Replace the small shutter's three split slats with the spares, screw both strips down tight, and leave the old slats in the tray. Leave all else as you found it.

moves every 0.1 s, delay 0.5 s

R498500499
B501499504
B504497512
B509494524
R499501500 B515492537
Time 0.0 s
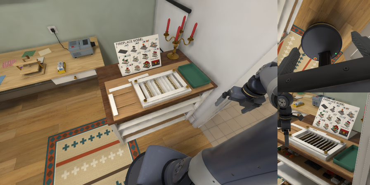C553 R613625316499600501594501465110e559527261 E520553

B519489548
B523486557
B526484563
B529483570
B530483574
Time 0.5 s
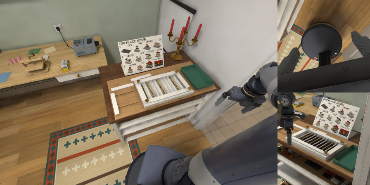C553 R612624320499600501595501468110e560527263 E520553

B531483578
B530483575
B529483574
B528484572
B526485565
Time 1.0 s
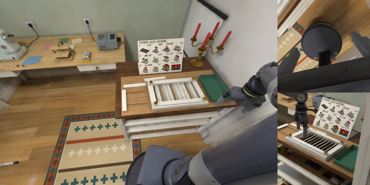C553 R611625326499600500597501474110e561528263 E520553

B523487556
B519488549
B514491537
B510495524
B506498513
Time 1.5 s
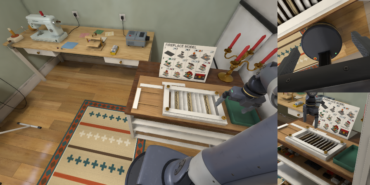C553 R613625329499600500596501472110e562528268 E520553

hold
hold
hold
hold
R500500500 E492500
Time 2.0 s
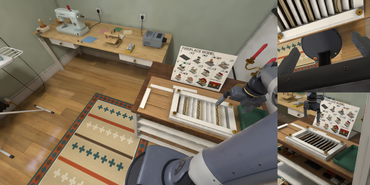C552 R617622323499600500594501467110e567526268 E520553

E469500
E436500
E403499
E380499
E371499
E379499
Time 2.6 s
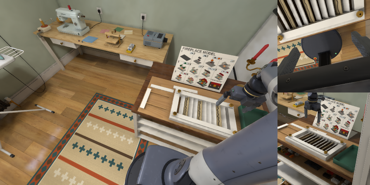C553 R616626321499600501594501466110e564529267 E519553

E401499
E436499
hold
hold
hold
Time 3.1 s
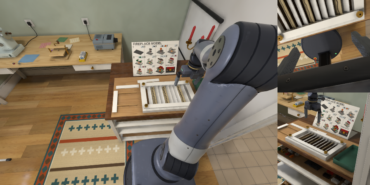C553 R568624360499600500600501507110e543527290 E488553

hold
hold
hold
R504504501500503500460
R510510504500507500460
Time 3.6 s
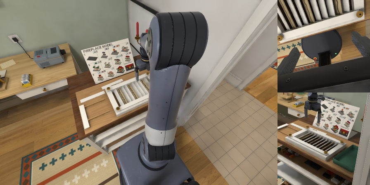C553 R510627376499600500588501548110e517530302 E471553

R519520509500513500460
R526529513500519500460
R532535516500523500460
R534537517500524499468
R534538517500525499500
R534539517501525499500
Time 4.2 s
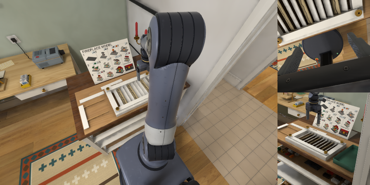C553 R513631378499600500592501539087e517531306 E471553

R534538516501525499500
R530535515501522500500
R522533511501516500500
R512528506500509499500
R506522502500504499500
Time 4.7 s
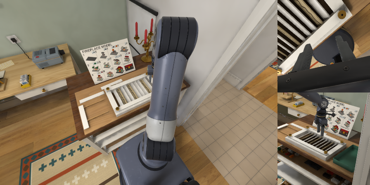C553 R531652388500600499600500494046e524540323 E471553

R502516501
R500508499501500500500
hold
hold
hold
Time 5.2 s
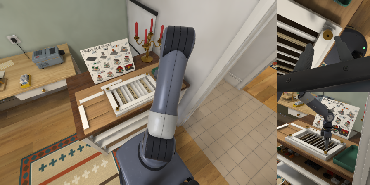C553 R541668393500600499595500468046e530550336 E471553

hold
hold
R499499499
hold
hold
R500499499
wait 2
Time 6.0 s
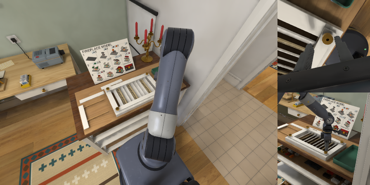C553 R541671393500600500595500468046e530551336 E471553

R502504498500501500490
R504509497
R505513497500501500500
R504513497500501500500
R502512498
R501510499
hold
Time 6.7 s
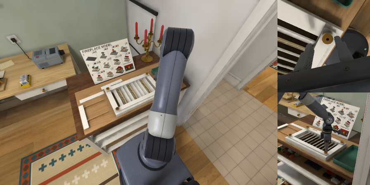C553 R542672392500600500595500468036e531552337 E471553

R500501499
R500500499500500500464
hold
R500499500
hold
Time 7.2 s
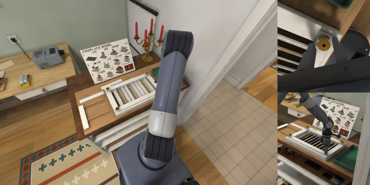C553 R543678392500600500594500467036e532554340 E471553

R500499500500497500500
R500499500500481500500
R500499500500463500500
R500499500500452500500
R500499500500450500500
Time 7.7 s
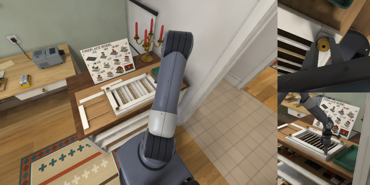C553 R543678392500600500594500467024e532555340 E471553

R500499500500449500500
R500499500500449500500
R500499500500448500500
R500499500500448500500
R500499499499448500500
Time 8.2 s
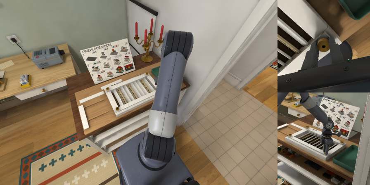C553 R543678392500600500597500523024e532555340 E471553

R500499499499449500500
R500499499499449500500
R500499499499449500500
R500499499499448500500
R500499499499449500500
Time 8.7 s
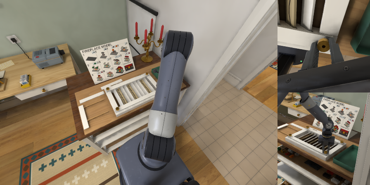C553 R543678392500600500536500593024e532554340 E471553

R500499499499450500500
R500499499499455500510
R500499499500473500509
hold
hold
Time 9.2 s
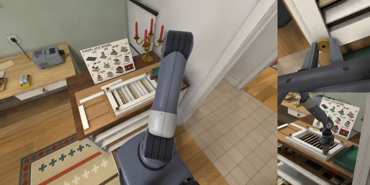C553 R543678392500600500437500577024e532554340 E471553

R499499500499503500500
R499499500500519500500
R500500499500538500500
R500500499500548500500
R500500499500551500500
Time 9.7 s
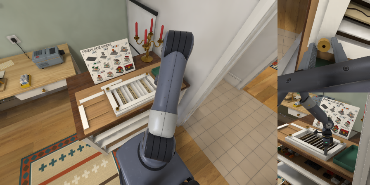C553 R543678392500600500410500544033e532554340 E471553

R500499499500552499500
R500499499500552499500
R500499500501552500500
R500500500501552500500
R500500499500553500500
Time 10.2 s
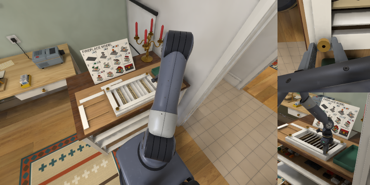C553 R543678392500600500448500585033e532554340 E471553

R499499499500552500500
R500499499500553500500
R500500500501551500500
R500500500501551500500
R500499499500552500500
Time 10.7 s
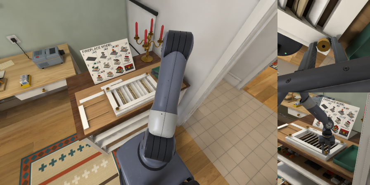C553 R543678392500600500550500586033e532554340 E471553

R500499499500552500500
R500500499500552500500
R500500499500552500500
R500499500501553500500
R500499500501552500500
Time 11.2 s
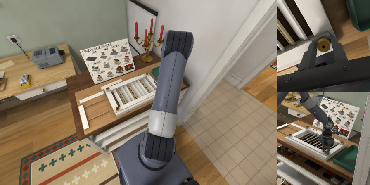C553 R543678392500600500599500516033e532554340 E471553

R499499499500551500500
R499500499500552500500
R500500500500552500500
R500500499500552500500
R500499499501552500500
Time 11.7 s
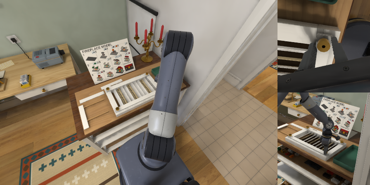C553 R543678392500600500568500427033e532554340 E471553

R500499499501553499500
R500499500500553500500
R500500500500552500500
R500500499500552500500
R499499499500550500500
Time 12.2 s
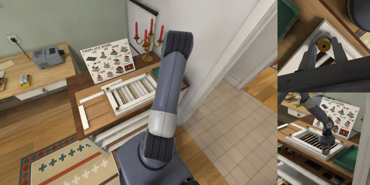C553 R543678392500600500478500402033e532554340 E471553

R500499499501545500500
R500499500501528499500
hold
R500500500500501500500
R500500499500500500467
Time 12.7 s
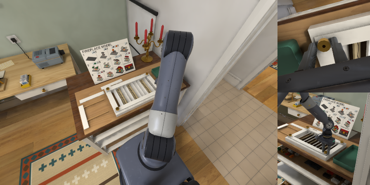C553 R543678392500600500404500472033e532554340 E471553

hold
hold
hold
hold
hold
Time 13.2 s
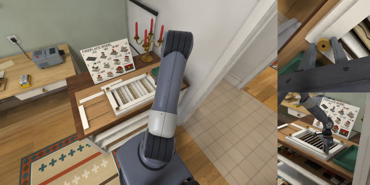C553 R543678392500600500400500497032e532554340 E471553

R500499499500480500500
R500499499499460500500
R500499499499451500500
R500499499500449500500
R500499499500448501500
R500499499499449500500
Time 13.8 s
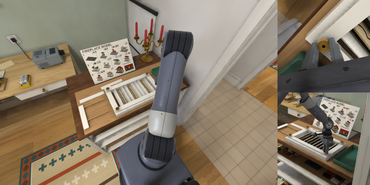C553 R543678392500600500400500494025e532554340 E471553

R500499499499448500500
R500499499499447500500
R500499499499447500500
R500499499499448500500
R500499499499448500500
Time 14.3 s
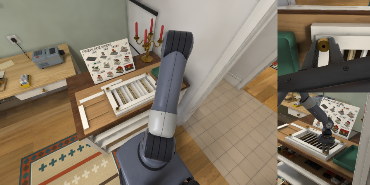C553 R543678392500600500453500412025e532554340 E471553

R500499500499449500500
R500499500499448500500
R500499500499447500500
R500499500500448500500
R500499500500447500500
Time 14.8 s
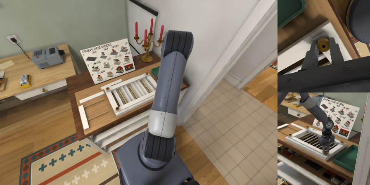C553 R543678392500600500540500408024e532554340 E471553

R500499500500448500500
R500499500500449500500
R500499500500448500500
R500499500500447500500
R500499500500447500500
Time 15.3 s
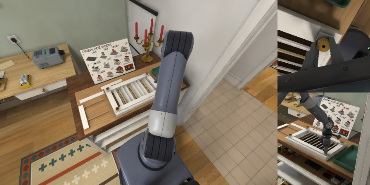C553 R543678392500600500598500482025e532554340 E471553

R500499500500447500500
R500499499500449500500
R500499499499449500500
R500499499499447500500
R500499499499448500500
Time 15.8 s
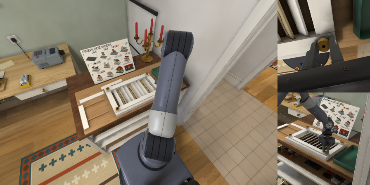C553 R543678392500600500570500572024e532554340 E471553

R500499499500448500500
R500499499500449500500
R500499499500449500500
R500499499500455500510
R500499499500473500509
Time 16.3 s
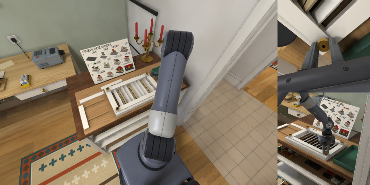C553 R543678392500600500479500598024e532554340 E471553

R500499499500490500500
hold
R500499500500503500500
R499499500500520500500
R499500500500538500500
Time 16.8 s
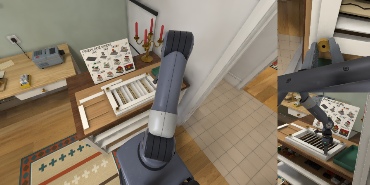C553 R543678392500600500410500544034e532554339 E471553

R500500499500547500500
R500500499500550500500
R500499499500551500500
R500499499500552500500
R500500499500552499500
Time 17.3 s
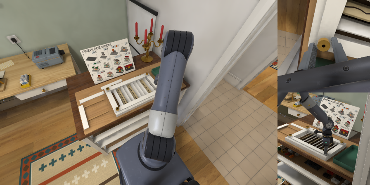C553 R543677392500600500420500561033e532554340 E471553

R500500499500552499500
R500500500501552500500
R500499500501552500500
R500499499500553500500
R500500499500551500500
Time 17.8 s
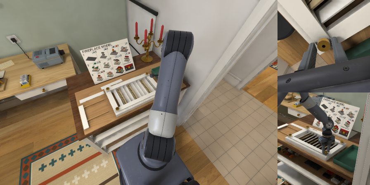C553 R543678392500600500513500599033e532554340 E471553

R500500500500551500500
R500500500501552500500
R499499499501552500500
R500499499500553500500
R500500499500551500500
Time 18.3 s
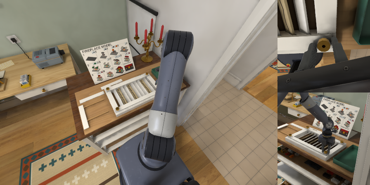C553 R543678392500600500590500544033e532554340 E471553

R500500499500551500500
R499499499501553500500
R500499500501553500500
R500500500500551500500
R500500500500553500500
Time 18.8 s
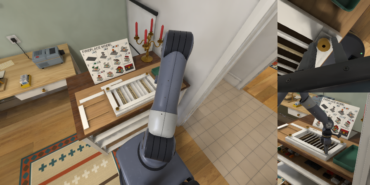C553 R543678392500600500587500451033e532554340 E471553

R500500499500552500500
R500499499501552500500
R500500499501553500500
R499500499500553500500
R500500499500552500500
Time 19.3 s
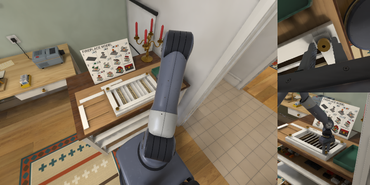C553 R543678392500600500507500400033e532554340 E471553

R500499500500551499500
R500499500500550499500
R499500500501545500500
R500500499501528500500
R500499499500510500500
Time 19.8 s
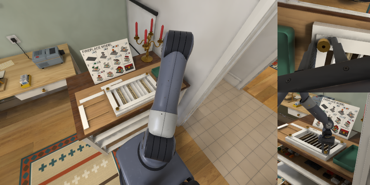C553 R543678392500600500421500439033e532554340 E471553

hold
R500499499500500500467
R500500499
hold
hold
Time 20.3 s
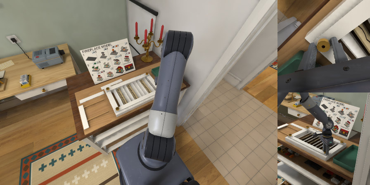C553 R543678392500600500400500496033e532554340 E471553

hold
hold
R500500500500480500500
R500500500500460500500
R500500500500451500500
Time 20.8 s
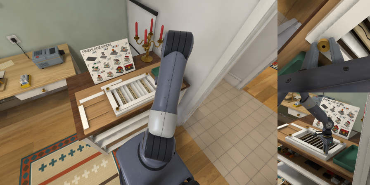C553 R543678392500600500400500497025e532554340 E471553

R500500500500449500500
R500500500499448500500
R500500500499447500500
R500500500499447500500
R500500499500448500500
R500499499499448500500
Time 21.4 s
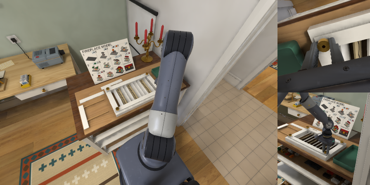C553 R543678392500600500430500428025e532554340 E471553

R500499499499449500500
R500499499499447500500
R500499499499447500500
R500499499499447500500
R500499499499448500500
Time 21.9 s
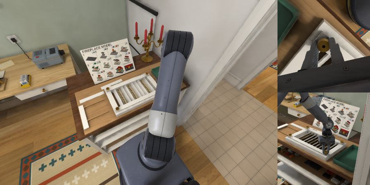C553 R543678392500600500511500401025e532554340 E471553

R500499499499448500500
R500499499499449500500
R500499499499448499500
R500499499500448499500
R500499499500448500500
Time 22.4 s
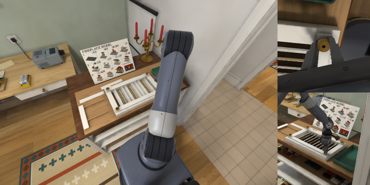C553 R543678392500600501589500455025e532554339 E471553

R500499499500448500500
R500499499500449500500
R500499499500448500500
R500499499499448500500
R500499499499447500500
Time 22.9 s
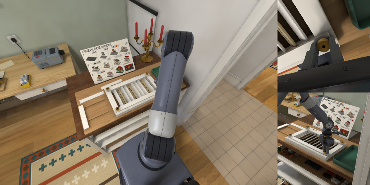C553 R543678392500600500587500549025e532554340 E471553

R500499499500448500500
R500499499500448500500
R500499499499447500500
R500499499499448500500
R500499500500451500500
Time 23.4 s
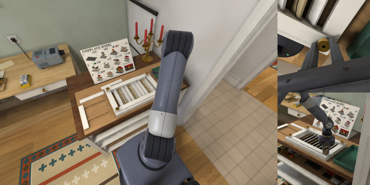C553 R543678392500600500509500600025e532554340 E471553

R500499500500455500510
R500499500500472500508
hold
hold
R500500499500504499500
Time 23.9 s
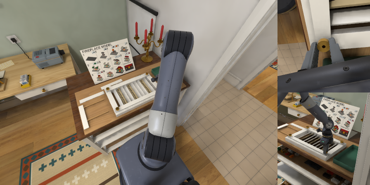C553 R543678392500600500418500557025e532554340 E471553

R500500499500520499500
R500499499500537500500
R500499499500547500500
R500499499500551500500
R499500499501551500500
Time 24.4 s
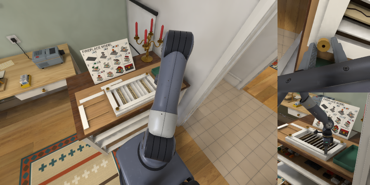C553 R543678392500600500413500549033e532554340 E471553

R500500499501553500500
R500499500500552500500
R500499500500552500500
R500500499500552500500
R500500499500553500500
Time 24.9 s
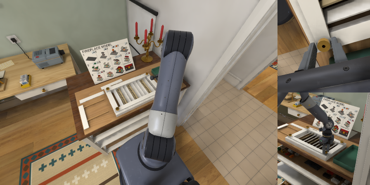C553 R543678392500600500484500599033e532554340 E471553

R500499499500552500500
R499499500501552500500
R500500500501553499500
R500500499500553500500
R500499499500552500500
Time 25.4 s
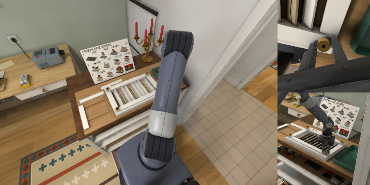C553 R543678392500600500573500569033e532554340 E471553

R500499499500552500500
R499499500501553500500
R500500500501552500500
R500500499500551500500
R500500499500553500500
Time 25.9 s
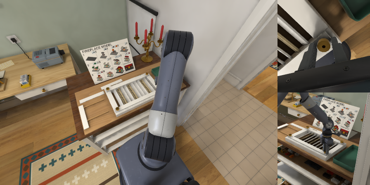C553 R543678392500600500599500488033e532554340 E471553

R500499499500553500500
R500499499501552500500
R500499500501551500500
R500500500500552500500
R500500499500552500500
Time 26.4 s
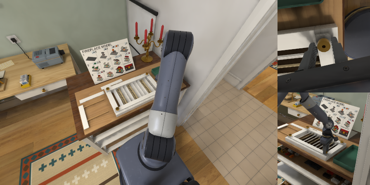C553 R543678392500600500535500406033e532554340 E471553

R500500499500553500500
R499499499501553500500
R499499499500551499500
R500499499500550499500
R500500500501545500500
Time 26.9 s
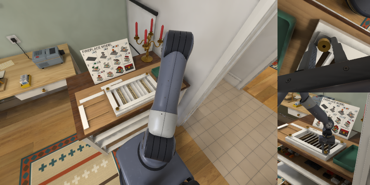C553 R543678392500600500451500413033e532554340 E471553

R500500500501528500500
R500499500500509500500
hold
R500499499500500500467
hold
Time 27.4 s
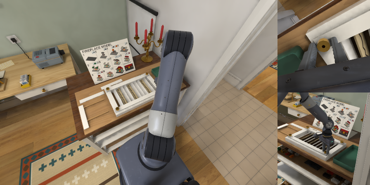C553 R543678392500600500400500493033e532554340 E471553

R500500499
hold
hold
hold
R500500499500480500500
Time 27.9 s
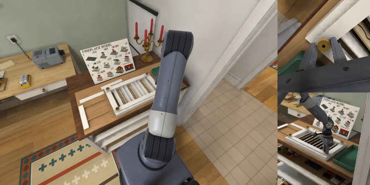C553 R543677392500600500400500496025e532554339 E471553

R500500499500460500500
R500500499500452500500
R500500499499450500500
R500500499499449500500
R500500499500447500500
R500500499500448500500
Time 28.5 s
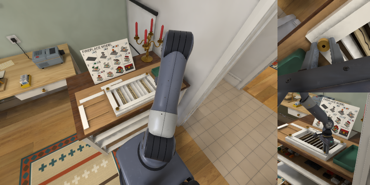C553 R543677392500600500405500467025e532554339 E471553

R500500499499448500500
R500500499499449500500
R500500499499448500500
R500500499499448500500
R500500500499448500500
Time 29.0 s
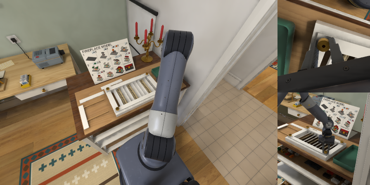C553 R543677392500600501473501404025e532554339 E471553

R500500500499447500500
R500500500499447500500
R500499500499447499500
R500499500500449499500
R500499500500448500500
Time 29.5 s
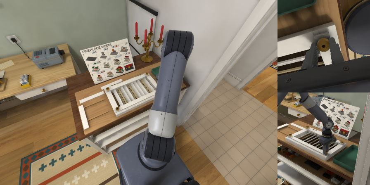C553 R543677392500600501564501423025e532554339 E471553

R500499500500447500500
R500499500500448500500
R500499500500449500500
R500499500500447500500
R500499500500448500500
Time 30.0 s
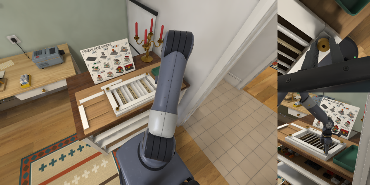C553 R543677392500600500599500511025e532554339 E471553

R500499500500448500500
R500499500500449500500
R500499499500448500500
R500499499500448500500
R500499499499447500500
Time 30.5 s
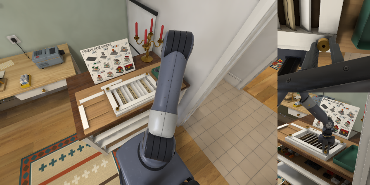C553 R543677392500600500546500589025e532554339 E471553

R500499499499448500500
R500499499500451500500
R500499499500456499510
R500499499500472499508
R499499500500490500500
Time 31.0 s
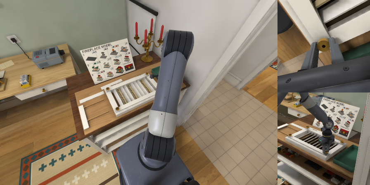C553 R543677392500600500452500588025e532554339 E471553

R500500500
R500500499500503500500
R500500499500520500500
R500499499500538500500
R500500499500548500500
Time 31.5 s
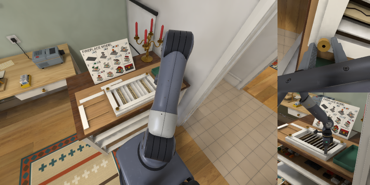C553 R543677392500600500410500543033e532554339 E471553

R500500499500551500500
R500500500500552500500
R500499500500552500500
R500499499500552500500
R500499499501553500500
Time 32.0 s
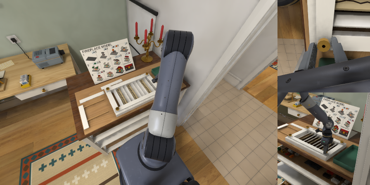C553 R543677392500600500440500580033e532554339 E471553

R499500499501552499500
R499500499500552500500
R500500500500553500500
R501499500500553500500
R500499499500552500500
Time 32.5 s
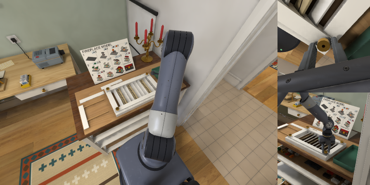C553 R543677392500600500533500595033e532554339 E471553

R500500499500551500500
R500500499501551500500
R499500500501553500500
R499499499500552500500
R500499499500552500500
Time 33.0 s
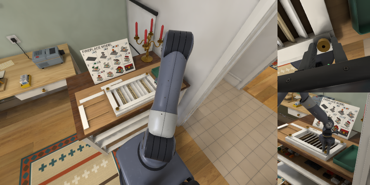C553 R543677392500600500597500525033e532554339 E471553

R500500500500553500500
R500500500500552500500
R500500499501552500500
R500499499501552499500
R500499499500552500500
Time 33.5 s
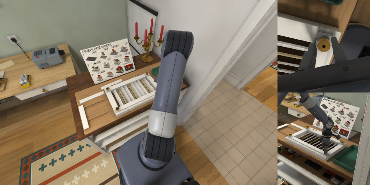C553 R543677392500600500575500434033e532554339 E471553

R500499500500552500500
R500500499500551500500
R499500499501552500500
R500500499501553500500
R500499500500551500500
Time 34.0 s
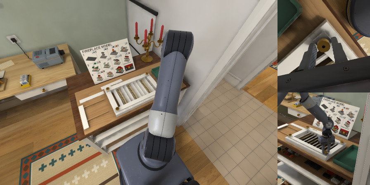C553 R543677392500600500477500403033e532554340 E471553

R500500500500550500500
R499500499500544499500
R500500499500528499500
R500499499500510500500
hold
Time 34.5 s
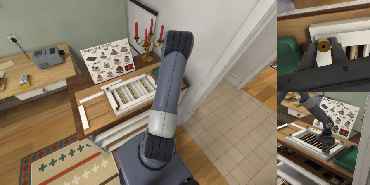C553 R543677392500600500407500464033e532554340 E471553

R500499500500500500467
hold
hold
R500500499
hold
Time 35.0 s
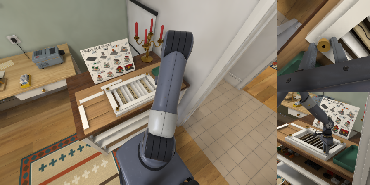C553 R543678392500600500400500497033e532554340 E471553

hold
R500500499500480500500
R500500499500460500500
R500500499500452500500
R500500499500449500500
R500500499500448500500
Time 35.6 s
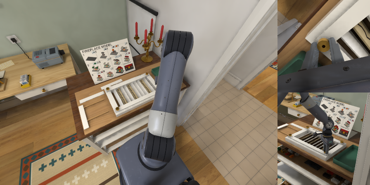C553 R543677392500600500400500493025e532554340 E471553

R500500499499447500500
R500500499499447500500
R500500499500448500500
R500500499499449500500
R500500499499447500500
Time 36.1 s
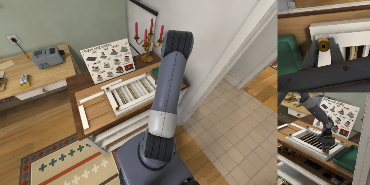C553 R543677392500600500437500422025e532554339 E471553

R500499500499447500500
R500499500499447500500
R500499500499447500500
R500499500499448500500
R500499500499449500500
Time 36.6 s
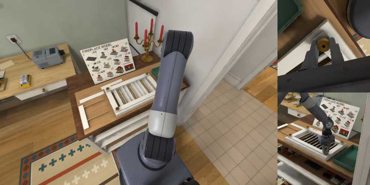C553 R543677392500600500539500408025e532554339 E471553

R500499500500447500500
R500499500500448500500
R500499500500447500500
R500499500500447500500
R500499500500447500500
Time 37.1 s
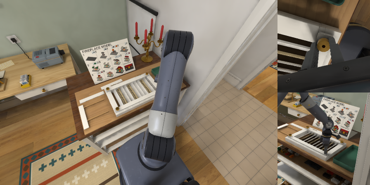C553 R543677392500600500596500472025e532554339 E471553

R500499500500448500500
R499499500500448500500
R499499500500449500500
R499499500500448500500
R499499500499447500500
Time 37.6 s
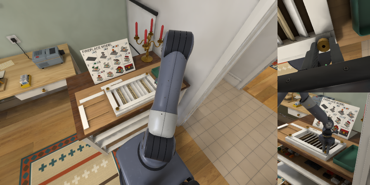C553 R543677392500600500570500572025e532554339 E471553

R499499499499447500500
R499499499500449500500
R499499499500449500500
R499499499499450500500
R500499499499456500500
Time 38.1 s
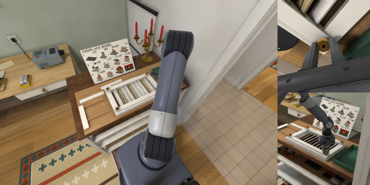C553 R543677392500600500479500598025e532554339 E471553

R500499499500472500500
R500498499
hold
R500499499500500500500
R500499499
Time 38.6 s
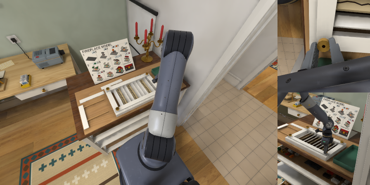C553 R543677392500600500412500547025e532554339 E471553

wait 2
R499495500
R498492503
R495494512
R492498521
R491501525
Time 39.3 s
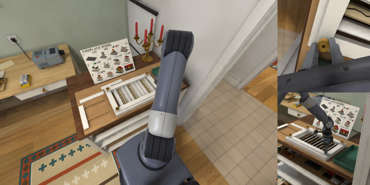C553 R543677392500600500410500543025e532554339 E471553

R491504524
R494509516
R497514506
R499512501
R500506500
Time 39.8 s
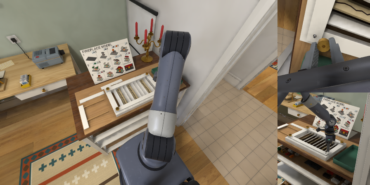C553 R540675400500600500410500543025e530556342 E471553

R500502499
hold
R500500499
hold
R500500499500500500511
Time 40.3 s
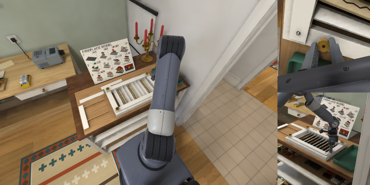C553 R538677404500600500410500543025e529558347 E471553

hold
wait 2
R500498500
R499493500
R499488500500502500500
R497485503500511500500
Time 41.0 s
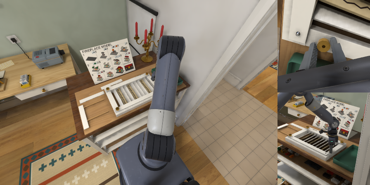C553 R539681404500600500410500543036e530562346 E471553

R495485509500522500510
R491490515500535500500
R489495518500544500500
R487497520501550500500
R487498521501551500500
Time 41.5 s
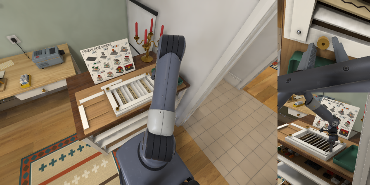C553 R538676405500600500413500549036e529560345 E471553

R487498520500550500500
R487498520500550500500
R487498520501551500500
R488498520501551500500
R488497520500550500500
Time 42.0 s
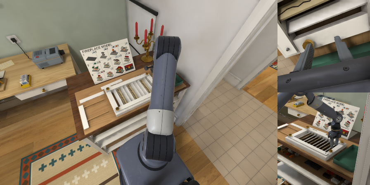C553 R532673416500600500485500599046e526564348 E471553

R487498521500551500500
R487498521501552500500
R487498520501550500500
R488498519501548500500
R490501516500542500500
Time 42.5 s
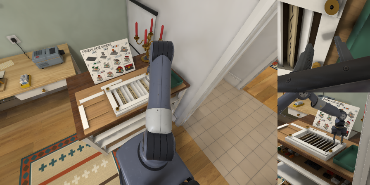C553 R525672427500600500572500570046e522571354 E471553

R494505509500526500500
R497508504501512500500
R499505500501504500500
hold
hold
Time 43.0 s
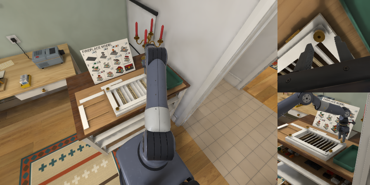C553 R518672438500600499600500493046e519582359 E471553

hold
hold
R500502500500500500490
R499506500
R499508499
R500506499
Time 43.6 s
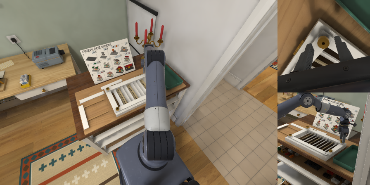C553 R518674438500600500599500487046e518584360 E471553

R500504499
R500501499
hold
R500499499500500500464
hold
hold
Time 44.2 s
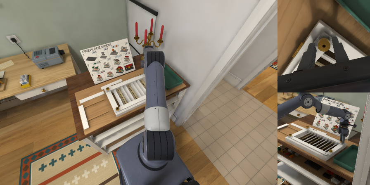C553 R518678438500600500599500487036e518586361 E471553

hold
R500499499500496500500
R500499499500480500500
R500498499500463500500
R500498499500452500500
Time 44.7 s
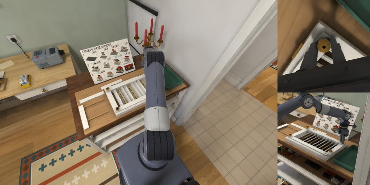C553 R518678438500600500599500487025e518586361 E471553

R500498499500448500500
R501498499499449500500
R501498499499449500500
R501498499500448500500
R501498499500448500500
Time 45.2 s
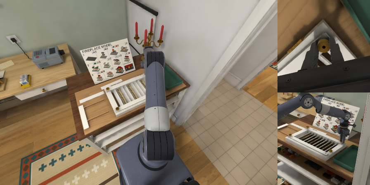C553 R518678438500600500597500524025e518586361 E471553

R501498499500449500500
R501498499499448500500
R501498500499449500500
R501498500500448500500
R501498500500448500500
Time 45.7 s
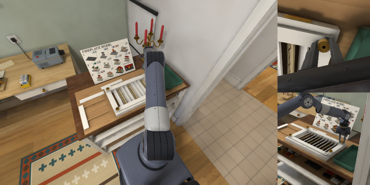C553 R518678438500600500535500594025e518586361 E471553

R501498500500448500500
R501498500500451500500
R501498500500456500510
R501498500500472500509
R501498500500490500500
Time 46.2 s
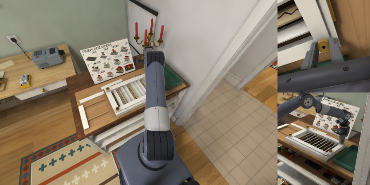C553 R518678438500600500434500575025e518586361 E471553

hold
R500500499500504500500
R499499499500520499500
R499499499501537499500
R500499499501547500500
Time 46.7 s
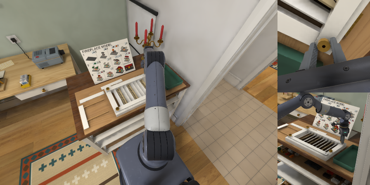C553 R518678438500600500403500523034e518586361 E471553

R501499499501551500500
R500499499500551500500
R499499499500552500500
R500499499501553500500
R500499499501553500500
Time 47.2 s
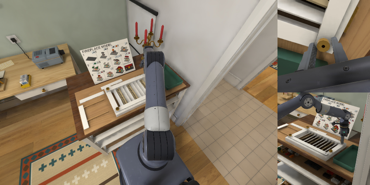C553 R518678438500600500424500565034e518586361 E471553

R500499499500552500500
R500500499500552500500
R500499499501552500500
R500499499501553500500
R500499499500552500500
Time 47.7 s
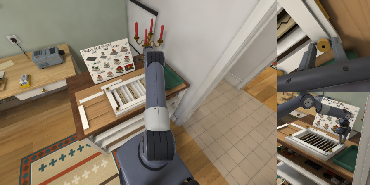C553 R518678438500600500502500600034e518586361 E471553

R500499499500551500500
R500499499501553500500
R500499499501553500500
R500499499500553500500
R500499499500552500500
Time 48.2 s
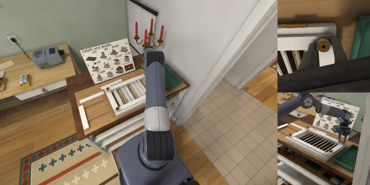C553 R518678438500600500589500546034e518586361 E471553

R500499499501552500500
R500499499501552500500
R500499499501552500500
R500499499500552500500
R500499499500552500500
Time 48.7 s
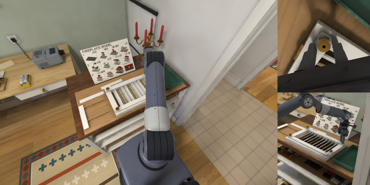C553 R518678438500600500592500460034e518587361 E471553

R500499499501552500500
R500499499501552500500
R500499499501552500500
R500499499500553500500
R500499499500551500500
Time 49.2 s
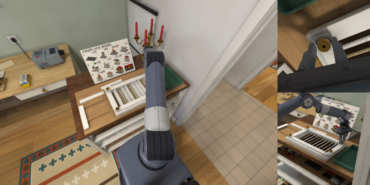C553 R518678438500600500518500402034e518587361 E471553

R500499499501550500500
R500499499501545500500
R500499499500527500500
hold
R500499499500502500500
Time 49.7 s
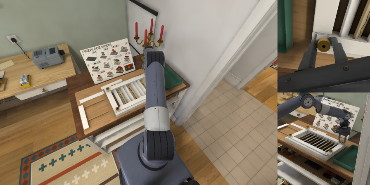C553 R518678438500600500429500430034e518586361 E471553

R500499499500500500467
hold
R500499499
hold
hold
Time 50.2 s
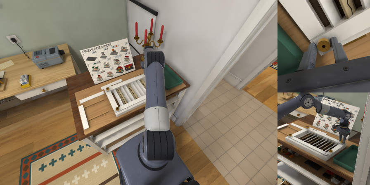C553 R518678438500600500403500475034e518586361 E471553

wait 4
R501498498
hold
hold
R500498499
R500498499500497500500
R500498499500481500500
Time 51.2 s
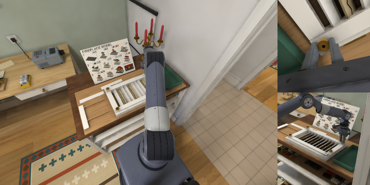C553 R518678438500600500403500475025e518586361 E471553

R500498499500463500500
R500498499500452500500
R500498499500449500500
R500498499500447500500
R500498499500448500500
R500498499500448500500
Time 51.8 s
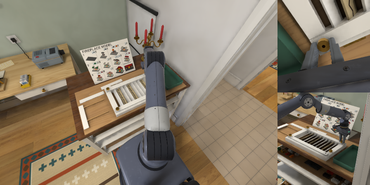C553 R518678438500600500414500449025e518586361 E471553

R501498499499448500500
R501498499499448500500
R501498499499449500500
R500498499500449500500
R500498500500448500500
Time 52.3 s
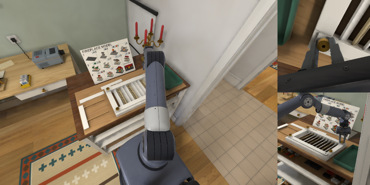C553 R518678438500600500494500400025e518586361 E471553

R500498500500448500500
R500498500500448499500
R500498499500448499500
R500498499499447500500
R500498499499448499500
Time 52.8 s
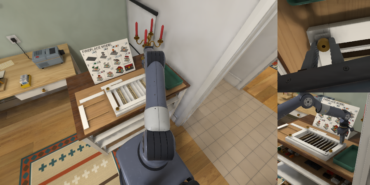C553 R518678438500600500573500431025e518586361 E471553

R500498499500447500500
R500498499500448500500
R500498499500449500500
R500498499500448500500
R500498499500447500500
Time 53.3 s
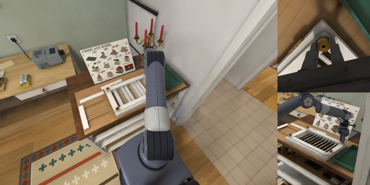C553 R517674438500600500595500531025e517583361 E471553

R500498499500448500500
R500498499499447500500
R500498499499448500500
R500498499500449500500
R500498499500448500500
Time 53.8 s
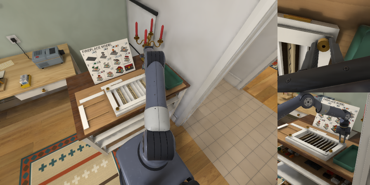C553 R517674438500600500537500593025e517582361 E471553

R500498499499449500500
R500498499499451500500
R500498499500454500510
R500498498500473499508
R500498498500490499500
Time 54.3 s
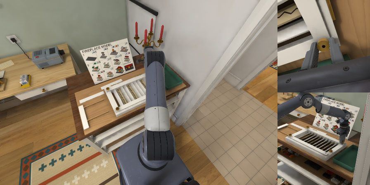C553 R517674438500600500443500582025e517582361 E471553

hold
R500499499500503500500
R500499499500520500500
R500499499500538500500
R500499499500547500500
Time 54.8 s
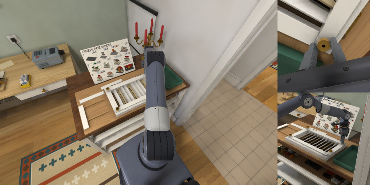C553 R517674438500600500403500525033e517582361 E471553

R500499499501551500500
R500499499501552500500
R500499499501552500500
R501500499500552500500
R500499499500551500500
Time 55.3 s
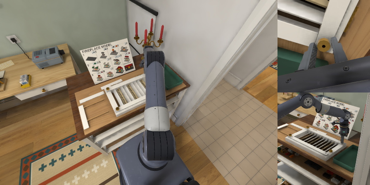C553 R518677438500600500419500558033e518586361 E471553

R500499499501553500500
R500499499501552500500
R500499499500552500500
R500499499500553500500
R500499499501552500500
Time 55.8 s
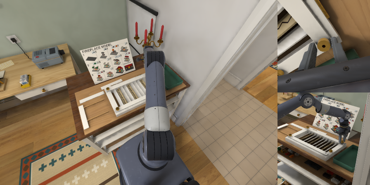C553 R518677438500600500512500599033e518586361 E471553

R500499499501552500500
R500499499500552500500
R500499499500553500500
R500499499501552500500
R500499499501552500500
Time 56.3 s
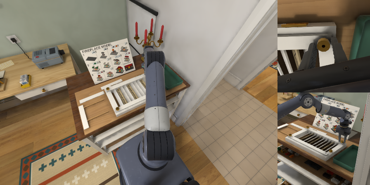C553 R518677438500600500585500553033e518586361 E471553

R500499499500551500500
R500499499500552500500
R500499499501552500500
R500499499501553500500
R500499499501553500500
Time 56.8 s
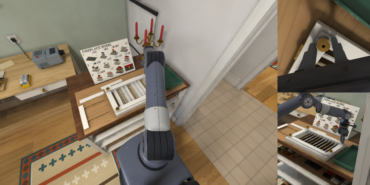C553 R517674438500600500587500451033e517582361 E471553

R500499499501552500500
R500499499500553500500
R500499499500551500500
R500499499501551500500
R500499499501551500500
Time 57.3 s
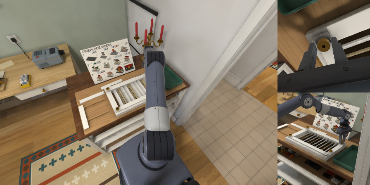C553 R518677438500600500518500402033e518586361 E471553

R500499499500550500500
R500499499500544500500
R500499499500528500500
R500499499501510500500
hold
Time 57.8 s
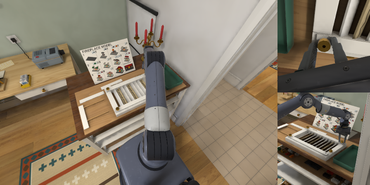C553 R518674438500600500421500438033e517582361 E471553

R500499499500500500467
hold
hold
R500499499
hold
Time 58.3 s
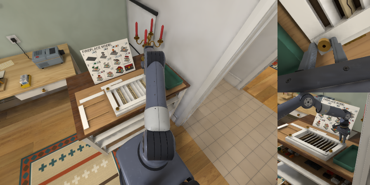C553 R518677438500600500403500476033e518585360 E471553

hold
R500499499500480500500
R500499499500460500500
R500499499500451500500
R500499499500449500500
R500499499500447500500
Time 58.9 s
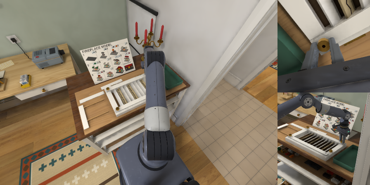C553 R518677438500600500403500476025e518586361 E471553

R500499499500448500500
R500499499499448500500
R500499499499447499500
R500499499500448500500
R500499499499448500500
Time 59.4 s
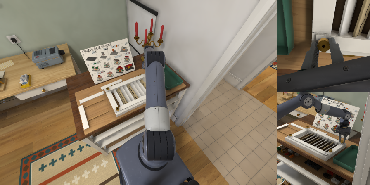C553 R518677438500600500455500411025e518586360 E471553

R500499499499448500500
R500499499499448500500
R500499499499447500500
R500499499499448500500
R500499499500447500500
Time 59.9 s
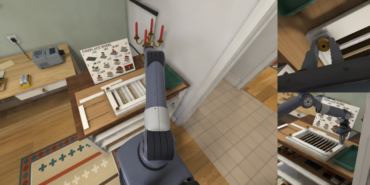C553 R518677438500600500549500413025e518586361 E471553

R500499499500447500500
R500499499500447500500
R500499499500448500500
R500499499500447500500
R500499499500447500500
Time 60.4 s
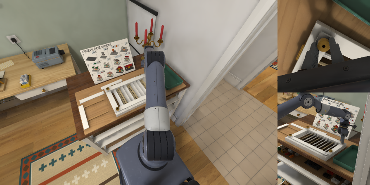C553 R518677438500600500600500492025e518586361 E471553

R500499499499448499500
R500499499499449499500
R500499499500448500500
R500499499500447500500
R500499499499448500500
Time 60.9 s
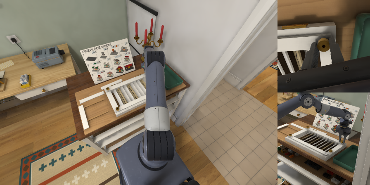C553 R518677438500600500554500584025e518585361 E471553

R500499499499448500500
R500499499499448500500
R500499499499447500500
R500498499499449500500
R500498499500455500510
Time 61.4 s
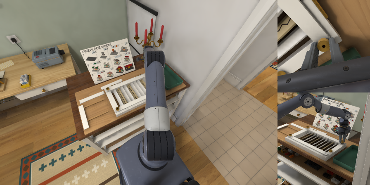C553 R518677438500600500460500592025e518585360 E471553

R500498499500472500508
hold
R500500499500498500500
R500500499500503500500
R500499499500520500500
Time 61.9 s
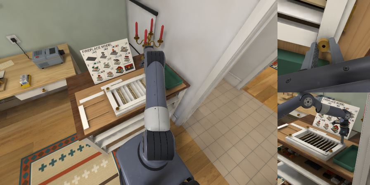C553 R518677438500600500405500532026e518585360 E471553

R500499499500538500500
R500499499500547500500
R500499499500550500500
R500499499500552499500
R500500499501552499500
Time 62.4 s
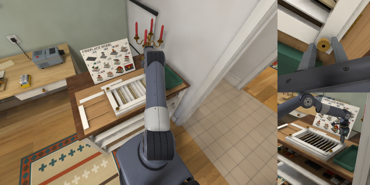C553 R518677438500600500406500535033e518586361 E471553

R500500499501552500500
R500499499500552500500
R500499499500551500500
R500499499501552500500
R501499499501552500500
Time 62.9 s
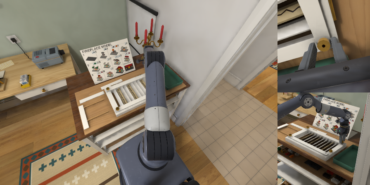C553 R518677438500600500473500596033e518586361 E471553

R500499499500552500500
R500499499500552500500
R500499499501552500500
R500499499501552500500
R500499499500552500500
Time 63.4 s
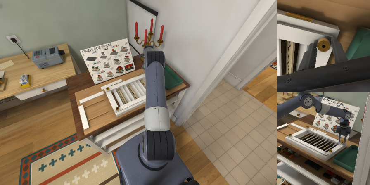C553 R518677438500600500565500576033e518586360 E471553

R500499499500552500500
R500499499501552500500
R500499499501552500500
R500499499500552500500
R500500499500552500500
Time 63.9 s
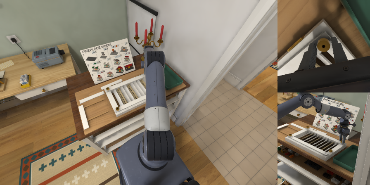C553 R518677438500600500599500488033e518586361 E471553

R500500499501553500500
R500499499501552500500
R500499499501551500500
R500499499500551500500
R500499499500552500500
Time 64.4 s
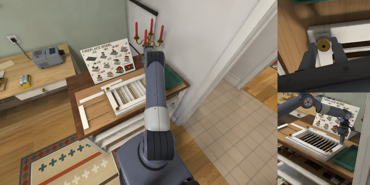C553 R518677438500600500536500407033e518586361 E471553

R500499499501552500500
R500499499501553500500
R500499499500550500500
R500500499500544500467
R500499499500527500500
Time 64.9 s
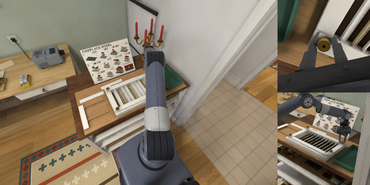C553 R518677438500600500452500412033e518586361 E471553

hold
hold
hold
hold
R500499499500480500500
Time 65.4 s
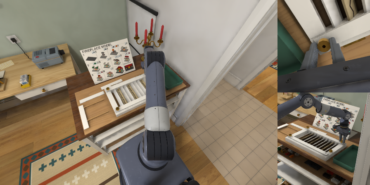C553 R517674438500600500403499475025e517583361 E471553

R500498499500460500500
R500498499500452500500
R500498499500449500500
R500498499500449500500
R500498499500448500500
R500498499500448500500
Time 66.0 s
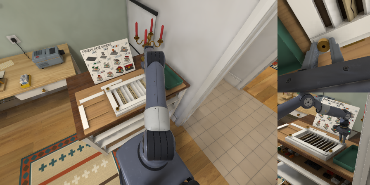C553 R518677438500600500419500441025e518586361 E471553

R500498499500448500500
R500498499499448500500
R500498499499447500500
R500498499500448500500
R500498499500449500500
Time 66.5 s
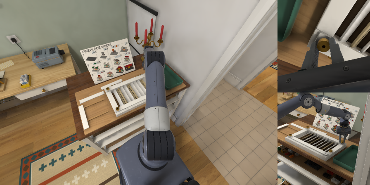C553 R518677438500600500494500400025e518586360 E471553

R500498499499448500500
R500498499499448500500
R500498499500448500500
R500498499500448499500
R500498499500448499500
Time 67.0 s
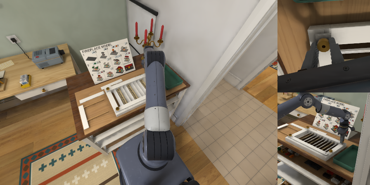C553 R518677438500600500585500447025e518585360 E471553

R500498499500448500500
R500498499500447500500
R500498499500448500500
R500498499500448500500
R500498499500448499500
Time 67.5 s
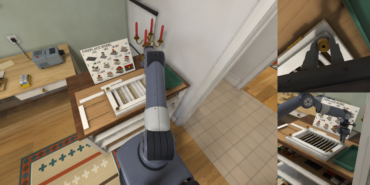C553 R517674438500600500595500530025e517582361 E471553

R500498499499449499500
R500498499499448500500
R500498499500448500500
R500498499500449500500
R500498499499448500500
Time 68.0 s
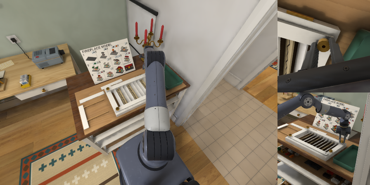C553 R517674438500600500527500596025e517582361 E471553

R500498499499449500500
R500498499499449500500
R500498499500456500510
R500498499500472500508
hold
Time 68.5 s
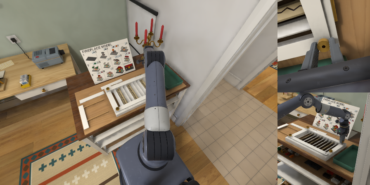C553 R517674438500600500436500577025e517582361 E471553

hold
R500500498500503500500
R500499499500519500500
R500499499500538500500
R500499499500548500500
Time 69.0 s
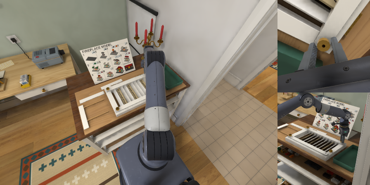C553 R518677438500600500403500524033e518585360 E471553

R500499499500551500500
R500499499501552500500
R500500499501553499500
R500499499500552500500
R500499499500551500500
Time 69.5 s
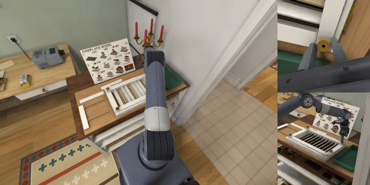C553 R518677438500600500425500566033e518586361 E471553

R501499499500551500500
R500499499501552500500
R500499499501553500500
R499499499500552500500
R500499499500552500500
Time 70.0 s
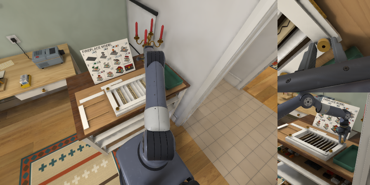C553 R518677438500600500521500598033e518586361 E471553

R500499499501552500500
R500499499501552500500
R500499499500553500500
R500499499500552500500
R500499499501552500500
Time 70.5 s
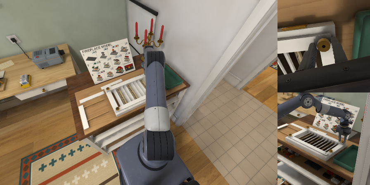C553 R518677438500600500593500537033e518586361 E471553

R500499499501551500500
R500499499500551500500
R500499499500553500500
R500499499501553500500
R500499499501552500500
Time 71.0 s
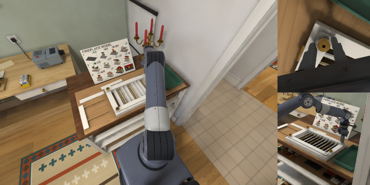C553 R517673438500600500587500450033e517582361 E471553

R500499499501552500500
R500499499500552500500
R500499499500552500500
R500499499501551500500
R500499499501552500500
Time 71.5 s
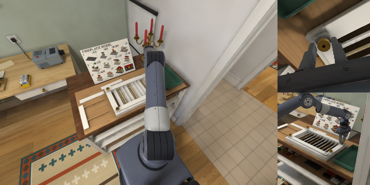C553 R518677438500600500508500400033e518586361 E471553

R500499499500551500500
R500499499500545500500
R500499499501527500500
R500499499501509500500
hold
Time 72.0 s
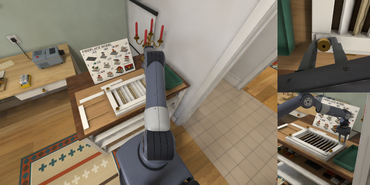C553 R517673438500600500416500445033e517582361 E471553

R500499499500500500467
hold
hold
hold
hold
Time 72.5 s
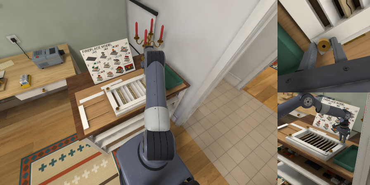C553 R518677438500600500403500476032e518585360 E471553

hold
R500499499500480500500
R500499499500460500500
R500499499499451499500
R500499499499449499500
R500499499500449500500
R500499499500447500500
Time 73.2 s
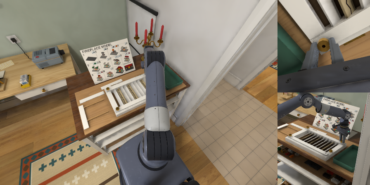C553 R518677438500600500404500473025e518585360 E471553

R500499499500448500500
R500499499499448500500
R500499499499449500500
R500499499499448500500
R500499499499447500500
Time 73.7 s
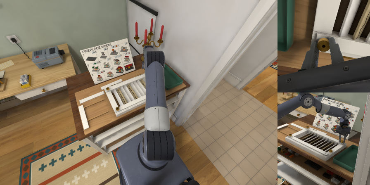C553 R518677438500600500474500403025e518585360 E471553

R500499499499447500500
R500499499499447500500
R500499499499448500500
R500499499499448500500
R500499499499448500500
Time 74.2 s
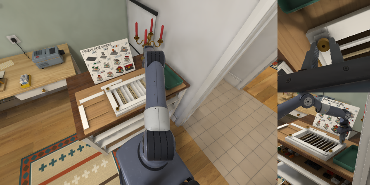C553 R518677438500600500565500424025e518585360 E471553

R500499499500449499500
R500499499500448499500
R500499499500448500500
R500499499500448500500
R500499499500448500500
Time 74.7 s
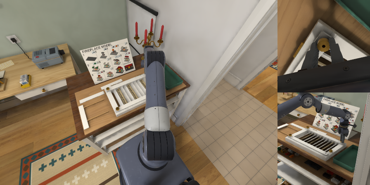C553 R518677438499600500599501513024e518586361 E471553

R500499499500448500500
R500499499500448500500
R500499499500449500500
R500499499500448500500
R500499499499447499500
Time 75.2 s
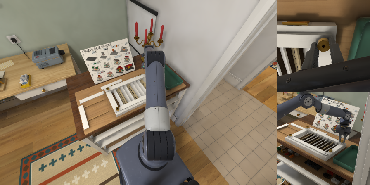C553 R518677438500600500553500585024e518585360 E471553

R500499499499447499500
R500499499500449500500
R500499499499451500500
R500498499500456500500
R500498499500473500500
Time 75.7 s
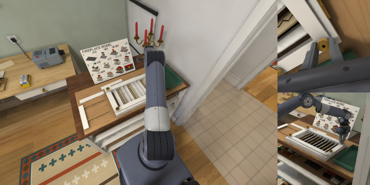C553 R518677438500600500459500591024e518585360 E471553

R500497499500491500500
hold
hold
R500499499500500500500
hold
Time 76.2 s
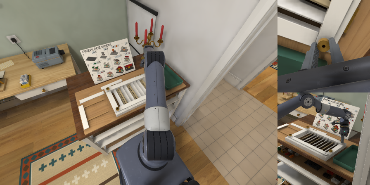C553 R518676438500600500403500525024e518585360 E471553

hold
R501495498
R502492496
R508493489500501500500
R513497480500503500500
R516499476501503500500
R515502478500503500500
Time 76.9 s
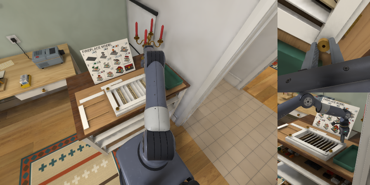C553 R518675438500600500403500524024e518585360 E471553

R510508486
R504514494
R501512497500500500500
R500507499
R500502499
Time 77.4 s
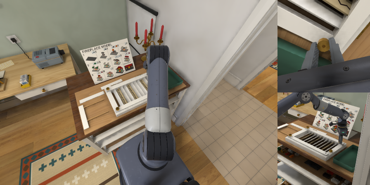C553 R525675428500600500404500528024e521575356 E471553

hold
hold
R500499499500500500512
hold
hold
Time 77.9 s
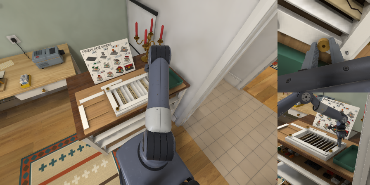C553 R526680428500600500404500528024e522576357 E471553

hold
R500496499
R500491499
R496486498501503500500
R490484496501508500500
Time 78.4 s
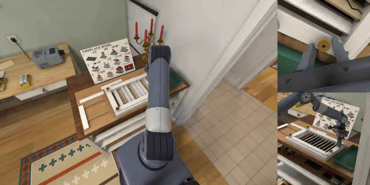C553 R526680428500600500404500528036e522576356 E471553

R479487492500515500510
R467493486500524500500
R459496483500530500500
R454498482500534500500
R454498482500535500500
R453498481500536500500
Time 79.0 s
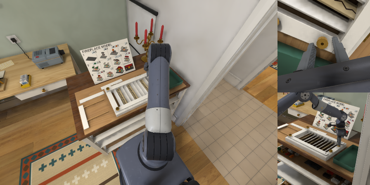C553 R520670426500600500409500540041e519568354 E471553

R453498481501536501500
R452498481501536501500
R453497482500536500500
R453498481500536500500
R453498481500537501500
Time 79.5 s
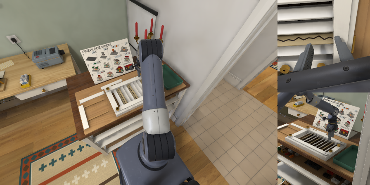C553 R497673417500600500449500586046e507565349 E471553

R454498482500536501500
R454498482500535501500
R453498481500536500500
R453498481500536500500
R454498482500536501500
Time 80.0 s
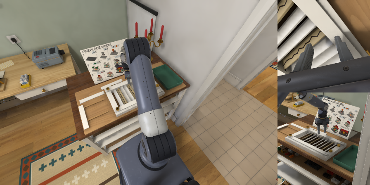C553 R473672407501600501508499600046e493562343 E471553

R460499484501532501500
R467501487500525501500
R479503491500516501500
R491507496500508500500
R497507498500503500500
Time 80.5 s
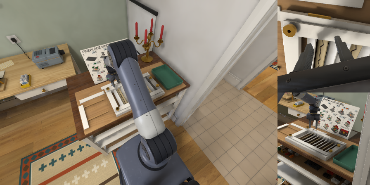C553 R446671397500600500573500569046e481564338 E471553

hold
R501500500
hold
hold
hold
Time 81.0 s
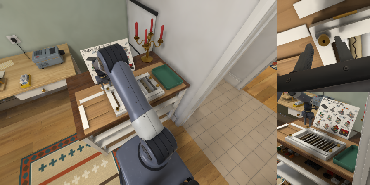C553 R435674393500600500588500547046e475567337 E471553

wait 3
R502503500500501500490
R502507499
R502509499
R501508500
R501505500
hold
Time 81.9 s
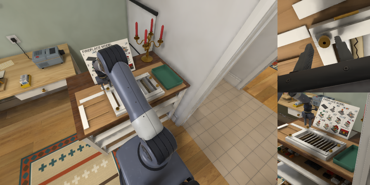C553 R436675393500600500589500546046e475567337 E471553

hold
R500499499500500500464
hold
hold
hold
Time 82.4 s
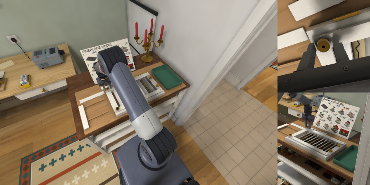C553 R436678393500600500589500546036e474569338 E471553

R501500500500496500500
R501500500500480500500
R501500500500463500500
R501499500500453500500
R501499500500449500500
R501499500500449500500
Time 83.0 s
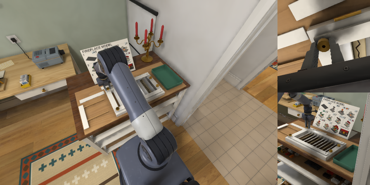C553 R436678393500600500588500547025e474569338 E471553

R501499500500449500500
R501499500500449499500
R501499500500449499500
R501499500500448499500
R501499500499448499500
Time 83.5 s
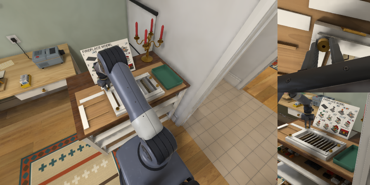C553 R436678393500600500523500597025e474568338 E471553

R501499500499448499500
R501499500500449500500
R501499500500449500500
R501499500500449499500
R501499500500450499500
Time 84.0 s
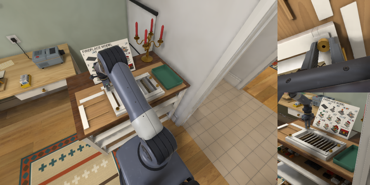C553 R436678393500600500440499580025e474568338 E471553

R501499500500455499510
R501499500500473499508
hold
R500500499500499500500
R500500499500503500500
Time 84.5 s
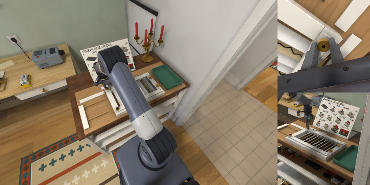C553 R436678393499600500400499496025e474568338 E471553

R501499499500519500500
R501499499500537500500
R501499499500548500500
R500500499500552500500
R500499499501553500500
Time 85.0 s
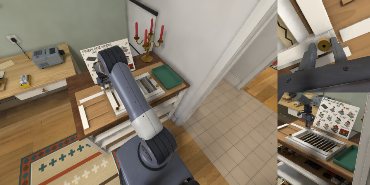C553 R436678393500600500406500466033e474569338 E471553

R501499499501552500500
R501499500501552501500
R501500500500552501500
R500499500500552500500
R500499499500552500500
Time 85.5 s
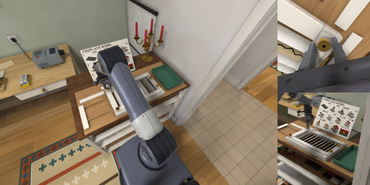C553 R436678393500600500408500539033e474569338 E471553

R500500499500551500500
R501500499500552500500
R501499500501552500500
R501499500501553501500
R500499499500552501500
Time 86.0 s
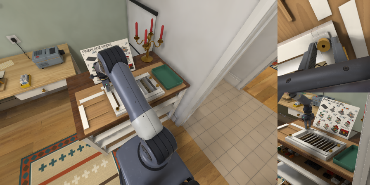C553 R436678393500600500481500598033e474568338 E471553

R501499499500552500500
R501499499500552500500
R500500499501552501500
R500500500501552501500
R500499500500551500500
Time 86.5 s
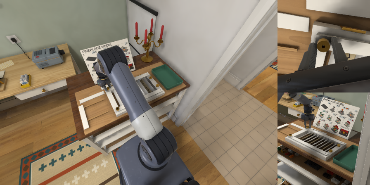C553 R436678393500600500577500563033e474568338 E471553

R501499500500551500500
R501499499500553500500
R501499499500552501500
R500499500501553501500
R501500500501552500500
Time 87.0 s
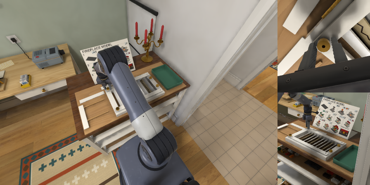C553 R436678393500600500596500472033e474568338 E471553

R500500499500552500500
R500499499500552500500
R501499499500552500500
R501499499501550501500
R501499500501545501500
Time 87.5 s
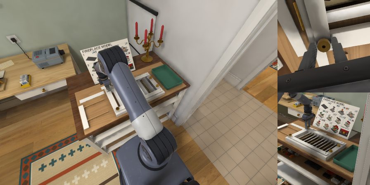C553 R436678393500600500529500404033e474568338 E471553

R500499500500527500500
R500500500500509500500
hold
R501499499500500500467
hold
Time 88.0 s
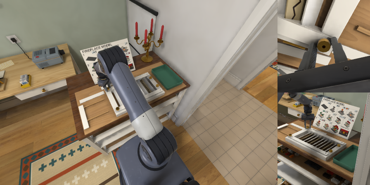C553 R436678393500600500447500415033e475568338 E471553

hold
hold
hold
hold
R501499500500480500500
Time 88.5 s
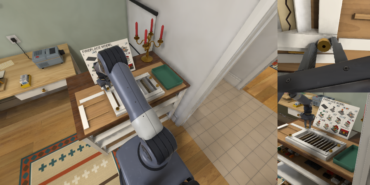C553 R436678393500600500434500425026e474568338 E471553

R501499500500461500500
R501499500500452500500
R501499500500449499500
R501499499500447499500
R501499499500447500500
R501499499500448500500
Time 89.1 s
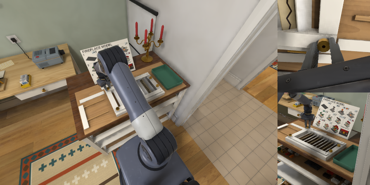C553 R436678393500600500458500409025e474568338 E471553

R501499499500448499500
R501499499500448499500
R501499499500449499500
R501499499499448499500
R501499499499448499500
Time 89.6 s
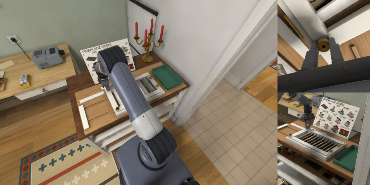C553 R436678393500600500543500410025e474568338 E471553

R501499499499448499500
R501499499500448499500
R501499499500448499500
R501499499500448499500
R501499499500448499500
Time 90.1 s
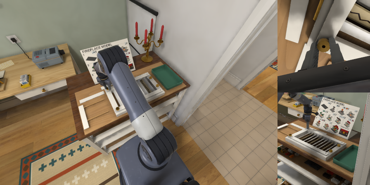C553 R436678393500600500599501485025e474568338 E471553

R501499499500447499500
R501499499500448499500
R501499499500448499500
R501499499500448499500
R501499500500449499500
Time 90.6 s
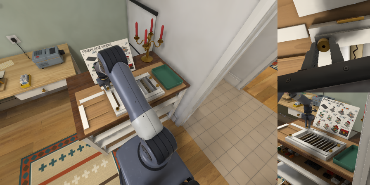C553 R436678393499600500568500574025e475568338 E471553

R501499500500447499500
R501499500500447500500
R501499500500447500500
R501499500500447500500
R501499500500447500500
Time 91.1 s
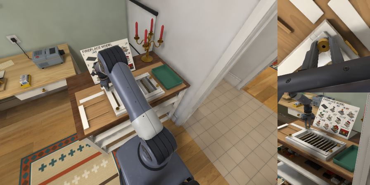C553 R436678393500600500477500597025e474568338 E471553

R501499500500448499500
R501499500500451499500
R501499500500455499510
R501499500500473500509
R501499500500490500500
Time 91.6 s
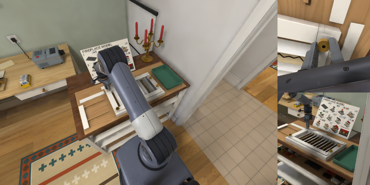C553 R436678393500600500406500534025e475568338 E471553

hold
R500499499500503499500
R500499499500520500500
R500500499500538500500
R501500499500547500500
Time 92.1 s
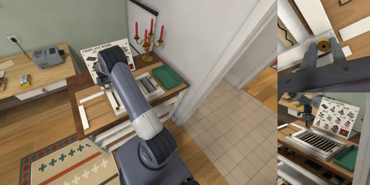C553 R436678393499600500407499464034e475568338 E471553

R501499499501551500500
R501499499501552500500
R500499499500553500500
R500499500500552501500
R501499500501552501500
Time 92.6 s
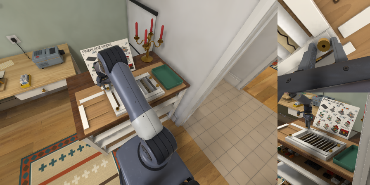C553 R436678393500600500401500511034e474568338 E471553

R501500499500552500500
R500500499500552500500
R500499500500552500500
R501499500500553500500
R501499499500552500500
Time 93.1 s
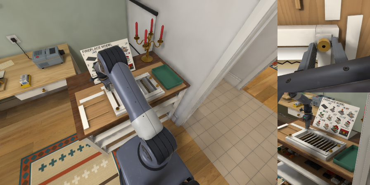C553 R436677393500600500453499588034e475568338 E471553

R501500499501552500500
R500499499501552501500
R500499500501552501500
R501499500500552500500
R501500499500553500500
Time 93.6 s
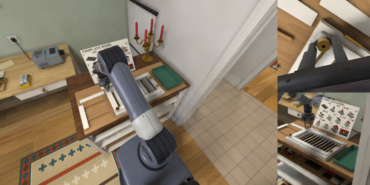C553 R436678393500600500538500592034e474568338 E471553

R501500499500553501500
R500499500500552501500
R500499500500551500500
R501499499501551500500
R501499499501552500500
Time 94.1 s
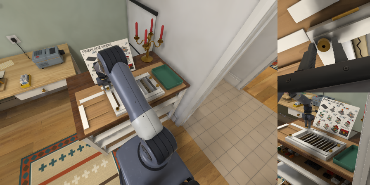C553 R436677393500600500598500520034e474568338 E471553

R500499499500553500500
R500500500500553501500
R501500500501553501500
R501499499501551500500
R500499499500551500500
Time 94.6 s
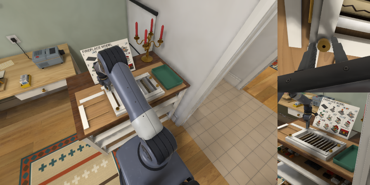C553 R436677393500600500564500423034e474568338 E471553

R500499500500550500500
R501499500500545500500
R501499499501528500500
hold
R500500499500501500500
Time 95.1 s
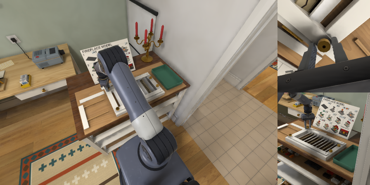C553 R436677393500600500472500404034e474568338 E471553

R500500500500500500467
hold
hold
R501499499
hold
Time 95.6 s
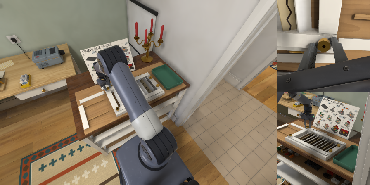C553 R436677393500600500434500425034e474568338 E471553

hold
R501499499500480500500
R501499499499460500500
R501499499499452500500
R501499499500449500500
R501499499500448500500
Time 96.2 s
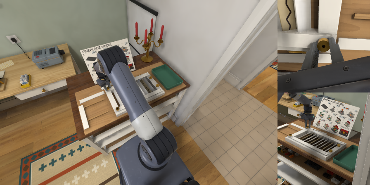C553 R436678393500600500434501425025e474568338 E471553

R501499499500448500500
R501499500500448500500
R501499500500448499500
R501499500500448499500
R501499500500448500500
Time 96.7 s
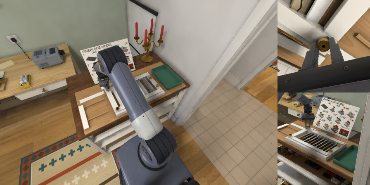C553 R436678393500600500515500401024e474568338 E471553

R501499500499447500500
R501499500500448499500
R501499500500449499500
R501499500500447499500
R501499499500448499500
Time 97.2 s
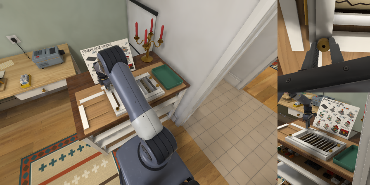C553 R436678393500600500591501457025e475568338 E471553

R501499499500447499500
R501499499500448499500
R501499500500448499500
R501499500500448499500
R501499500500447499500
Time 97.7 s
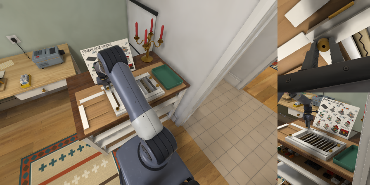C553 R436677393500600500590500543024e475568338 E471553

R501499500500447500500
R501499499500448500500
R501499499500448500500
R501499499500448500500
R501499499500449499500
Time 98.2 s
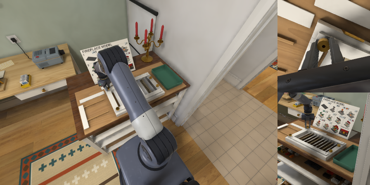C553 R436677393500600500515500599024e474568338 E471553

R501499499500448499500
R501499499500447499500
R501499499499448500500
R501498499499449499500
R501498499500454499510
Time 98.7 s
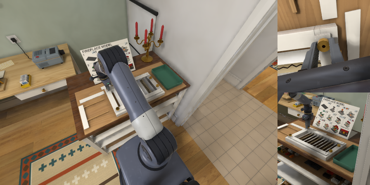C553 R436677393500600500426500568024e475568338 E471553

R501499499500473500509
R501499499500491500500
hold
R500499500500503500500
R500499500500520500500
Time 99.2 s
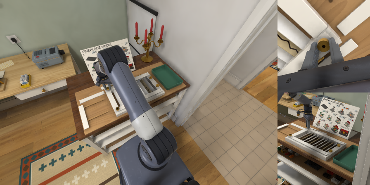C553 R436677393500600500402500478024e475568338 E471553

R501499500500538500500
R501499499500547500500
R500500499500551500500
R500500499500551500500
R501499500501552500500
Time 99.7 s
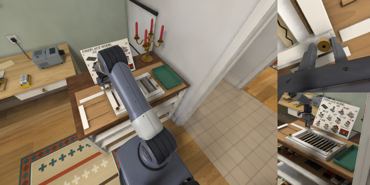C553 R436677393500600500405500468033e475568338 E471553

R501499500501552500500
R500500499500553500500
R500500499500552501500
R501499499501552501500
R501499500500552500500
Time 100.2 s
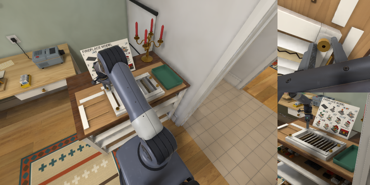C553 R436677393500600500416500555033e474568338 E471553

R500499500500553500500
R501500500500553500500
R501499499500552500500
R501500499500553500500
R500500499501552501500
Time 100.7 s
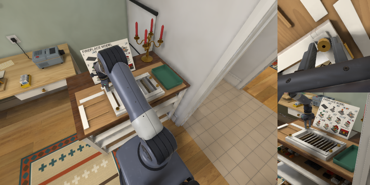C553 R436677393500600501499499600033e474568338 E471553

R500500499501553501500
R500499500500552500500
R501499500500552500500
R501499499501552500500
R501499499501552501500
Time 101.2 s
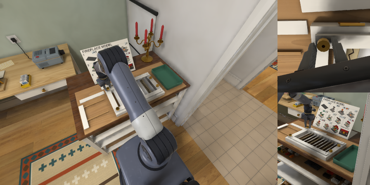C553 R436678393500600500588500548033e474568338 E471553

R500499499500552501500
R501499500500552500500
R500500500500552500500
R500500499501552501500
R501500499501552500500
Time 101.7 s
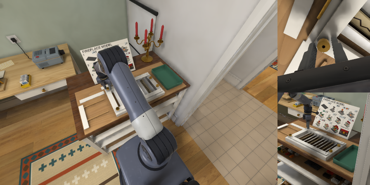C553 R436677393500600500593500463033e474568338 E471553

R501499499500553500500
R500499500500553501500
R501499500501550501500
R501500499500545500500
R500500499500528500500
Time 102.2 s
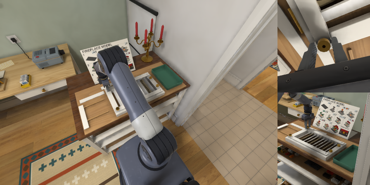C553 R436678393500600500522501402033e474568338 E471553

R500499500500509500500
hold
R501499500500500500467
hold
hold
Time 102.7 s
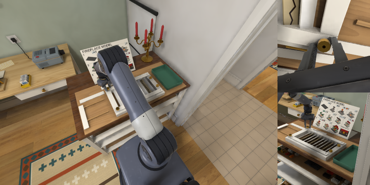C553 R436678393500600500437500422033e474568338 E471553

hold
hold
hold
R501500499500480500500
R501500499500460500500
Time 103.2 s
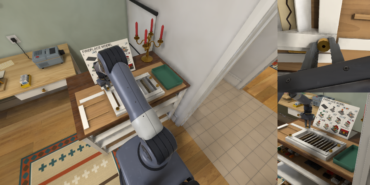C553 R436677393500600500435500424024e474568338 E471553

R501500499500452500500
R501500499500449500500
R501500499500448499500
R501500499500448499500
R501499499500449500500
R501499499500448500500
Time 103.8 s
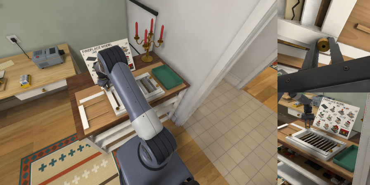C553 R436677393500600500477500403024e474568338 E471553

R501499499500448499500
R501499499500447499500
R501499499500449499500
R501499499499449499500
R501499499499447499500
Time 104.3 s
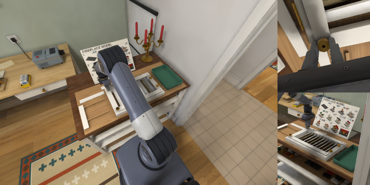C553 R436677393499600500567501426024e475568338 E471553

R501499500500448499500
R501499500500447499500
R501499499500447499500
R501499499500447499500
R501499499500449499500
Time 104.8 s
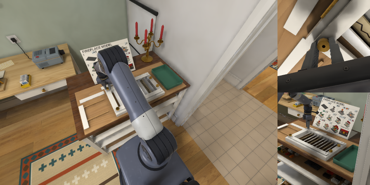C553 R436677393499600500597501524024e475568338 E471553

R501499499500448499500
R501499499500448499500
R501499499500447499500
R501499499500448499500
R501499499500448499500
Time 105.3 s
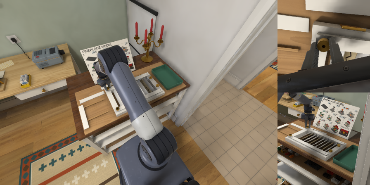C553 R436677393499600500543500590024e475568338 E471553

R501499499500448500500
R501499499500448500500
R501499499500448499500
R501499499500448500500
R501499499500448500500
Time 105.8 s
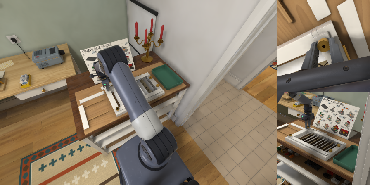C553 R436677393500600500441500581024e475568338 E471553

R501499499500451499500
R501499499500454499510
R501499499500472500509
R500499500500490500500
hold
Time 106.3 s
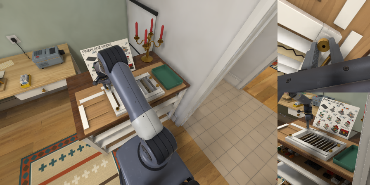C553 R436677393500600500400500497024e475568338 E471553

R500499499500504500500
R501499499500520500500
R501499500500537500500
R501500500500548500500
R500500499501551500500
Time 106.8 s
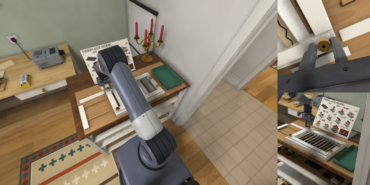C553 R436677393500600500407500463033e475568338 E471553

R500499499501552500500
R500499499500552500500
R501499500500552501500
R501500500500552501500
R501499499500552500500
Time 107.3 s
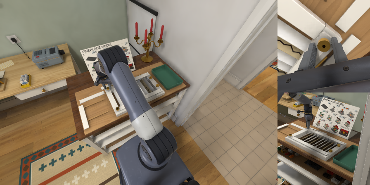C553 R436677393500600500408500539033e474568338 E471553

R501499499500553500500
R500499500501553500500
R500500500500552500500
R500500499500552500500
R501499499500552500500
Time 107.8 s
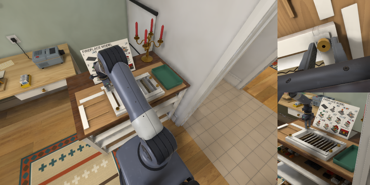C553 R436677393500600500480500598033e475568338 E471553

R501499499501553501500
R501499500501551501500
R501499500500553500500
R500499500500552500500
R500500499500552500500
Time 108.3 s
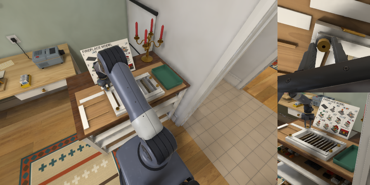C553 R436677393500600500564500577033e474568338 E471553

R500500499501552501500
R501499499501552501500
R501499499500552500500
R501499500500551500500
R500499500500551500500
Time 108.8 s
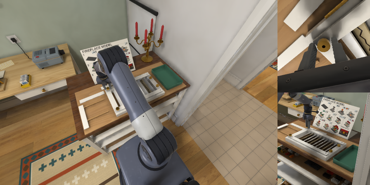C553 R436677393500600500598500480033e474568338 E471553

R500499499501552501500
R501500499501553501500
R501499499500552500500
R500499500500551500500
R500500500500550500500
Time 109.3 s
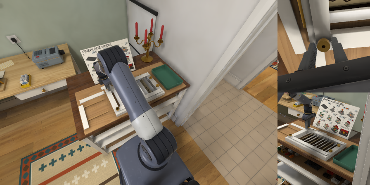C553 R436677393500600500539500408033e474568338 E471553

R501500500501544500500
R501499499501527500500
R500499499500510500500
hold
R501500500500500500467
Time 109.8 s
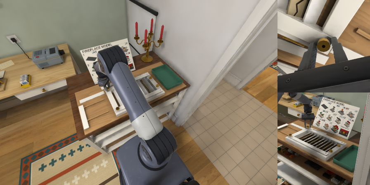C553 R436677393500600500455500411033e474568338 E471553

R501499499
hold
hold
hold
hold
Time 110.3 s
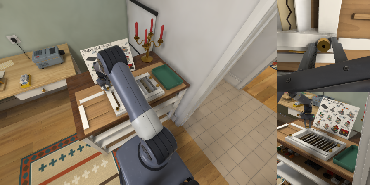C553 R436677393500600500434500425026e474568338 E471553

R501499499500480500500
R501499499500460500500
R501499499500451500500
R501499499500450500500
R500499499499449500500
R500499499499447500500
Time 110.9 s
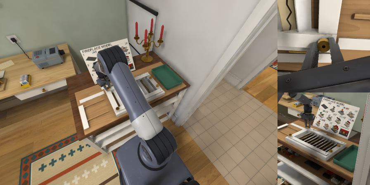C553 R436677393500600500443500418025e474568338 E471553

R501499499500447500500
R501499499500449500500
R501499499500448499500
R501499499500447499500
R501499499499447499500
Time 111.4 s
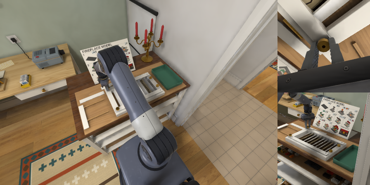C553 R436677393500600500534500406024e475568338 E471553

R501499499499449499500
R501499499500447499500
R501499499500448499500
R501499499500448499500
R501499499500448499500
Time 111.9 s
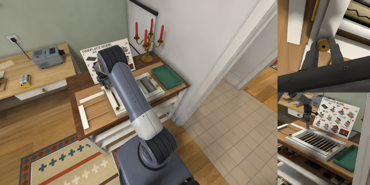C553 R436677393500600500599500485025e475568338 E471553

R501498499500448499500
R501498499500447499500
R501498499500448499500
R501498500500447499500
R501498500500449499500
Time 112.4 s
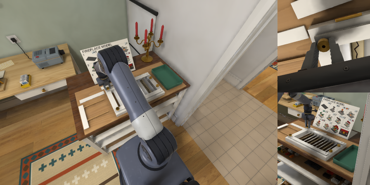C553 R436677393499600500575500567024e475568338 E471553

R501498500500448500500
R501498499500447500500
R501498499500448499500
R501498499500448499500
R501498499500448500500
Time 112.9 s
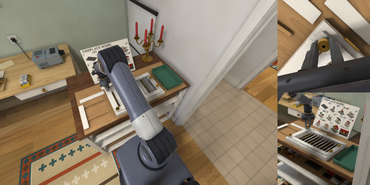C553 R436677393500600500486500599024e475568338 E471553

R501498500500448500500
R501498500500447499500
R501498500500450499500
R500499499500455500500
R500499499500472500500
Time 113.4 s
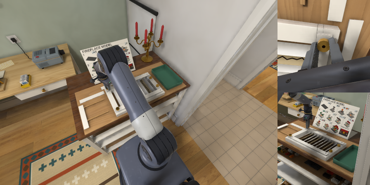C553 R436677393499600500406499535024e475568338 E471553

R501498499500490500500
hold
hold
R500499500
hold
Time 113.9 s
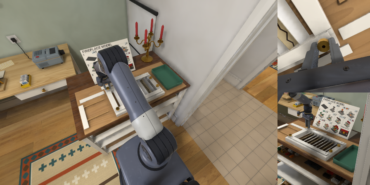C553 R436677393500600500407500464024e475568338 E471553

hold
hold
R501495498
R502492495
R505493487
R508497478
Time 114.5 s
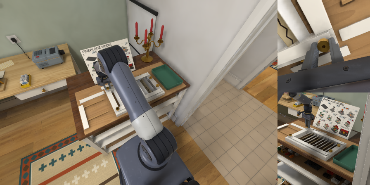C553 R436676393500600500407500463024e475568338 E471553

R510500474
R510503475499500499500
R507509483
R503514492
R501512498
R500507500
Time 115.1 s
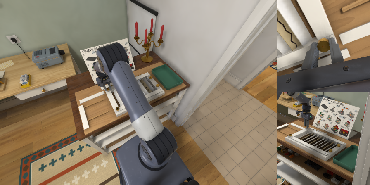C553 R439675385500600501407500464024e476561333 E471553

hold
hold
hold
R501499499500500500512
hold
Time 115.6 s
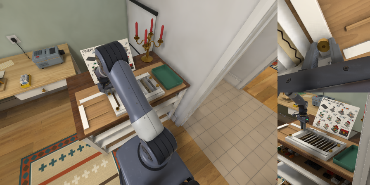C553 R440680381501600500407500464024e475562333 E471553

hold
hold
R500496500
R500490500
R502486497501507501500
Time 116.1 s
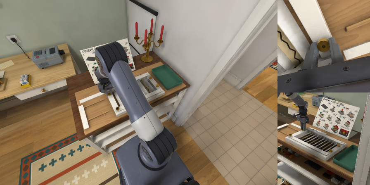C553 R441680381501600500407500464033e475562333 E471553

R505485492501518501500
R508487487500531500510
R511493482500543500500
R513497479500550500500
R513497479500552500500
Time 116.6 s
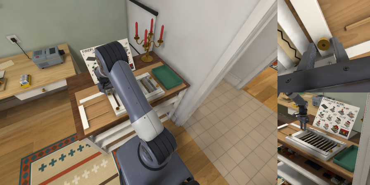C553 R441677380500600500406500467036e476560332 E471553

R513498479500553500500
R513498479500552500500
R513497479500552500500
R513497478500553500500
R512498479500552500500
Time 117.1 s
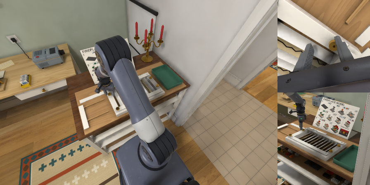C553 R446673372500600500406500535046e480552326 E471553

R513498479500552500500
R513498478500553500500
R513498478500553500500
R513498479500552500500
R512499481500549500500
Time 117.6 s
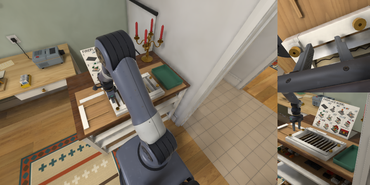C553 R452672361500600500477500597046e484546320 E471553

R509502485500538500500
R505507492500521500500
R502508497500507500500
R501504499500502500500
hold
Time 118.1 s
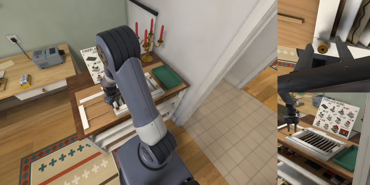C553 R459672350500600500568500574046e487541315 E471553

hold
hold
hold
R500500500
hold
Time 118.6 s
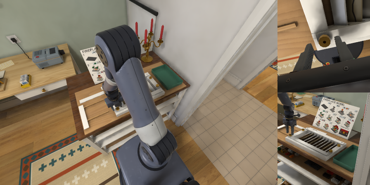C553 R461674346500600500586500551046e486542315 E471553

R500500500
hold
R500500500
hold
R500501500500500500490
R501504501
R502507501
R502508500
R501508500
R501505500
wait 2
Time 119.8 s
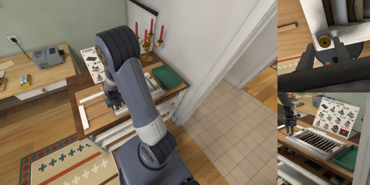C553 R461676347500600500586500552036e485543316 E471553

R500499500500500500464
hold
hold
hold
R500500499500497500500
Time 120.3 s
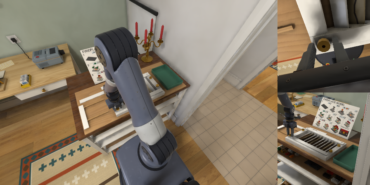C553 R461678347500600500586500552036e484544318 E471553

R500500500500481500500
R500500500500463500500
R500500500500452500500
R500500500500448500500
R500500500499449500500
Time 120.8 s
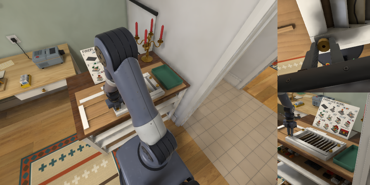C553 R461678347500600500585500553025e484544318 E471553

R500500500499448500500
R500500500500448500500
R500500500500448500500
R500500500499448500500
R500500500499448500500
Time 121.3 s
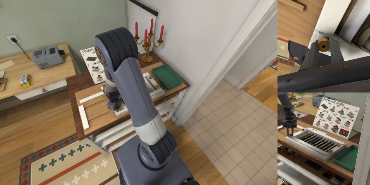C553 R461678347500600500508500600025e484544318 E471553

R500500500499448500500
R500500500500448500500
R500500500500447500500
R500500500500448500500
R500500500500450500500
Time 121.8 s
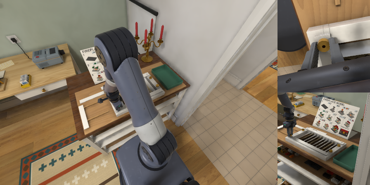C553 R461678347500600500422500563025e484544318 E471553

R500500500500455500510
R500500500500472499508
hold
R501499500500499500500
R501499500500503500500
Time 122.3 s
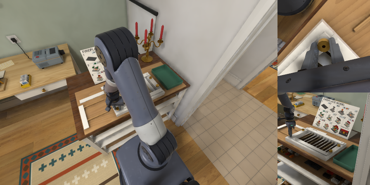C553 R461678347500600500404500473026e485544318 E471553

R500500500500519500500
R500500500500537500500
R500500500500548501500
R501500500500552501500
R501499499500553500500
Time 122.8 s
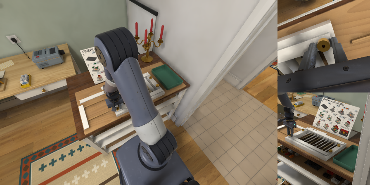C553 R461678347500600500407501462033e485544318 E471553

R500499499500551500500
R500500500500552500500
R501500500500552500500
R500500500500552500500
R500500500500552500500
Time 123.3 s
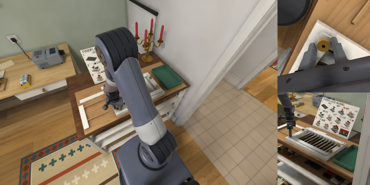C553 R461678347500600500413500550033e485544318 E471553

R500500500500552500500
R501499500501551500500
R501499500501552500500
R500500499500552500500
R500500499500552500500
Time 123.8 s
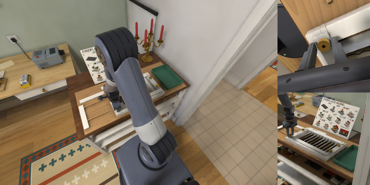C553 R461678347500600500484500599033e484544318 E471553

R500500500500552500500
R501499500500552500500
R501500500500552500500
R500500500500553500500
R500500500501553500500
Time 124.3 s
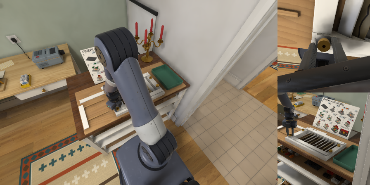C553 R461678347500600500572500569033e484544318 E471553

R501499500501552500500
R501499499500552501500
R500500500500552501500
R500500500501552500500
R500500500501552500500
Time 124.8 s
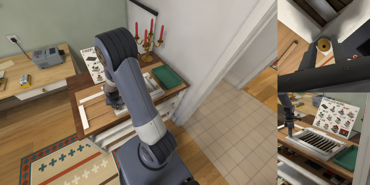C553 R461678347501600500598499478033e484544318 E471553

R500499500500551500500
R501499500500552500500
R501500500500551500500
R501500499500550500500
R500500500501545500500
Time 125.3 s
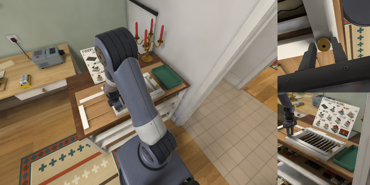C553 R461678347500600500536500407033e484544318 E471553

R500499500501528500500
hold
hold
R500500500500500500467
hold
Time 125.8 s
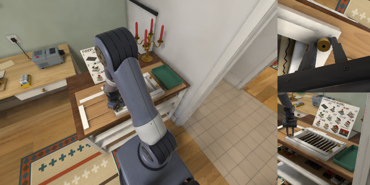C553 R461678347500600500442500418033e484544318 E471553

hold
R501500499
hold
hold
R501500499500480500500
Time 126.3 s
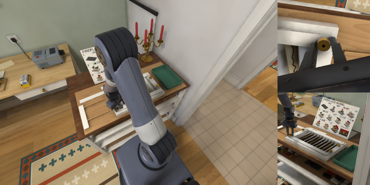C553 R461678347500600500439500420025e484544318 E471553

R501500499499460500500
R501500499499451500500
R501500500500449500500
R501500500500449500500
R501500500500448500500
R501500500500448500500
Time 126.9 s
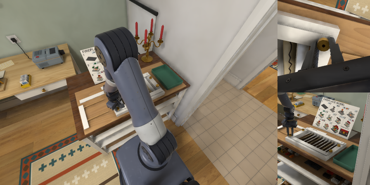C553 R461678347500600500474500403025e485544318 E471553

R501500500500448500500
R501500500500447499500
R501500500500448499500
R500500500499448500500
R500500500499449500500
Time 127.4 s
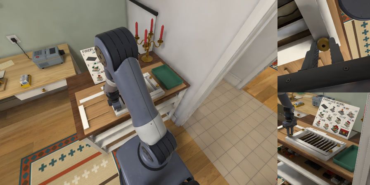C553 R461678347500600500565500424024e485544318 E471553

R500500501500447499500
R500500501500447499500
R500500501500447500500
R500500500500448500500
R500500500500448500500
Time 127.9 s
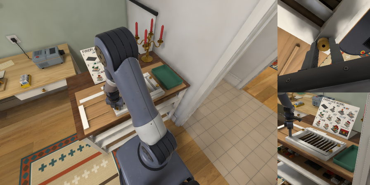C553 R461678347500600500599500511024e485544318 E471553

R500500500500448500500
R500500500500448500500
R500500500500447500500
R499499500500448500500
R499499500500449500500
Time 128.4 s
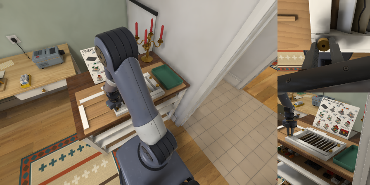C553 R461678347500600500554500584024e485544318 E471553

R500499500500447500500
R500499500499447500500
R500499500499448500500
R500499499500449500500
R500499499500448500500
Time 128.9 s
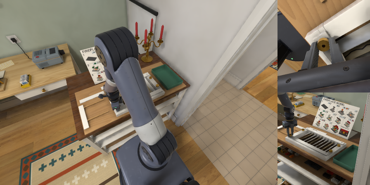C553 R461678347500600500451500587024e485544317 E471553

R500499499500448500500
R500499499500450500500
R500499499500456500510
R500499499500473499509
hold
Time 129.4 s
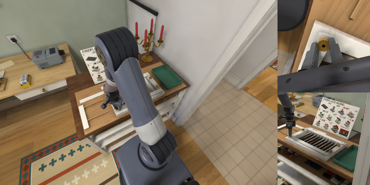C553 R461678347500600500400500508024e485544317 E471553

R501500500500498500500
R501500500500503500500
R501500500500520500500
R500500500500538500500
R500500500500548501500
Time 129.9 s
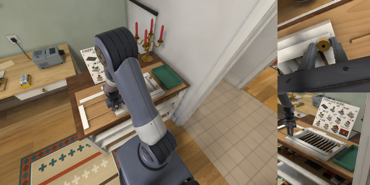C553 R461678347500600500410501457033e484544317 E471553

R500500500500551501500
R501500500500552500500
R501500500500552500500
R500499500500552500500
R500499499500552500500
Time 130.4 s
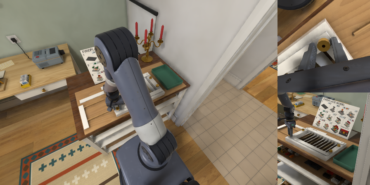C553 R461678347500600500401500512033e485544318 E471553

R500500499500552500500
R501500500500552500500
R501500500500552500500
R500500500501553500500
R500500500501553500500
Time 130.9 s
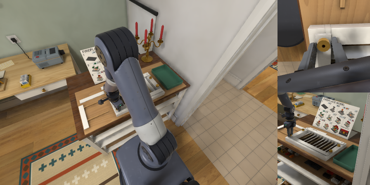C553 R461678347500600500446500584033e485544318 E471553

R500500500500551500500
R501500500500551500500
R501499500500553500500
R500499499500552500500
R500500500500551500500
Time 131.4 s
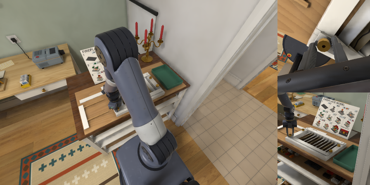C553 R461678347500600500541500591033e485544317 E471553

R501500500500552500500
R501500500501553500500
R500500499501553500500
R500500499500552501500
R500500500500552501500
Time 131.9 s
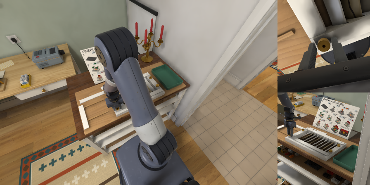C553 R461678347500600500598500518033e484544318 E471553

R501499500500552500500
R500499500500552500500
R500500500501551500500
R500500500501552500500
R501500500500551500500
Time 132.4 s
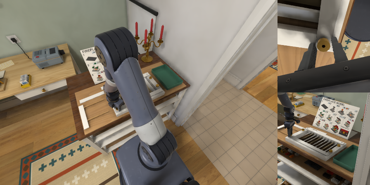C553 R461678347500600500561500421033e485544318 E471553

R501500500500550500500
R500500500500545500500
R500499499500527500500
R501499500500510500500
R501500500
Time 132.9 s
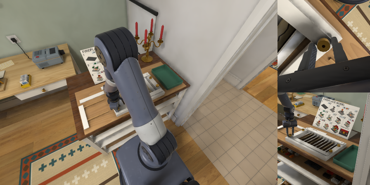C553 R461678347500600500479500402033e485544318 E471553

R500500500500500500467
hold
hold
hold
hold
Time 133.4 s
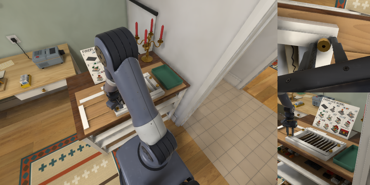C553 R461678347500600500440500420033e485544318 E471553

hold
hold
hold
hold
hold
R501500500500481500500
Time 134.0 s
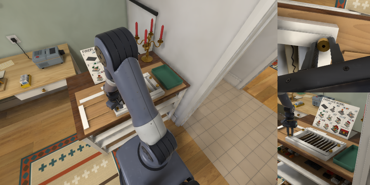C553 R461678347500600500440500420024e485544318 E471553

R501500500500461500500
R501500500500451500500
R501500500500449500500
R501500500500447500500
R501500500500448500500
R501500500500448500500
R501499500500447500500
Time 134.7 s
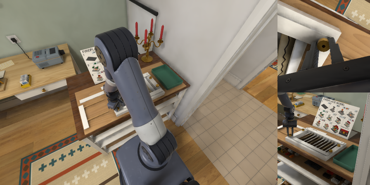C553 R461678347500600500493500400024e485544318 E471553

R501499500499448500500
R501499500499448500500
R501499500500449500500
R500499500500447499500
R500499500500448499500
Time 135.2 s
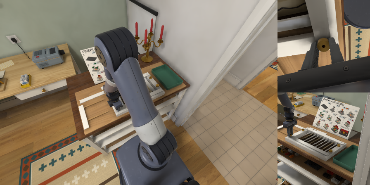C553 R461678347500600500579500439024e485544318 E471553

R500499500500449500500
R500499500500448500500
R500499500500448500500
R500499500500448500500
R500499500500448499500
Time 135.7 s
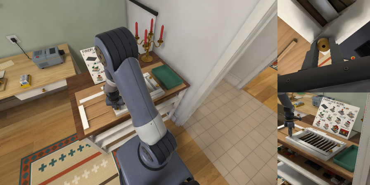C553 R461678347500600500595500531024e485544318 E471553

R500499500500448499500
R500499500500449500500
R500499500500448500500
R500499500500447500500
R500499500499447500500
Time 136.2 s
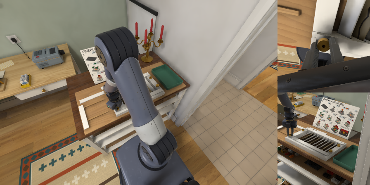C553 R461678347500600500536500593024e485544318 E471553

R500499500499448500500
R500499500500449500500
R500499500500448500500
R500499499500447500500
R500499499500448499500
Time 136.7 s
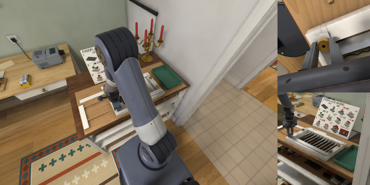C553 R461678347500600500443500582024e485544318 E471553

R500499499500451499500
R500499499500455500510
R500499499500472500509
R501499500500490499500
hold
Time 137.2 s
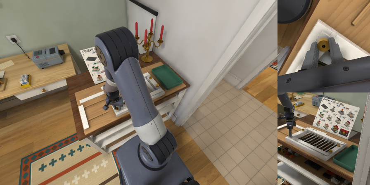C553 R461678347500600500400500500024e485544317 E471553

R501499499500500500500
hold
R500500500500503500500
R500500500500519500500
R500500500500538500500
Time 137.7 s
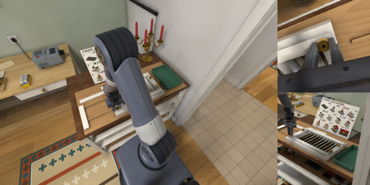C553 R461678347500600500409500458030e485544317 E471553

R501500500500548500500
R501500500500550500500
R501499500500552500500
R500499500500553500500
R500500500500552500500
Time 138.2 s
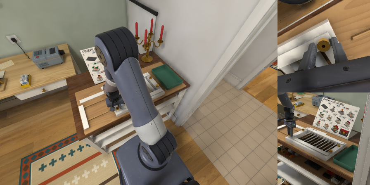C553 R461678347500600500401500486033e485544317 E471553

R500500499500551500500
R500500499500551500500
R501499500501552500500
R501500500501552500500
R500500500500552500500
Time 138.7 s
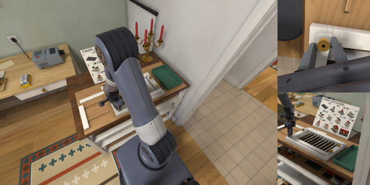C553 R461678347500600500433500574033e485544318 E471553

R500500500500552500500
R501499500500552500500
R501499499500552500500
R500500500500552500500
R500500500501552500500
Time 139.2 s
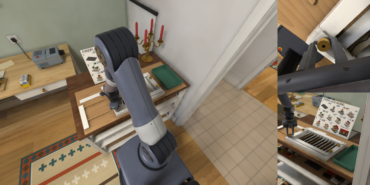C553 R461678347500600500523500597033e485544318 E471553

R500500500501552500500
R501499499500552501500
R501499500500552501500
R500500500500552500500
R500500500500552500500
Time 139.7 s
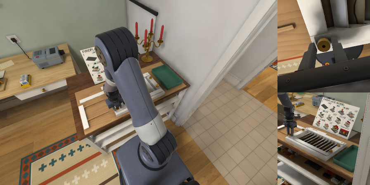C553 R461678347501600500597499526033e485544318 E471553

R500500500501552500500
R501499500501553500500
R500500499500553500500
R501500500500553500500
R500500500500551500500
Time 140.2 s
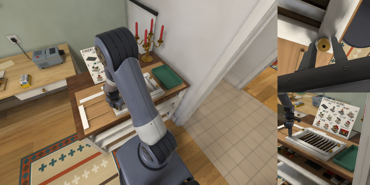C553 R461678347500600500582500442033e485544318 E471553

R500499500501552500500
R500499500501550500500
R501500499500545500500
R501500500500527500500
R501500500500509500500
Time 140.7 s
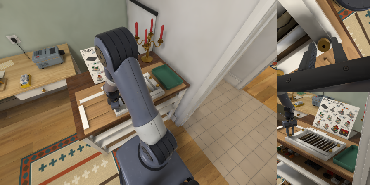C553 R461678347500600500497500400033e485544318 E471553

hold
R500499500500500500467
R500499500
hold
hold
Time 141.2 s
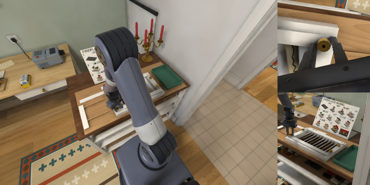C553 R461678347500600500439500421033e485544318 E471553

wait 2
R500500500500480500500
R500500500500460500500
R501500500500451500500
R501500500500450500500
R501500500500449500500
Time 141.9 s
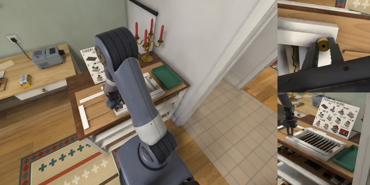C553 R461678347500600500439500421024e485544318 E471553

R501500500500447500500
R501500500499447500500
R501500500499447500500
R500500500500449500500
R500500500500448500500
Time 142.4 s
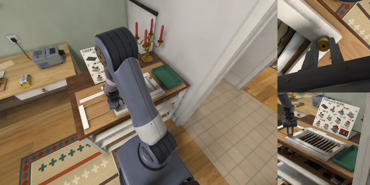C553 R461678347500600500520500402024e485544317 E471553

R500500500499448499500
R500500500500448499500
R500500500500448500500
R500499500500448500500
R500499500500448500500
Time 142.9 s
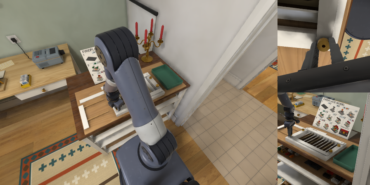C553 R461677347500600500589500454024e485544317 E471553

R500499500500447500500
R500499500500447499500
R500499500500448499500
R500499500500448500500
R500499500500448500500
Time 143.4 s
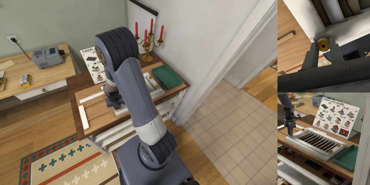C553 R461677347500600500583500556024e485544317 E471553

R500499500500448500500
R500499500500448500500
R500499500500448500500
R500499500500448499500
R500499500500449499500
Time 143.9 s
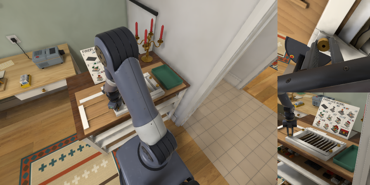C553 R461677347500600500499500600024e485544317 E471553

R500499499499447500500
R500499499499448500500
R500499499499449500500
R500499499500449500500
R500499499500456499510
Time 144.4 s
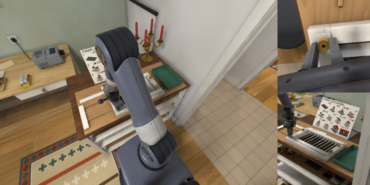C553 R461677347500600500422500563024e485544317 E471553

R500499499500472499509
hold
R501500500
R501500500500503500500
R501500500500520500500
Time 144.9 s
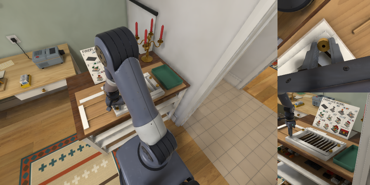C553 R461677347500600500404500473025e485544317 E471553

R501500500500538501500
R500500500500548501500
R500499500500551500500
R500499500500551500500
R501500500500553500500
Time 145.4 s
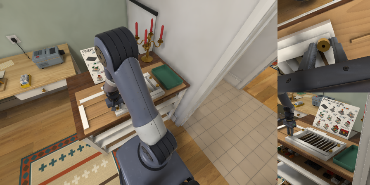C553 R461677347500600500407501462033e485544317 E471553

R501500500500553500500
R500500500500552500500
R500499499500552500500
R500500499500552500500
R501500500501552500500
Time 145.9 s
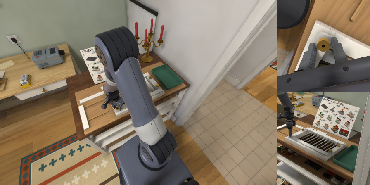C553 R461677347500600500419500559033e485544317 E471553

R501500500501552500500
R500499500500551500500
R500499500500553500500
R501500500500552500500
R501500499500552500500
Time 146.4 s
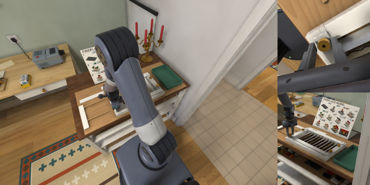C553 R461677347500600500504500600033e485544317 E471553

R500500500500552500500
R500500500501552500500
R501500500501552500500
R501499499500552501500
R500499500500552501500
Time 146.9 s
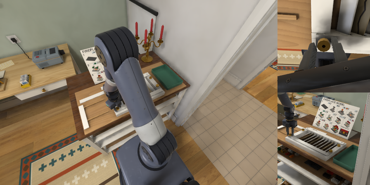C553 R461677347500600500585500553033e485544317 E471553

R500500500500552500500
R500500500500553500500
R500499500501552500500
R501499500501552500500
R501500499500552500500
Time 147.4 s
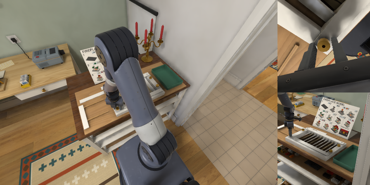C553 R461677347500600500595500469033e485544317 E471553

R500500500500552500500
R500500500500551500500
R501500499501549500500
R501500499501545500500
R500499500500528500500
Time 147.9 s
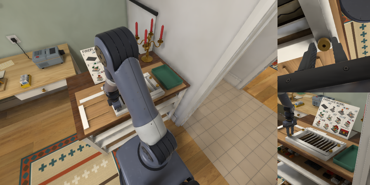C553 R461677347500600500516500401033e485544317 E471553

R500499500500510500500
hold
R500500500500500500467
hold
hold
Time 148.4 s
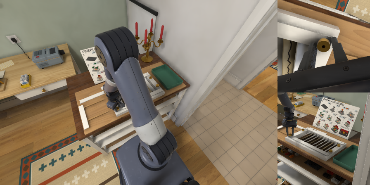C553 R461677347500600500441500420033e485544317 E471553

hold
hold
hold
R501500499500480500500
R501499499500460500500
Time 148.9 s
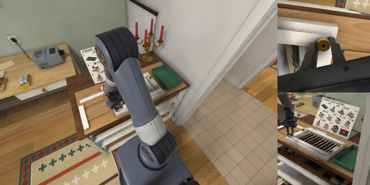C553 R461677347500600500439500421025e485544317 E471553

R501499500500452500500
R501499500500448500500
R501499500499448500500
R501499500499447500500
R501499500500448500500
R501499500500448500500
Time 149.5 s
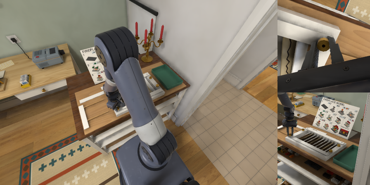C553 R461677347500600500483500401024e485544317 E471553

R501499500500448500500
R501499500500448500500
R501499500500448499500
R500499500500447499500
R500499500500448500500
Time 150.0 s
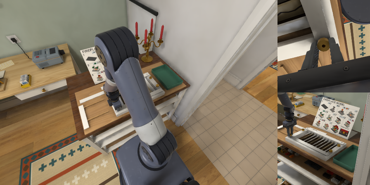C553 R461677347500600500565500424024e485544317 E471553

R500499500500448500500
R500499500500448499500
R500499500500448499500
R500499500500448500500
R500499500500447500500
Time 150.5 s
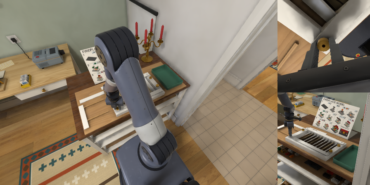C553 R461677347500600500598500521024e485543317 E471553

R500499500500448500500
R500499500500447500500
R500499500500447500500
R500499500500447500500
R500499500500448500500
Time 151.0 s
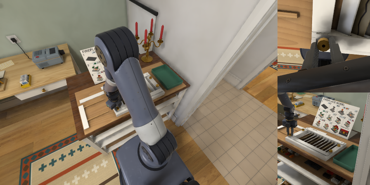C553 R461677347500600500546500589024e485544317 E471553

R500499500500448500500
R500499500500448500500
R500499499500448499500
R500499499500448499500
R500499499499448500500
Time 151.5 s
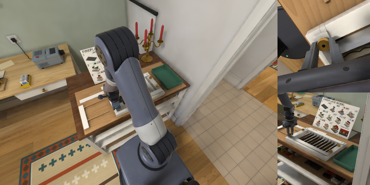C553 R461677347500600500451500587024e485543317 E471553

R500499499499451500500
R501499500500456500500
R501499500500473500500
R501498500500490500500
hold
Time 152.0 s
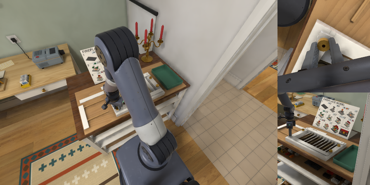C553 R461677347500600500400500498025e485543317 E471553

R500499499
hold
hold
hold
R500496501
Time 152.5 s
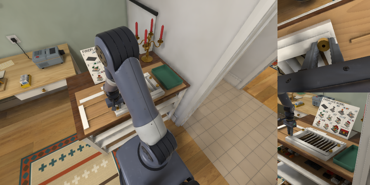C553 R461676347500600500410500457025e485543317 E471553

R498493503
R493494511500501500500
R487497518
R485501521500501500500
R486504521
R490510514
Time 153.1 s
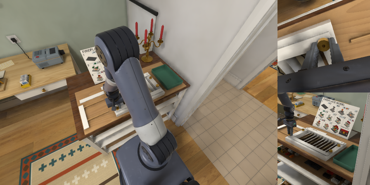C553 R461675347500600500410500457025e486543316 E471553

R496515506
R500512501
R501507500
hold
hold
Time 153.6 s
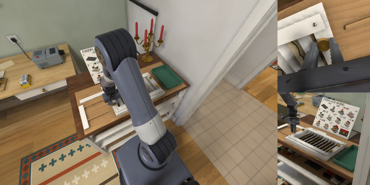C553 R454677357500600500409500458025e482548321 E471553

R500500499500500500512
hold
hold
hold
R501499500
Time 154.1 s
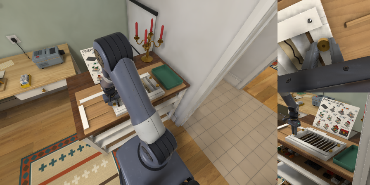C553 R454680357500600500409500458025e481550323 E471553

R501494500
R502488500500502500500
R507484502500507500500
R516484503500513500512
R528489506500524500500
R538497509500533500500
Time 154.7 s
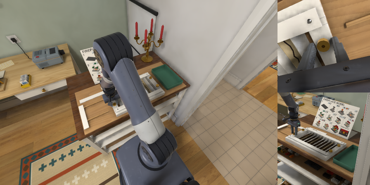C553 R454680357500600500409500458037e481549323 E471553

R544500510500538500500
R545500510500539500500
R546500510500540499500
R546500510500540499500
R545500510501540500500
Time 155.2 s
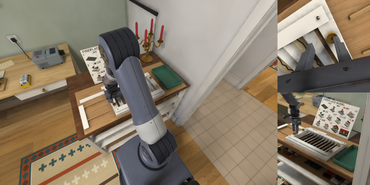C553 R463673359500600500401500485049e489544322 E471553

R543500510501538500500
R537502508500532499500
R530504507500526499500
R518507504500515499500
R507509501500506500500
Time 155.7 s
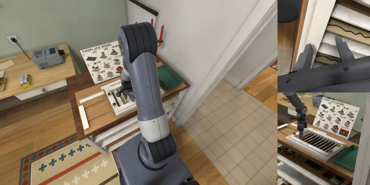C553 R487674365500600500418500557049e503543325 E471553

R502506500
R500502499
hold
hold
R500503500500500500495
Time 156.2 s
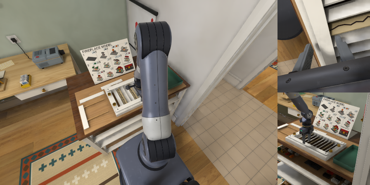C553 R503676369500600500452500588049e509544329 E471553

R500507501
R499508501
R499507500
R500504500
R500502500
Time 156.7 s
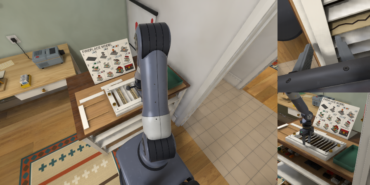C553 R503677369500600500452500588048e509545330 E471553

hold
hold
R500499499501500499460
R500499499501500499460
R500499500500500500460
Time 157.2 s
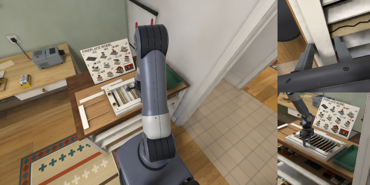C553 R502681369500600500453500588044e509547333 E471553

R501500500500500500467
hold
R500500499
hold
hold
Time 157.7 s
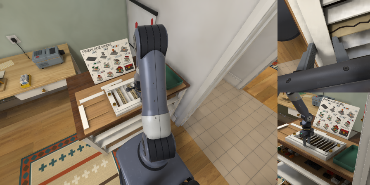C553 R502681369501600500453500588032e508547332 E471553

R500496500
R500492500
R500490500
R501490499
R502491496
R504494492499500501500
R506498489
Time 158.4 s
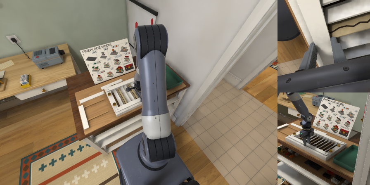C553 R502679369501600501453500588031e508546331 E471553

R507502488
R505508491
R502512496
R500510499
R500506499
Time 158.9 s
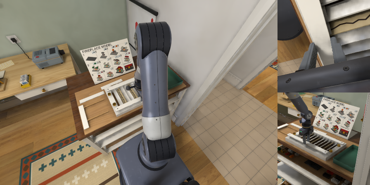C553 R504676367500600500453500588031e510543328 E471553

hold
hold
hold
R500500500500500501513
hold
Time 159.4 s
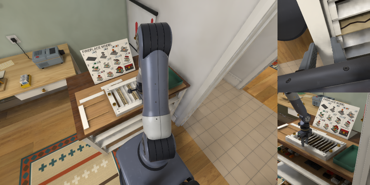C553 R505680364500600500453500588031e510545331 E471553

hold
hold
R500496499
R500490499
R498484503
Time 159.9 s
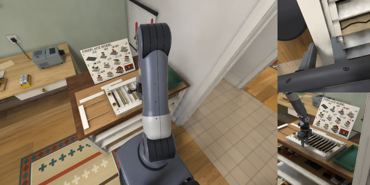C553 R505681364500600500452500588044e510545331 E471553

R495481511
R488485522500500499504
R481493534
R477499542
R475501546
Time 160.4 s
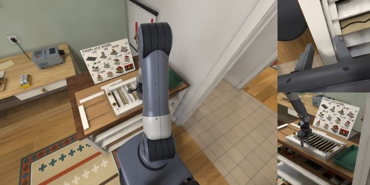C553 R505677365499600500452500588044e511543328 E471553

R474501548
R474501547
R474501547
R475501547
R476501544
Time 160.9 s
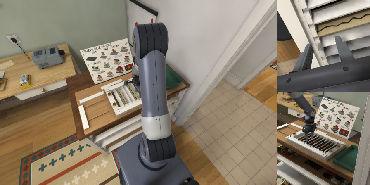C553 R495673383500600500452501588048e506548334 E471553

R481502536
R487505524
R493509512
R498508503
R500503500
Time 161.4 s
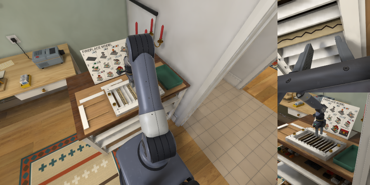C553 R482674407500600499452501588048e498563346 E471553

hold
hold
hold
hold
hold
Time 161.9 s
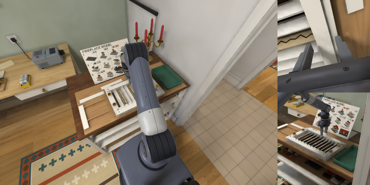C553 R477677416500600499452501588048e496570350 E471553

R500499498
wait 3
R501502500500500500495
R501506500
R500508499
R500507499
R500504499
hold
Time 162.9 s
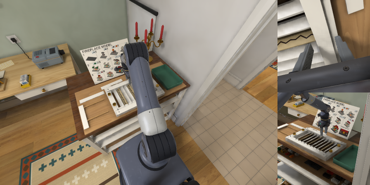C553 R477678415500600500452500588045e496570350 E471553

hold
R500499500500500500460
R500499500500500500460
R500499499500500500463
hold
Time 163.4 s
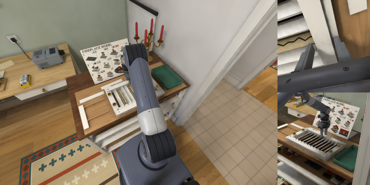C553 R477681415500600500452500588043e496572351 E471553

hold
hold
R500495500
R500492500
R501489499
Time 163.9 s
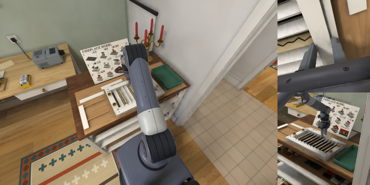C553 R477681415500600499452501588031e496572351 E471553

R500489499
R499491502
R497494506
R495498510501500500500
R493502511
R495507508
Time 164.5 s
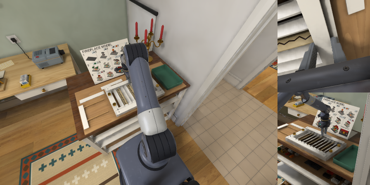C553 R477677415500600500452500588031e496570350 E471553

R498511503
R500510500
R501505499
hold
hold
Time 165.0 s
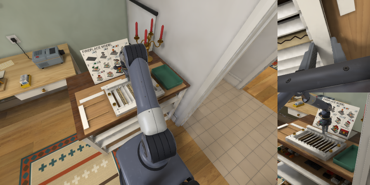C553 R474677420500600500452500588031e495574352 E471553

hold
R500499499500500500513
hold
hold
hold
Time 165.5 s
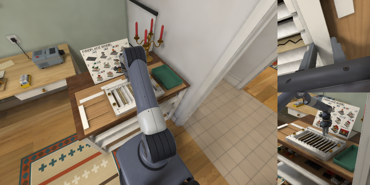C553 R474680420500600500452500588031e495576353 E471553

R500497499
R500491499
R501487496498504501500
R501485490495511502500
R502487484492517503468
R502492480489520503500
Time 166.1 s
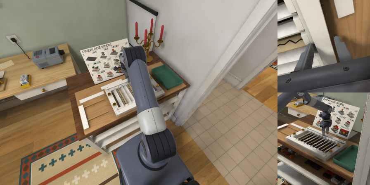C553 R474680420500600500452500588044e495576353 E471553

R502497478488523504500
R501499478488524504500
R501499479488523503500
R501498479488523503500
R501498479488523504500
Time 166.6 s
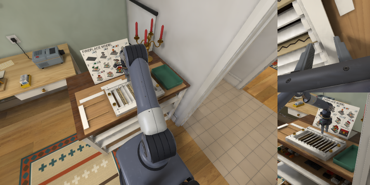C553 R475674415495599489473509596030e497572351 E471553

R501498479488523504500
R500498479488523504500
R500498479488523504500
R500498480488523504500
R500498481488523504500
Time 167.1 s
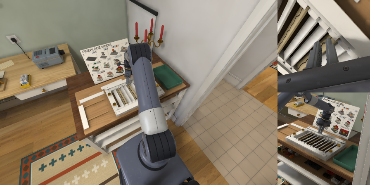C553 R475674403480594473515531594012e502571352 E471553

R501498481488523504500
R500498481488523503500
R498501481489521503500
R494506481491519503500
R492509485493513502500
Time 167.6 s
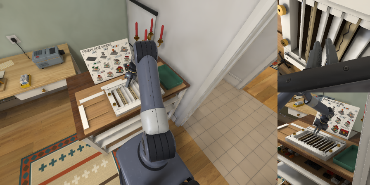C553 R475673394461586466546550573012e508568351 E471553

R492509490497506501500
R494508494499502501500
hold
hold
hold
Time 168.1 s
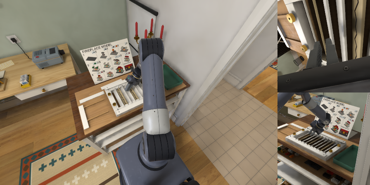C553 R473675384443576468565565538012e511565350 E471553

R497502500
R494505500500499500500
R492509498
R492510496
R493509495
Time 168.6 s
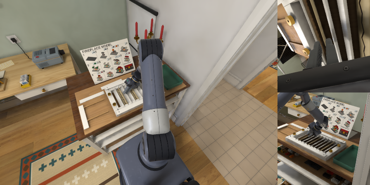C553 R471677382442575468565566536012e511566350 E471553

R494506496
R495505497
R497504497
hold
R499501499
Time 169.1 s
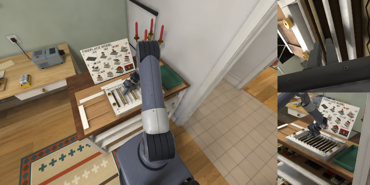C553 R467682381442575468565567536012e508569352 E471553

R500500499500500500497
hold
R500499499500500500497
hold
R500499499500500500497
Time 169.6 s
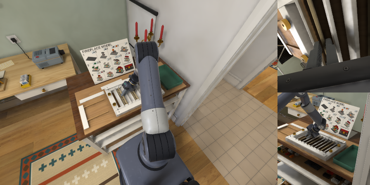C553 R466683380442575468565566537012e507570352 E471553

hold
hold
R503496501500500500504
R507492503
R510488505
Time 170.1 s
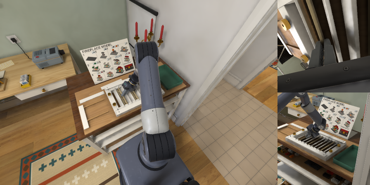C553 R466684380442575468565567536005e507570352 E471553

R512487506
R512486506
R512486506
R515482508
R520477511501500499500
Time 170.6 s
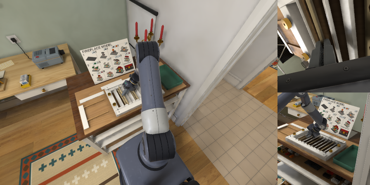C553 R469680382441574468565567536005e509569352 E471553

R529477517502500496500
R539481523504500492500
R545491527506500488500
R549498529509500485500
R550502529510500483500
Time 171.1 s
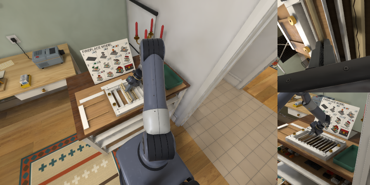C553 R476671386442575468565566536005e514565349 E471553

R551502530510500482500
R551502530510500482500
R550501530510500482500
R550501530510500482500
R550501530510501482500
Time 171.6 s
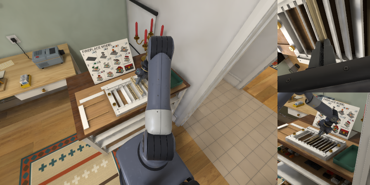C553 R501667401460589478578545543005e521562348 E471553

R550500530510500482500
R550499530510500482500
R551500530510500482500
R551500530510500482500
R549499530510500482500
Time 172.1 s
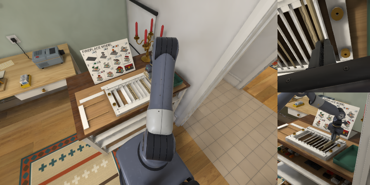C553 R528668417492600496588509547005e526565349 E471553

R549499530510500482500
R545502527509500484500
R538506523508500486500
R525515515505500490500
R512525508503499495500
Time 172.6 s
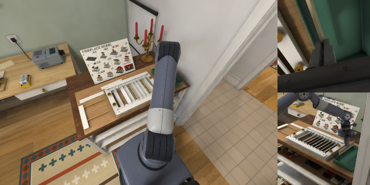C553 R558664436528595515584469544005e529568353 E471553

R503528502
R500526499
R499517499
R499510499
R499503499
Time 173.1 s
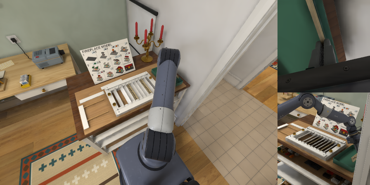C553 R573670445544587523577450541005e533579358 E471553

hold
hold
hold
hold
R499499499
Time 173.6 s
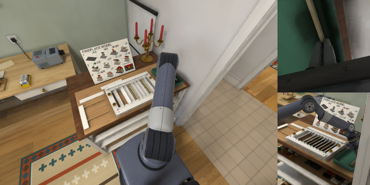C553 R573679445544587523577450541005e533584360 E471553

hold
hold
hold
R500499499500500500511
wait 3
R500496499
R500490499
R499480499
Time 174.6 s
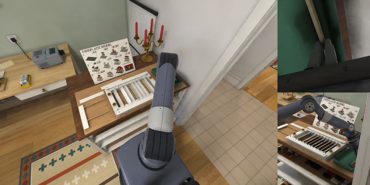C553 R573679445544587523577450541016e533584360 E471553

R497471498
R490473493498500504500
R479483485495500509500
R467494479493500514496
R457500473490500517500
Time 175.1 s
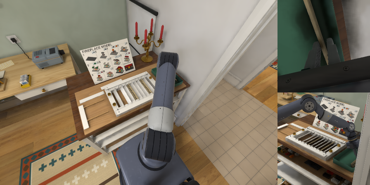C553 R572673444544587523577450541016e533582359 E471553

R452502469489500519500
R450503468489500520500
R449502468489500521500
R450502469489500521500
R450501468488500521500
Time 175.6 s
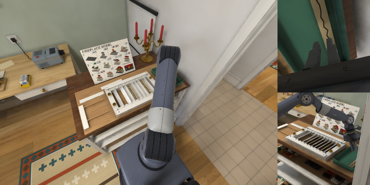C553 R556668435523596512585474546012e531571355 E471553

R449501467488500521500
R448500468488500522500
R449500468488500522500
R450500468489500521500
R450499469489500520500
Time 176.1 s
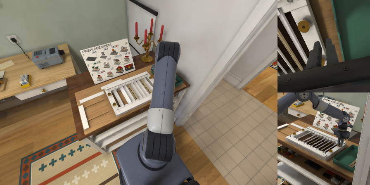C553 R529672418486599492587517547012e529570352 E471553

R454501471490500518500
R463506476493500514500
R474510483496500508500
R483511489498500504500
R491508494
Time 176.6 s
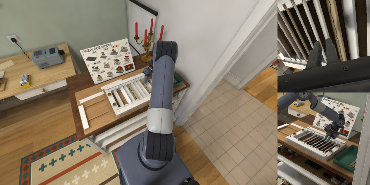C553 R504669403453585474574553541012e525566353 E471553

hold
hold
hold
hold
hold
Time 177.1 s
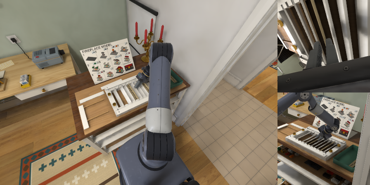C553 R492677395442575468566566537012e523573354 E471553

R500500500
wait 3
R499503497499500500500
R497506495499500501500
R493509494
R492510494
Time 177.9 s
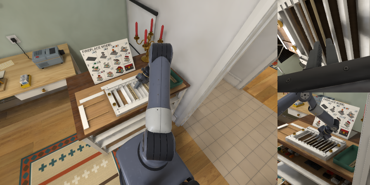C553 R492677395442575468566566537012e523573355 E471553

R493509495
R494507496
R495505497
R496504497
hold
hold
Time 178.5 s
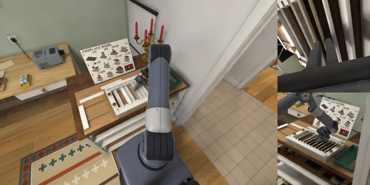C553 R489682393441574468565567536012e521575356 E471553

R500499499500500500496
hold
R500500499500500500497
hold
hold
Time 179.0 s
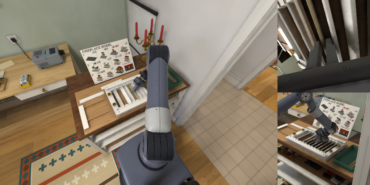C553 R487684392441574468565567536012e520576356 E471553

hold
R503496501
R507492503500500499504
R510489505
R511488506
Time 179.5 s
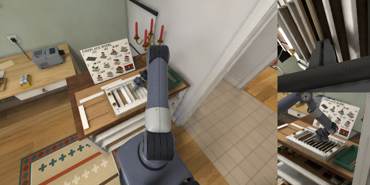C553 R487684392441574467565567536005e520576356 E471553

R512487506
R512486507
R515482508
R519477511501500499500
R528476517503500496500
R537481522505500491500
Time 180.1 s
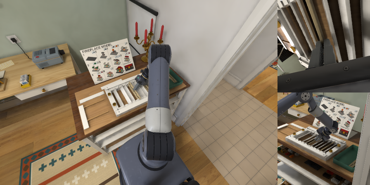C553 R491679394441574467565567536005e523574355 E471553

R542490525508501484500
R544498526511500479500
R544502527513500477500
R544502527513500477500
R544501527513500477500
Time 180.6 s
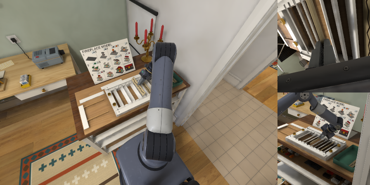C553 R503668401445578470568563538005e528571353 E471553

R544501528513500477500
R544500527512500477500
R544499527512500477500
R544499528513500476500
R544499527513500476500
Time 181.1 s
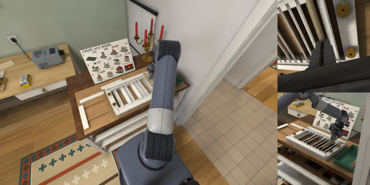C553 R527668416479597488585524546005e529568351 E471553

R540502525512500478500
R534506522511500481500
R523516515508499487500
R511524507504499493500
R504528501
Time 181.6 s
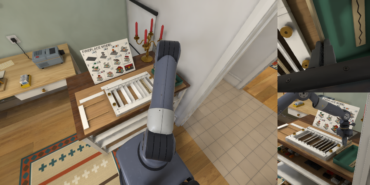C553 R551664431521597510586476545005e528566353 E471553

R500525499
R499517499
R499510499
hold
R500500499
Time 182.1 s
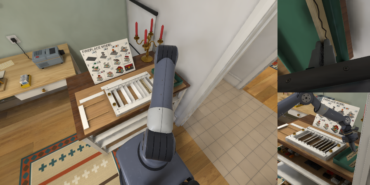C553 R564674439544587523577450540005e529575357 E471553

hold
hold
R500499499500500500511
hold
hold
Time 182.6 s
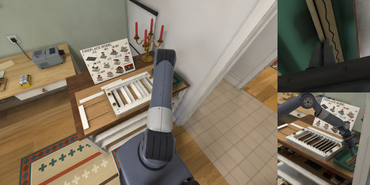C553 R564679439544587523577450540005e529579359 E471553

hold
R499496499
R499489499
R499480499
R497472497499500502500
R490474492496501508500
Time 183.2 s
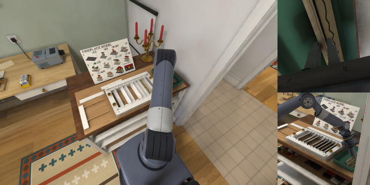C553 R564679439544587523577450540016e529579359 E471553

R481485485491501516500
R473496480488500522496
R469501479487499524500
R467502478486500525500
R467503477486500526500
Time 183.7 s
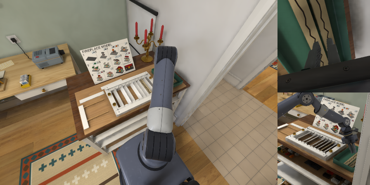C553 R562669438540589521579455541016e529572355 E471553

R468502476486500526500
R467502476486500526500
R466501477486500526500
R467500477486500526500
R468502478487500524500
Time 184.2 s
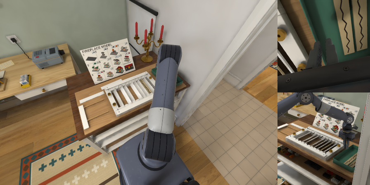C553 R546672427497600498588504547012e533575355 E471553

R470506478489500521500
R475509482492500514500
R483510488496500507500
R490508493
hold
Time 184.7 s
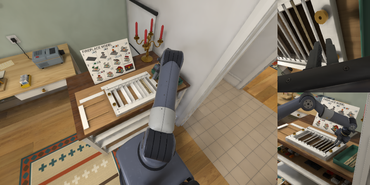C553 R526670414450582472572557539012e537581358 E471553

hold
hold
R498502498500500501500
R495506497
R492509495
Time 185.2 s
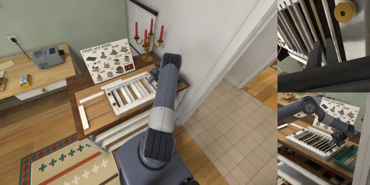C553 R520674410442575468566566536012e537585359 E471553

R491510494
R493508495
R495506496
R495505496
R496504497
R498502498
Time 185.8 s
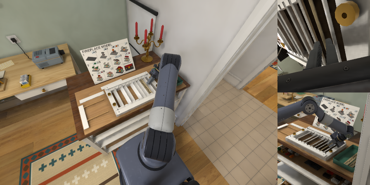C553 R517677409441574468565567536012e536585360 E471553

hold
hold
R500499499500500500496
hold
hold
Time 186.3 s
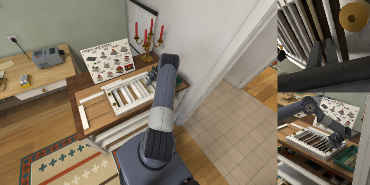C553 R515680407441575468565567536012e535586360 E471553

R500500499500500500497
hold
hold
R500500499500500500500
hold
R500500499500500500504
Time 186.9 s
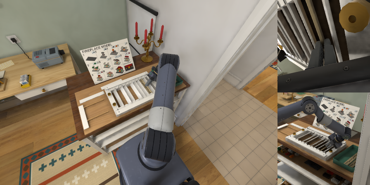C553 R515680407441574468565567536006e535586360 E471553

hold
hold
hold
hold
R503496501
R507492503
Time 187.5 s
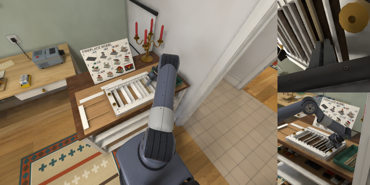C553 R515680407441574468564568536005e535586360 E471553

R510489505
R511488506
R511488506
R512486506
R514482508
R517478510501500498500
R520478513502500496500
R522480516504500492500
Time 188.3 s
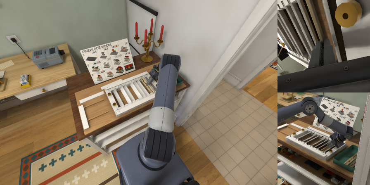C553 R520678410441573467564568536005e538590360 E471553

R522489516508500486500
R520496515511500480500
R519500513512500478500
R518501512512500478500
R518501512513500477500
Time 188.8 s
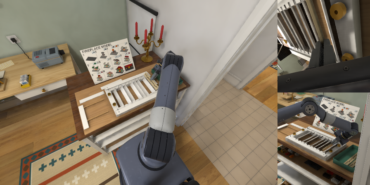C553 R528665415444577469568564537005e540586359 E471553

R517500511513500477500
R518499512512500477500
R518499512512500478500
R518499512512500478500
R518498512512500478500
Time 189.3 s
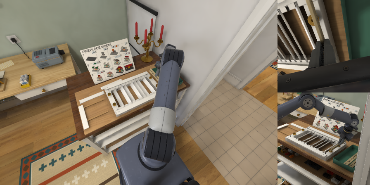C553 R539665423476596487585527546005e535573355 E471553

R517502511512500478500
R515506511511500480500
R510515508508500485500
R506523504505500491500
R503526500
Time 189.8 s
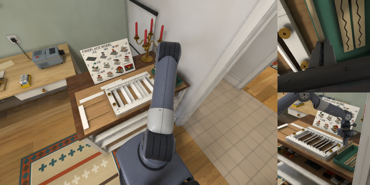C553 R549665430518598509586480546005e527566352 E471553

R501524499
R500516499
R500509499
R500503499
hold
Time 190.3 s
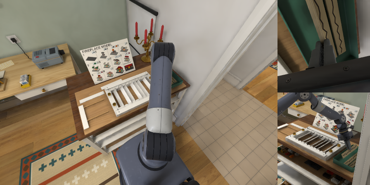C553 R555676435544587523576450541005e524574355 E471553

hold
hold
R500499499500500500511
hold
hold
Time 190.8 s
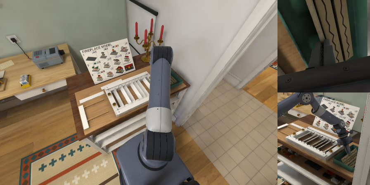C553 R555679435544587523577450541005e524574357 E471553

hold
R500496499
R500490499
R499482499
R498472499
R491472499500496501500
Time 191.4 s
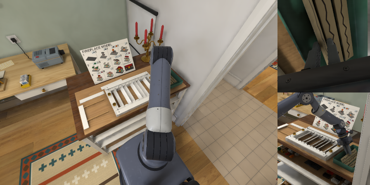C553 R555683435544587523577450541016e525578357 E471553

R480481499499491502500
R467492498497485504536
R454497497496480505500
R447499496495477506500
R446500496494476506500
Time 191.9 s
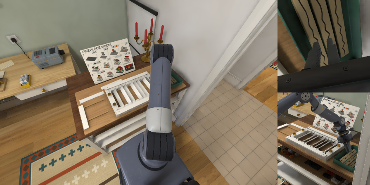C553 R554670435544587524576450541016e523567353 E471553

R447501496494476505500
R448500495494476504500
R446500495493476504500
R447500495492476503500
R447500494492476503500
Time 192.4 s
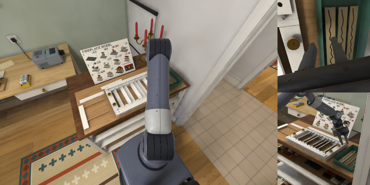C553 R532671434527592530561460568042e517565350 E471553

R448499494493476502500
R449500494493476501500
R448501494492476501500
R448500494492476500500
R449500493492476499500
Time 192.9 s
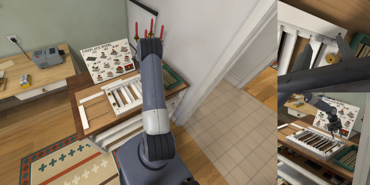C553 R503671431508597525526474593052e507565349 E471553

R449500493492476498500
R452500494493477498500
R459503495494481498500
R472509496496487499500
R484514498498492499500
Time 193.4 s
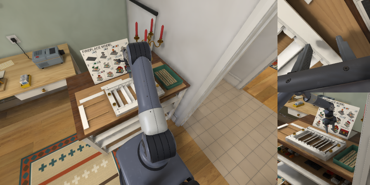C553 R472671428498599510477490597052e495573351 E471553

R494514499
R498510499500499500500
hold
hold
hold
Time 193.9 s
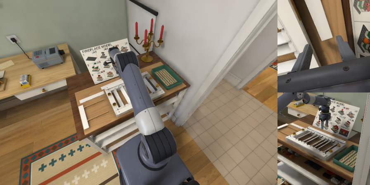C553 R454674426500600500449500586052e484586354 E471553

R501499499
R501499499500500500491
R498502498
R496507496501500501500
R496515496
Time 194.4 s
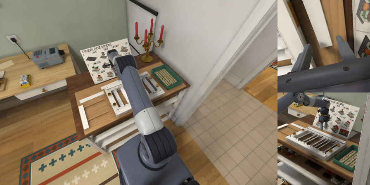C553 R453678425500600500447501585052e484588354 E471553

R498520497
R499520498
R501515499
R501509499
R501506499
hold
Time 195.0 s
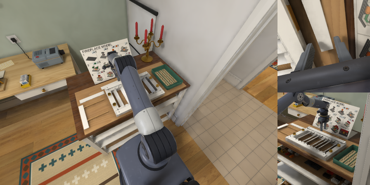C553 R451683424500600500447499585043e483590354 E471553

hold
R500499499500500500460
R500499499500500500460
R500499499500500500461
hold
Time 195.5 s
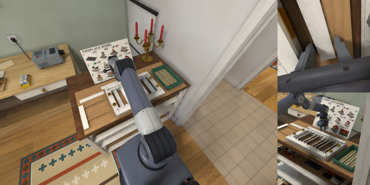C553 R451689424500600500447500585043e482593355 E471553

hold
hold
R501493500
R501484500
R500471499
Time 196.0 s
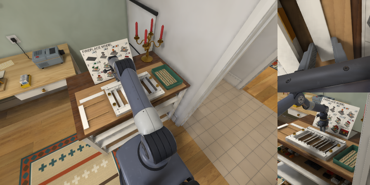C553 R451689424500600500447500585033e482593355 E471553

R501464498
R504465496502504501500
R509474492504509502500
R517485486507516504500
R523494482510522505500
R526497479511525504500
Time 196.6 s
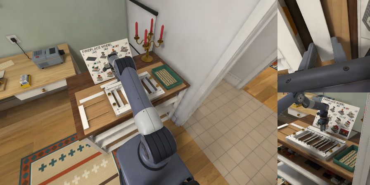C553 R451678424500600500447499585033e483587353 E471553

R526498478511525503500
R527498478512525502500
R528498478512525501500
R528498479512525499500
R529498478512526498500
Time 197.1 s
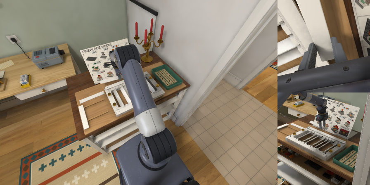C553 R459671418495599514473486595033e490565344 E471553

R528498478511526497500
R529497477511526497500
R530497478511526495500
R530498478511526494500
R530497477510526493500
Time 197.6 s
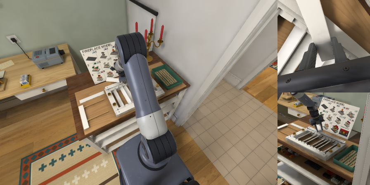C553 R476671406508592537523462589033e493553334 E471553

R531497476509526492500
R530498476508526491500
R526501477507524492500
R515509480505517494500
R504516486502510496500
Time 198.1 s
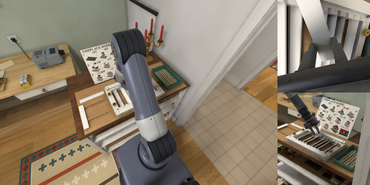C553 R490670395534583545553444564033e490550329 E471553

R497517492
R494514495
R496507498
hold
hold
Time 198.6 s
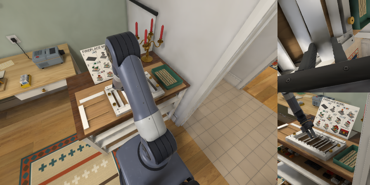C553 R502672383560571536564430532033e484555332 E471553

R500500500501500500500
R499502500501501500500
R498504499
R498504499500501500500
R497504498
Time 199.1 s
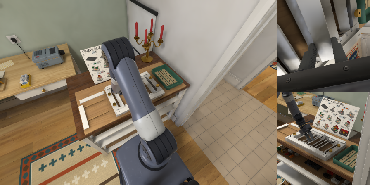C553 R501677381562571534564429531033e482558334 E471553

R498503497
R501501497
R502500498499499500500
R501500498498498499500
R500500499
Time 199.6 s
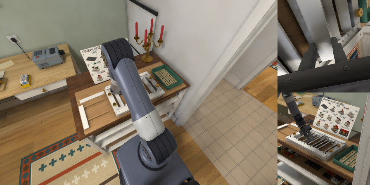C553 R500679381562570534564429529033e480560334 E471553

R501501500
R500503500500499500500
R498504499
R496503498
R496503498
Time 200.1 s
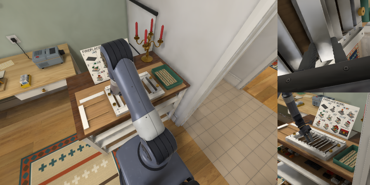C553 R500679380563570534563429532033e480560334 E471553

hold
hold
R500500499500500500510
R500500499500500500504
hold
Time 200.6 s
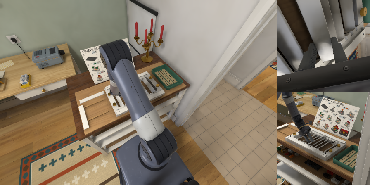C553 R498681380563570534563429532033e478561335 E471553

hold
hold
hold
hold
hold
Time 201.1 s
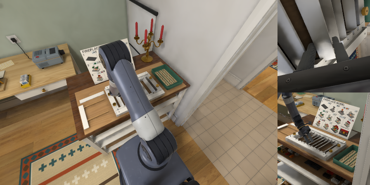C553 R498681380563570534562429532043e478562335 E471553

hold
R499497499
R497494498
R498490499
R502488501
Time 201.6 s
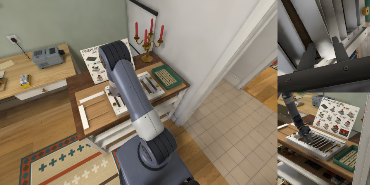C553 R498681380562571534563429533037e478562335 E471553

R509485504
R516482507
R518483509
R517486508
R513495506
R508505504
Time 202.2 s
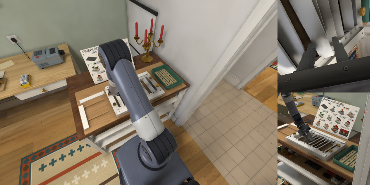C553 R499676380562570534563429533037e480558333 E471553

R501510501
R496510497
R493508496
R492508496
R493508496
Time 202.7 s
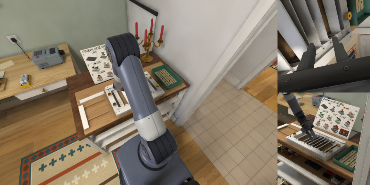C553 R506671384562571534563429533037e487555333 E471553

R494507496
R496504497
hold
hold
R501494500
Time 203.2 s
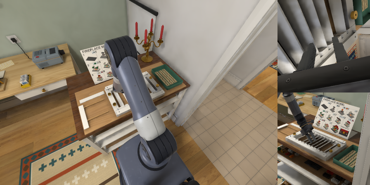C553 R503677383563570534562429532037e483558335 E471553

R501487500
R500480499
R496478496500500501515
R485484490498500503500
R474494483497500506500
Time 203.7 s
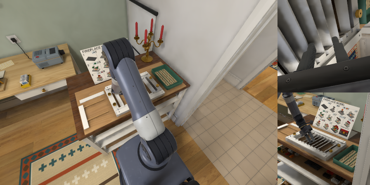C553 R502677382563570534562429532037e482558334 E471553

R463500476496500508500
R457502472495500509500
R455502471494500509500
R454502471494500510500
R453501471495499511500
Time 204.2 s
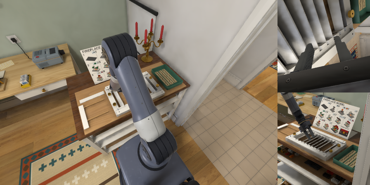C553 R497669379560573532565432534052e483551327 E471553

R454501471495500510500
R453502470494500510500
R454502471494500510500
R454501471495500511500
R454501471495500510500
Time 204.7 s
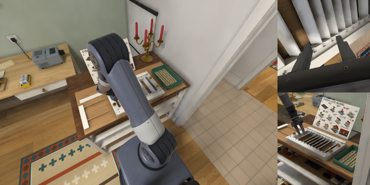C553 R474670364546585525575447540052e476548317 E471553

R454501471494500510500
R453501471494500511500
R453501471494500511500
R454501471494500510500
R454501471495500510500
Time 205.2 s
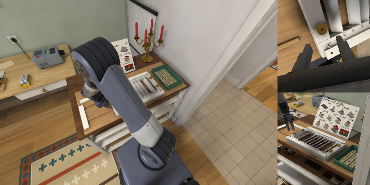C553 R446671346528595516583468545052e470548309 E471553

R456501472495500510500
R462503476495499509500
R472505483496499506500
R484508490498500504500
R494510496
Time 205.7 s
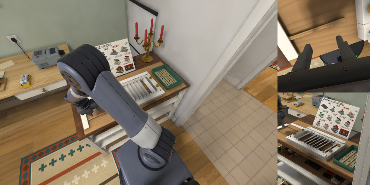C553 R423671332512599507587486547052e464550302 E471553

R500507499
hold
hold
hold
hold
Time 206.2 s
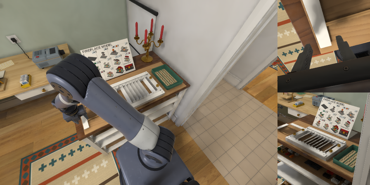C553 R407675322500600501588499548052e459553300 E471553

R501500501
R501500502
hold
R501499500
hold
R501500500500500500494
R500504501499500500500
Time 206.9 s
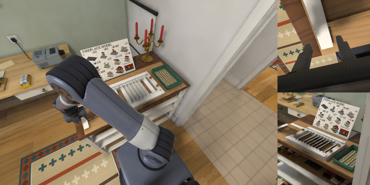C553 R407676322500600501588499548052e458554300 E471553

R499509501
R500516501
R500520500
R501519500
R501514500
R501510500
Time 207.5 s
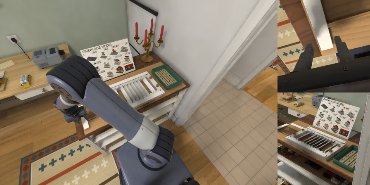C553 R407678323500600500588500548046e457555301 E471553

R500505500
R500502500
hold
hold
R501499500500500500460
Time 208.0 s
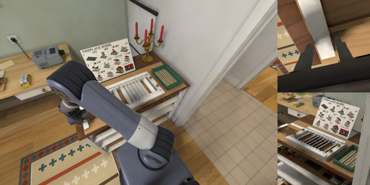C553 R407687323500600500588500548046e453560303 E471553

R501499500500500500460
R501500500500500500460
R501500500500500500464
hold
hold
hold
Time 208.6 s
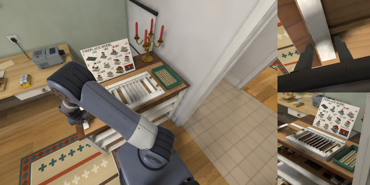C553 R407687323500600500588500548036e453561303 E471553

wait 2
R501493500
R501485500
R501473501
R502466502
R510471506501500498500
R520481512502500495500
R532491520504500492500
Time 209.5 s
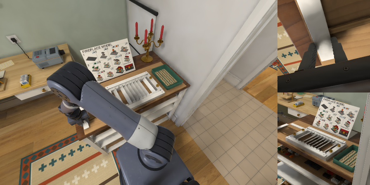C553 R407684323500600500588500548033e454559303 E471553

R542496527506501490500
R548498530508501488500
R549498531508501487500
R549498531507500487500
R550498531507500487500
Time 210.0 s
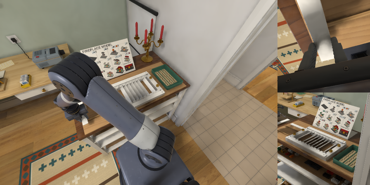C553 R415672328507600503587492548033e462551302 E471553

R549498531508501487500
R550498531508501487500
R548497530507500488500
R549497531507500487500
R548497530507501487500
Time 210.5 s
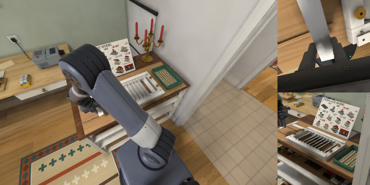C553 R438671343527595515584469545033e467549308 E471553

R548498530507501488500
R543499527507500489500
R536501522506500490500
R520508513504500493500
R505516505502500496500
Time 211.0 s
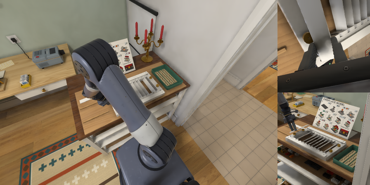C553 R467670361550582527573443537033e471551316 E471553

R496517499
R494514497
R497507498
hold
hold
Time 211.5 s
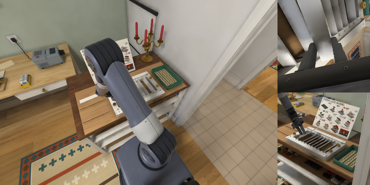C553 R482672371562571533564430531033e471557324 E471553

hold
hold
hold
R500500499
hold
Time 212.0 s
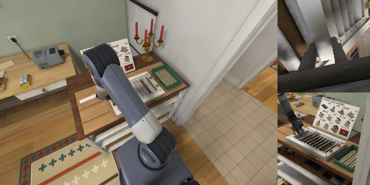C553 R480677370562571533564429531033e469559325 E471553

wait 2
R499500499501500500500
R498502499
R498503499
R497504498
R498503497
R500502497
R502501498
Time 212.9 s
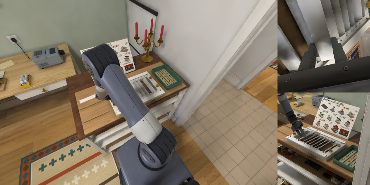C553 R479678370562570534564429530033e468560325 E471553

R501500498499499499500
R501500499498498499500
R501501500
R501502500
R499503499
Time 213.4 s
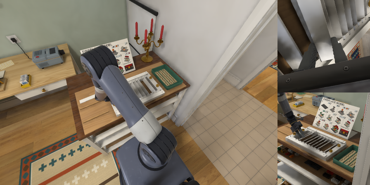C553 R479679369562570534563429531033e467561325 E471553

R497503499
R496503498
R497503498
hold
hold
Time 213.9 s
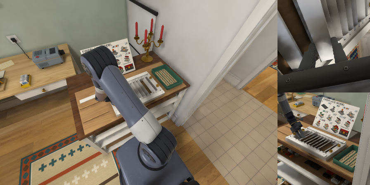C553 R479680368562570534562429533033e466562325 E471553

R500499500500500500510
R500499500500500500504
hold
hold
hold
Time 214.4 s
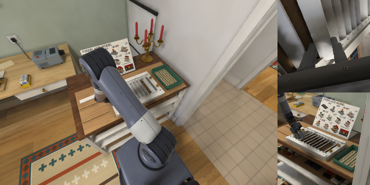C553 R477681368562570534562429533033e465563325 E471553

R499498498
R497495497
R498491499
R503488502
R510485505
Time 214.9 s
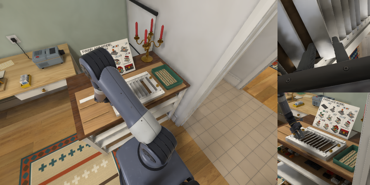C553 R477681368562570534562429533037e465563325 E471553

R516482508
R518482510
R517486509
R512496506
R507506504
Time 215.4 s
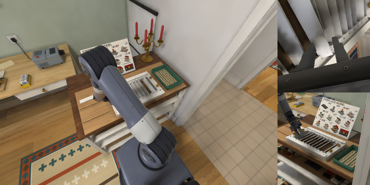C553 R478676368562570534562429533037e468559324 E471553

R502510500
R496510497
R493509496
R493509496
R493507496
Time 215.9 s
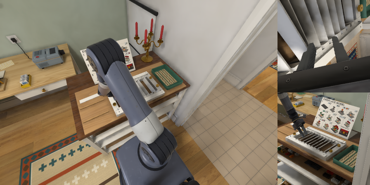C553 R485672372562571534562429533037e473555325 E471553

R494507496
R497504497
R499501499
hold
hold
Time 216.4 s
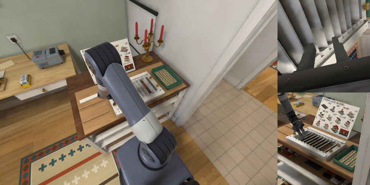C553 R482677371563570534562429533037e470559326 E471553

R501494500
R501487500
R500480500
R496478500499502501515
R486485499498508504500
R474494499497514506500
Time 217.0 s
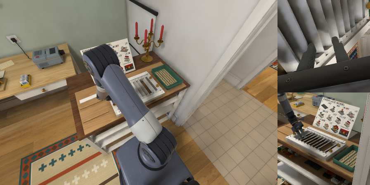C553 R481677370562570534562429533037e469560325 E471553

R462500499497519509500
R453502499497523511500
R449502499498525512500
R448502499499526513500
R448502499500526514500
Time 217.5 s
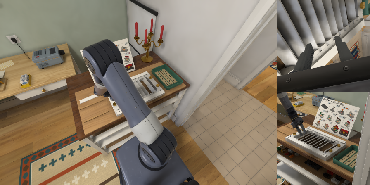C553 R477669370562574527568432529052e471556323 E471553

R447502500502526514500
R446502501503526513500
R446502502504526513500
R446502502506527513500
R447501502507526512500
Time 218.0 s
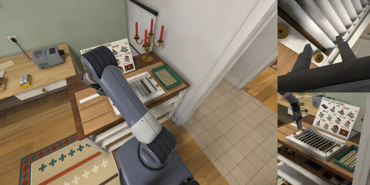C553 R450670369550587499587450497052e465564327 E471553

R447501503508526512500
R447501505509526511500
R448501505509525510500
R452502505509523509500
R463507504508518507500
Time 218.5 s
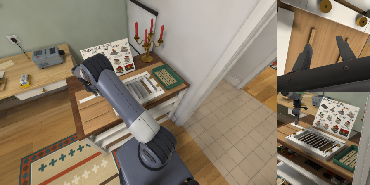C553 R421671370524596487583473452052e459573328 E471553

R476513503506513504500
R488515501504507502500
R497512500
R501507500
hold
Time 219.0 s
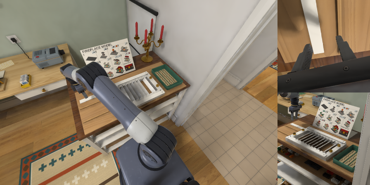C553 R392672373502600497554497416052e452582326 E471553

hold
hold
R501499500
hold
R501499501
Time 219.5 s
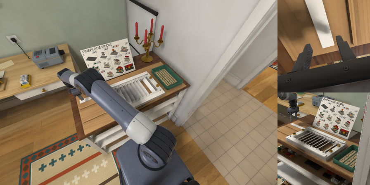C553 R388678373500600501549500413052e450586326 E471553

hold
R501499500
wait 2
R504503499500500500494
R506508499499499500500
R505515499
R503520499
R502520499
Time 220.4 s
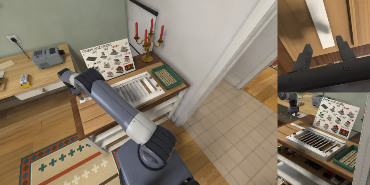C553 R388678373500600501549500413052e450586326 E471553

R501515500
R501509500
R500505500
hold
R501500499
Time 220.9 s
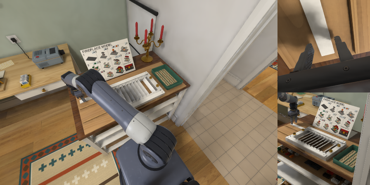C553 R390687373500600500549499413046e450589328 E471553

R501499499500500500460
R501499500500500500460
R501499500500500500460
R501499500500500501466
hold
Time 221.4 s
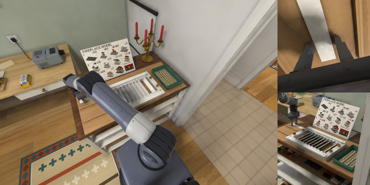C553 R390689373500600500549500413046e449591328 E471553

R501500499500500500500
hold
hold
hold
R501493500
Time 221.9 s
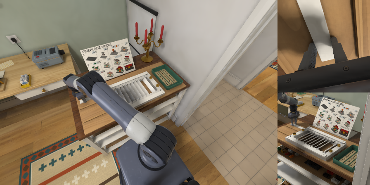C553 R390689373500600500549500413033e449591328 E471553

R500485500
R500472500
R502464500
R508465501499498499500
R516474502498495499500
R529486503496491497500
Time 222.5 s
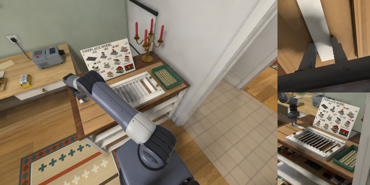C553 R390686373500600500549500413033e450589328 E471553

R543494505495487496500
R552499506494485495500
R554498507494484494500
R556498507494484493500
R556498507494484493500
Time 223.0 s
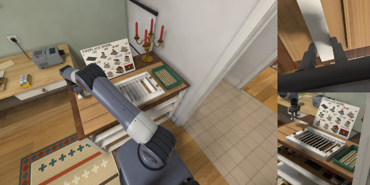C553 R399672374503600496558495419033e455578327 E471553

R556498507495483493500
R556498508495483492500
R555498508496484492500
R557499508496483491500
R557498509497483491500
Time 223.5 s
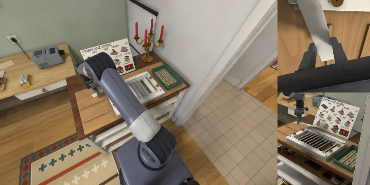C553 R426672378515598489576481438033e466570332 E471553

R555498509498484491500
R555497509498484491500
R555498509498483491500
R555498510499483491500
R554497510500484491500
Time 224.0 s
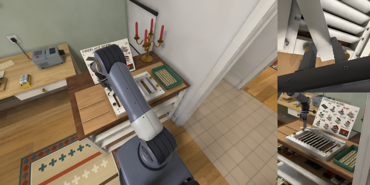C553 R459671383534593489588464469033e475564335 E471553

R554497510501484491500
R555497511501483491500
R554498511501483492500
R554498512502484492500
R552498511503484491500
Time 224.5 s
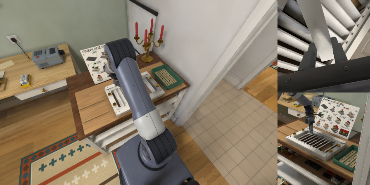C553 R486670388550587499587450495033e485559337 E471553

R552497511503484491500
R547498510503485493500
R536502507503488495500
R520509503503492496500
R505516499502495497500
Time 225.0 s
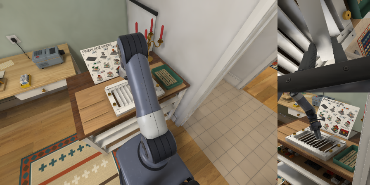C553 R515670394560578518575437519033e496555338 E471553

R497517497
R495514497
R496507498
hold
hold
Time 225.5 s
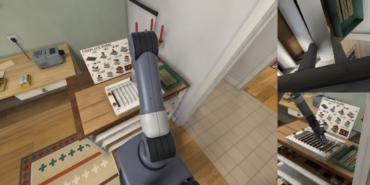C553 R531674397563570534563429530033e503556341 E471553

hold
hold
hold
R500500499
hold
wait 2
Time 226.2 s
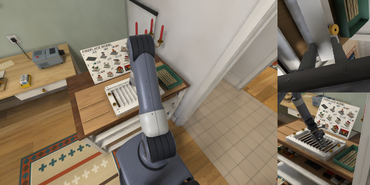C553 R530677396563570534564429530033e501559343 E471553

R499500500
R497502500
R496503500
R496503499
R498503498
R500502497
R501501497
R500500498499499500500
R500500499498498499500
R501501499
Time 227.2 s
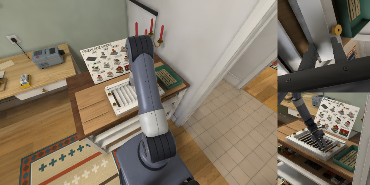C553 R528679396563570534563429530033e500561344 E471553

R501502500
R499503499
R497503498
R496503498
R497503498
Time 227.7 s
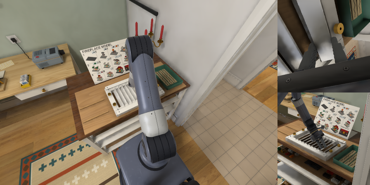C553 R528679396563570534562429532033e500561344 E471553

hold
hold
R500500499500500500510
R500500499500500500504
hold
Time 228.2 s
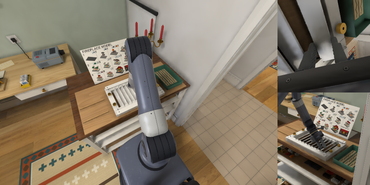C553 R527681395563570534562429532033e498562345 E471553

R498497499
R496494498
R498492498
R502489500
R508486504
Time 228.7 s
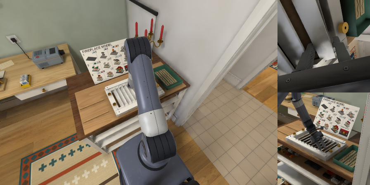C553 R526681395563570534562429532037e498562345 E471553

R515481508
R518482509
R517485509
R512495506
R508504504
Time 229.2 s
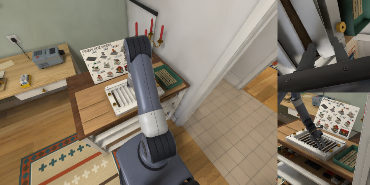C553 R526677395563570534562429533037e499559342 E471553

R502509501
R497509498
R493509495
R492509495
R493508496
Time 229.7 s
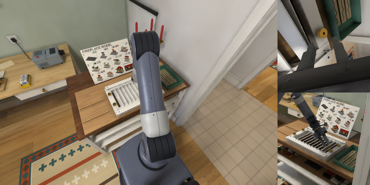C553 R534671399563570534562429533037e505556342 E471553

R494507496
R495504497
R498501498
R500500499
hold
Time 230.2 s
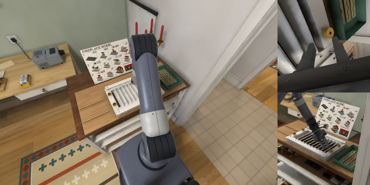C553 R531677398563570534562429532037e502559344 E471553

hold
R500495500
R501489500
R499484501499498500500
R496483502499496501511
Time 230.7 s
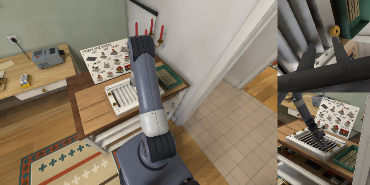C553 R530678397563570534562429532037e501560344 E471553

R485487507497489505500
R472495513494479509500
R465501517491473510500
R464502516489472510500
R463502516489471510500
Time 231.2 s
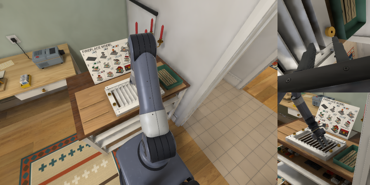C553 R529672398560572536562430537047e502556341 E471553

R466501514489473507500
R468501514489475505500
R470502512489476505500
R469502512488474504500
R466501512486471503500
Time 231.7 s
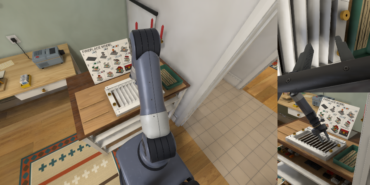C553 R510672407525587542544451575048e505551337 E471553

R462501513484468501500
R459502514483466499500
R460502514483466498500
R467503512485470496500
R477505508490478496500
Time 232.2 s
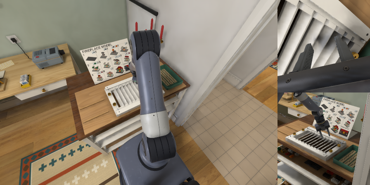C553 R494673413503596529509471595048e504555340 E471553

R488508504495488498500
R497508501
R500505500500499500500
hold
hold
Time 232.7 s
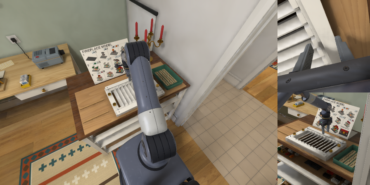C553 R475675420500600501455499590048e496572351 E471553

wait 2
R501502499500501500495
R501506499
R501507499
R501507498
hold
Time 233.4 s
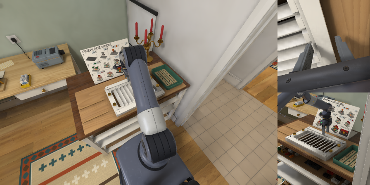C553 R474677421500600500452500588048e495575352 E471553

R500501499
hold
R500499499501500500460
R500499499501500500460
R500499499500500500461
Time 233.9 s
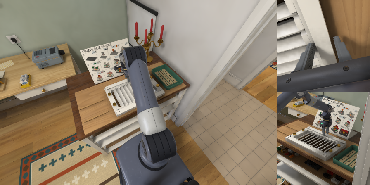C553 R474680420500600500453500588043e495576353 E471553

hold
hold
hold
hold
hold
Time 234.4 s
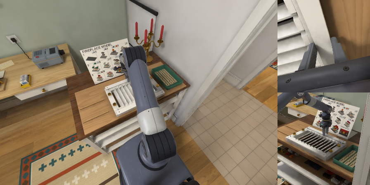C553 R474680420500600500453500588031e495576353 E471553

R501495499
R501491499
R501487499
R501487497
R504491492
R506496488
R506499489500499500500
R505500492
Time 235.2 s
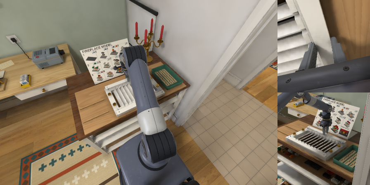C553 R474677420500600500453500588031e495574352 E471553

R503501495
hold
hold
hold
hold
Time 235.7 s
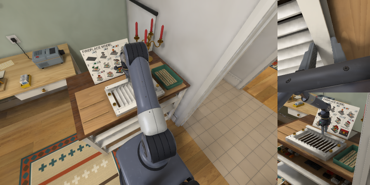C553 R477676416500600500452500588031e496569349 E471553

hold
R500500499
R500502499
R500503499
R500503499
R500504499
R500504499
R500504499
R501504499
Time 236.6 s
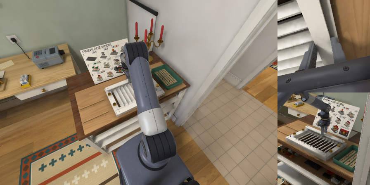C553 R477677416500600500452500588031e496570350 E471553

R501503500
R500503500500500500500
R500502499
hold
R500499499
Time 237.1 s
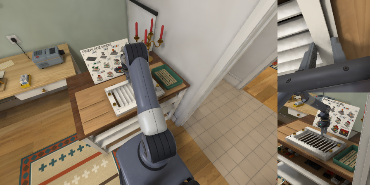C553 R477679415500600500452500588031e496571350 E471553

hold
hold
hold
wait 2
R500499499500500500513
hold
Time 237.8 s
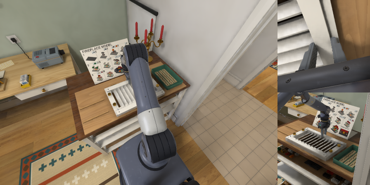C553 R477680415500600500452500588031e496572351 E471553

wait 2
R501497500
R501491500
R502486496
R505483488
R511485478500500500504
R518492467
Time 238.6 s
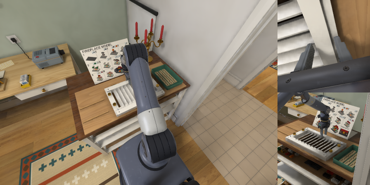C553 R477680415500600500452500588044e496572351 E471553

R523498458
R525499454
R526499452
R526500452
R526500453
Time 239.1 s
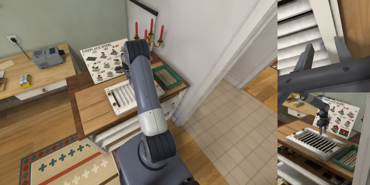C553 R480674409500600500452500588048e499561344 E471553

R526500453
R524500454
R520502463
R515504473
R508508485
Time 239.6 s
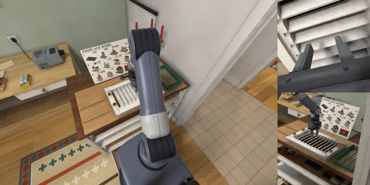C553 R495674382500600501452500588048e506548333 E471553

R503509494
hold
R500501500
hold
hold
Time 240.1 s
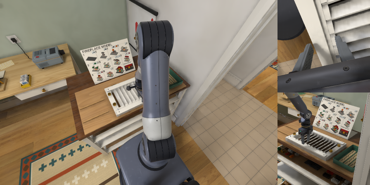C553 R505675365500600500452500588048e510542327 E471553

hold
R500504500500500501495
R501507500
R502508500
R501508501
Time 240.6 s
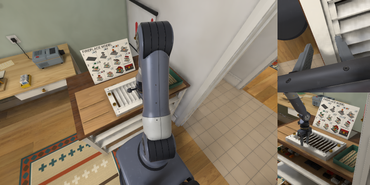C553 R505677364500600500452500588048e510543328 E471553

hold
hold
hold
R501500499500500500460
R501500499500500500460
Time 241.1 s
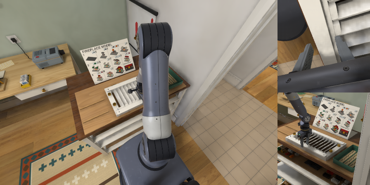C553 R505681364499600500452500588048e510545331 E471553

R500500499500500500466
hold
hold
hold
R500495500
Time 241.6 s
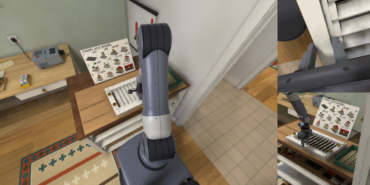C553 R506681364500600500452500588031e511546331 E471553

R500490500
R500487501
R499488502
R496492507
R493497511
R493501510500500499500
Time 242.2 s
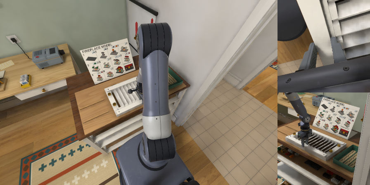C553 R505679364500600500452500588031e511544329 E471553

R495501508
R498500504
hold
R500500499
hold
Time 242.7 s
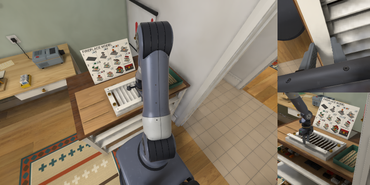C553 R503676368500600500452500588031e510544329 E471553

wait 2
R501501499
R501502499
R500503500
R500504500
R500504500
R500504499
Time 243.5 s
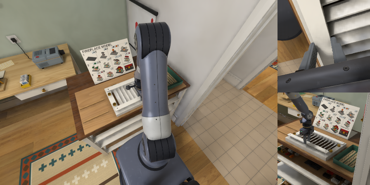C553 R502676369500600500452500588031e509544329 E471553

R500504499
R500504499
R500504500
R500504500
R500503500
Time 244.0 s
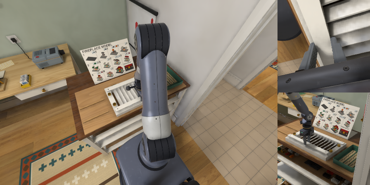C553 R503679369500600500452500588031e509546331 E471553

hold
hold
R500500499500501500513
hold
hold
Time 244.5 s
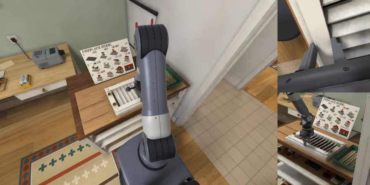C553 R502681369500600500452500588031e509547333 E471553

R501500500
R501499500
R500493500
R498487499501499500500
R489486496500498500500
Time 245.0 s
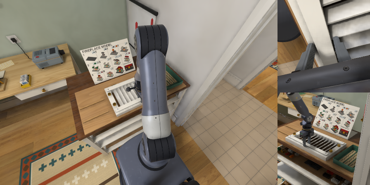C553 R502681369500600500453500588044e509547333 E471553

R477489494500497500503
R463493492500496500500
R453496489500495500500
R448498487500494500500
R447499487500494500500
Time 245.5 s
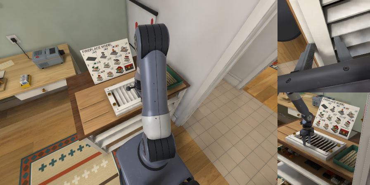C553 R502678369500600500452500588044e508545329 E471553

R447498488500493500500
R449498488500494501500
R454499489500495501500
R464501491500496501500
R477504494500497501500
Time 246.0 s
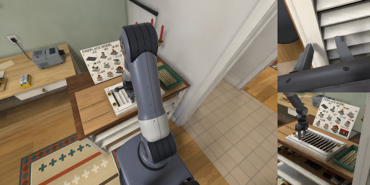C553 R476675363501600500443500583047e494544324 E471553

R490507497
R498506499
hold
hold
hold
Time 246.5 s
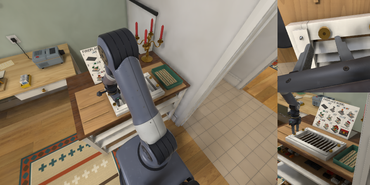C553 R455675358500600501437500577047e483547321 E471553

hold
hold
R501500500
hold
R501499500
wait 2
R501503499500500500489
R502507499
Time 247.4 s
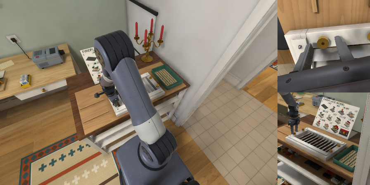C553 R454677358500600500436500577047e482548322 E471553

R501509499
R501508499
hold
R501501500
R500500500500500500464
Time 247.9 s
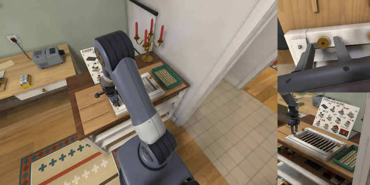C553 R454678358500600500436500577036e482548322 E471553

hold
hold
hold
hold
hold
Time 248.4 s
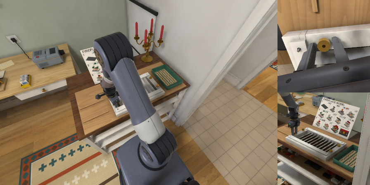C553 R454681357500600500436500577033e481550323 E471553

R501494500
R501488500
R502483498
R504483494
R510488486
R515495479
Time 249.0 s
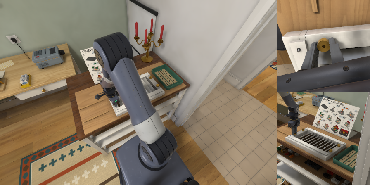C553 R454680357500600500436500577025e481549323 E471553

R515499478
R512501482
R508504489499500499500
R504506496
hold
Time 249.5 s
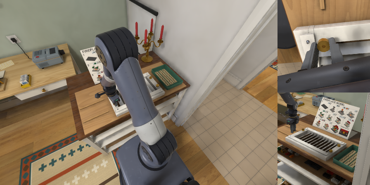C553 R458673352500600500436500577025e486543317 E471553

R500501500
hold
hold
R500502500
R500503500
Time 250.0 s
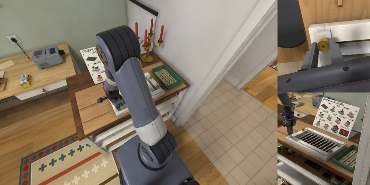C553 R462675347501600500436501577025e486543316 E471553

R501503500
R501503500
R501503500
R500502500
hold
hold
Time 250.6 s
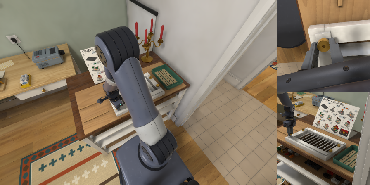C553 R462676347501600500436501577025e485543317 E471553

hold
R500500500500520500500
R500500500500542500500
R500500500501552500500
R500500500501554500500
R500500500501555500500
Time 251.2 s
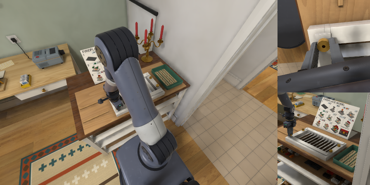C553 R462677347501600500436501577025e485544317 E471553

R500500500501555500500
R500500500501556500500
R500500500501555500500
R500500500501555500500
R500500500501556500500
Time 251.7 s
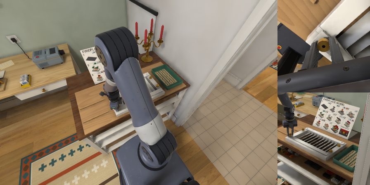C553 R462677347501600499521500598025e485544318 E471553

R500500500501555500500
R501500500501555500500
R501500500501555499500
R501500500501555499500
R501500500501555500500
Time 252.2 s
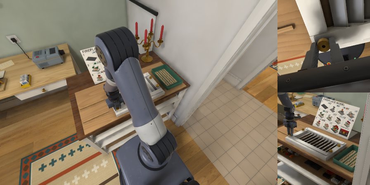C553 R461677347500600499595500530025e485544318 E471553

R501500500500555500500
R501500500500555500500
R501500500501556500500
R501500500501556500500
R501500500500555500500
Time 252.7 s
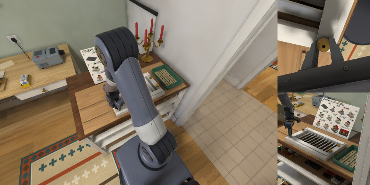C553 R461678347500600500575500434025e485544318 E471553

R501500500501553500500
R501501500501548500510
R501501500500529500508
R501500500500510499500
R500499500
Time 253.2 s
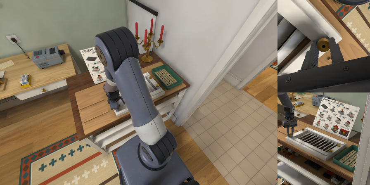C553 R461678347500600499472499404025e485544318 E471553

R500499500501497500500
R500500500500480500500
R500500500500462500500
R500500500500452500500
R501499499500449500500
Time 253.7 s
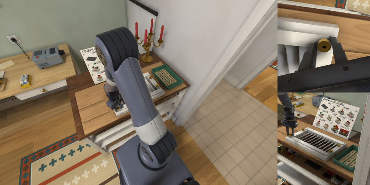C553 R462678347501600500439500420033e485544318 E471553

R501499500499448500500
R501500500499448500500
R500500500500448500500
R500500500500448500500
R500500500499447500500
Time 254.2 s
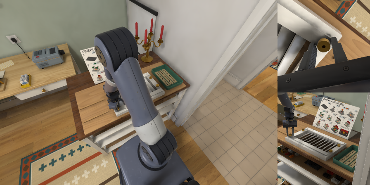C553 R462678347500600500502500400033e485544317 E471553

R501500500499448500500
R501499500500448500500
R500499499500447500500
R500500499500448500500
R501500500499448500500
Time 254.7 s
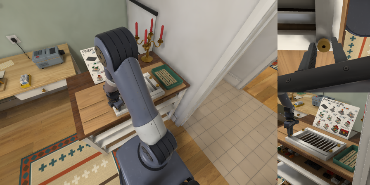C553 R461678347500600500589500454033e485544318 E471553

R501500500499447500500
R500500500500448500500
R500500500500448500500
R500499500500449500500
R501499500500448500500
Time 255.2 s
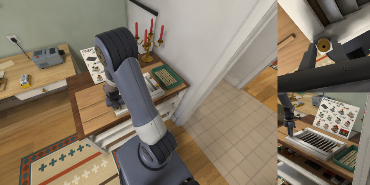C553 R462678347500600500592500540033e485544318 E471553

R501500500500448500500
R500500500500448500500
R500500500500447500500
R500499500500448500500
R501499500499448500500
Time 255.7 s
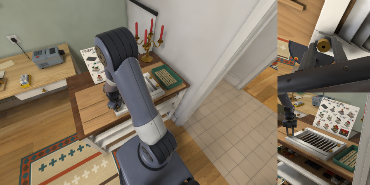C553 R462678347500600500509500600033e485544318 E471553

R501500500500447500500
R500500499500449500500
R500500499500448500500
R500499500500448500500
R501500500500450500500
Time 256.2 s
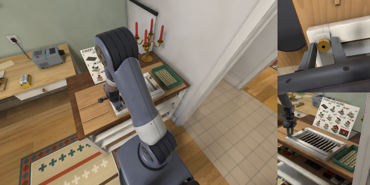C553 R462678347500600500428500569033e485544318 E471553

R500500500500455500500
R501500500500473500500
hold
hold
R500499500500500500467
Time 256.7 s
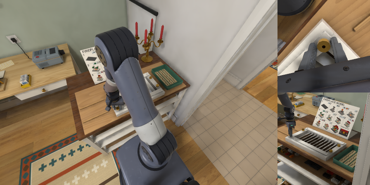C553 R462678347500600500402500480033e485544318 E471553

hold
hold
hold
hold
hold
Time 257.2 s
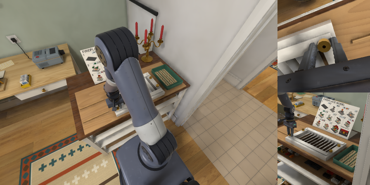C553 R462678347500600500410500457026e485544318 E471553

R500500499500520500500
R500500499500541499500
R500500499500550499500
R500500499500551500500
R500500499500552500500
R500500499501552499500
R500500499501553499500
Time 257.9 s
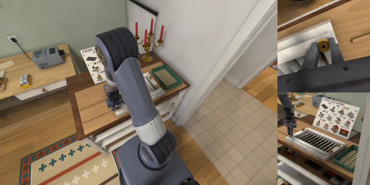C553 R462678347500600500403500476025e485544318 E471553

R500500499500553500500
R500500499500553500500
R500500499501552500500
R500500499501553500500
R500500499501553500500
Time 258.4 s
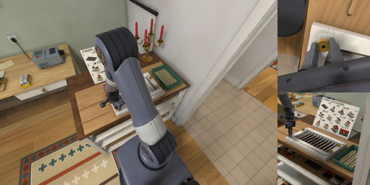C553 R462678347501600500432500573025e484544317 E471553

R500500499501553500500
R500500499501553500500
R500500499501553500500
R500500499501552500500
R500500499501552500500
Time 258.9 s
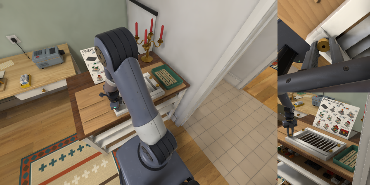C553 R462678347501600500513500599025e484544318 E471553

R500500500501553500500
R500500500501553500500
R500500500501553499500
R500500499501552499500
R500500499501552500500
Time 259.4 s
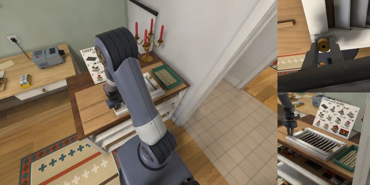C553 R462678347500600499593500536025e485544318 E471553

R500500499501552500500
R500500499500552500500
R500500499500552500500
R501500499501553500500
R501500499501552500500
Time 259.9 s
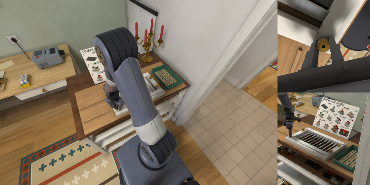C553 R461678347500600500581500441025e484544318 E471553

R501500499501552500500
R501500499501550500500
R501500499501546500510
R501500499500528499508
R500500499500509499500
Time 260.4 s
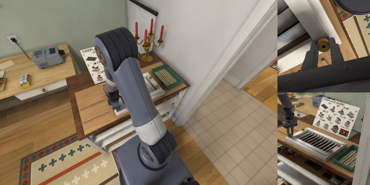C553 R461678347500600500496500400025e485544318 E471553

R500500500
R501500500501497500500
R501500500500481500500
R500500500500462500500
R500500500499452500500
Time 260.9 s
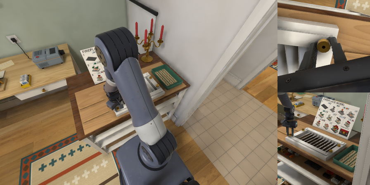C553 R461678347501600499438500421033e484544318 E471553

R500499500499450500500
R501499500499447501500
R501500500499448501500
R501500500500448500500
R500500500500448500500
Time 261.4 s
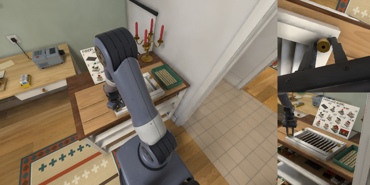C553 R462678347501600500471500404033e484544318 E471553

R500499499499448500500
R500500500499448500500
R500500500500448500500
R501500500500448500500
R501499500499449500500
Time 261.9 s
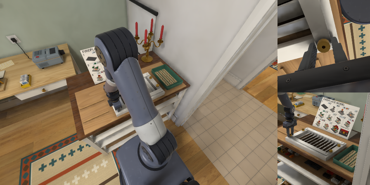C553 R462678347501600500571499429033e484544318 E471553

R500499500499449500500
R500500500499448500500
R500500499500448500500
R501500500500447500500
R501499500499447500500
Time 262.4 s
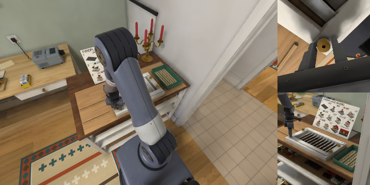C553 R462678347501600500598499519033e484544318 E471553

R500500500499447500500
R500500500499448500500
R501500499500447500500
R501499500500448500500
R500499500499449500500
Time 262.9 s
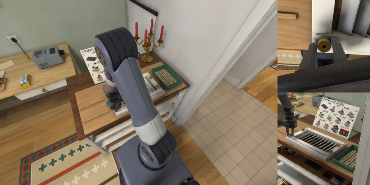C553 R462678347501600500539500592033e484544318 E471553

R500500500499448500500
R501500500500447500500
R501500499500447500500
R500500500499448500500
R500500500499449500500
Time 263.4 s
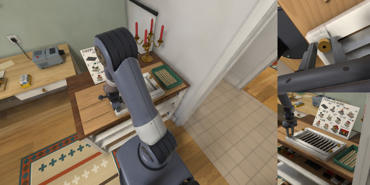C553 R461678347501600500445501584033e484544318 E471553

R500499500499451500500
R501499499500456500467
R501500500500472501500
R500500500
R500500500500499500500
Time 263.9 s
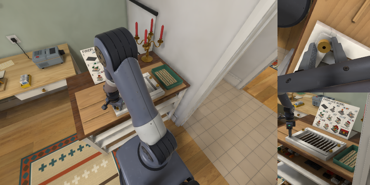C553 R461678347501600500401501510033e484544318 E471553

R500500500500500500500
hold
hold
R500499501500519500500
R499498501501539500500
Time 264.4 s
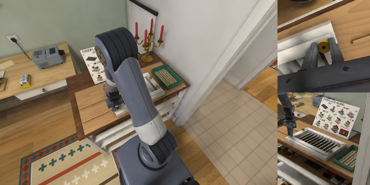C553 R462678347501600500409501459025e484544318 E471553

R499498501501549500500
R500498501501551500500
R501498500501551500500
R501498500501552500500
R501498500501552500500
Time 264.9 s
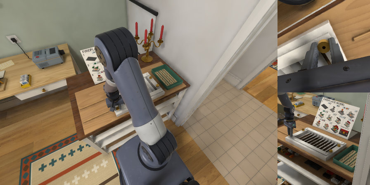C553 R461678347501600500400501496025e484544318 E471553

R501498500501552500500
R501498500501553500500
R501498500501552500500
R501498500501552500500
R501498500501552500500
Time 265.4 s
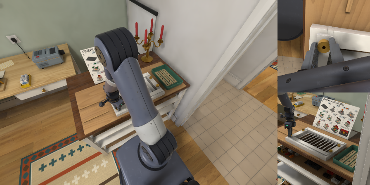C553 R461678347500600500440501580025e484544318 E471553

R501498500501553500500
R500498500501552500500
R500498500501552500500
R500498499501552500500
R500498499501551500500
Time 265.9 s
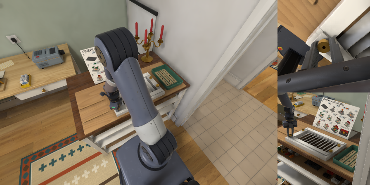C553 R462678347500600500533500594025e485544318 E471553

R500499499501552499500
R500499499500552499500
R500499499500551500500
R500499499501551500500
R500499499501552500500
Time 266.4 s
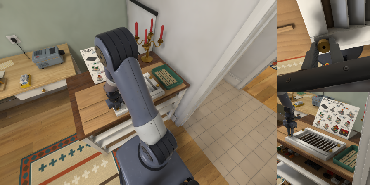C553 R462678347500600500597500526025e485544318 E471553

R500499499501552500500
R499499499500552500500
R499499500500552500500
R499499500501552500500
R500499500501552500500
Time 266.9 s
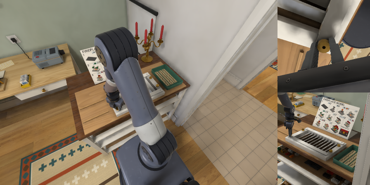C553 R462678347500600500576500434025e484544318 E471553

R500499500501551500500
R500499500501551500500
R500499500501546500510
R500499500501528500508
hold
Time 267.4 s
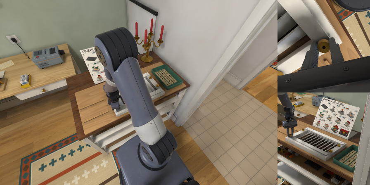C553 R462678347501600499489499401025e484544318 E471553

hold
R500500500500497500500
R500499500500480500500
R501499500500462500500
R501500500500452500500
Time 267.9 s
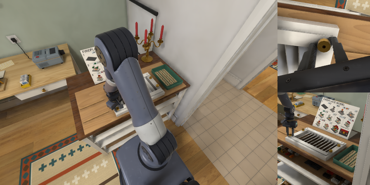C553 R461678347500600500440500420033e484544318 E471553

R501500500500450500500
R500499500499448500500
R500499500499448500500
R500500500500448500500
R501500499500448500500
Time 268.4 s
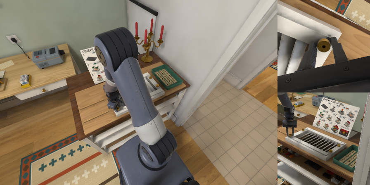C553 R461678347500600500483500401033e484544318 E471553

R501499499499447500500
R500499500499448500500
R500500501500447500500
R501500500500448500500
R501500499499449500500
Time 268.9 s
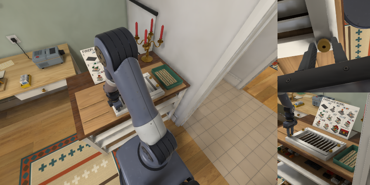C553 R461678347501600500578500438033e484544318 E471553

R500499500499448500500
R500499500500447500500
R500499500500448500500
R501500500499448500500
R501500500499449500500
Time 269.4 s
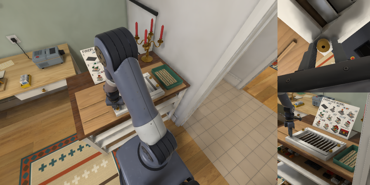C553 R462678347501600500598500521033e484544318 E471553

R500500500500448500500
R500499499500447500500
R501499499500447500500
R501500500500448500500
R500500500499449500500
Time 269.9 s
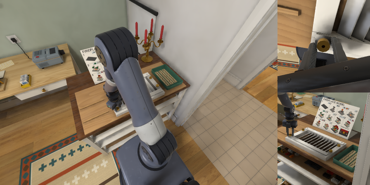C553 R462678347500600500528500596033e485544318 E471553

R500499500499448500500
R500499500500448500500
R501500500500448500500
R501500500500448500500
R501500500499448500500
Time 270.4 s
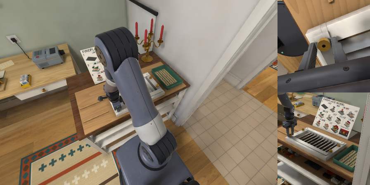C553 R461678347500600500436501576033e484544318 E471553

R500499500499450500500
R500499500500455500467
R500499499500472500500
hold
R501500500500499500500
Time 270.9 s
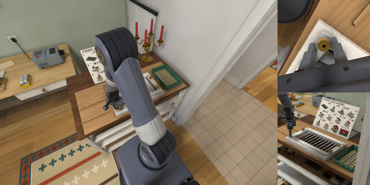C553 R462678347501600499401501490033e485544318 E471553

hold
hold
R501500500500520500500
R502500500500540500500
R502500499500549500500
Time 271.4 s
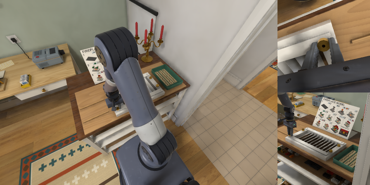C553 R461678347501600500410501457024e485544318 E471553

R502500499501550500500
R502500499501552500500
R501500500500553500500
R501500500500552500500
R501500500500552500500
R501500500501552500500
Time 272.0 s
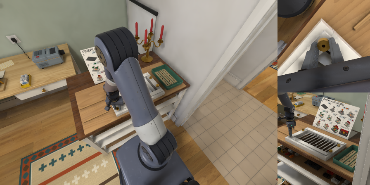C553 R462678347500600500405500531024e485544318 E471553

R501500500501552500500
R501500500501552500500
R501500500500552500500
R501500500501552500500
R501500500501552500500
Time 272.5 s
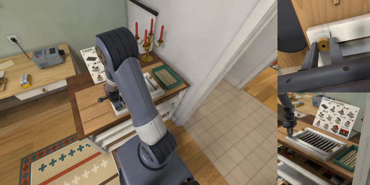C553 R462678347500600500464500593024e485544318 E471553

R501500500501552500500
R501500500501553500500
R501500501501553500500
R501500501500552499500
R501500501500552499500
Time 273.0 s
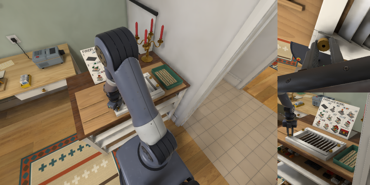C553 R462678347500600499565500576024e485544318 E471553

R501500501501552499500
R501500501501552499500
R502500501501553499500
R502500501501552499500
R502500501501552499500
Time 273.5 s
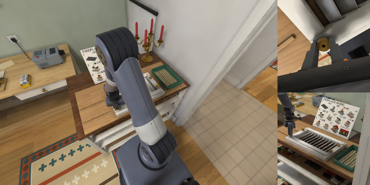C553 R462678347500600499600500498024e485544318 E471553

R501500500501553499500
R501500500501553499500
R501500500501552500500
R501500500500551500500
R501500500500550500500
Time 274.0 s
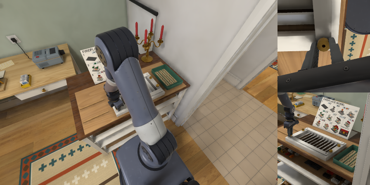C553 R462678347500600499554500416024e485544318 E471553

R501501500501545500510
R501500500501528500509
R501500500500509500500
R501500500
R501500500500497500500
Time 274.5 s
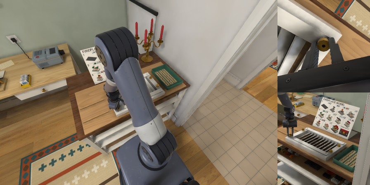C553 R462678347500600499462499408024e485544318 E471553

R500500500500479500500
R500500500500460500500
R500499500500449500500
R500499500500446500500
R500500500500445500500
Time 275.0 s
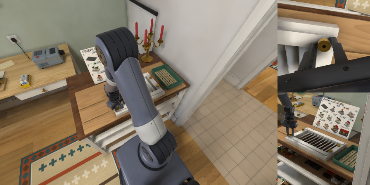C553 R462678347500600500444500417033e485544318 E471553

R501500500500445500500
R501500499499446500500
R501499499499444500500
R500499500500445500500
R500500500500444500500
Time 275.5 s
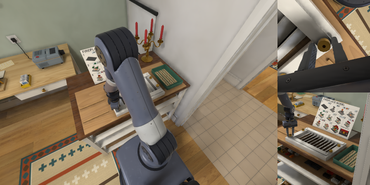C553 R462678347500600500527500404033e485544318 E471553

R500500500499445500500
R501500500499446500500
R501500500500445500500
R500500500500444500500
R500499500500445500500
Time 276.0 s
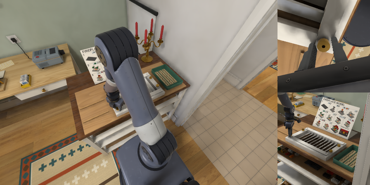C553 R462678347500600500599500485033e485544318 E471553

R501499500499446500500
R501499500499444500500
R500500500500444500500
R500500499500444500500
R500500499500445500500
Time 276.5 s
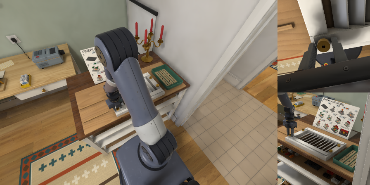C553 R462678347500600500572500570033e485544318 E471553

R501500500499446500500
R501500500499446500500
R500499500500445500500
R500499500500444500500
R500500500500445500500
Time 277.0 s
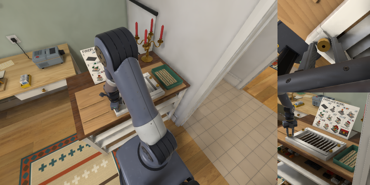C553 R462678347500600500466500594033e485544318 E471553

R501500500499446500500
R501500499499447500500
R501500500500452501467
R500500500500470501500
R500499500500490500500
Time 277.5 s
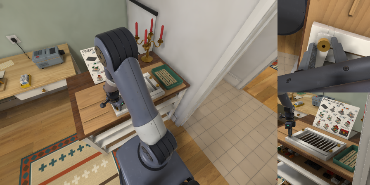C553 R462678347501600500402501519033e484544318 E471553

hold
hold
hold
R500499500500521500500
R500499500501542500500
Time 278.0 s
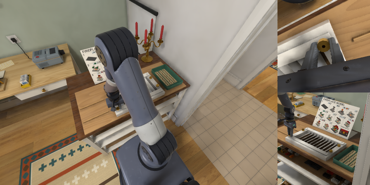C553 R462678347500600500407500463025e485544318 E471553

R500499500501551499500
R500499500500552500500
R500499500500554500500
R500499500501554500500
R500499500501554500500
R500499500501554500500
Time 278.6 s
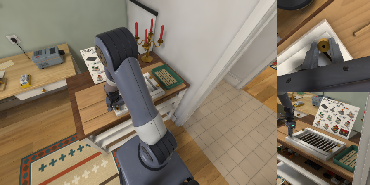C553 R462678347500600500400500503024e485544318 E471553

R500499500501555500500
R500499500501554500500
R500499500501554500500
R500499500501554500500
R500499500501554500500
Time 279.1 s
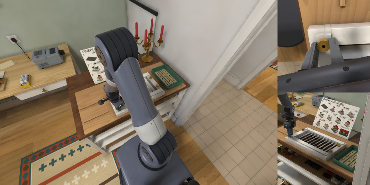C553 R462678347501600500449500586024e484544318 E471553

R500499500501554500500
R500499500501554500500
R500499500501554500500
R500499500502554500500
R500499500501555500500
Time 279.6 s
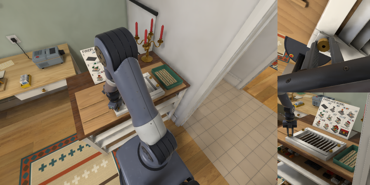C553 R462678347501600499547500589024e484544318 E471553

R500499500501553500500
R500499500501552500500
R500499500501543500500
R500499500500532500500
R500499500500517500500
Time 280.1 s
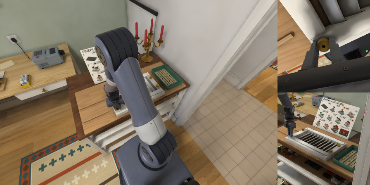C553 R462678347500600500600500507024e484544318 E471553

R501499500500508500500
hold
hold
R500499500500501500512
hold
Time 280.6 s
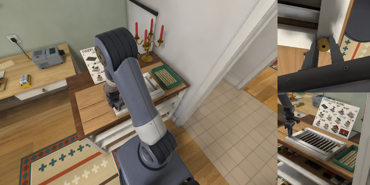C553 R462678347500600500578499437025e484544318 E471553

hold
hold
R501499499
R501494499
R500489501500498500500
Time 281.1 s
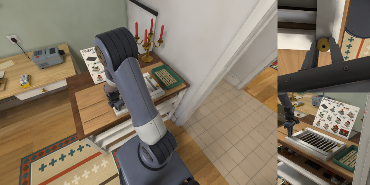C553 R462678347500600500576500435030e484544318 E471553

R498488505500489500500
R495489510500478500510
R491494515500466500500
R489498519500456500500
R488501520499452499500
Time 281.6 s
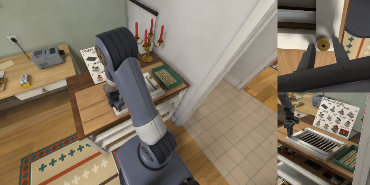C553 R462676347500600500575500434037e486543316 E471553

R488501520499451499500
R487501521500451500500
R488501521500452501500
R488501521500450500500
R489500521500452500500
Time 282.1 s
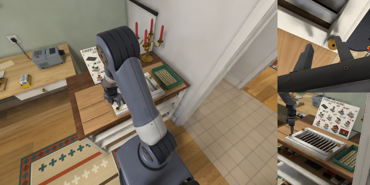C553 R457673354500600500599500486047e485545319 E471553

R488500521500451500500
R488500520500452500500
R488501520500451500500
R488501521500452500500
R489501520500455500500
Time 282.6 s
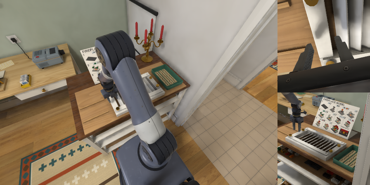C553 R450674366501600500571500571047e481550324 E471553

R490502517500459500500
R494505510500473500500
R498508504500488500500
R500505501500496500500
R500501500
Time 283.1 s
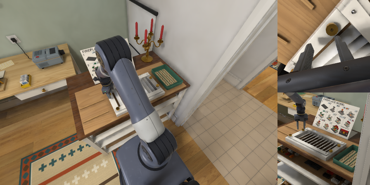C553 R443674378500600500480500598047e478557330 E471553

hold
hold
hold
R500503499500500500490
R499507498
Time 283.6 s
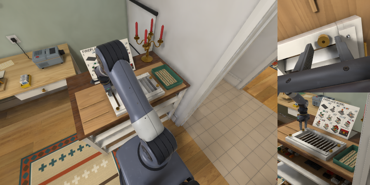C553 R441677381500600500455500590047e477560332 E471553

R499508499
R500507499
R501505499
hold
R500499500501500501500
R500499500501500501464
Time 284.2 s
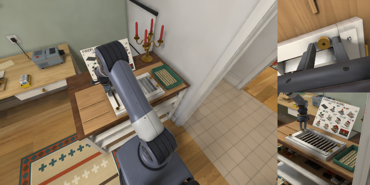C553 R441679381500600500456500590037e476561333 E471553

hold
hold
hold
hold
hold
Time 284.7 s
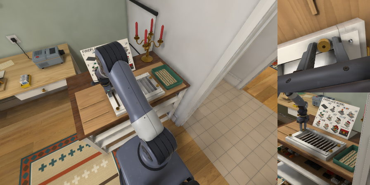C553 R440680381500600501456499590031e476562333 E471553

R501493500
R501487501
R498485506
R495488513
R492493522
R490498527
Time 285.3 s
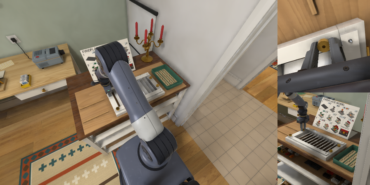C553 R441680381500600501456499590025e476561333 E471553

R492502522
R496504512
R499502504
hold
R501499500
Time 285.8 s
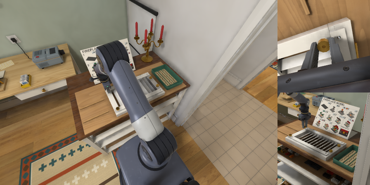C553 R437675390500600500456500590025e476564336 E471553

hold
hold
R500500499
R500501499
R500502500
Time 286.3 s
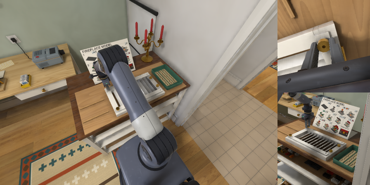C553 R436676393500600501456499590025e475567337 E471553

R501502500
R501502499
R501501499
R501501499
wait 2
R501501499500520500500
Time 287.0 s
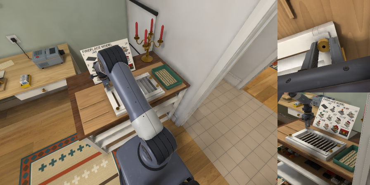C553 R436677393500600501456499590025e475568338 E471553

R501501499500540500500
R501501499500550500500
R501501499500552500500
R501501499500554500500
R501501499500555501500
R501501499501555501500
R501501499501555500500
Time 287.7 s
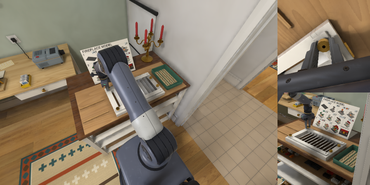C553 R436677393500600500501500600025e475568338 E471553

R501501499500553500500
R501501499500554500500
R501501498500555500500
R500501498500554500500
R500501498500553500500
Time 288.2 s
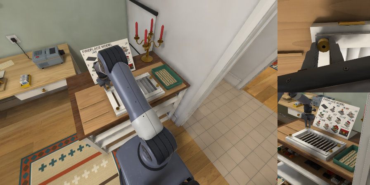C553 R436677393500600500585500553025e475568338 E471553

R500501498501554501500
R500501499501553501500
R500501499500553500500
R500501499500554501500
R500501499501554501500
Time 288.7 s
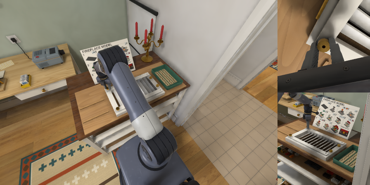C553 R436677393500600500590500457025e474568338 E471553

R500501499501554501500
R500501499501554501500
R500501499500551500500
R500501499500546500510
R500501499501529500509
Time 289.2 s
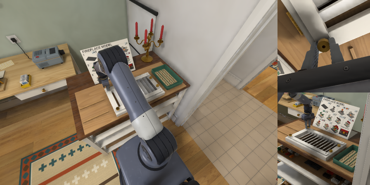C553 R436677393500600500513500401025e474568338 E471553

hold
hold
R501500500500497500500
R501500500500481500500
R500499499500462500500
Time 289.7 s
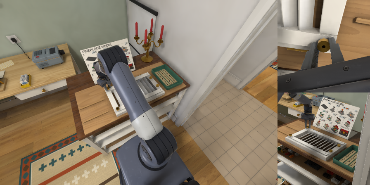C553 R436678393500600500435500424034e474568338 E471553

R500499499500452500500
R500499499499450500500
R501499500499449500500
R501499500500448500500
R501500499500447500500
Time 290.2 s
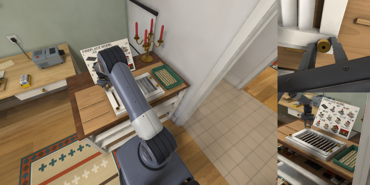C553 R436678393500600501459501409034e474568338 E471553

R500500499500448500500
R500500500500447499500
R501499500500447499500
R501499499499448500500
R501499499499448500500
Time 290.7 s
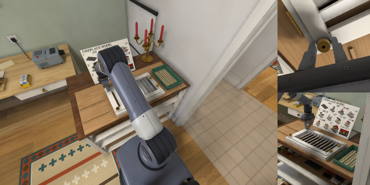C553 R436678393500600500559500420034e474568338 E471553

R500499500500447500500
R500499500500448500500
R500500499500449500500
R501500499500448499500
R501499499500448499500
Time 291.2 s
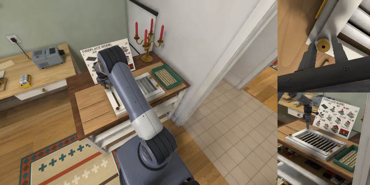C553 R436678393500600500600500505034e474568338 E471553

R500499500500448500500
R500499500500448500500
R501500499500448500500
R501499499500448499500
R501499500500448499500
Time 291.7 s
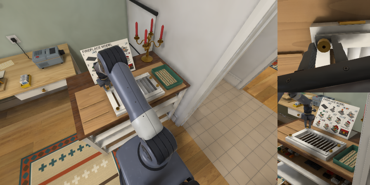C553 R436678393500600500559499580034e474568338 E471553

R500499500499448500500
R501500499499448500500
R501500499500449500500
R500499499500448500500
R500499500500448500500
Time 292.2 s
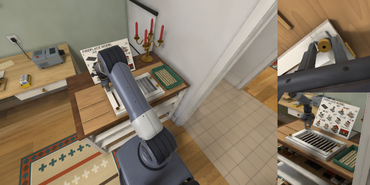C553 R436678393500600500457500590034e474568338 E471553

R500499500500448500500
R501499499500450499500
R501499499500455499500
R501500499500471500500
hold
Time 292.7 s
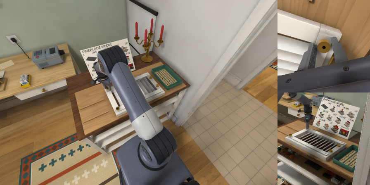C553 R436678393500600500401500516034e474568338 E471553

hold
R500499500500500500467
hold
hold
hold
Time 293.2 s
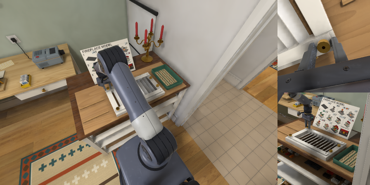C553 R436678393500600500407500463034e474568338 E471553

hold
hold
hold
R500499499500520501500
R500499499501541501500
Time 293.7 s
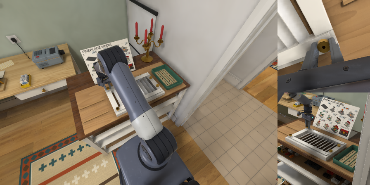C553 R436678393500600500407500463024e474568338 E471553

R500498499501549501500
R500498499500550501500
R500499499500552501500
R500499499500552501500
R500499499500553501500
R500499499500553501500
R500499499500552501500
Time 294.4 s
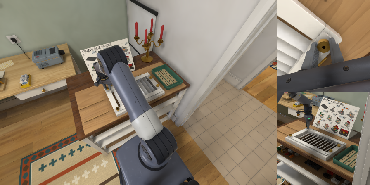C553 R436678393500600501405500530024e474568338 E471553

R500499499501552501500
R500499499501551501500
R500499499501552501500
R500499499501552501500
R500499499501553501500
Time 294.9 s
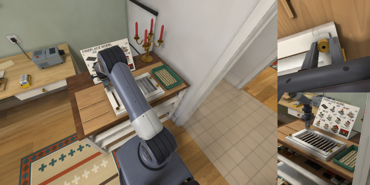C553 R436678393500600500472500596024e474568338 E471553

R500499499500552501500
R500499499500553501500
R500499498500552501500
R500499498500551501500
R500499499500552501500
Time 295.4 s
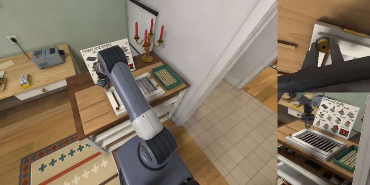C553 R436678393500600500564500577024e474568338 E471553

R500499499500552501500
R500499499501552501500
R500499499501552501500
R500499499500551501500
R500499499500552501500
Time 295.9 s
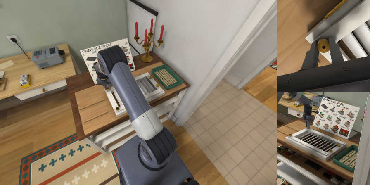C553 R436678393500600500599500489024e474568338 E471553

R500499499500553501500
R500499499501552501500
R500499499501552501500
R500499499501551501500
R500499499501551501500
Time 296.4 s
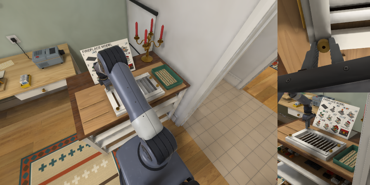C553 R436678393500600500547500411024e474568338 E471553

R500499499501545501510
R500499499501527501509
hold
R500499500500501500500
R501499500500497500500
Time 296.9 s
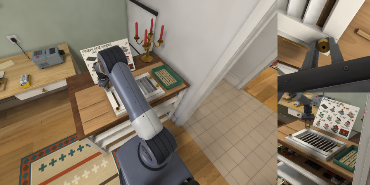C553 R436678393500600500447500415024e474568338 E471553

R501500500500481500500
R501499500500462500500
R500499499500452500500
R500499499500449500500
R500500499500448499500
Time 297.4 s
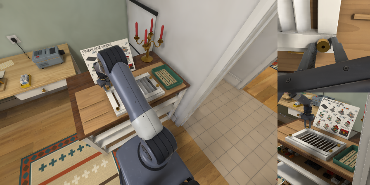C553 R436678393499600500435500424033e474568338 E471553

R501500500500448499500
R501499500500447500500
R501499500500448500500
R501499499500447500500
R500499499500447500500
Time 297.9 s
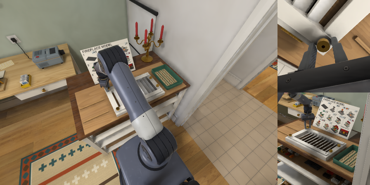C553 R436678393500600500513500401033e474568338 E471553

R500499499500448500500
R500499500500448499500
R501499500500449499500
R501499499500448500500
R501499499500448500500
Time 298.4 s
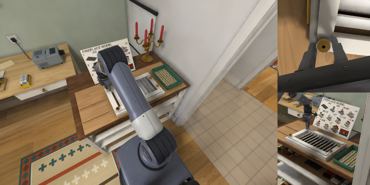C553 R436678393499600500590501457033e475568338 E471553

R501499500500448500500
R500500500500447499500
R500500499500449499500
R500499499500448500500
R501499499500448500500
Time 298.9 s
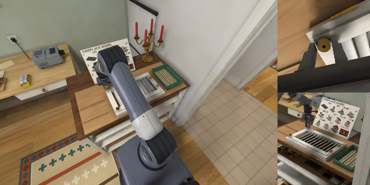C553 R436678393499600500587500550033e475568338 E471553

R501499500500448500500
R501499500500448500500
R501499499500447499500
R500499499500448499500
R500499499500448500500
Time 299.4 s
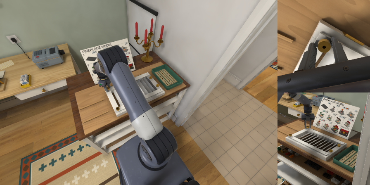C553 R436678393499600500506500600033e475568338 E471553

R501500500500447500500
R501499500500449500500
R500499499500448500500
R500499499500450500500
R501499499500456500467
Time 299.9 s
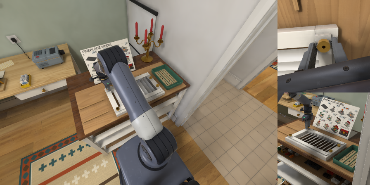C553 R436678393500600500415500553033e474568338 E471553

R501499500501472500500
hold
hold
R500500500500500500500
hold
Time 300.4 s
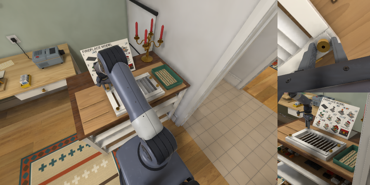C553 R436677393500600500404500473029e475568338 E471553

hold
R500499500500520500500
R500499500500540500500
R500499500500549500500
R500499500500552500500
R500499500500553501500
R500499500500552501500
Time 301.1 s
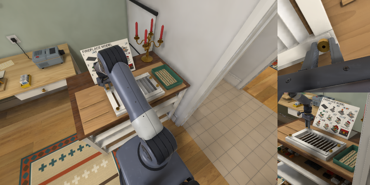C553 R436677393500600500403500475024e475568338 E471553

R500499500501552501500
R500499500501552501500
R500499500500552501500
R500499500501551501500
R501499500501551501500
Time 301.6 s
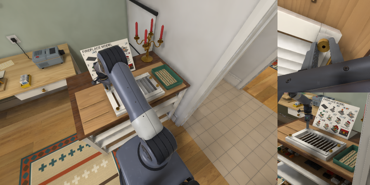C553 R436677393500600500418500557024e474568338 E471553

R501499500501552501500
R501499500501553500500
R501499500500553500500
R500499500500551500500
R500499500501552500500
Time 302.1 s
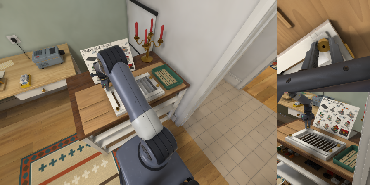C553 R436678393500600500510500599024e474568338 E471553

R500499500501551501500
R500499500501552501500
R500499499501553501500
R500499499500553501500
R500499499500553501500
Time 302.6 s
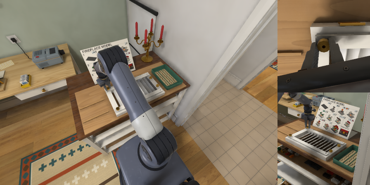C553 R436678393500600500588500547024e474568338 E471553

R500499500500552501500
R500499500501552501500
R500499500501551501500
R500499500501551501500
R500500500501553501500
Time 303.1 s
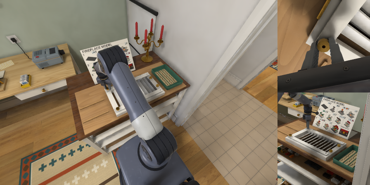C553 R436678393500600500592500462024e474568338 E471553

R500500500501553501500
R500500500501552501500
R500500500501550501500
R500500500501545501510
R500500500501527500509
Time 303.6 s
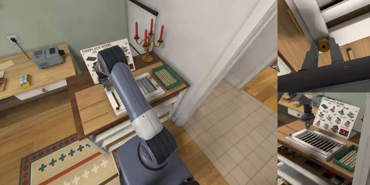C553 R436678393500600500520500402024e474568338 E471553

R500500500501510500500
hold
R501499499500497500500
R501499499500480500500
R500499499500462500500
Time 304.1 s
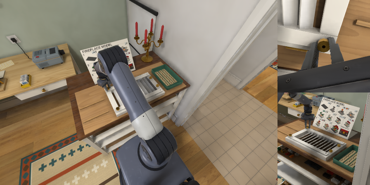C553 R436678393500600500435500424033e474568338 E471553

R500499499500452500500
R501499500500449500500
R501500500500449499500
R501500500500448499500
R500499499500448500500
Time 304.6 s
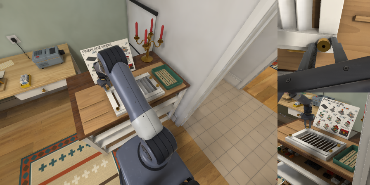C553 R436678393500600500458500409033e474568338 E471553

R501499499500449500500
R501499499500447500500
R500499500500447499500
R500499500500449499500
R500500499499447500500
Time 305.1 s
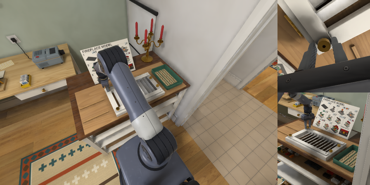C553 R436678393500600501550501414033e474568338 E471553

R501500499499448500500
R501500500500449500500
R501499499500448500500
R501499499500448499500
R500499500500449499500
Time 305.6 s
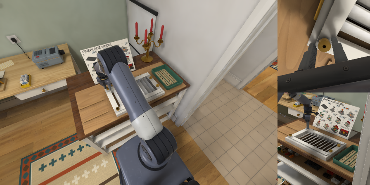C553 R436678393500600500600500495033e474568338 E471553

R500499500500448500500
R501499499500447500500
R501499499500447500500
R500500499500448500500
R500500500500448499500
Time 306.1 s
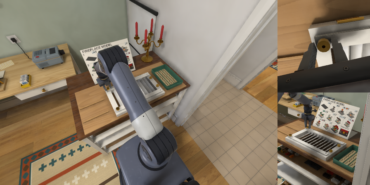C553 R436678393500600500561500580033e474568338 E471553

R501500500500448499500
R501499499500448500500
R501499499500447500500
R500499500500448500500
R500499500500448500500
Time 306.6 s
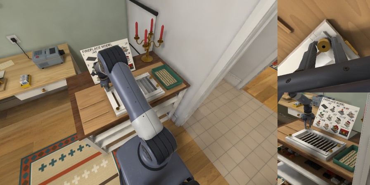C553 R436678393500600500468500595033e474568338 E471553

R501499499500449500500
R501499499500451499500
R500500500500456499467
R500500500500472500500
hold
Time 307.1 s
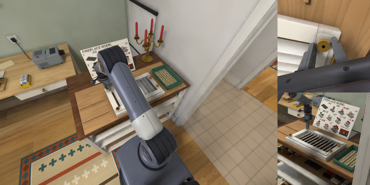C553 R436678393500600500406500534033e474568338 E471553

hold
hold
hold
R501498499500519501500
R501497499500539501500
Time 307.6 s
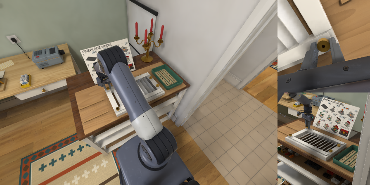C553 R436678393500600500407500464025e474568338 E471553

R501497499500549501500
R501497499501550501500
R501497499501551501500
R501498500500552501500
R500498500500553501500
R500498500500552501500
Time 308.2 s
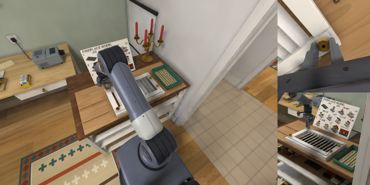C553 R436678393500600500401500511025e475568338 E471553

R500498500501552501500
R500498500501552501500
R500498500501552501500
R500498500501552501500
R500498500501553501500
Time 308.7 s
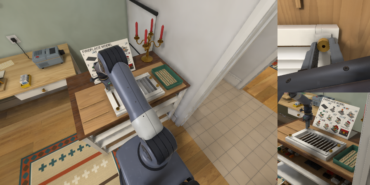C553 R436678393500600500453500588025e475568338 E471553

R500498500501552500500
R500498500500551500500
R500498500500552501500
R500498499501553501500
R501498499501552501500
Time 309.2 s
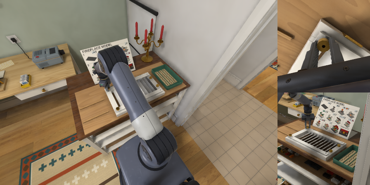C553 R436678393499600500547500588025e475568338 E471553

R501498499500552501500
R501498499500552501500
R501498499500552501500
R501498499500553501500
R501498499500552501500
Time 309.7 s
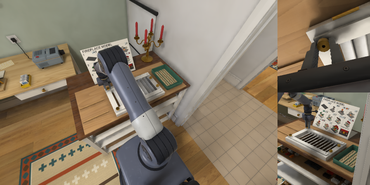C553 R436678393500600501599500511025e474568338 E471553

R501498499500551501500
R502498499501553501500
R502498499501552501500
R502498500500551500500
R501498500500551500500
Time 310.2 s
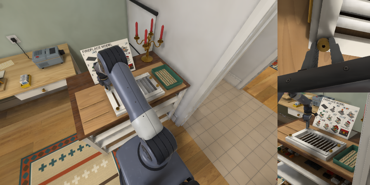C553 R436678393500600500565500424025e474568338 E471553

R501498499500550500500
R501498499501545500510
R501498499501528500509
hold
hold
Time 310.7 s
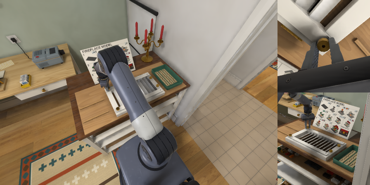C553 R436678393499600500482500402025e475568338 E471553

R501500499500497500500
R501500499500480500500
R501499500500462500500
R501499500500453500500
R500499499500449500500
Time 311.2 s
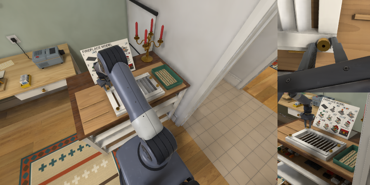C553 R436678393500600501435501424034e475568338 E471553

R500499499500449499500
R500499499500448499500
R501500500500447499500
R501499500500447500500
R501499500500448500500
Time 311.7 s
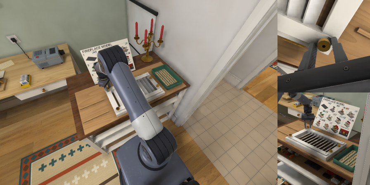C553 R436678393499600501486501401034e475568338 E471553

R501499499500448499500
R500499499500448499500
R500499499500447499500
R501499500500448500500
R501499500499448500500
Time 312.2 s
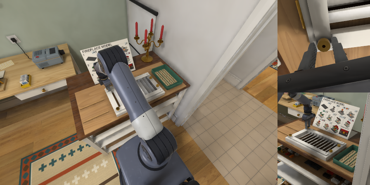C553 R436677393499600501575501433034e475568338 E471553

R501499499500448499500
R500500499500448499500
R500499499500448500500
R501499500500448500500
R501499500500447499500
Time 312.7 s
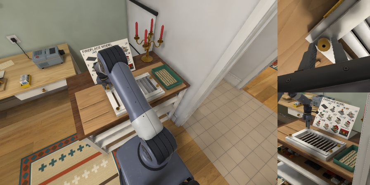C553 R436677393499600500594501534034e475568338 E471553

R500500499500447499500
R500499499500447500500
R501499499500448500500
R501499500500448499500
R500499500500448499500
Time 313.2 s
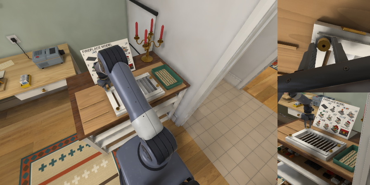C553 R436677393499600501534500594034e475568338 E471553

R500499499500448500500
R501499499500448500500
R501499500500449500500
R501499500500449500500
R501500499500450500500
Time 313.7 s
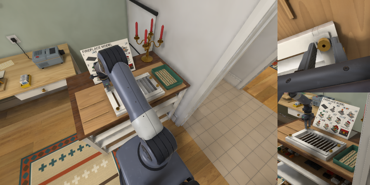C553 R436677393500600500433500574034e475568338 E471553

R500500499500454500467
R500499499500473500500
R500499500501491500500
hold
R501499500500500500500
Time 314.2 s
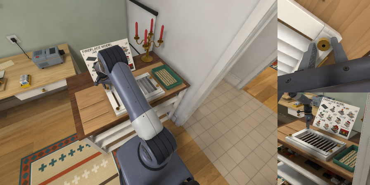C553 R436677393499600500401499487034e475568338 E471553

hold
hold
R501499499500519500500
R501499499500539500500
R501499499500548500500
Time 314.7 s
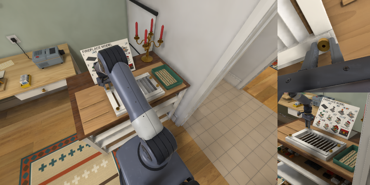C553 R436677393499600500407500463025e475568338 E471553

R501499500500550500500
R501499500501551500500
R501499500501551500500
R501499500501551501500
R501499500501552501500
R501499500501551501500
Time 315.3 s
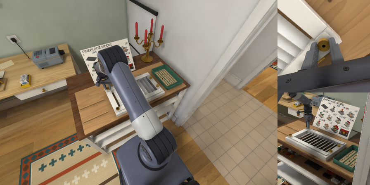C553 R436677393500600500402500519025e475568338 E471553

R501499500501551501500
R501499500501551501500
R501499500501552501500
R501499500501552500500
R501499500501551500500
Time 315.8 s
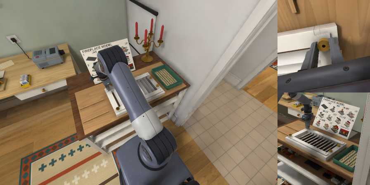C553 R436677393500600500459500591025e475568338 E471553

R501499500501551500500
R501499500501551500500
R501499500501551500500
R501499500501551500500
R501499500501551500500
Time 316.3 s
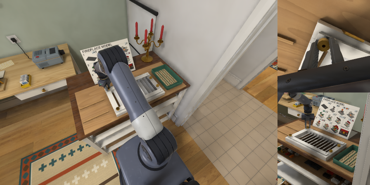C553 R436677393500600500551500586025e475568338 E471553

R501499499501551500500
R501499499501552500500
R501499499501550501500
R501499500501540501500
R501499500500530501500
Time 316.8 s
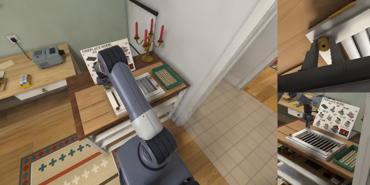C553 R436678393500600500600500498025e475568338 E471553

R500499499500517500500
R500500499500506500500
hold
hold
R500500499500522500500
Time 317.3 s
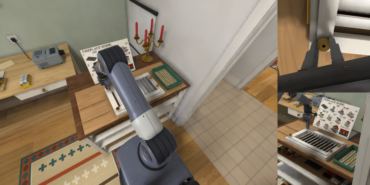C553 R436678393500600501572501430025e475568338 E471553

R500500499501541501500
R501500500501531501500
R501500500500512500500
R501499499500504500500
hold
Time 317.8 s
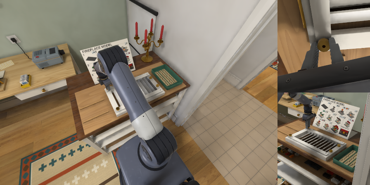C553 R436678393500600500554500416025e474568338 E471553

hold
R501499499500501500512
hold
R500499500
hold
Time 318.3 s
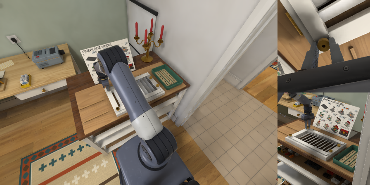C553 R436678393500600500530500405025e475568338 E471553

hold
R501493499
R503487500500498500500
R510486503500490500500
R519489507500479500510
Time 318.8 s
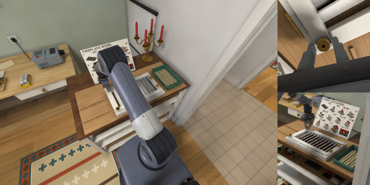C553 R436677393500600500530500404037e474568338 E471553

R531494511500465500500
R539498514500455500500
R543500516500450499500
R545501516499449499500
R546500517499447499500
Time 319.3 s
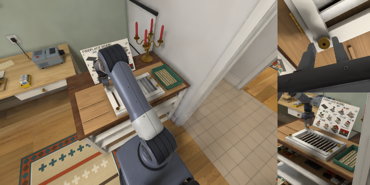C553 R439673394500600500540500408038e478565337 E471553

R546500517500447500500
R545500516500448500500
R545500516500448499500
R545500516500448499500
R545500516500447499500
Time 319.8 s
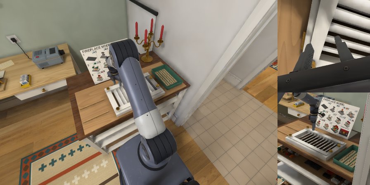C553 R461673403500600500596500471047e490563342 E471553

R544500516499448499500
R545501516499447499500
R545501516500448500500
R545500516500448500500
R544500516500448499500
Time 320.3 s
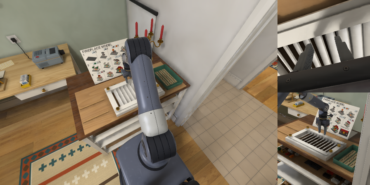C553 R485673412500600501577500564047e502564347 E471553

R544500516500448499500
R539500514500454500500
R532501511500463500500
R519505506500478500500
R508507503500490500500
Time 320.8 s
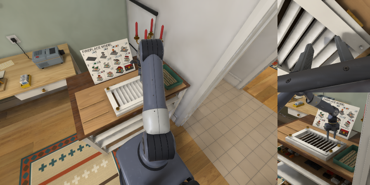C553 R512673422500600500480500598047e515568352 E471553

R502505500500496499500
R500501499
hold
hold
hold
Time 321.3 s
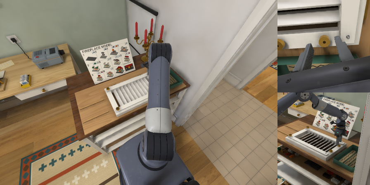C553 R526672428500600500431500573047e522571356 E471553

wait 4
R499503499501500501490
R498506499
R498508499
R499508499
R500505499
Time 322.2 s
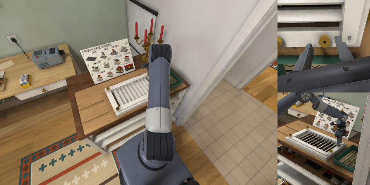C553 R526676427501600500430501571047e522574355 E471553

hold
hold
R500499499500500500464
hold
hold
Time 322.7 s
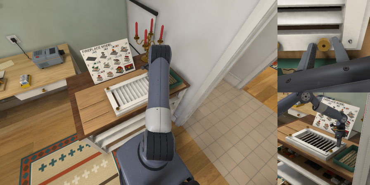C553 R526680427500600501430499571037e522576356 E471553

hold
hold
hold
hold
hold
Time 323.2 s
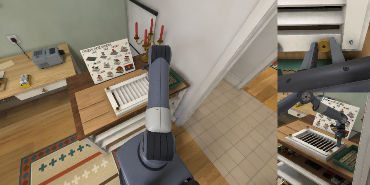C553 R526680427500600500430499571025e522576356 E471553

R500493499
R499486500
R496485505
R491488511
R485493519
R482497523
R486502518
R493503510
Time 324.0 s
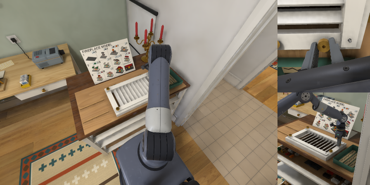C553 R525672428500600501430499571024e521571356 E471553

R497502504
hold
hold
hold
R500499498
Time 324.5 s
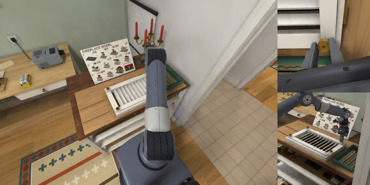C553 R518675437500600500430500571024e518584360 E471553

R500500498
R500501499
R500502499
R500502499
R500502499
hold
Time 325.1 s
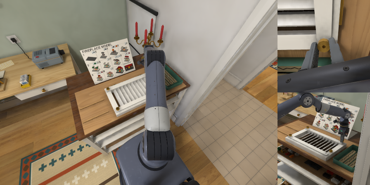C553 R518676438500600500430499571024e518584360 E471553

hold
hold
R500500499500520500500
R500500499500541500500
R500500499500551500500
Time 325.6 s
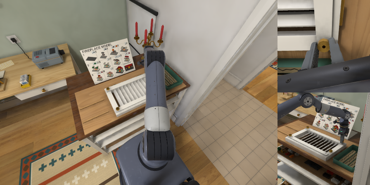C553 R518673438500600500430499571024e517581360 E471553

R500500499500554500500
R500500499500554500500
R500500498501555500500
R500500498501555500500
R500500498500555500500
R500500498500555500500
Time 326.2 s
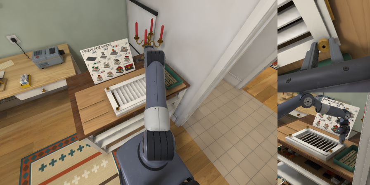C553 R518677438500600500482500598024e518585360 E471553

R499500498500555500500
R499500498500555500500
R499500498501554500500
R499500498501555500500
R499500498500555500500
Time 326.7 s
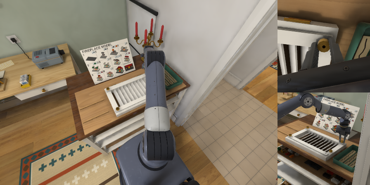C553 R518673438500600500581500559024e517582361 E471553

R499500498500556501500
R498500498500555501500
R498500498500555500500
R498500498501554500500
R498500498501555501500
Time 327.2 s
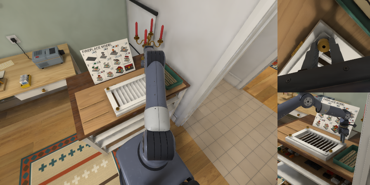C553 R518673439500600501596500471024e517582361 E471553

R498500498501555501500
R498501498501555501500
R498501499501554500500
R498501499501555500500
R498501499501555500500
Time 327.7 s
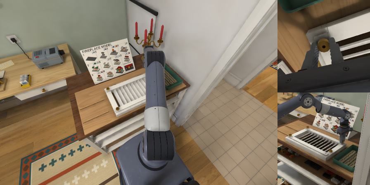C553 R518673438501600500525500403024e517582361 E471553

R498501499501552500500
R498501499501546500510
R498501499501528500509
R499499500501511500500
R500498500
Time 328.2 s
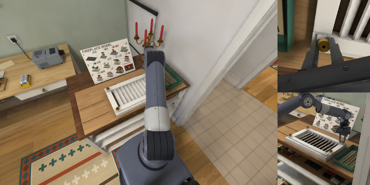C553 R518673438500600500429500429024e517582361 E471553

R500499499500497500500
R500499499500480500500
R500499499500462500500
R500499499500452500500
R500499499500450500500
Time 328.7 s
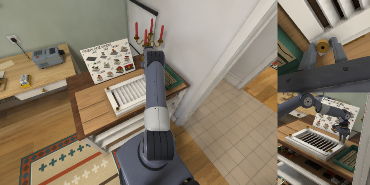C553 R517674438500600500403500477033e517582361 E471553

R500499499500449500500
R500499499500448500500
R500499500500448500500
R501499500500447500500
R501499499500448500500
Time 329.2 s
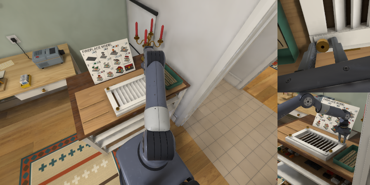C553 R518677438500600500439500421033e518585360 E471553

R500499498500448500500
R499499499500447499500
R500499499500448499500
R500499499499449500500
R500499499499447500500
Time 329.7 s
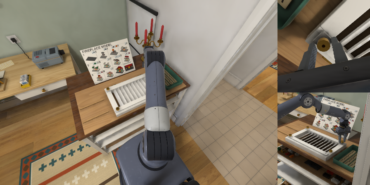C553 R518677438500600501522501402033e518585360 E471553

R500499499500448500500
R500499499500447500500
R500499499500448500500
R500499499500449500500
R500499499500448500500
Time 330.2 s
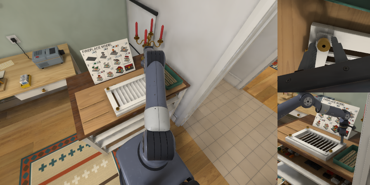C553 R518677438500600500593500463033e518585360 E471553

R500499499500447499500
R500499499500448499500
R500499499500448500500
R500499499499448500500
R500499499500448500500
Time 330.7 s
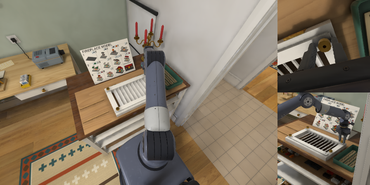C553 R518677438499600500576500565033e518585360 E471553

R500499499500448500500
R500499499500448500500
R500499499500449500500
R500499499500449500500
R500499499500449500500
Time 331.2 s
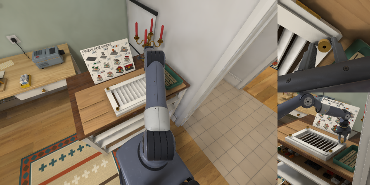C553 R518677438500600500488500599033e518585360 E471553

R500500499500454500500
R500499499500473500500
R500499499500491500500
hold
R500499499500500500467
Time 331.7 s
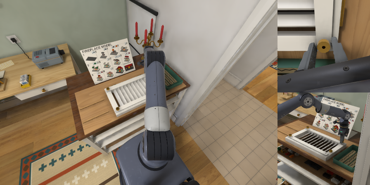C553 R518677438500600500412499547033e518585360 E471553

R500499499
hold
hold
hold
hold
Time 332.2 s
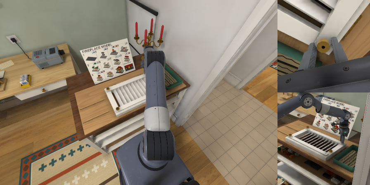C553 R518677438499600500403499524033e518585360 E471553

R499500499501520500500
R499500499501540500500
R499500499501549500500
R499500499501551500500
R499500499500552500500
R499500499500552501500
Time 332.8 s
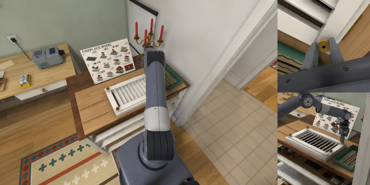C553 R517674438500600501410500543025e517582361 E471553

R499500499501552501500
R499500499501552500500
R499500499501553500500
R499500498501553501500
R499500498501552501500
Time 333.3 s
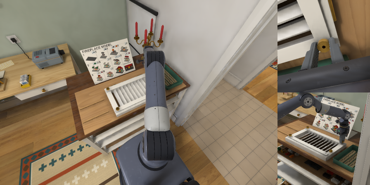C553 R517674438500600500474500597025e517582361 E471553

R499500498501552500500
R499500498501552500500
R499500498501553500500
R499500498500553500500
R499500498500553500500
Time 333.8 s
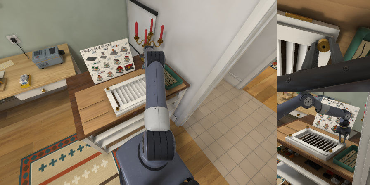C553 R517674438500600500572500569025e517582361 E471553

R499500498501553501500
R499500498501552501500
R499500498500552501500
R498500498500553501500
R498500498500553501500
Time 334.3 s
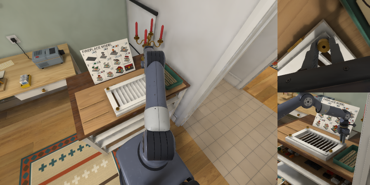C553 R518674438500600501598500478025e517582361 E471553

R498500498501553501500
R499500498501553501500
R499500498501553501500
R499500499501552501500
R499500499501553500500
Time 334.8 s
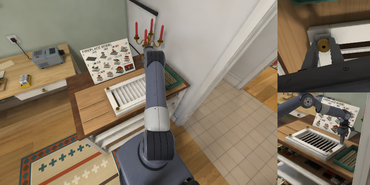C553 R518674438500600500546500411025e517582361 E471553

R499500499501553500500
R499500499501552500500
R499500499501550500500
R499500499501545500510
R499500499501528500508
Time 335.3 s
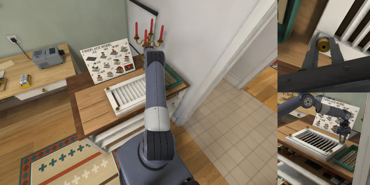C553 R518674438500600500451500413025e517582361 E471553

hold
R500499499501502500500
R500499499500497500500
R500499500500480500500
R500499500500462500500
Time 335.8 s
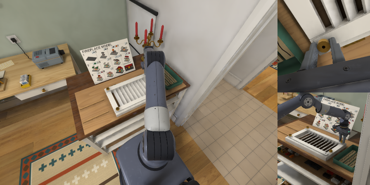C553 R517674438500600500403500476033e517582361 E471553

R500499499500453500500
R500499499500450500500
R500499499500448500500
R500499499500448499500
R500499499500448499500
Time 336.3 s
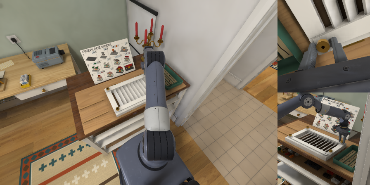C553 R518678438500600500414500449033e518586361 E471553

R500499499500448500500
R501499499500447500500
R501498499500448500500
R500498499499447500500
R500499499499447499500
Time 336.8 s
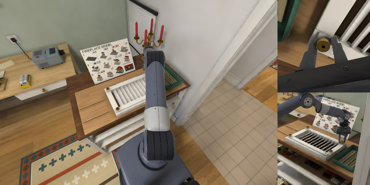C553 R517674438500600501491501400033e517582361 E471553

R500500499500448499500
R499499499500448500500
R500498499500449500500
R500499499500448500500
R500499499499448500500
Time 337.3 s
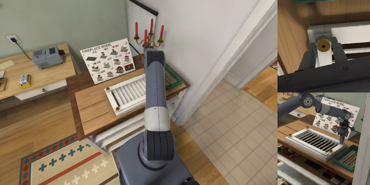C553 R518678438500600500579500438033e518585361 E471553

R500499499499447499500
R500499499500448499500
R500499499500449500500
R500499499500448500500
R500499499500448500500
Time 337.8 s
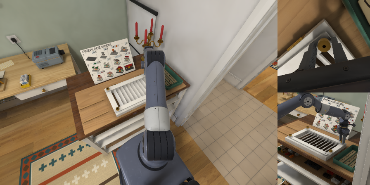C553 R518678438500600500595500530033e518585360 E471553

R500499499500447500500
R500499499500448500500
R500499499500448499500
R500499499500447499500
R500499499500448500500
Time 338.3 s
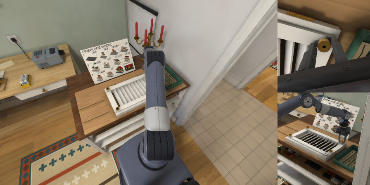C553 R517674438500600501528499596033e517582361 E471553

R500499499500449500500
R500499499500450499500
R500498499500456499467
R500498499500472500500
R500499499500491500500
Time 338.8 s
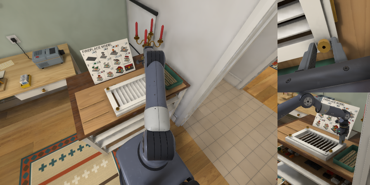C553 R518677438500600501436499577033e518585360 E471553

hold
R500499499500500500500
hold
hold
R500499500500519500500
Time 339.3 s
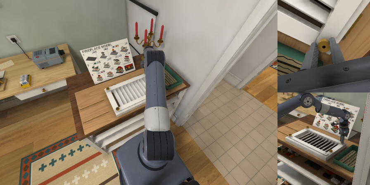C553 R518677438500600501403500525025e518585360 E471553

R500499500500539501500
R500499500500549501500
R500499500500552501500
R501499500500551500500
R501499500500551500500
R501499500501553500500
R501499499501553500500
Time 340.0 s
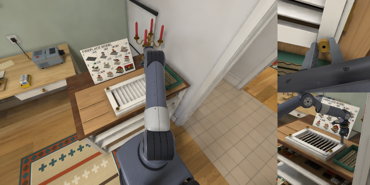C553 R518677438500600500425500566025e518585361 E471553

R501499499501551500500
R501499499501553500500
R501499499500553500500
R501499499500552500500
R501499499500552500500
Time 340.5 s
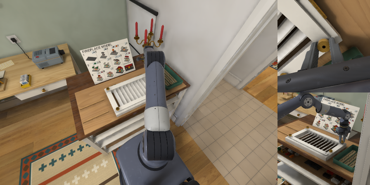C553 R518677438499600500512500599025e518586361 E471553

R501499499500553500500
R500499498500552500500
R500499498500552500500
R500500498500551499500
R500500498500551499500
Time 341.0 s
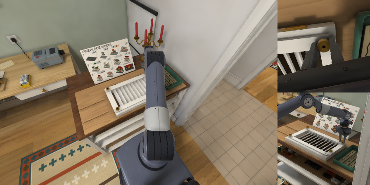C553 R518677438499600500593501536025e518586361 E471553

R500500498500552500500
R500500498500552500500
R499500499500553500500
R499500499500553500500
R499500499500552500500
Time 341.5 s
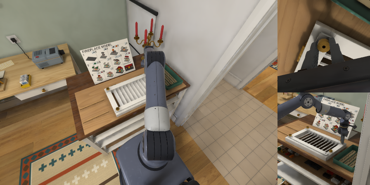C553 R518674439499600500587501451025e518582361 E471553

R499500499500552500500
R499500499500551500500
R499500499500551500500
R499500499500553500500
R499500500500552500500
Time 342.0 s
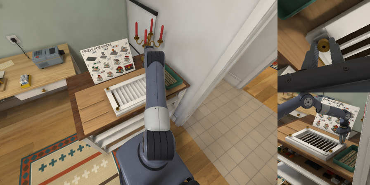C553 R518677438499600500498500400025e518586361 E471553

R499500500500550500500
R499500500500544500510
R499500500500527500508
hold
hold
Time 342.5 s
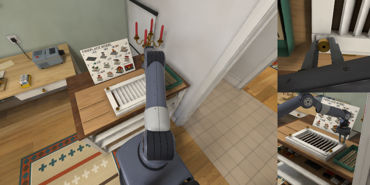C553 R518677438499600500417499445025e518586361 E471553

R501498499500497500500
R501499499500481500500
R500499499500463500500
R500499499500452500500
R500498499500448500500
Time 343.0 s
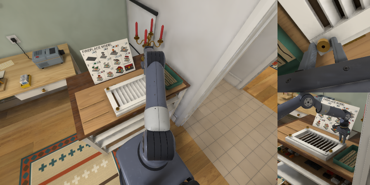C553 R517674438499600500403499475033e517583361 E471553

R500499499500448500500
R500499499500448500500
R500499499500448500500
R500499499500448500500
R500499499500448500500
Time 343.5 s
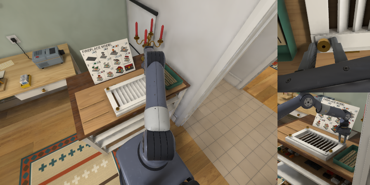C553 R518678438500600500439499421033e518586361 E471553

R500499499500448500500
R500499499500448500500
R500499499500447500500
R500499499500447500500
R500499499500447500500
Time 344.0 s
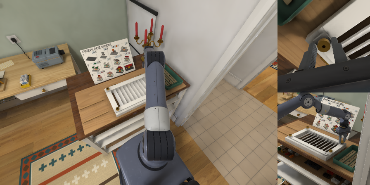C553 R518678438500600500532500405033e518586361 E471553

R500499499500448500500
R500499499500449500500
R500499499500448500500
R500499500500448500500
R500499500500447500500
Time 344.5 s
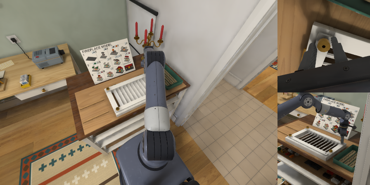C553 R518678438500600500597500475033e518586361 E471553

R500499499500447500500
R500499498500448500500
R500499499500447499500
R500499499500448499500
R500499499500447500500
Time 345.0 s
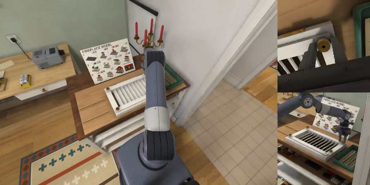C553 R518677438499600500576500565033e518586361 E471553

R500498499500447500500
R500498499500447500500
R500499499500448500500
R500499499500449500500
R500499499500451500500
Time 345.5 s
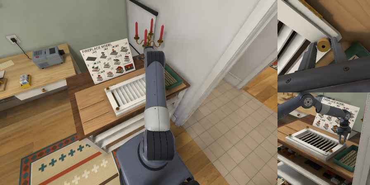C553 R518677438499600500478500597033e518586361 E471553

R500499499500456500467
R500499499500473500500
R500499499500491500500
hold
hold
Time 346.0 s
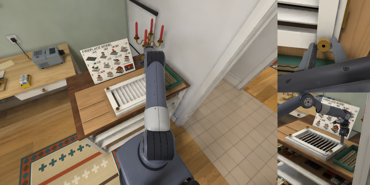C553 R518677438499600500411499546033e518586361 E471553

hold
R500499499500520500500
R501499499501540500500
R501499499501548499500
R500499499500551500500
R500499499500551500500
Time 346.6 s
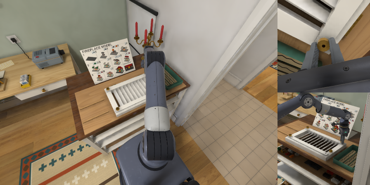C553 R518677438499600500403499523025e518586361 E471553

R500499499500552500500
R500499499501552500500
R500499500501553500500
R500499500501552500500
R500499500501553500500
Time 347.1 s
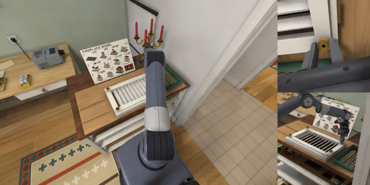C553 R518677438500600500463500593025e518586361 E471553

R500499500501552500500
R500499500501552500500
R500499500501553500500
R500499500501552500500
R501499500501552500500
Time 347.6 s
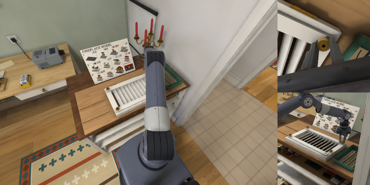C553 R518677438500600500549500587025e518586361 E471553

R501499500501552500500
R501499500501552499500
R501499500501552499500
R501499500501552499500
R501499500501552500500
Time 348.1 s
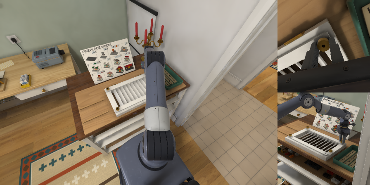C553 R518677438499600500600501507025e518586361 E471553

R501499500501553500500
R501499500501553500500
R501499500501552500500
R501499500501553499500
R501499500501552499500
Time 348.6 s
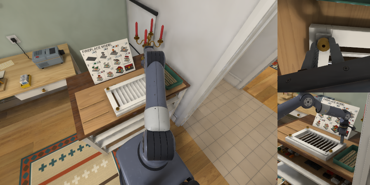C553 R518677438499600500562500422025e518586361 E471553

R501499500501552500500
R501499500501552500500
R501499500501553500500
R501499499501551500500
R501499499501545499510
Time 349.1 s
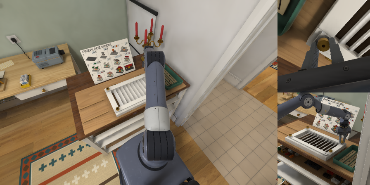C553 R518677438500600500469500405025e518586361 E471553

R501499499501528499509
hold
R500499499500501500500
R500499499500497500500
R500500499500481500500
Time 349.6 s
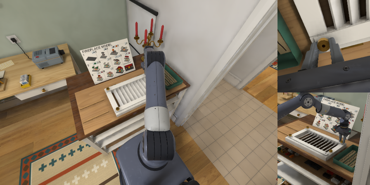C553 R518677438500600500404500473033e518586361 E471553

R500499499500463500500
R500499499500453500500
R500499499500450500500
R500499499500449500500
R500499499500449500500
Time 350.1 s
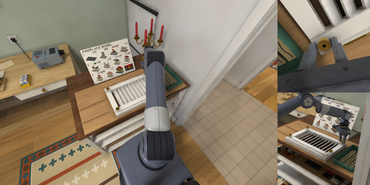C553 R518677438500600500406500465034e518586361 E471553

R500499499500448500500
R500499499500449499500
R500499499500449499500
R500499499499449500500
R500499499499448500500
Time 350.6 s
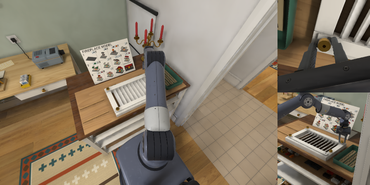C553 R518677438500600501482501402034e518586360 E471553

R500499499500448500500
R500499499500449500500
R500499499500448500500
R500500499500448500500
R500499499500449499500
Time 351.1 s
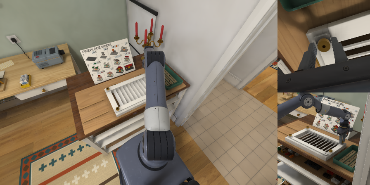C553 R518677438500600500563500423034e518586361 E471553

R500499499500449499500
R500499499499449500500
R500499499499448500500
R500499499500448500500
R500499499500448500500
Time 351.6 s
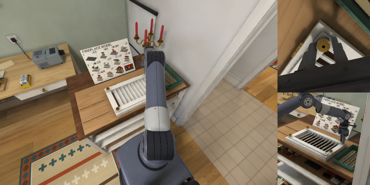C553 R518678438500600501600500508034e518586361 E471553

R500499499500448500500
R500499499500449500500
R500499499500448499500
R500499499500450499500
R499499499500456500467
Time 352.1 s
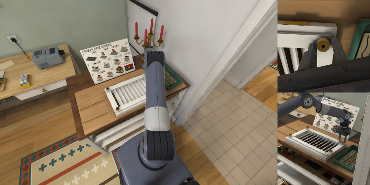C553 R518677438500600500550500587034e518586361 E471553

R500499499500474500500
R500499499500490500500
hold
hold
hold
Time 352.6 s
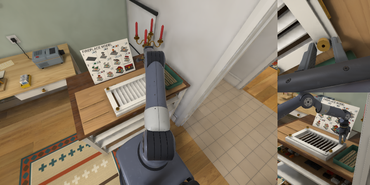C553 R518677438500600500462500592034e518586361 E471553

R500499499500521500500
R500498499500542500500
R500498499501550501500
R500498499501553501500
R500498499501554500500
R500498500501555500500
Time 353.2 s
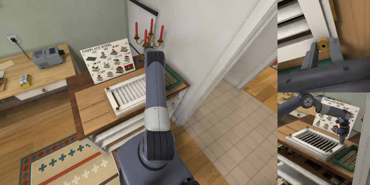C553 R518678438500600500457500590025e518586361 E471553

R500498500501555500500
R500498500501555500500
R500499500501555500500
R501499500501555500500
R501499500501556500500
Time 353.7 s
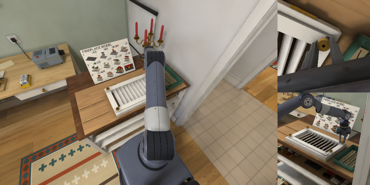C553 R518674438500600500550500586025e518582361 E471553

R501499500501555500500
R501499500501554500500
R501499500501555500500
R501499500501555500500
R501499500501554500500
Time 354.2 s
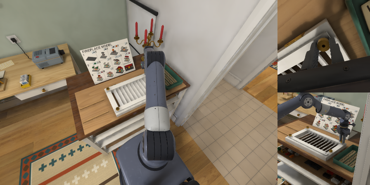C553 R518678438499600500600501491025e518586361 E471553

R501499500501543500500
R501499500501531500500
R500499499500517500500
hold
hold
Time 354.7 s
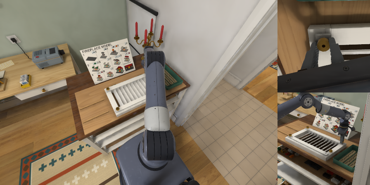C553 R518678438499600500553500415025e518586361 E471553

R500499499500509500500
R500499499500515500500
R500499499500512500500
hold
hold
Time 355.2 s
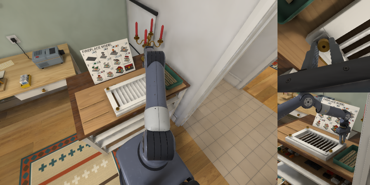C553 R518678438499600500518500402024e518586361 E471553

R500499499501501500512
hold
R500499499500501500500
hold
R500498499
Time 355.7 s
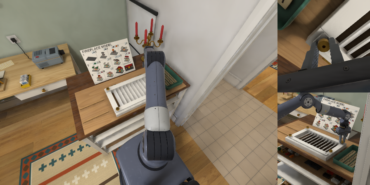C553 R518678438500600500504500400024e518586361 E471553

R500493499
R500488498500498500500
R503487494500489500500
R506488489500477500510
R509493484500465500500
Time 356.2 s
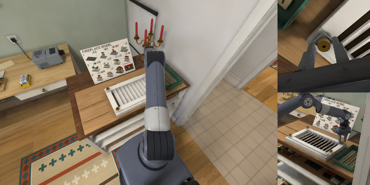C553 R518677438500600500503500400036e518586361 E471553

R511497481500456500500
R513500479500452500500
R513500478500451500500
R512500477500451499500
R513500478500451499500
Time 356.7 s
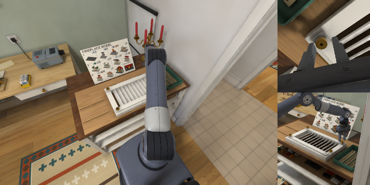C553 R520672435499600500527501404042e520578357 E471553

R513500478499450500500
R513500478499450500500
R512500478500450500500
R512500478500451499500
R512500478500451499500
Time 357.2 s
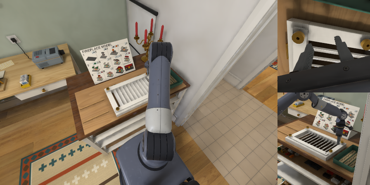C553 R527673424500600501592501461046e523568352 E471553

R513501478499451500500
R512501480499453500500
R510502482500458500500
R507505488500473500500
R503507494500487499500
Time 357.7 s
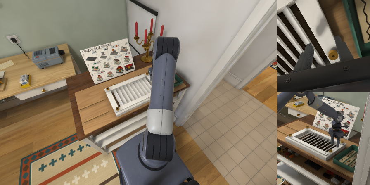C553 R534673411500600501581500558046e527561347 E471553

R500505498
R500502499500499500500
R500500499
hold
R499500499500500500490
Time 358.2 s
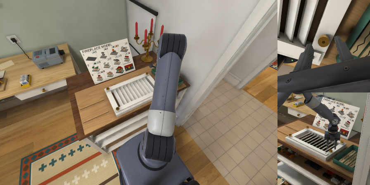C553 R539675404500600500534500594046e529559344 E471553

R500503500
R500507500
R500508500
R499508499
hold
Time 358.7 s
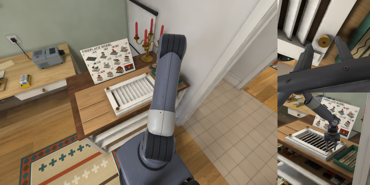C553 R539676404500600500532500595046e529559344 E471553

R500501499
hold
R500500499499500500464
hold
hold
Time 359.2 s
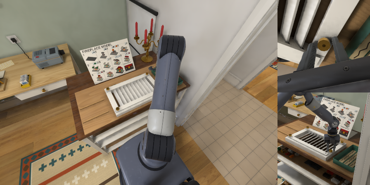C553 R539680404500600500532500595036e529561346 E471553

hold
hold
R500499500
hold
hold
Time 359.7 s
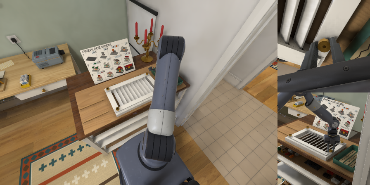C553 R539680404500600499532501595025e530562346 E471553

hold
R500493499
R500487498
R502485493
R505487486
R509492476
R510498471
R508501478
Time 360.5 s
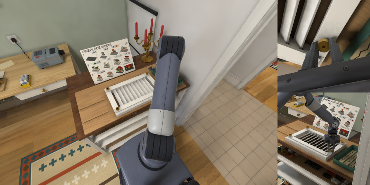C553 R538675404500600500532500595024e529557345 E471553

R504503488
R502502494
hold
hold
R500500500
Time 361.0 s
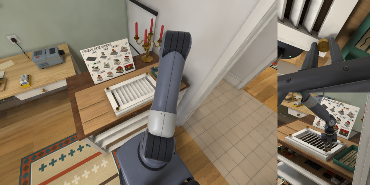C553 R542675394500600500532500595024e531553339 E471553

hold
R500501500
R500501500
R500502500
R500502499
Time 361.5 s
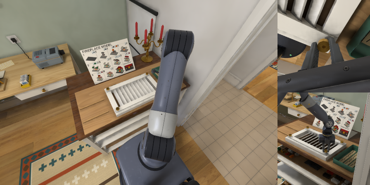C553 R543676392500600499532501595024e532553339 E471553

R500502499
R500502500
hold
hold
hold
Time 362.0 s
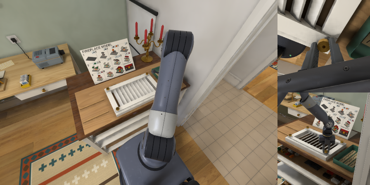C553 R543677392500600499532501595024e532554339 E471553

R499500500501520500500
R499500500501541500500
R499500500501550500500
R499500499501553500500
R499500499501554500500
R499500499500554500500
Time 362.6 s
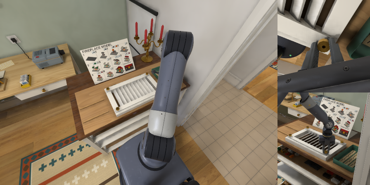C553 R543677392500600500551500586024e532554340 E471553

R499500499500554500500
R499500499500554499500
R499500499500554499500
R499500499500554500500
R499500499500553500500
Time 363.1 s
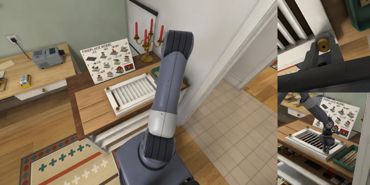C553 R543674392500600500600500505024e531551340 E471553

R499500499500554500500
R499500499500554500500
R499500500500554500500
R499500500500553499500
R499500500500554499500
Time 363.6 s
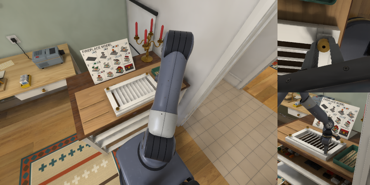C553 R543674392500600500557500418024e531551340 E471553

R499500500501553500500
R499500500501554500500
R499500500501553500500
R499501500501554500500
R499501500501552499500
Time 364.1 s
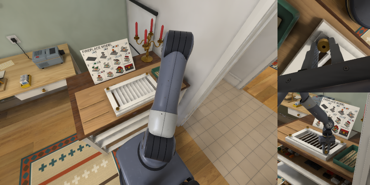C553 R544677392500600500461500408024e532554340 E471553

R499501500500546499510
R499501500500528500509
hold
R500499499501502499500
R500499499500497499500
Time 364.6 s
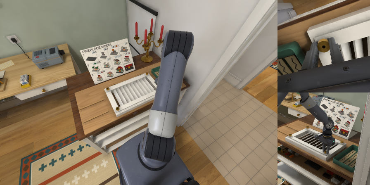C553 R544678392500600500402500481024e532554340 E471553

R500499500500480500500
R500500500500462500500
R500499499500452500500
R500499499500449500500
R500500499500448500500
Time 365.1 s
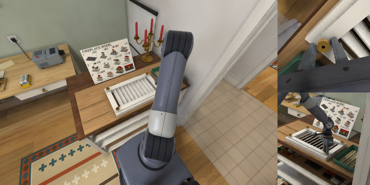C553 R543674392500600500400500492033e531551340 E471553

R500500499499448500500
R500499500499448500500
R500499500500448501500
R500500499500448501500
R500500499500447500500
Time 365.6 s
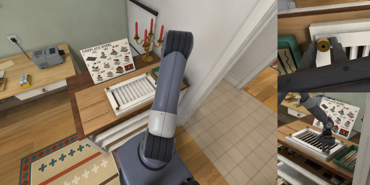C553 R543678392500600500445500416033e532554340 E471553

R499500499500448500500
R499499499500447500500
R500499500499447500500
R500499500499447500500
R500500499500448500500
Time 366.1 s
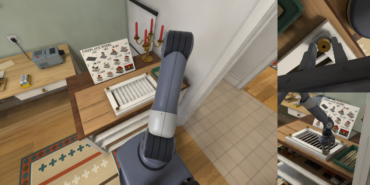C553 R543678392500600500538500408033e532554340 E471553

R500500499500448500500
R500499499500448500500
R500499500500448500500
R500499500500448500500
R500500499499449500500
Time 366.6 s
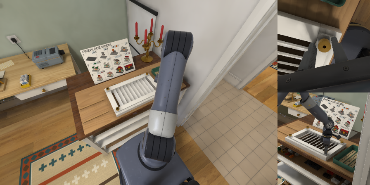C553 R543678392500600500596500471033e532554340 E471553

R500500499499449500500
R500500499500448500500
R500499499500447500500
R500499499500448500500
R499499500500447500500
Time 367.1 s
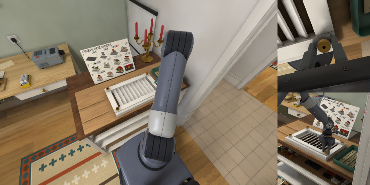C553 R543678392500600500571500570033e532554340 E471553

R500500500500448500500
R500500500500447500500
R500500499499448500500
R500499499499450500500
R500499499500455500500
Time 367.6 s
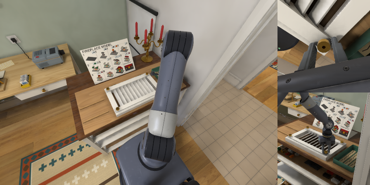C553 R543678392500600500481500598033e532554340 E471553

R500499499500472500500
hold
hold
R500500500500500501467
hold
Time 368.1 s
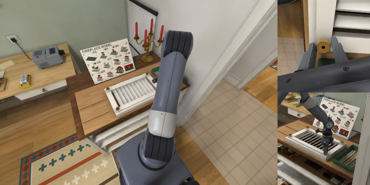C553 R543678392500600500412500547033e532554340 E471553

hold
hold
hold
hold
R499499499501520499500
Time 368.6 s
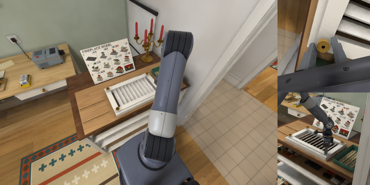C553 R544678392500600500410500544025e532555340 E471553

R498498499501539499500
R498498499500548500500
R499498499500551500500
R499498500500553500500
R499498500500554500500
R499498500501553500500
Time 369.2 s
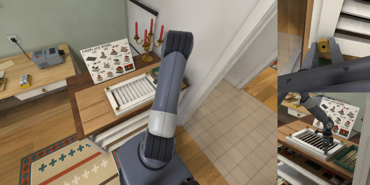C553 R543674392500600500432500574025e531551340 E471553

R499498499501552500500
R499499499501553500500
R500499499500553500500
R500499499500552500500
R500499500501552499500
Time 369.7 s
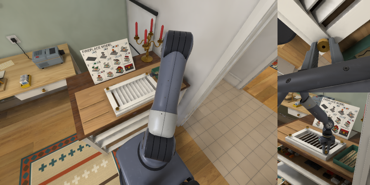C553 R543674392500600500523500597025e531551340 E471553

R500499500500552499500
R500499500501552500500
R500499500501552500500
R500499500500551499500
R500499500500552499500
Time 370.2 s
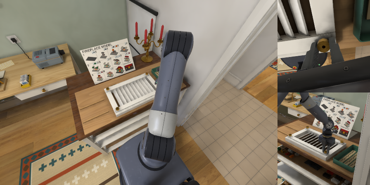C553 R543678392500600500594500534025e532554340 E471553

R500499500501553499500
R500499499501553499500
R500499499501552500500
R500499499500552500500
R500499499500553500500
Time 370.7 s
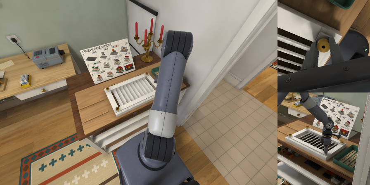C553 R543678392500600500581500441024e532555340 E471553

R500499499501552500500
R500499499501552499500
R500499499500552499500
R500499499501552500500
R500499499501552500500
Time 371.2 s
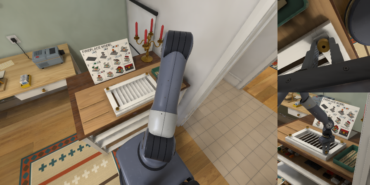C553 R543678392500600500506500400024e532555340 E471553

R500499499500552499500
R500499499500551499500
R500499499501545499510
R500499499501528499509
hold
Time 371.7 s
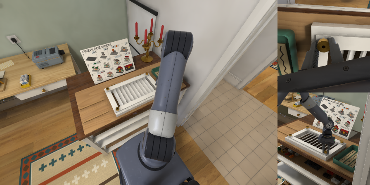C553 R543678392500600500421500439024e532554340 E471553

R500499500500501500500
R500500500500496500500
R500500499500480500500
R500499499500463500500
R500499499499453500500
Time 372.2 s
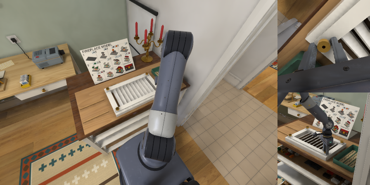C553 R543678392500600500400500498033e532554340 E471553

R500499499499449500500
R499500500500448500500
R500499500500447500500
R500499499499448500500
R500499499499449501500
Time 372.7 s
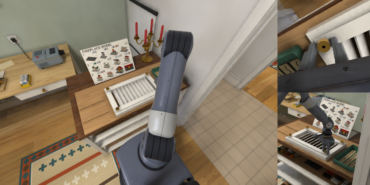C553 R543678392500600500412500452033e532554340 E471553

R500500499500448501500
R500500499500447500500
R500499500500448500500
R500499500500448500500
R500499499499448500500
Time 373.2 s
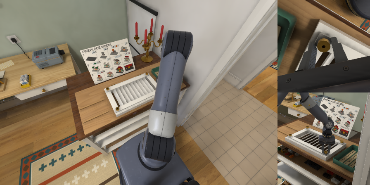C553 R543678392500600500490500400033e532554340 E471553

R499499499499448500500
R500500500500447500500
R500500499500448500500
R500499499499449500500
R500499500499449500500
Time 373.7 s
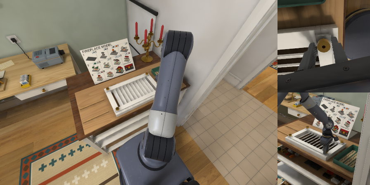C553 R543678392500600500577500437033e532554340 E471553

R500499500500447500500
R500499499500448500500
R500499499499449500500
R500500499499448500500
R500500499500448501500
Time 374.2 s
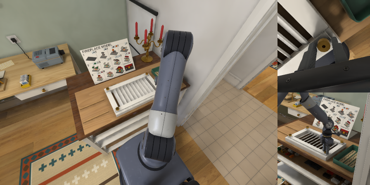C553 R543678392500600500592500539033e532554340 E471553

R500499499500448501500
R500499500500448500500
R499499500500448500500
R499500499500448500500
R500500499500448500500
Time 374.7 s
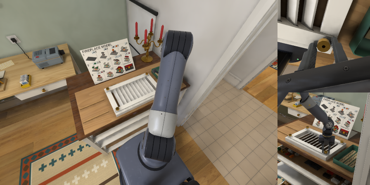C553 R543678392500600500519500598033e532554340 E471553

R500499499500450500500
R500499500500456500467
R500499500500473500500
R500500499500490500500
hold
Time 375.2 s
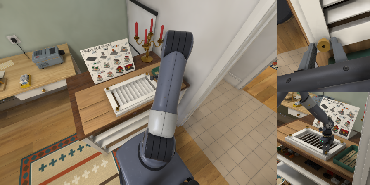C553 R543678392500600500429500571033e532554340 E471553

hold
hold
R500500499499520500500
R501500499499540500500
R501500499500548499500
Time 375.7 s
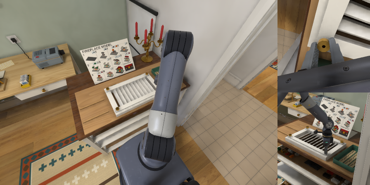C553 R543678392500600500410500544025e532554340 E471553

R501500499500551499500
R501500499500552499500
R501500499500552499500
R501500499500551499500
R501500499500552499500
R501500499500553499500
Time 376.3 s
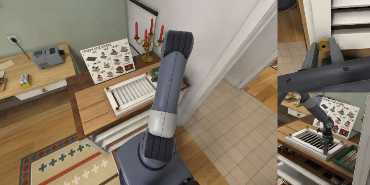C553 R543678392500600500448500585025e532554340 E471553

R501500499500552499500
R501500499500552499500
R501500499500552499500
R501500499500552499500
R501500499500552499500
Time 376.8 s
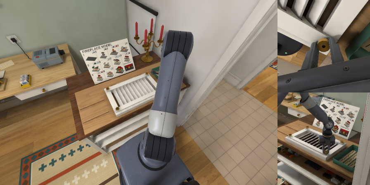C553 R543678392500600499550501586025e532554340 E471553

R501500499500553499500
R501500499500552498500
R501500499500551498500
R501500499500552499500
R501500499500552499500
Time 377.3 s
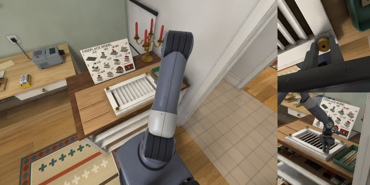C553 R543678392499600499599501516025e532555340 E471553

R501500499500553499500
R501500499500552499500
R501500499500552499500
R501500499499552499500
R501500499499552499500
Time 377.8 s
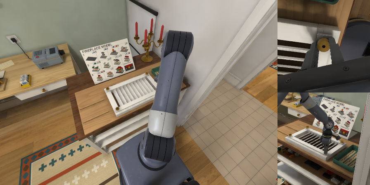C553 R543678392499600500568500427025e532554340 E471553

R501500499500552499500
R501500499500553499500
R501500499500552499500
R501500499500551499500
R501500499500550499500
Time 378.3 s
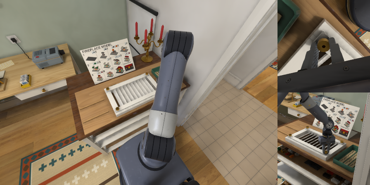C553 R543678392499600500468499405025e532554340 E471553

R501500499499544499510
R501500499499528499508
hold
R501500499500501499500
hold
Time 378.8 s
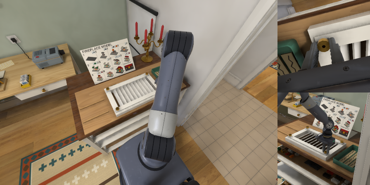C553 R543678392499600500404499473025e532554340 E471553

hold
R500500500500496499500
R500499500500480500500
R500499499500463500500
R500499499500452500500
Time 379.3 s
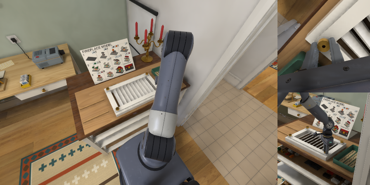C553 R544678392499600499400499497033e532555340 E471553

R499500499500449500500
R500500500500448501500
R500499499499448501500
R500499499499447500500
R500499500500447500500
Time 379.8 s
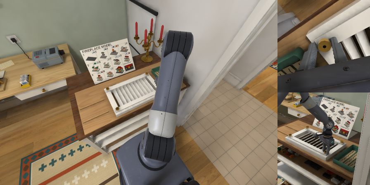C553 R544678392500600499408500461033e532555340 E471553

R500500500500448501500
R500500499500448501500
R500500499500449501500
R500499499499447500500
R500499499499447500500
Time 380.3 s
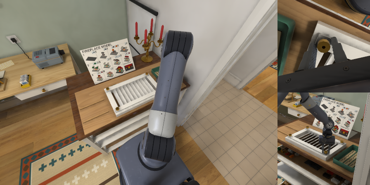C553 R543678392501600499482499402033e532555340 E471553

R499499500500448501500
R500500500500449501500
R500500499500447500500
R500500499500448500500
R500499499499449501500
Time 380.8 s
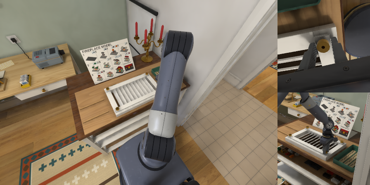C553 R543678392500600499572499430033e532555340 E471553

R500499499499448501500
R500499500500448500500
R500499500500448500500
R499500499500448501500
R500500499500448501500
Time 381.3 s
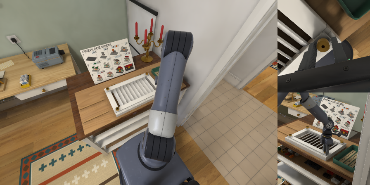C553 R543678392500600499595500530033e532555340 E471553

R500500499500448500500
R500499500500448500500
R500499500500448501500
R500499499500447501500
R500500499500449500500
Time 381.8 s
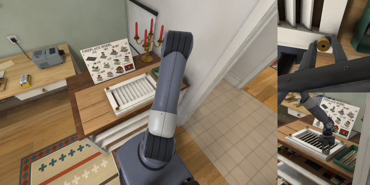C553 R543678392500600499529501596033e532555340 E471553

R499500499500450500500
R499500499500456500467
R500499500500472500500
hold
hold
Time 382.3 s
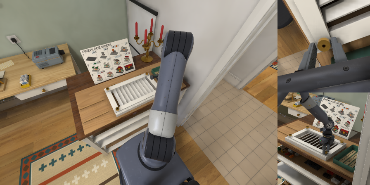C553 R544678392500600499436500577033e532555340 E471553

R501499499500500500500
hold
hold
R501499499500520500500
R501498499500541500500
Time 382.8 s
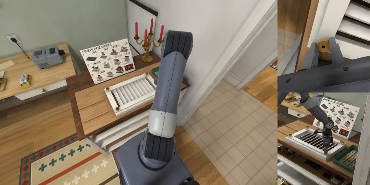C553 R543678392500600499410500543025e532555340 E471553

R501498499500549500500
R501498499500552499500
R501498500500553499500
R501498500500552499500
R501498499500553499500
R501498499500553499500
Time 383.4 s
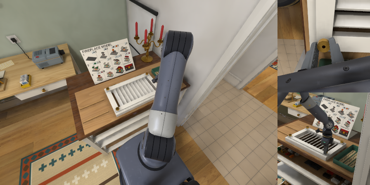C553 R543678392500600499440500580025e532555340 E471553

R501498499500553499500
R501498500500554499500
R501498500500554499500
R501498500500553499500
R501498500500553499500
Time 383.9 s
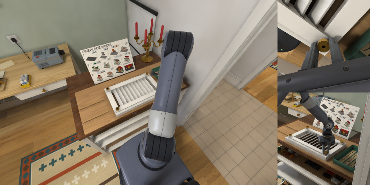C553 R543678392499600499532501595025e532555340 E471553

R501498499501553499500
R501499499501553498500
R501499499500554499500
R501499500500553499500
R501499500500552499500
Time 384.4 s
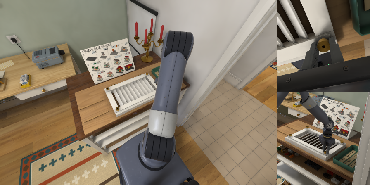C553 R543678392499600499597501526025e532555340 E471553

R501499500500553499500
R501499500500553499500
R501499500500553499500
R501499500500552499500
R501499500500552499500
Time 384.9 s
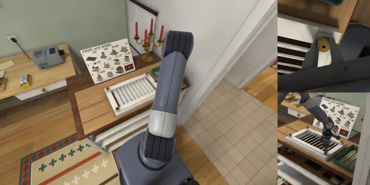C553 R543678392499600500575500434025e532555340 E471553

R501499500500553499500
R501499500500553499500
R501499500500553499500
R501499500500552499500
R501499500500551499500
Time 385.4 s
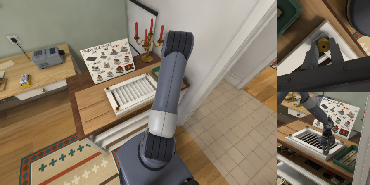C553 R544678392499600500477500403025e533555340 E471553

R501499500500551499500
R501499500500546499510
R501499500500528499509
hold
hold
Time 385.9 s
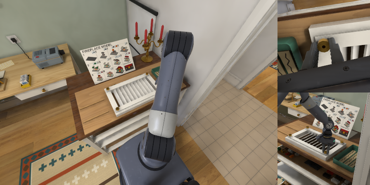C553 R544678392499600499411499455025e533555340 E471553

R499499500500497500500
R499499499500481500500
R500500499500462500500
R500500499500452500500
R500500500500449500500
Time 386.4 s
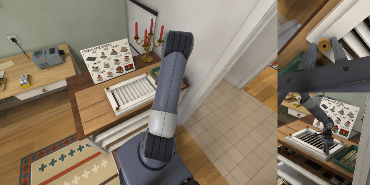C553 R544678392500600499400500497034e532555340 E471553

R500499500500449501500
R500499499500448501500
R500499499500448500500
R500500499500447500500
R500500499500447501500
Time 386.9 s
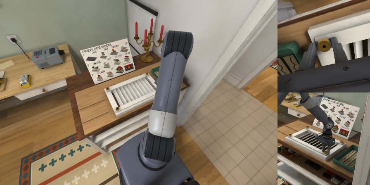C553 R544678392500600499430500429034e532555340 E471553

R500500499499447501500
R500499500500448500500
R500499500500448500500
R500499499500449500500
R499500499500448500500
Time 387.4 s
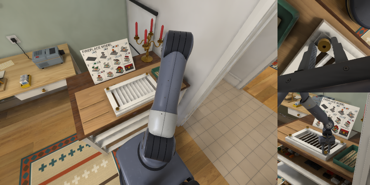C553 R544678392500600500511500401034e532555340 E471553

R499500499499448501500
R500499499499447501500
R501499500500447500500
R500499500500448500500
R499500499500448500500
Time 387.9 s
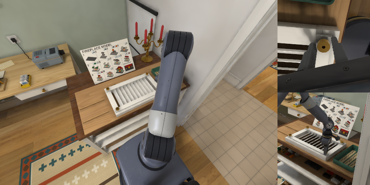C553 R544678392500600500588500453034e532555340 E471553

R500500499500448501500
R500499499500449501500
R500499500500447500500
R500499500500448500500
R500500499500448500500
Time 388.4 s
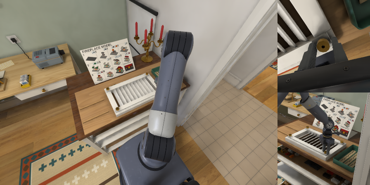C553 R544678392500600499588500548034e532555340 E471553

R500500499500448500500
R500499499500448500500
R500499500500448501500
R500500499499448501500
R500500499500450500500
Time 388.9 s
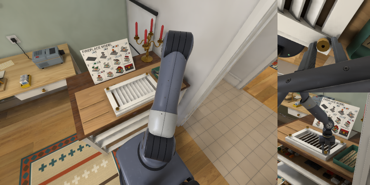C553 R544678392500600500510500600034e532555340 E471553

R499499500500455500467
R499499500500473500500
R500500499500491500500
hold
R500500499500500500500
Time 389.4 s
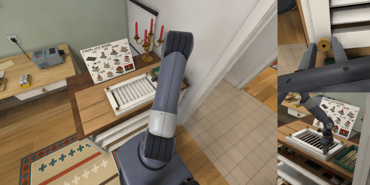C553 R544678392500600499424500565034e532555340 E471553

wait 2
R500500499500520500500
R500500499501541500500
R500500499501552500500
R500500499500555500500
R500500499500555500500
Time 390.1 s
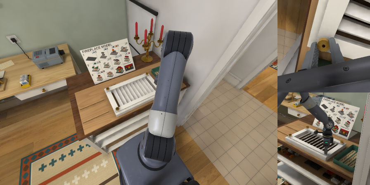C553 R544678392500600499410500544025e532555340 E471553

R500500499500555500500
R500500500500555499500
R500500500500555499500
R500500500500555499500
R500500500501556500500
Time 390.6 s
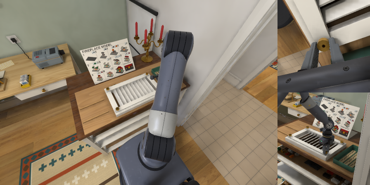C553 R544678392500600499481500598025e532555340 E471553

R500500500501556499500
R500500500500556499500
R500500501500556499500
R500500501501556499500
R500500501501556499500
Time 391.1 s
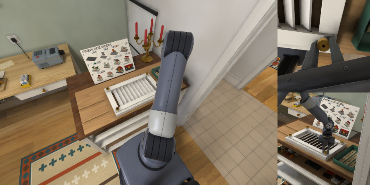C553 R544678392499600499575501567025e532555340 E471553

R501500501501556499500
R501500501500557499500
R501500500500556499500
R501500500500555499500
R501500500500554499500
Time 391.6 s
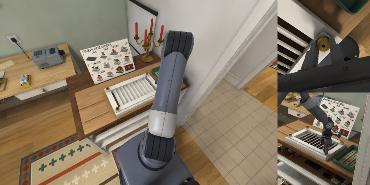C553 R543678392499600499595501469025e532555340 E471553

R501500500500544499500
R500500499500533499500
R500500499500518499500
R500500500500507500500
hold
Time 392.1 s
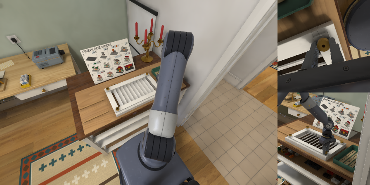C553 R543678392499600500522500402025e533555340 E471553

hold
R500500500500501500512
hold
hold
R500499499
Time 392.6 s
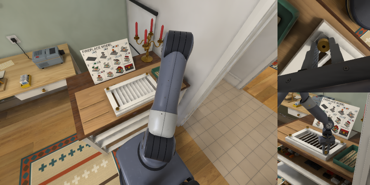C553 R544678392500600500492500400024e532555340 E471553

R500496499
R500492499
R500484499
R500474499
R500464500500500500524
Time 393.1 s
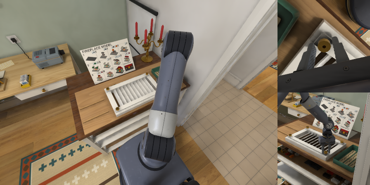C553 R544678392500600500491500400036e532555340 E471553

R500457500
R500457500
R500460499
R500470499
R500481500
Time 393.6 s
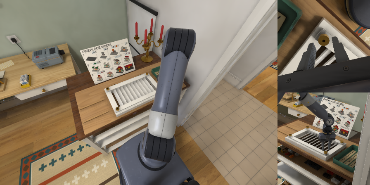C553 R544667392500600500491500400043e531549334 E471553

R500490500
R500496499
hold
hold
R500500500
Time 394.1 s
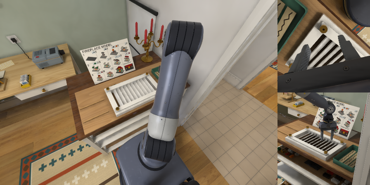C553 R544649392500600500491500400060e529542325 E471553

hold
hold
hold
hold
hold
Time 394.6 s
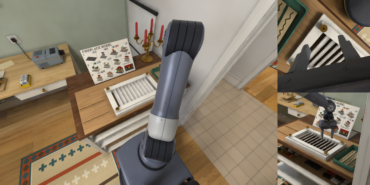C553 R544648392499600500491500400060e529541325 E471553

hold
hold
hold
hold
hold
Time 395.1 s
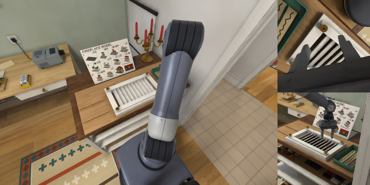C553 R544648392499600500492500400060e529542325 E471553

done
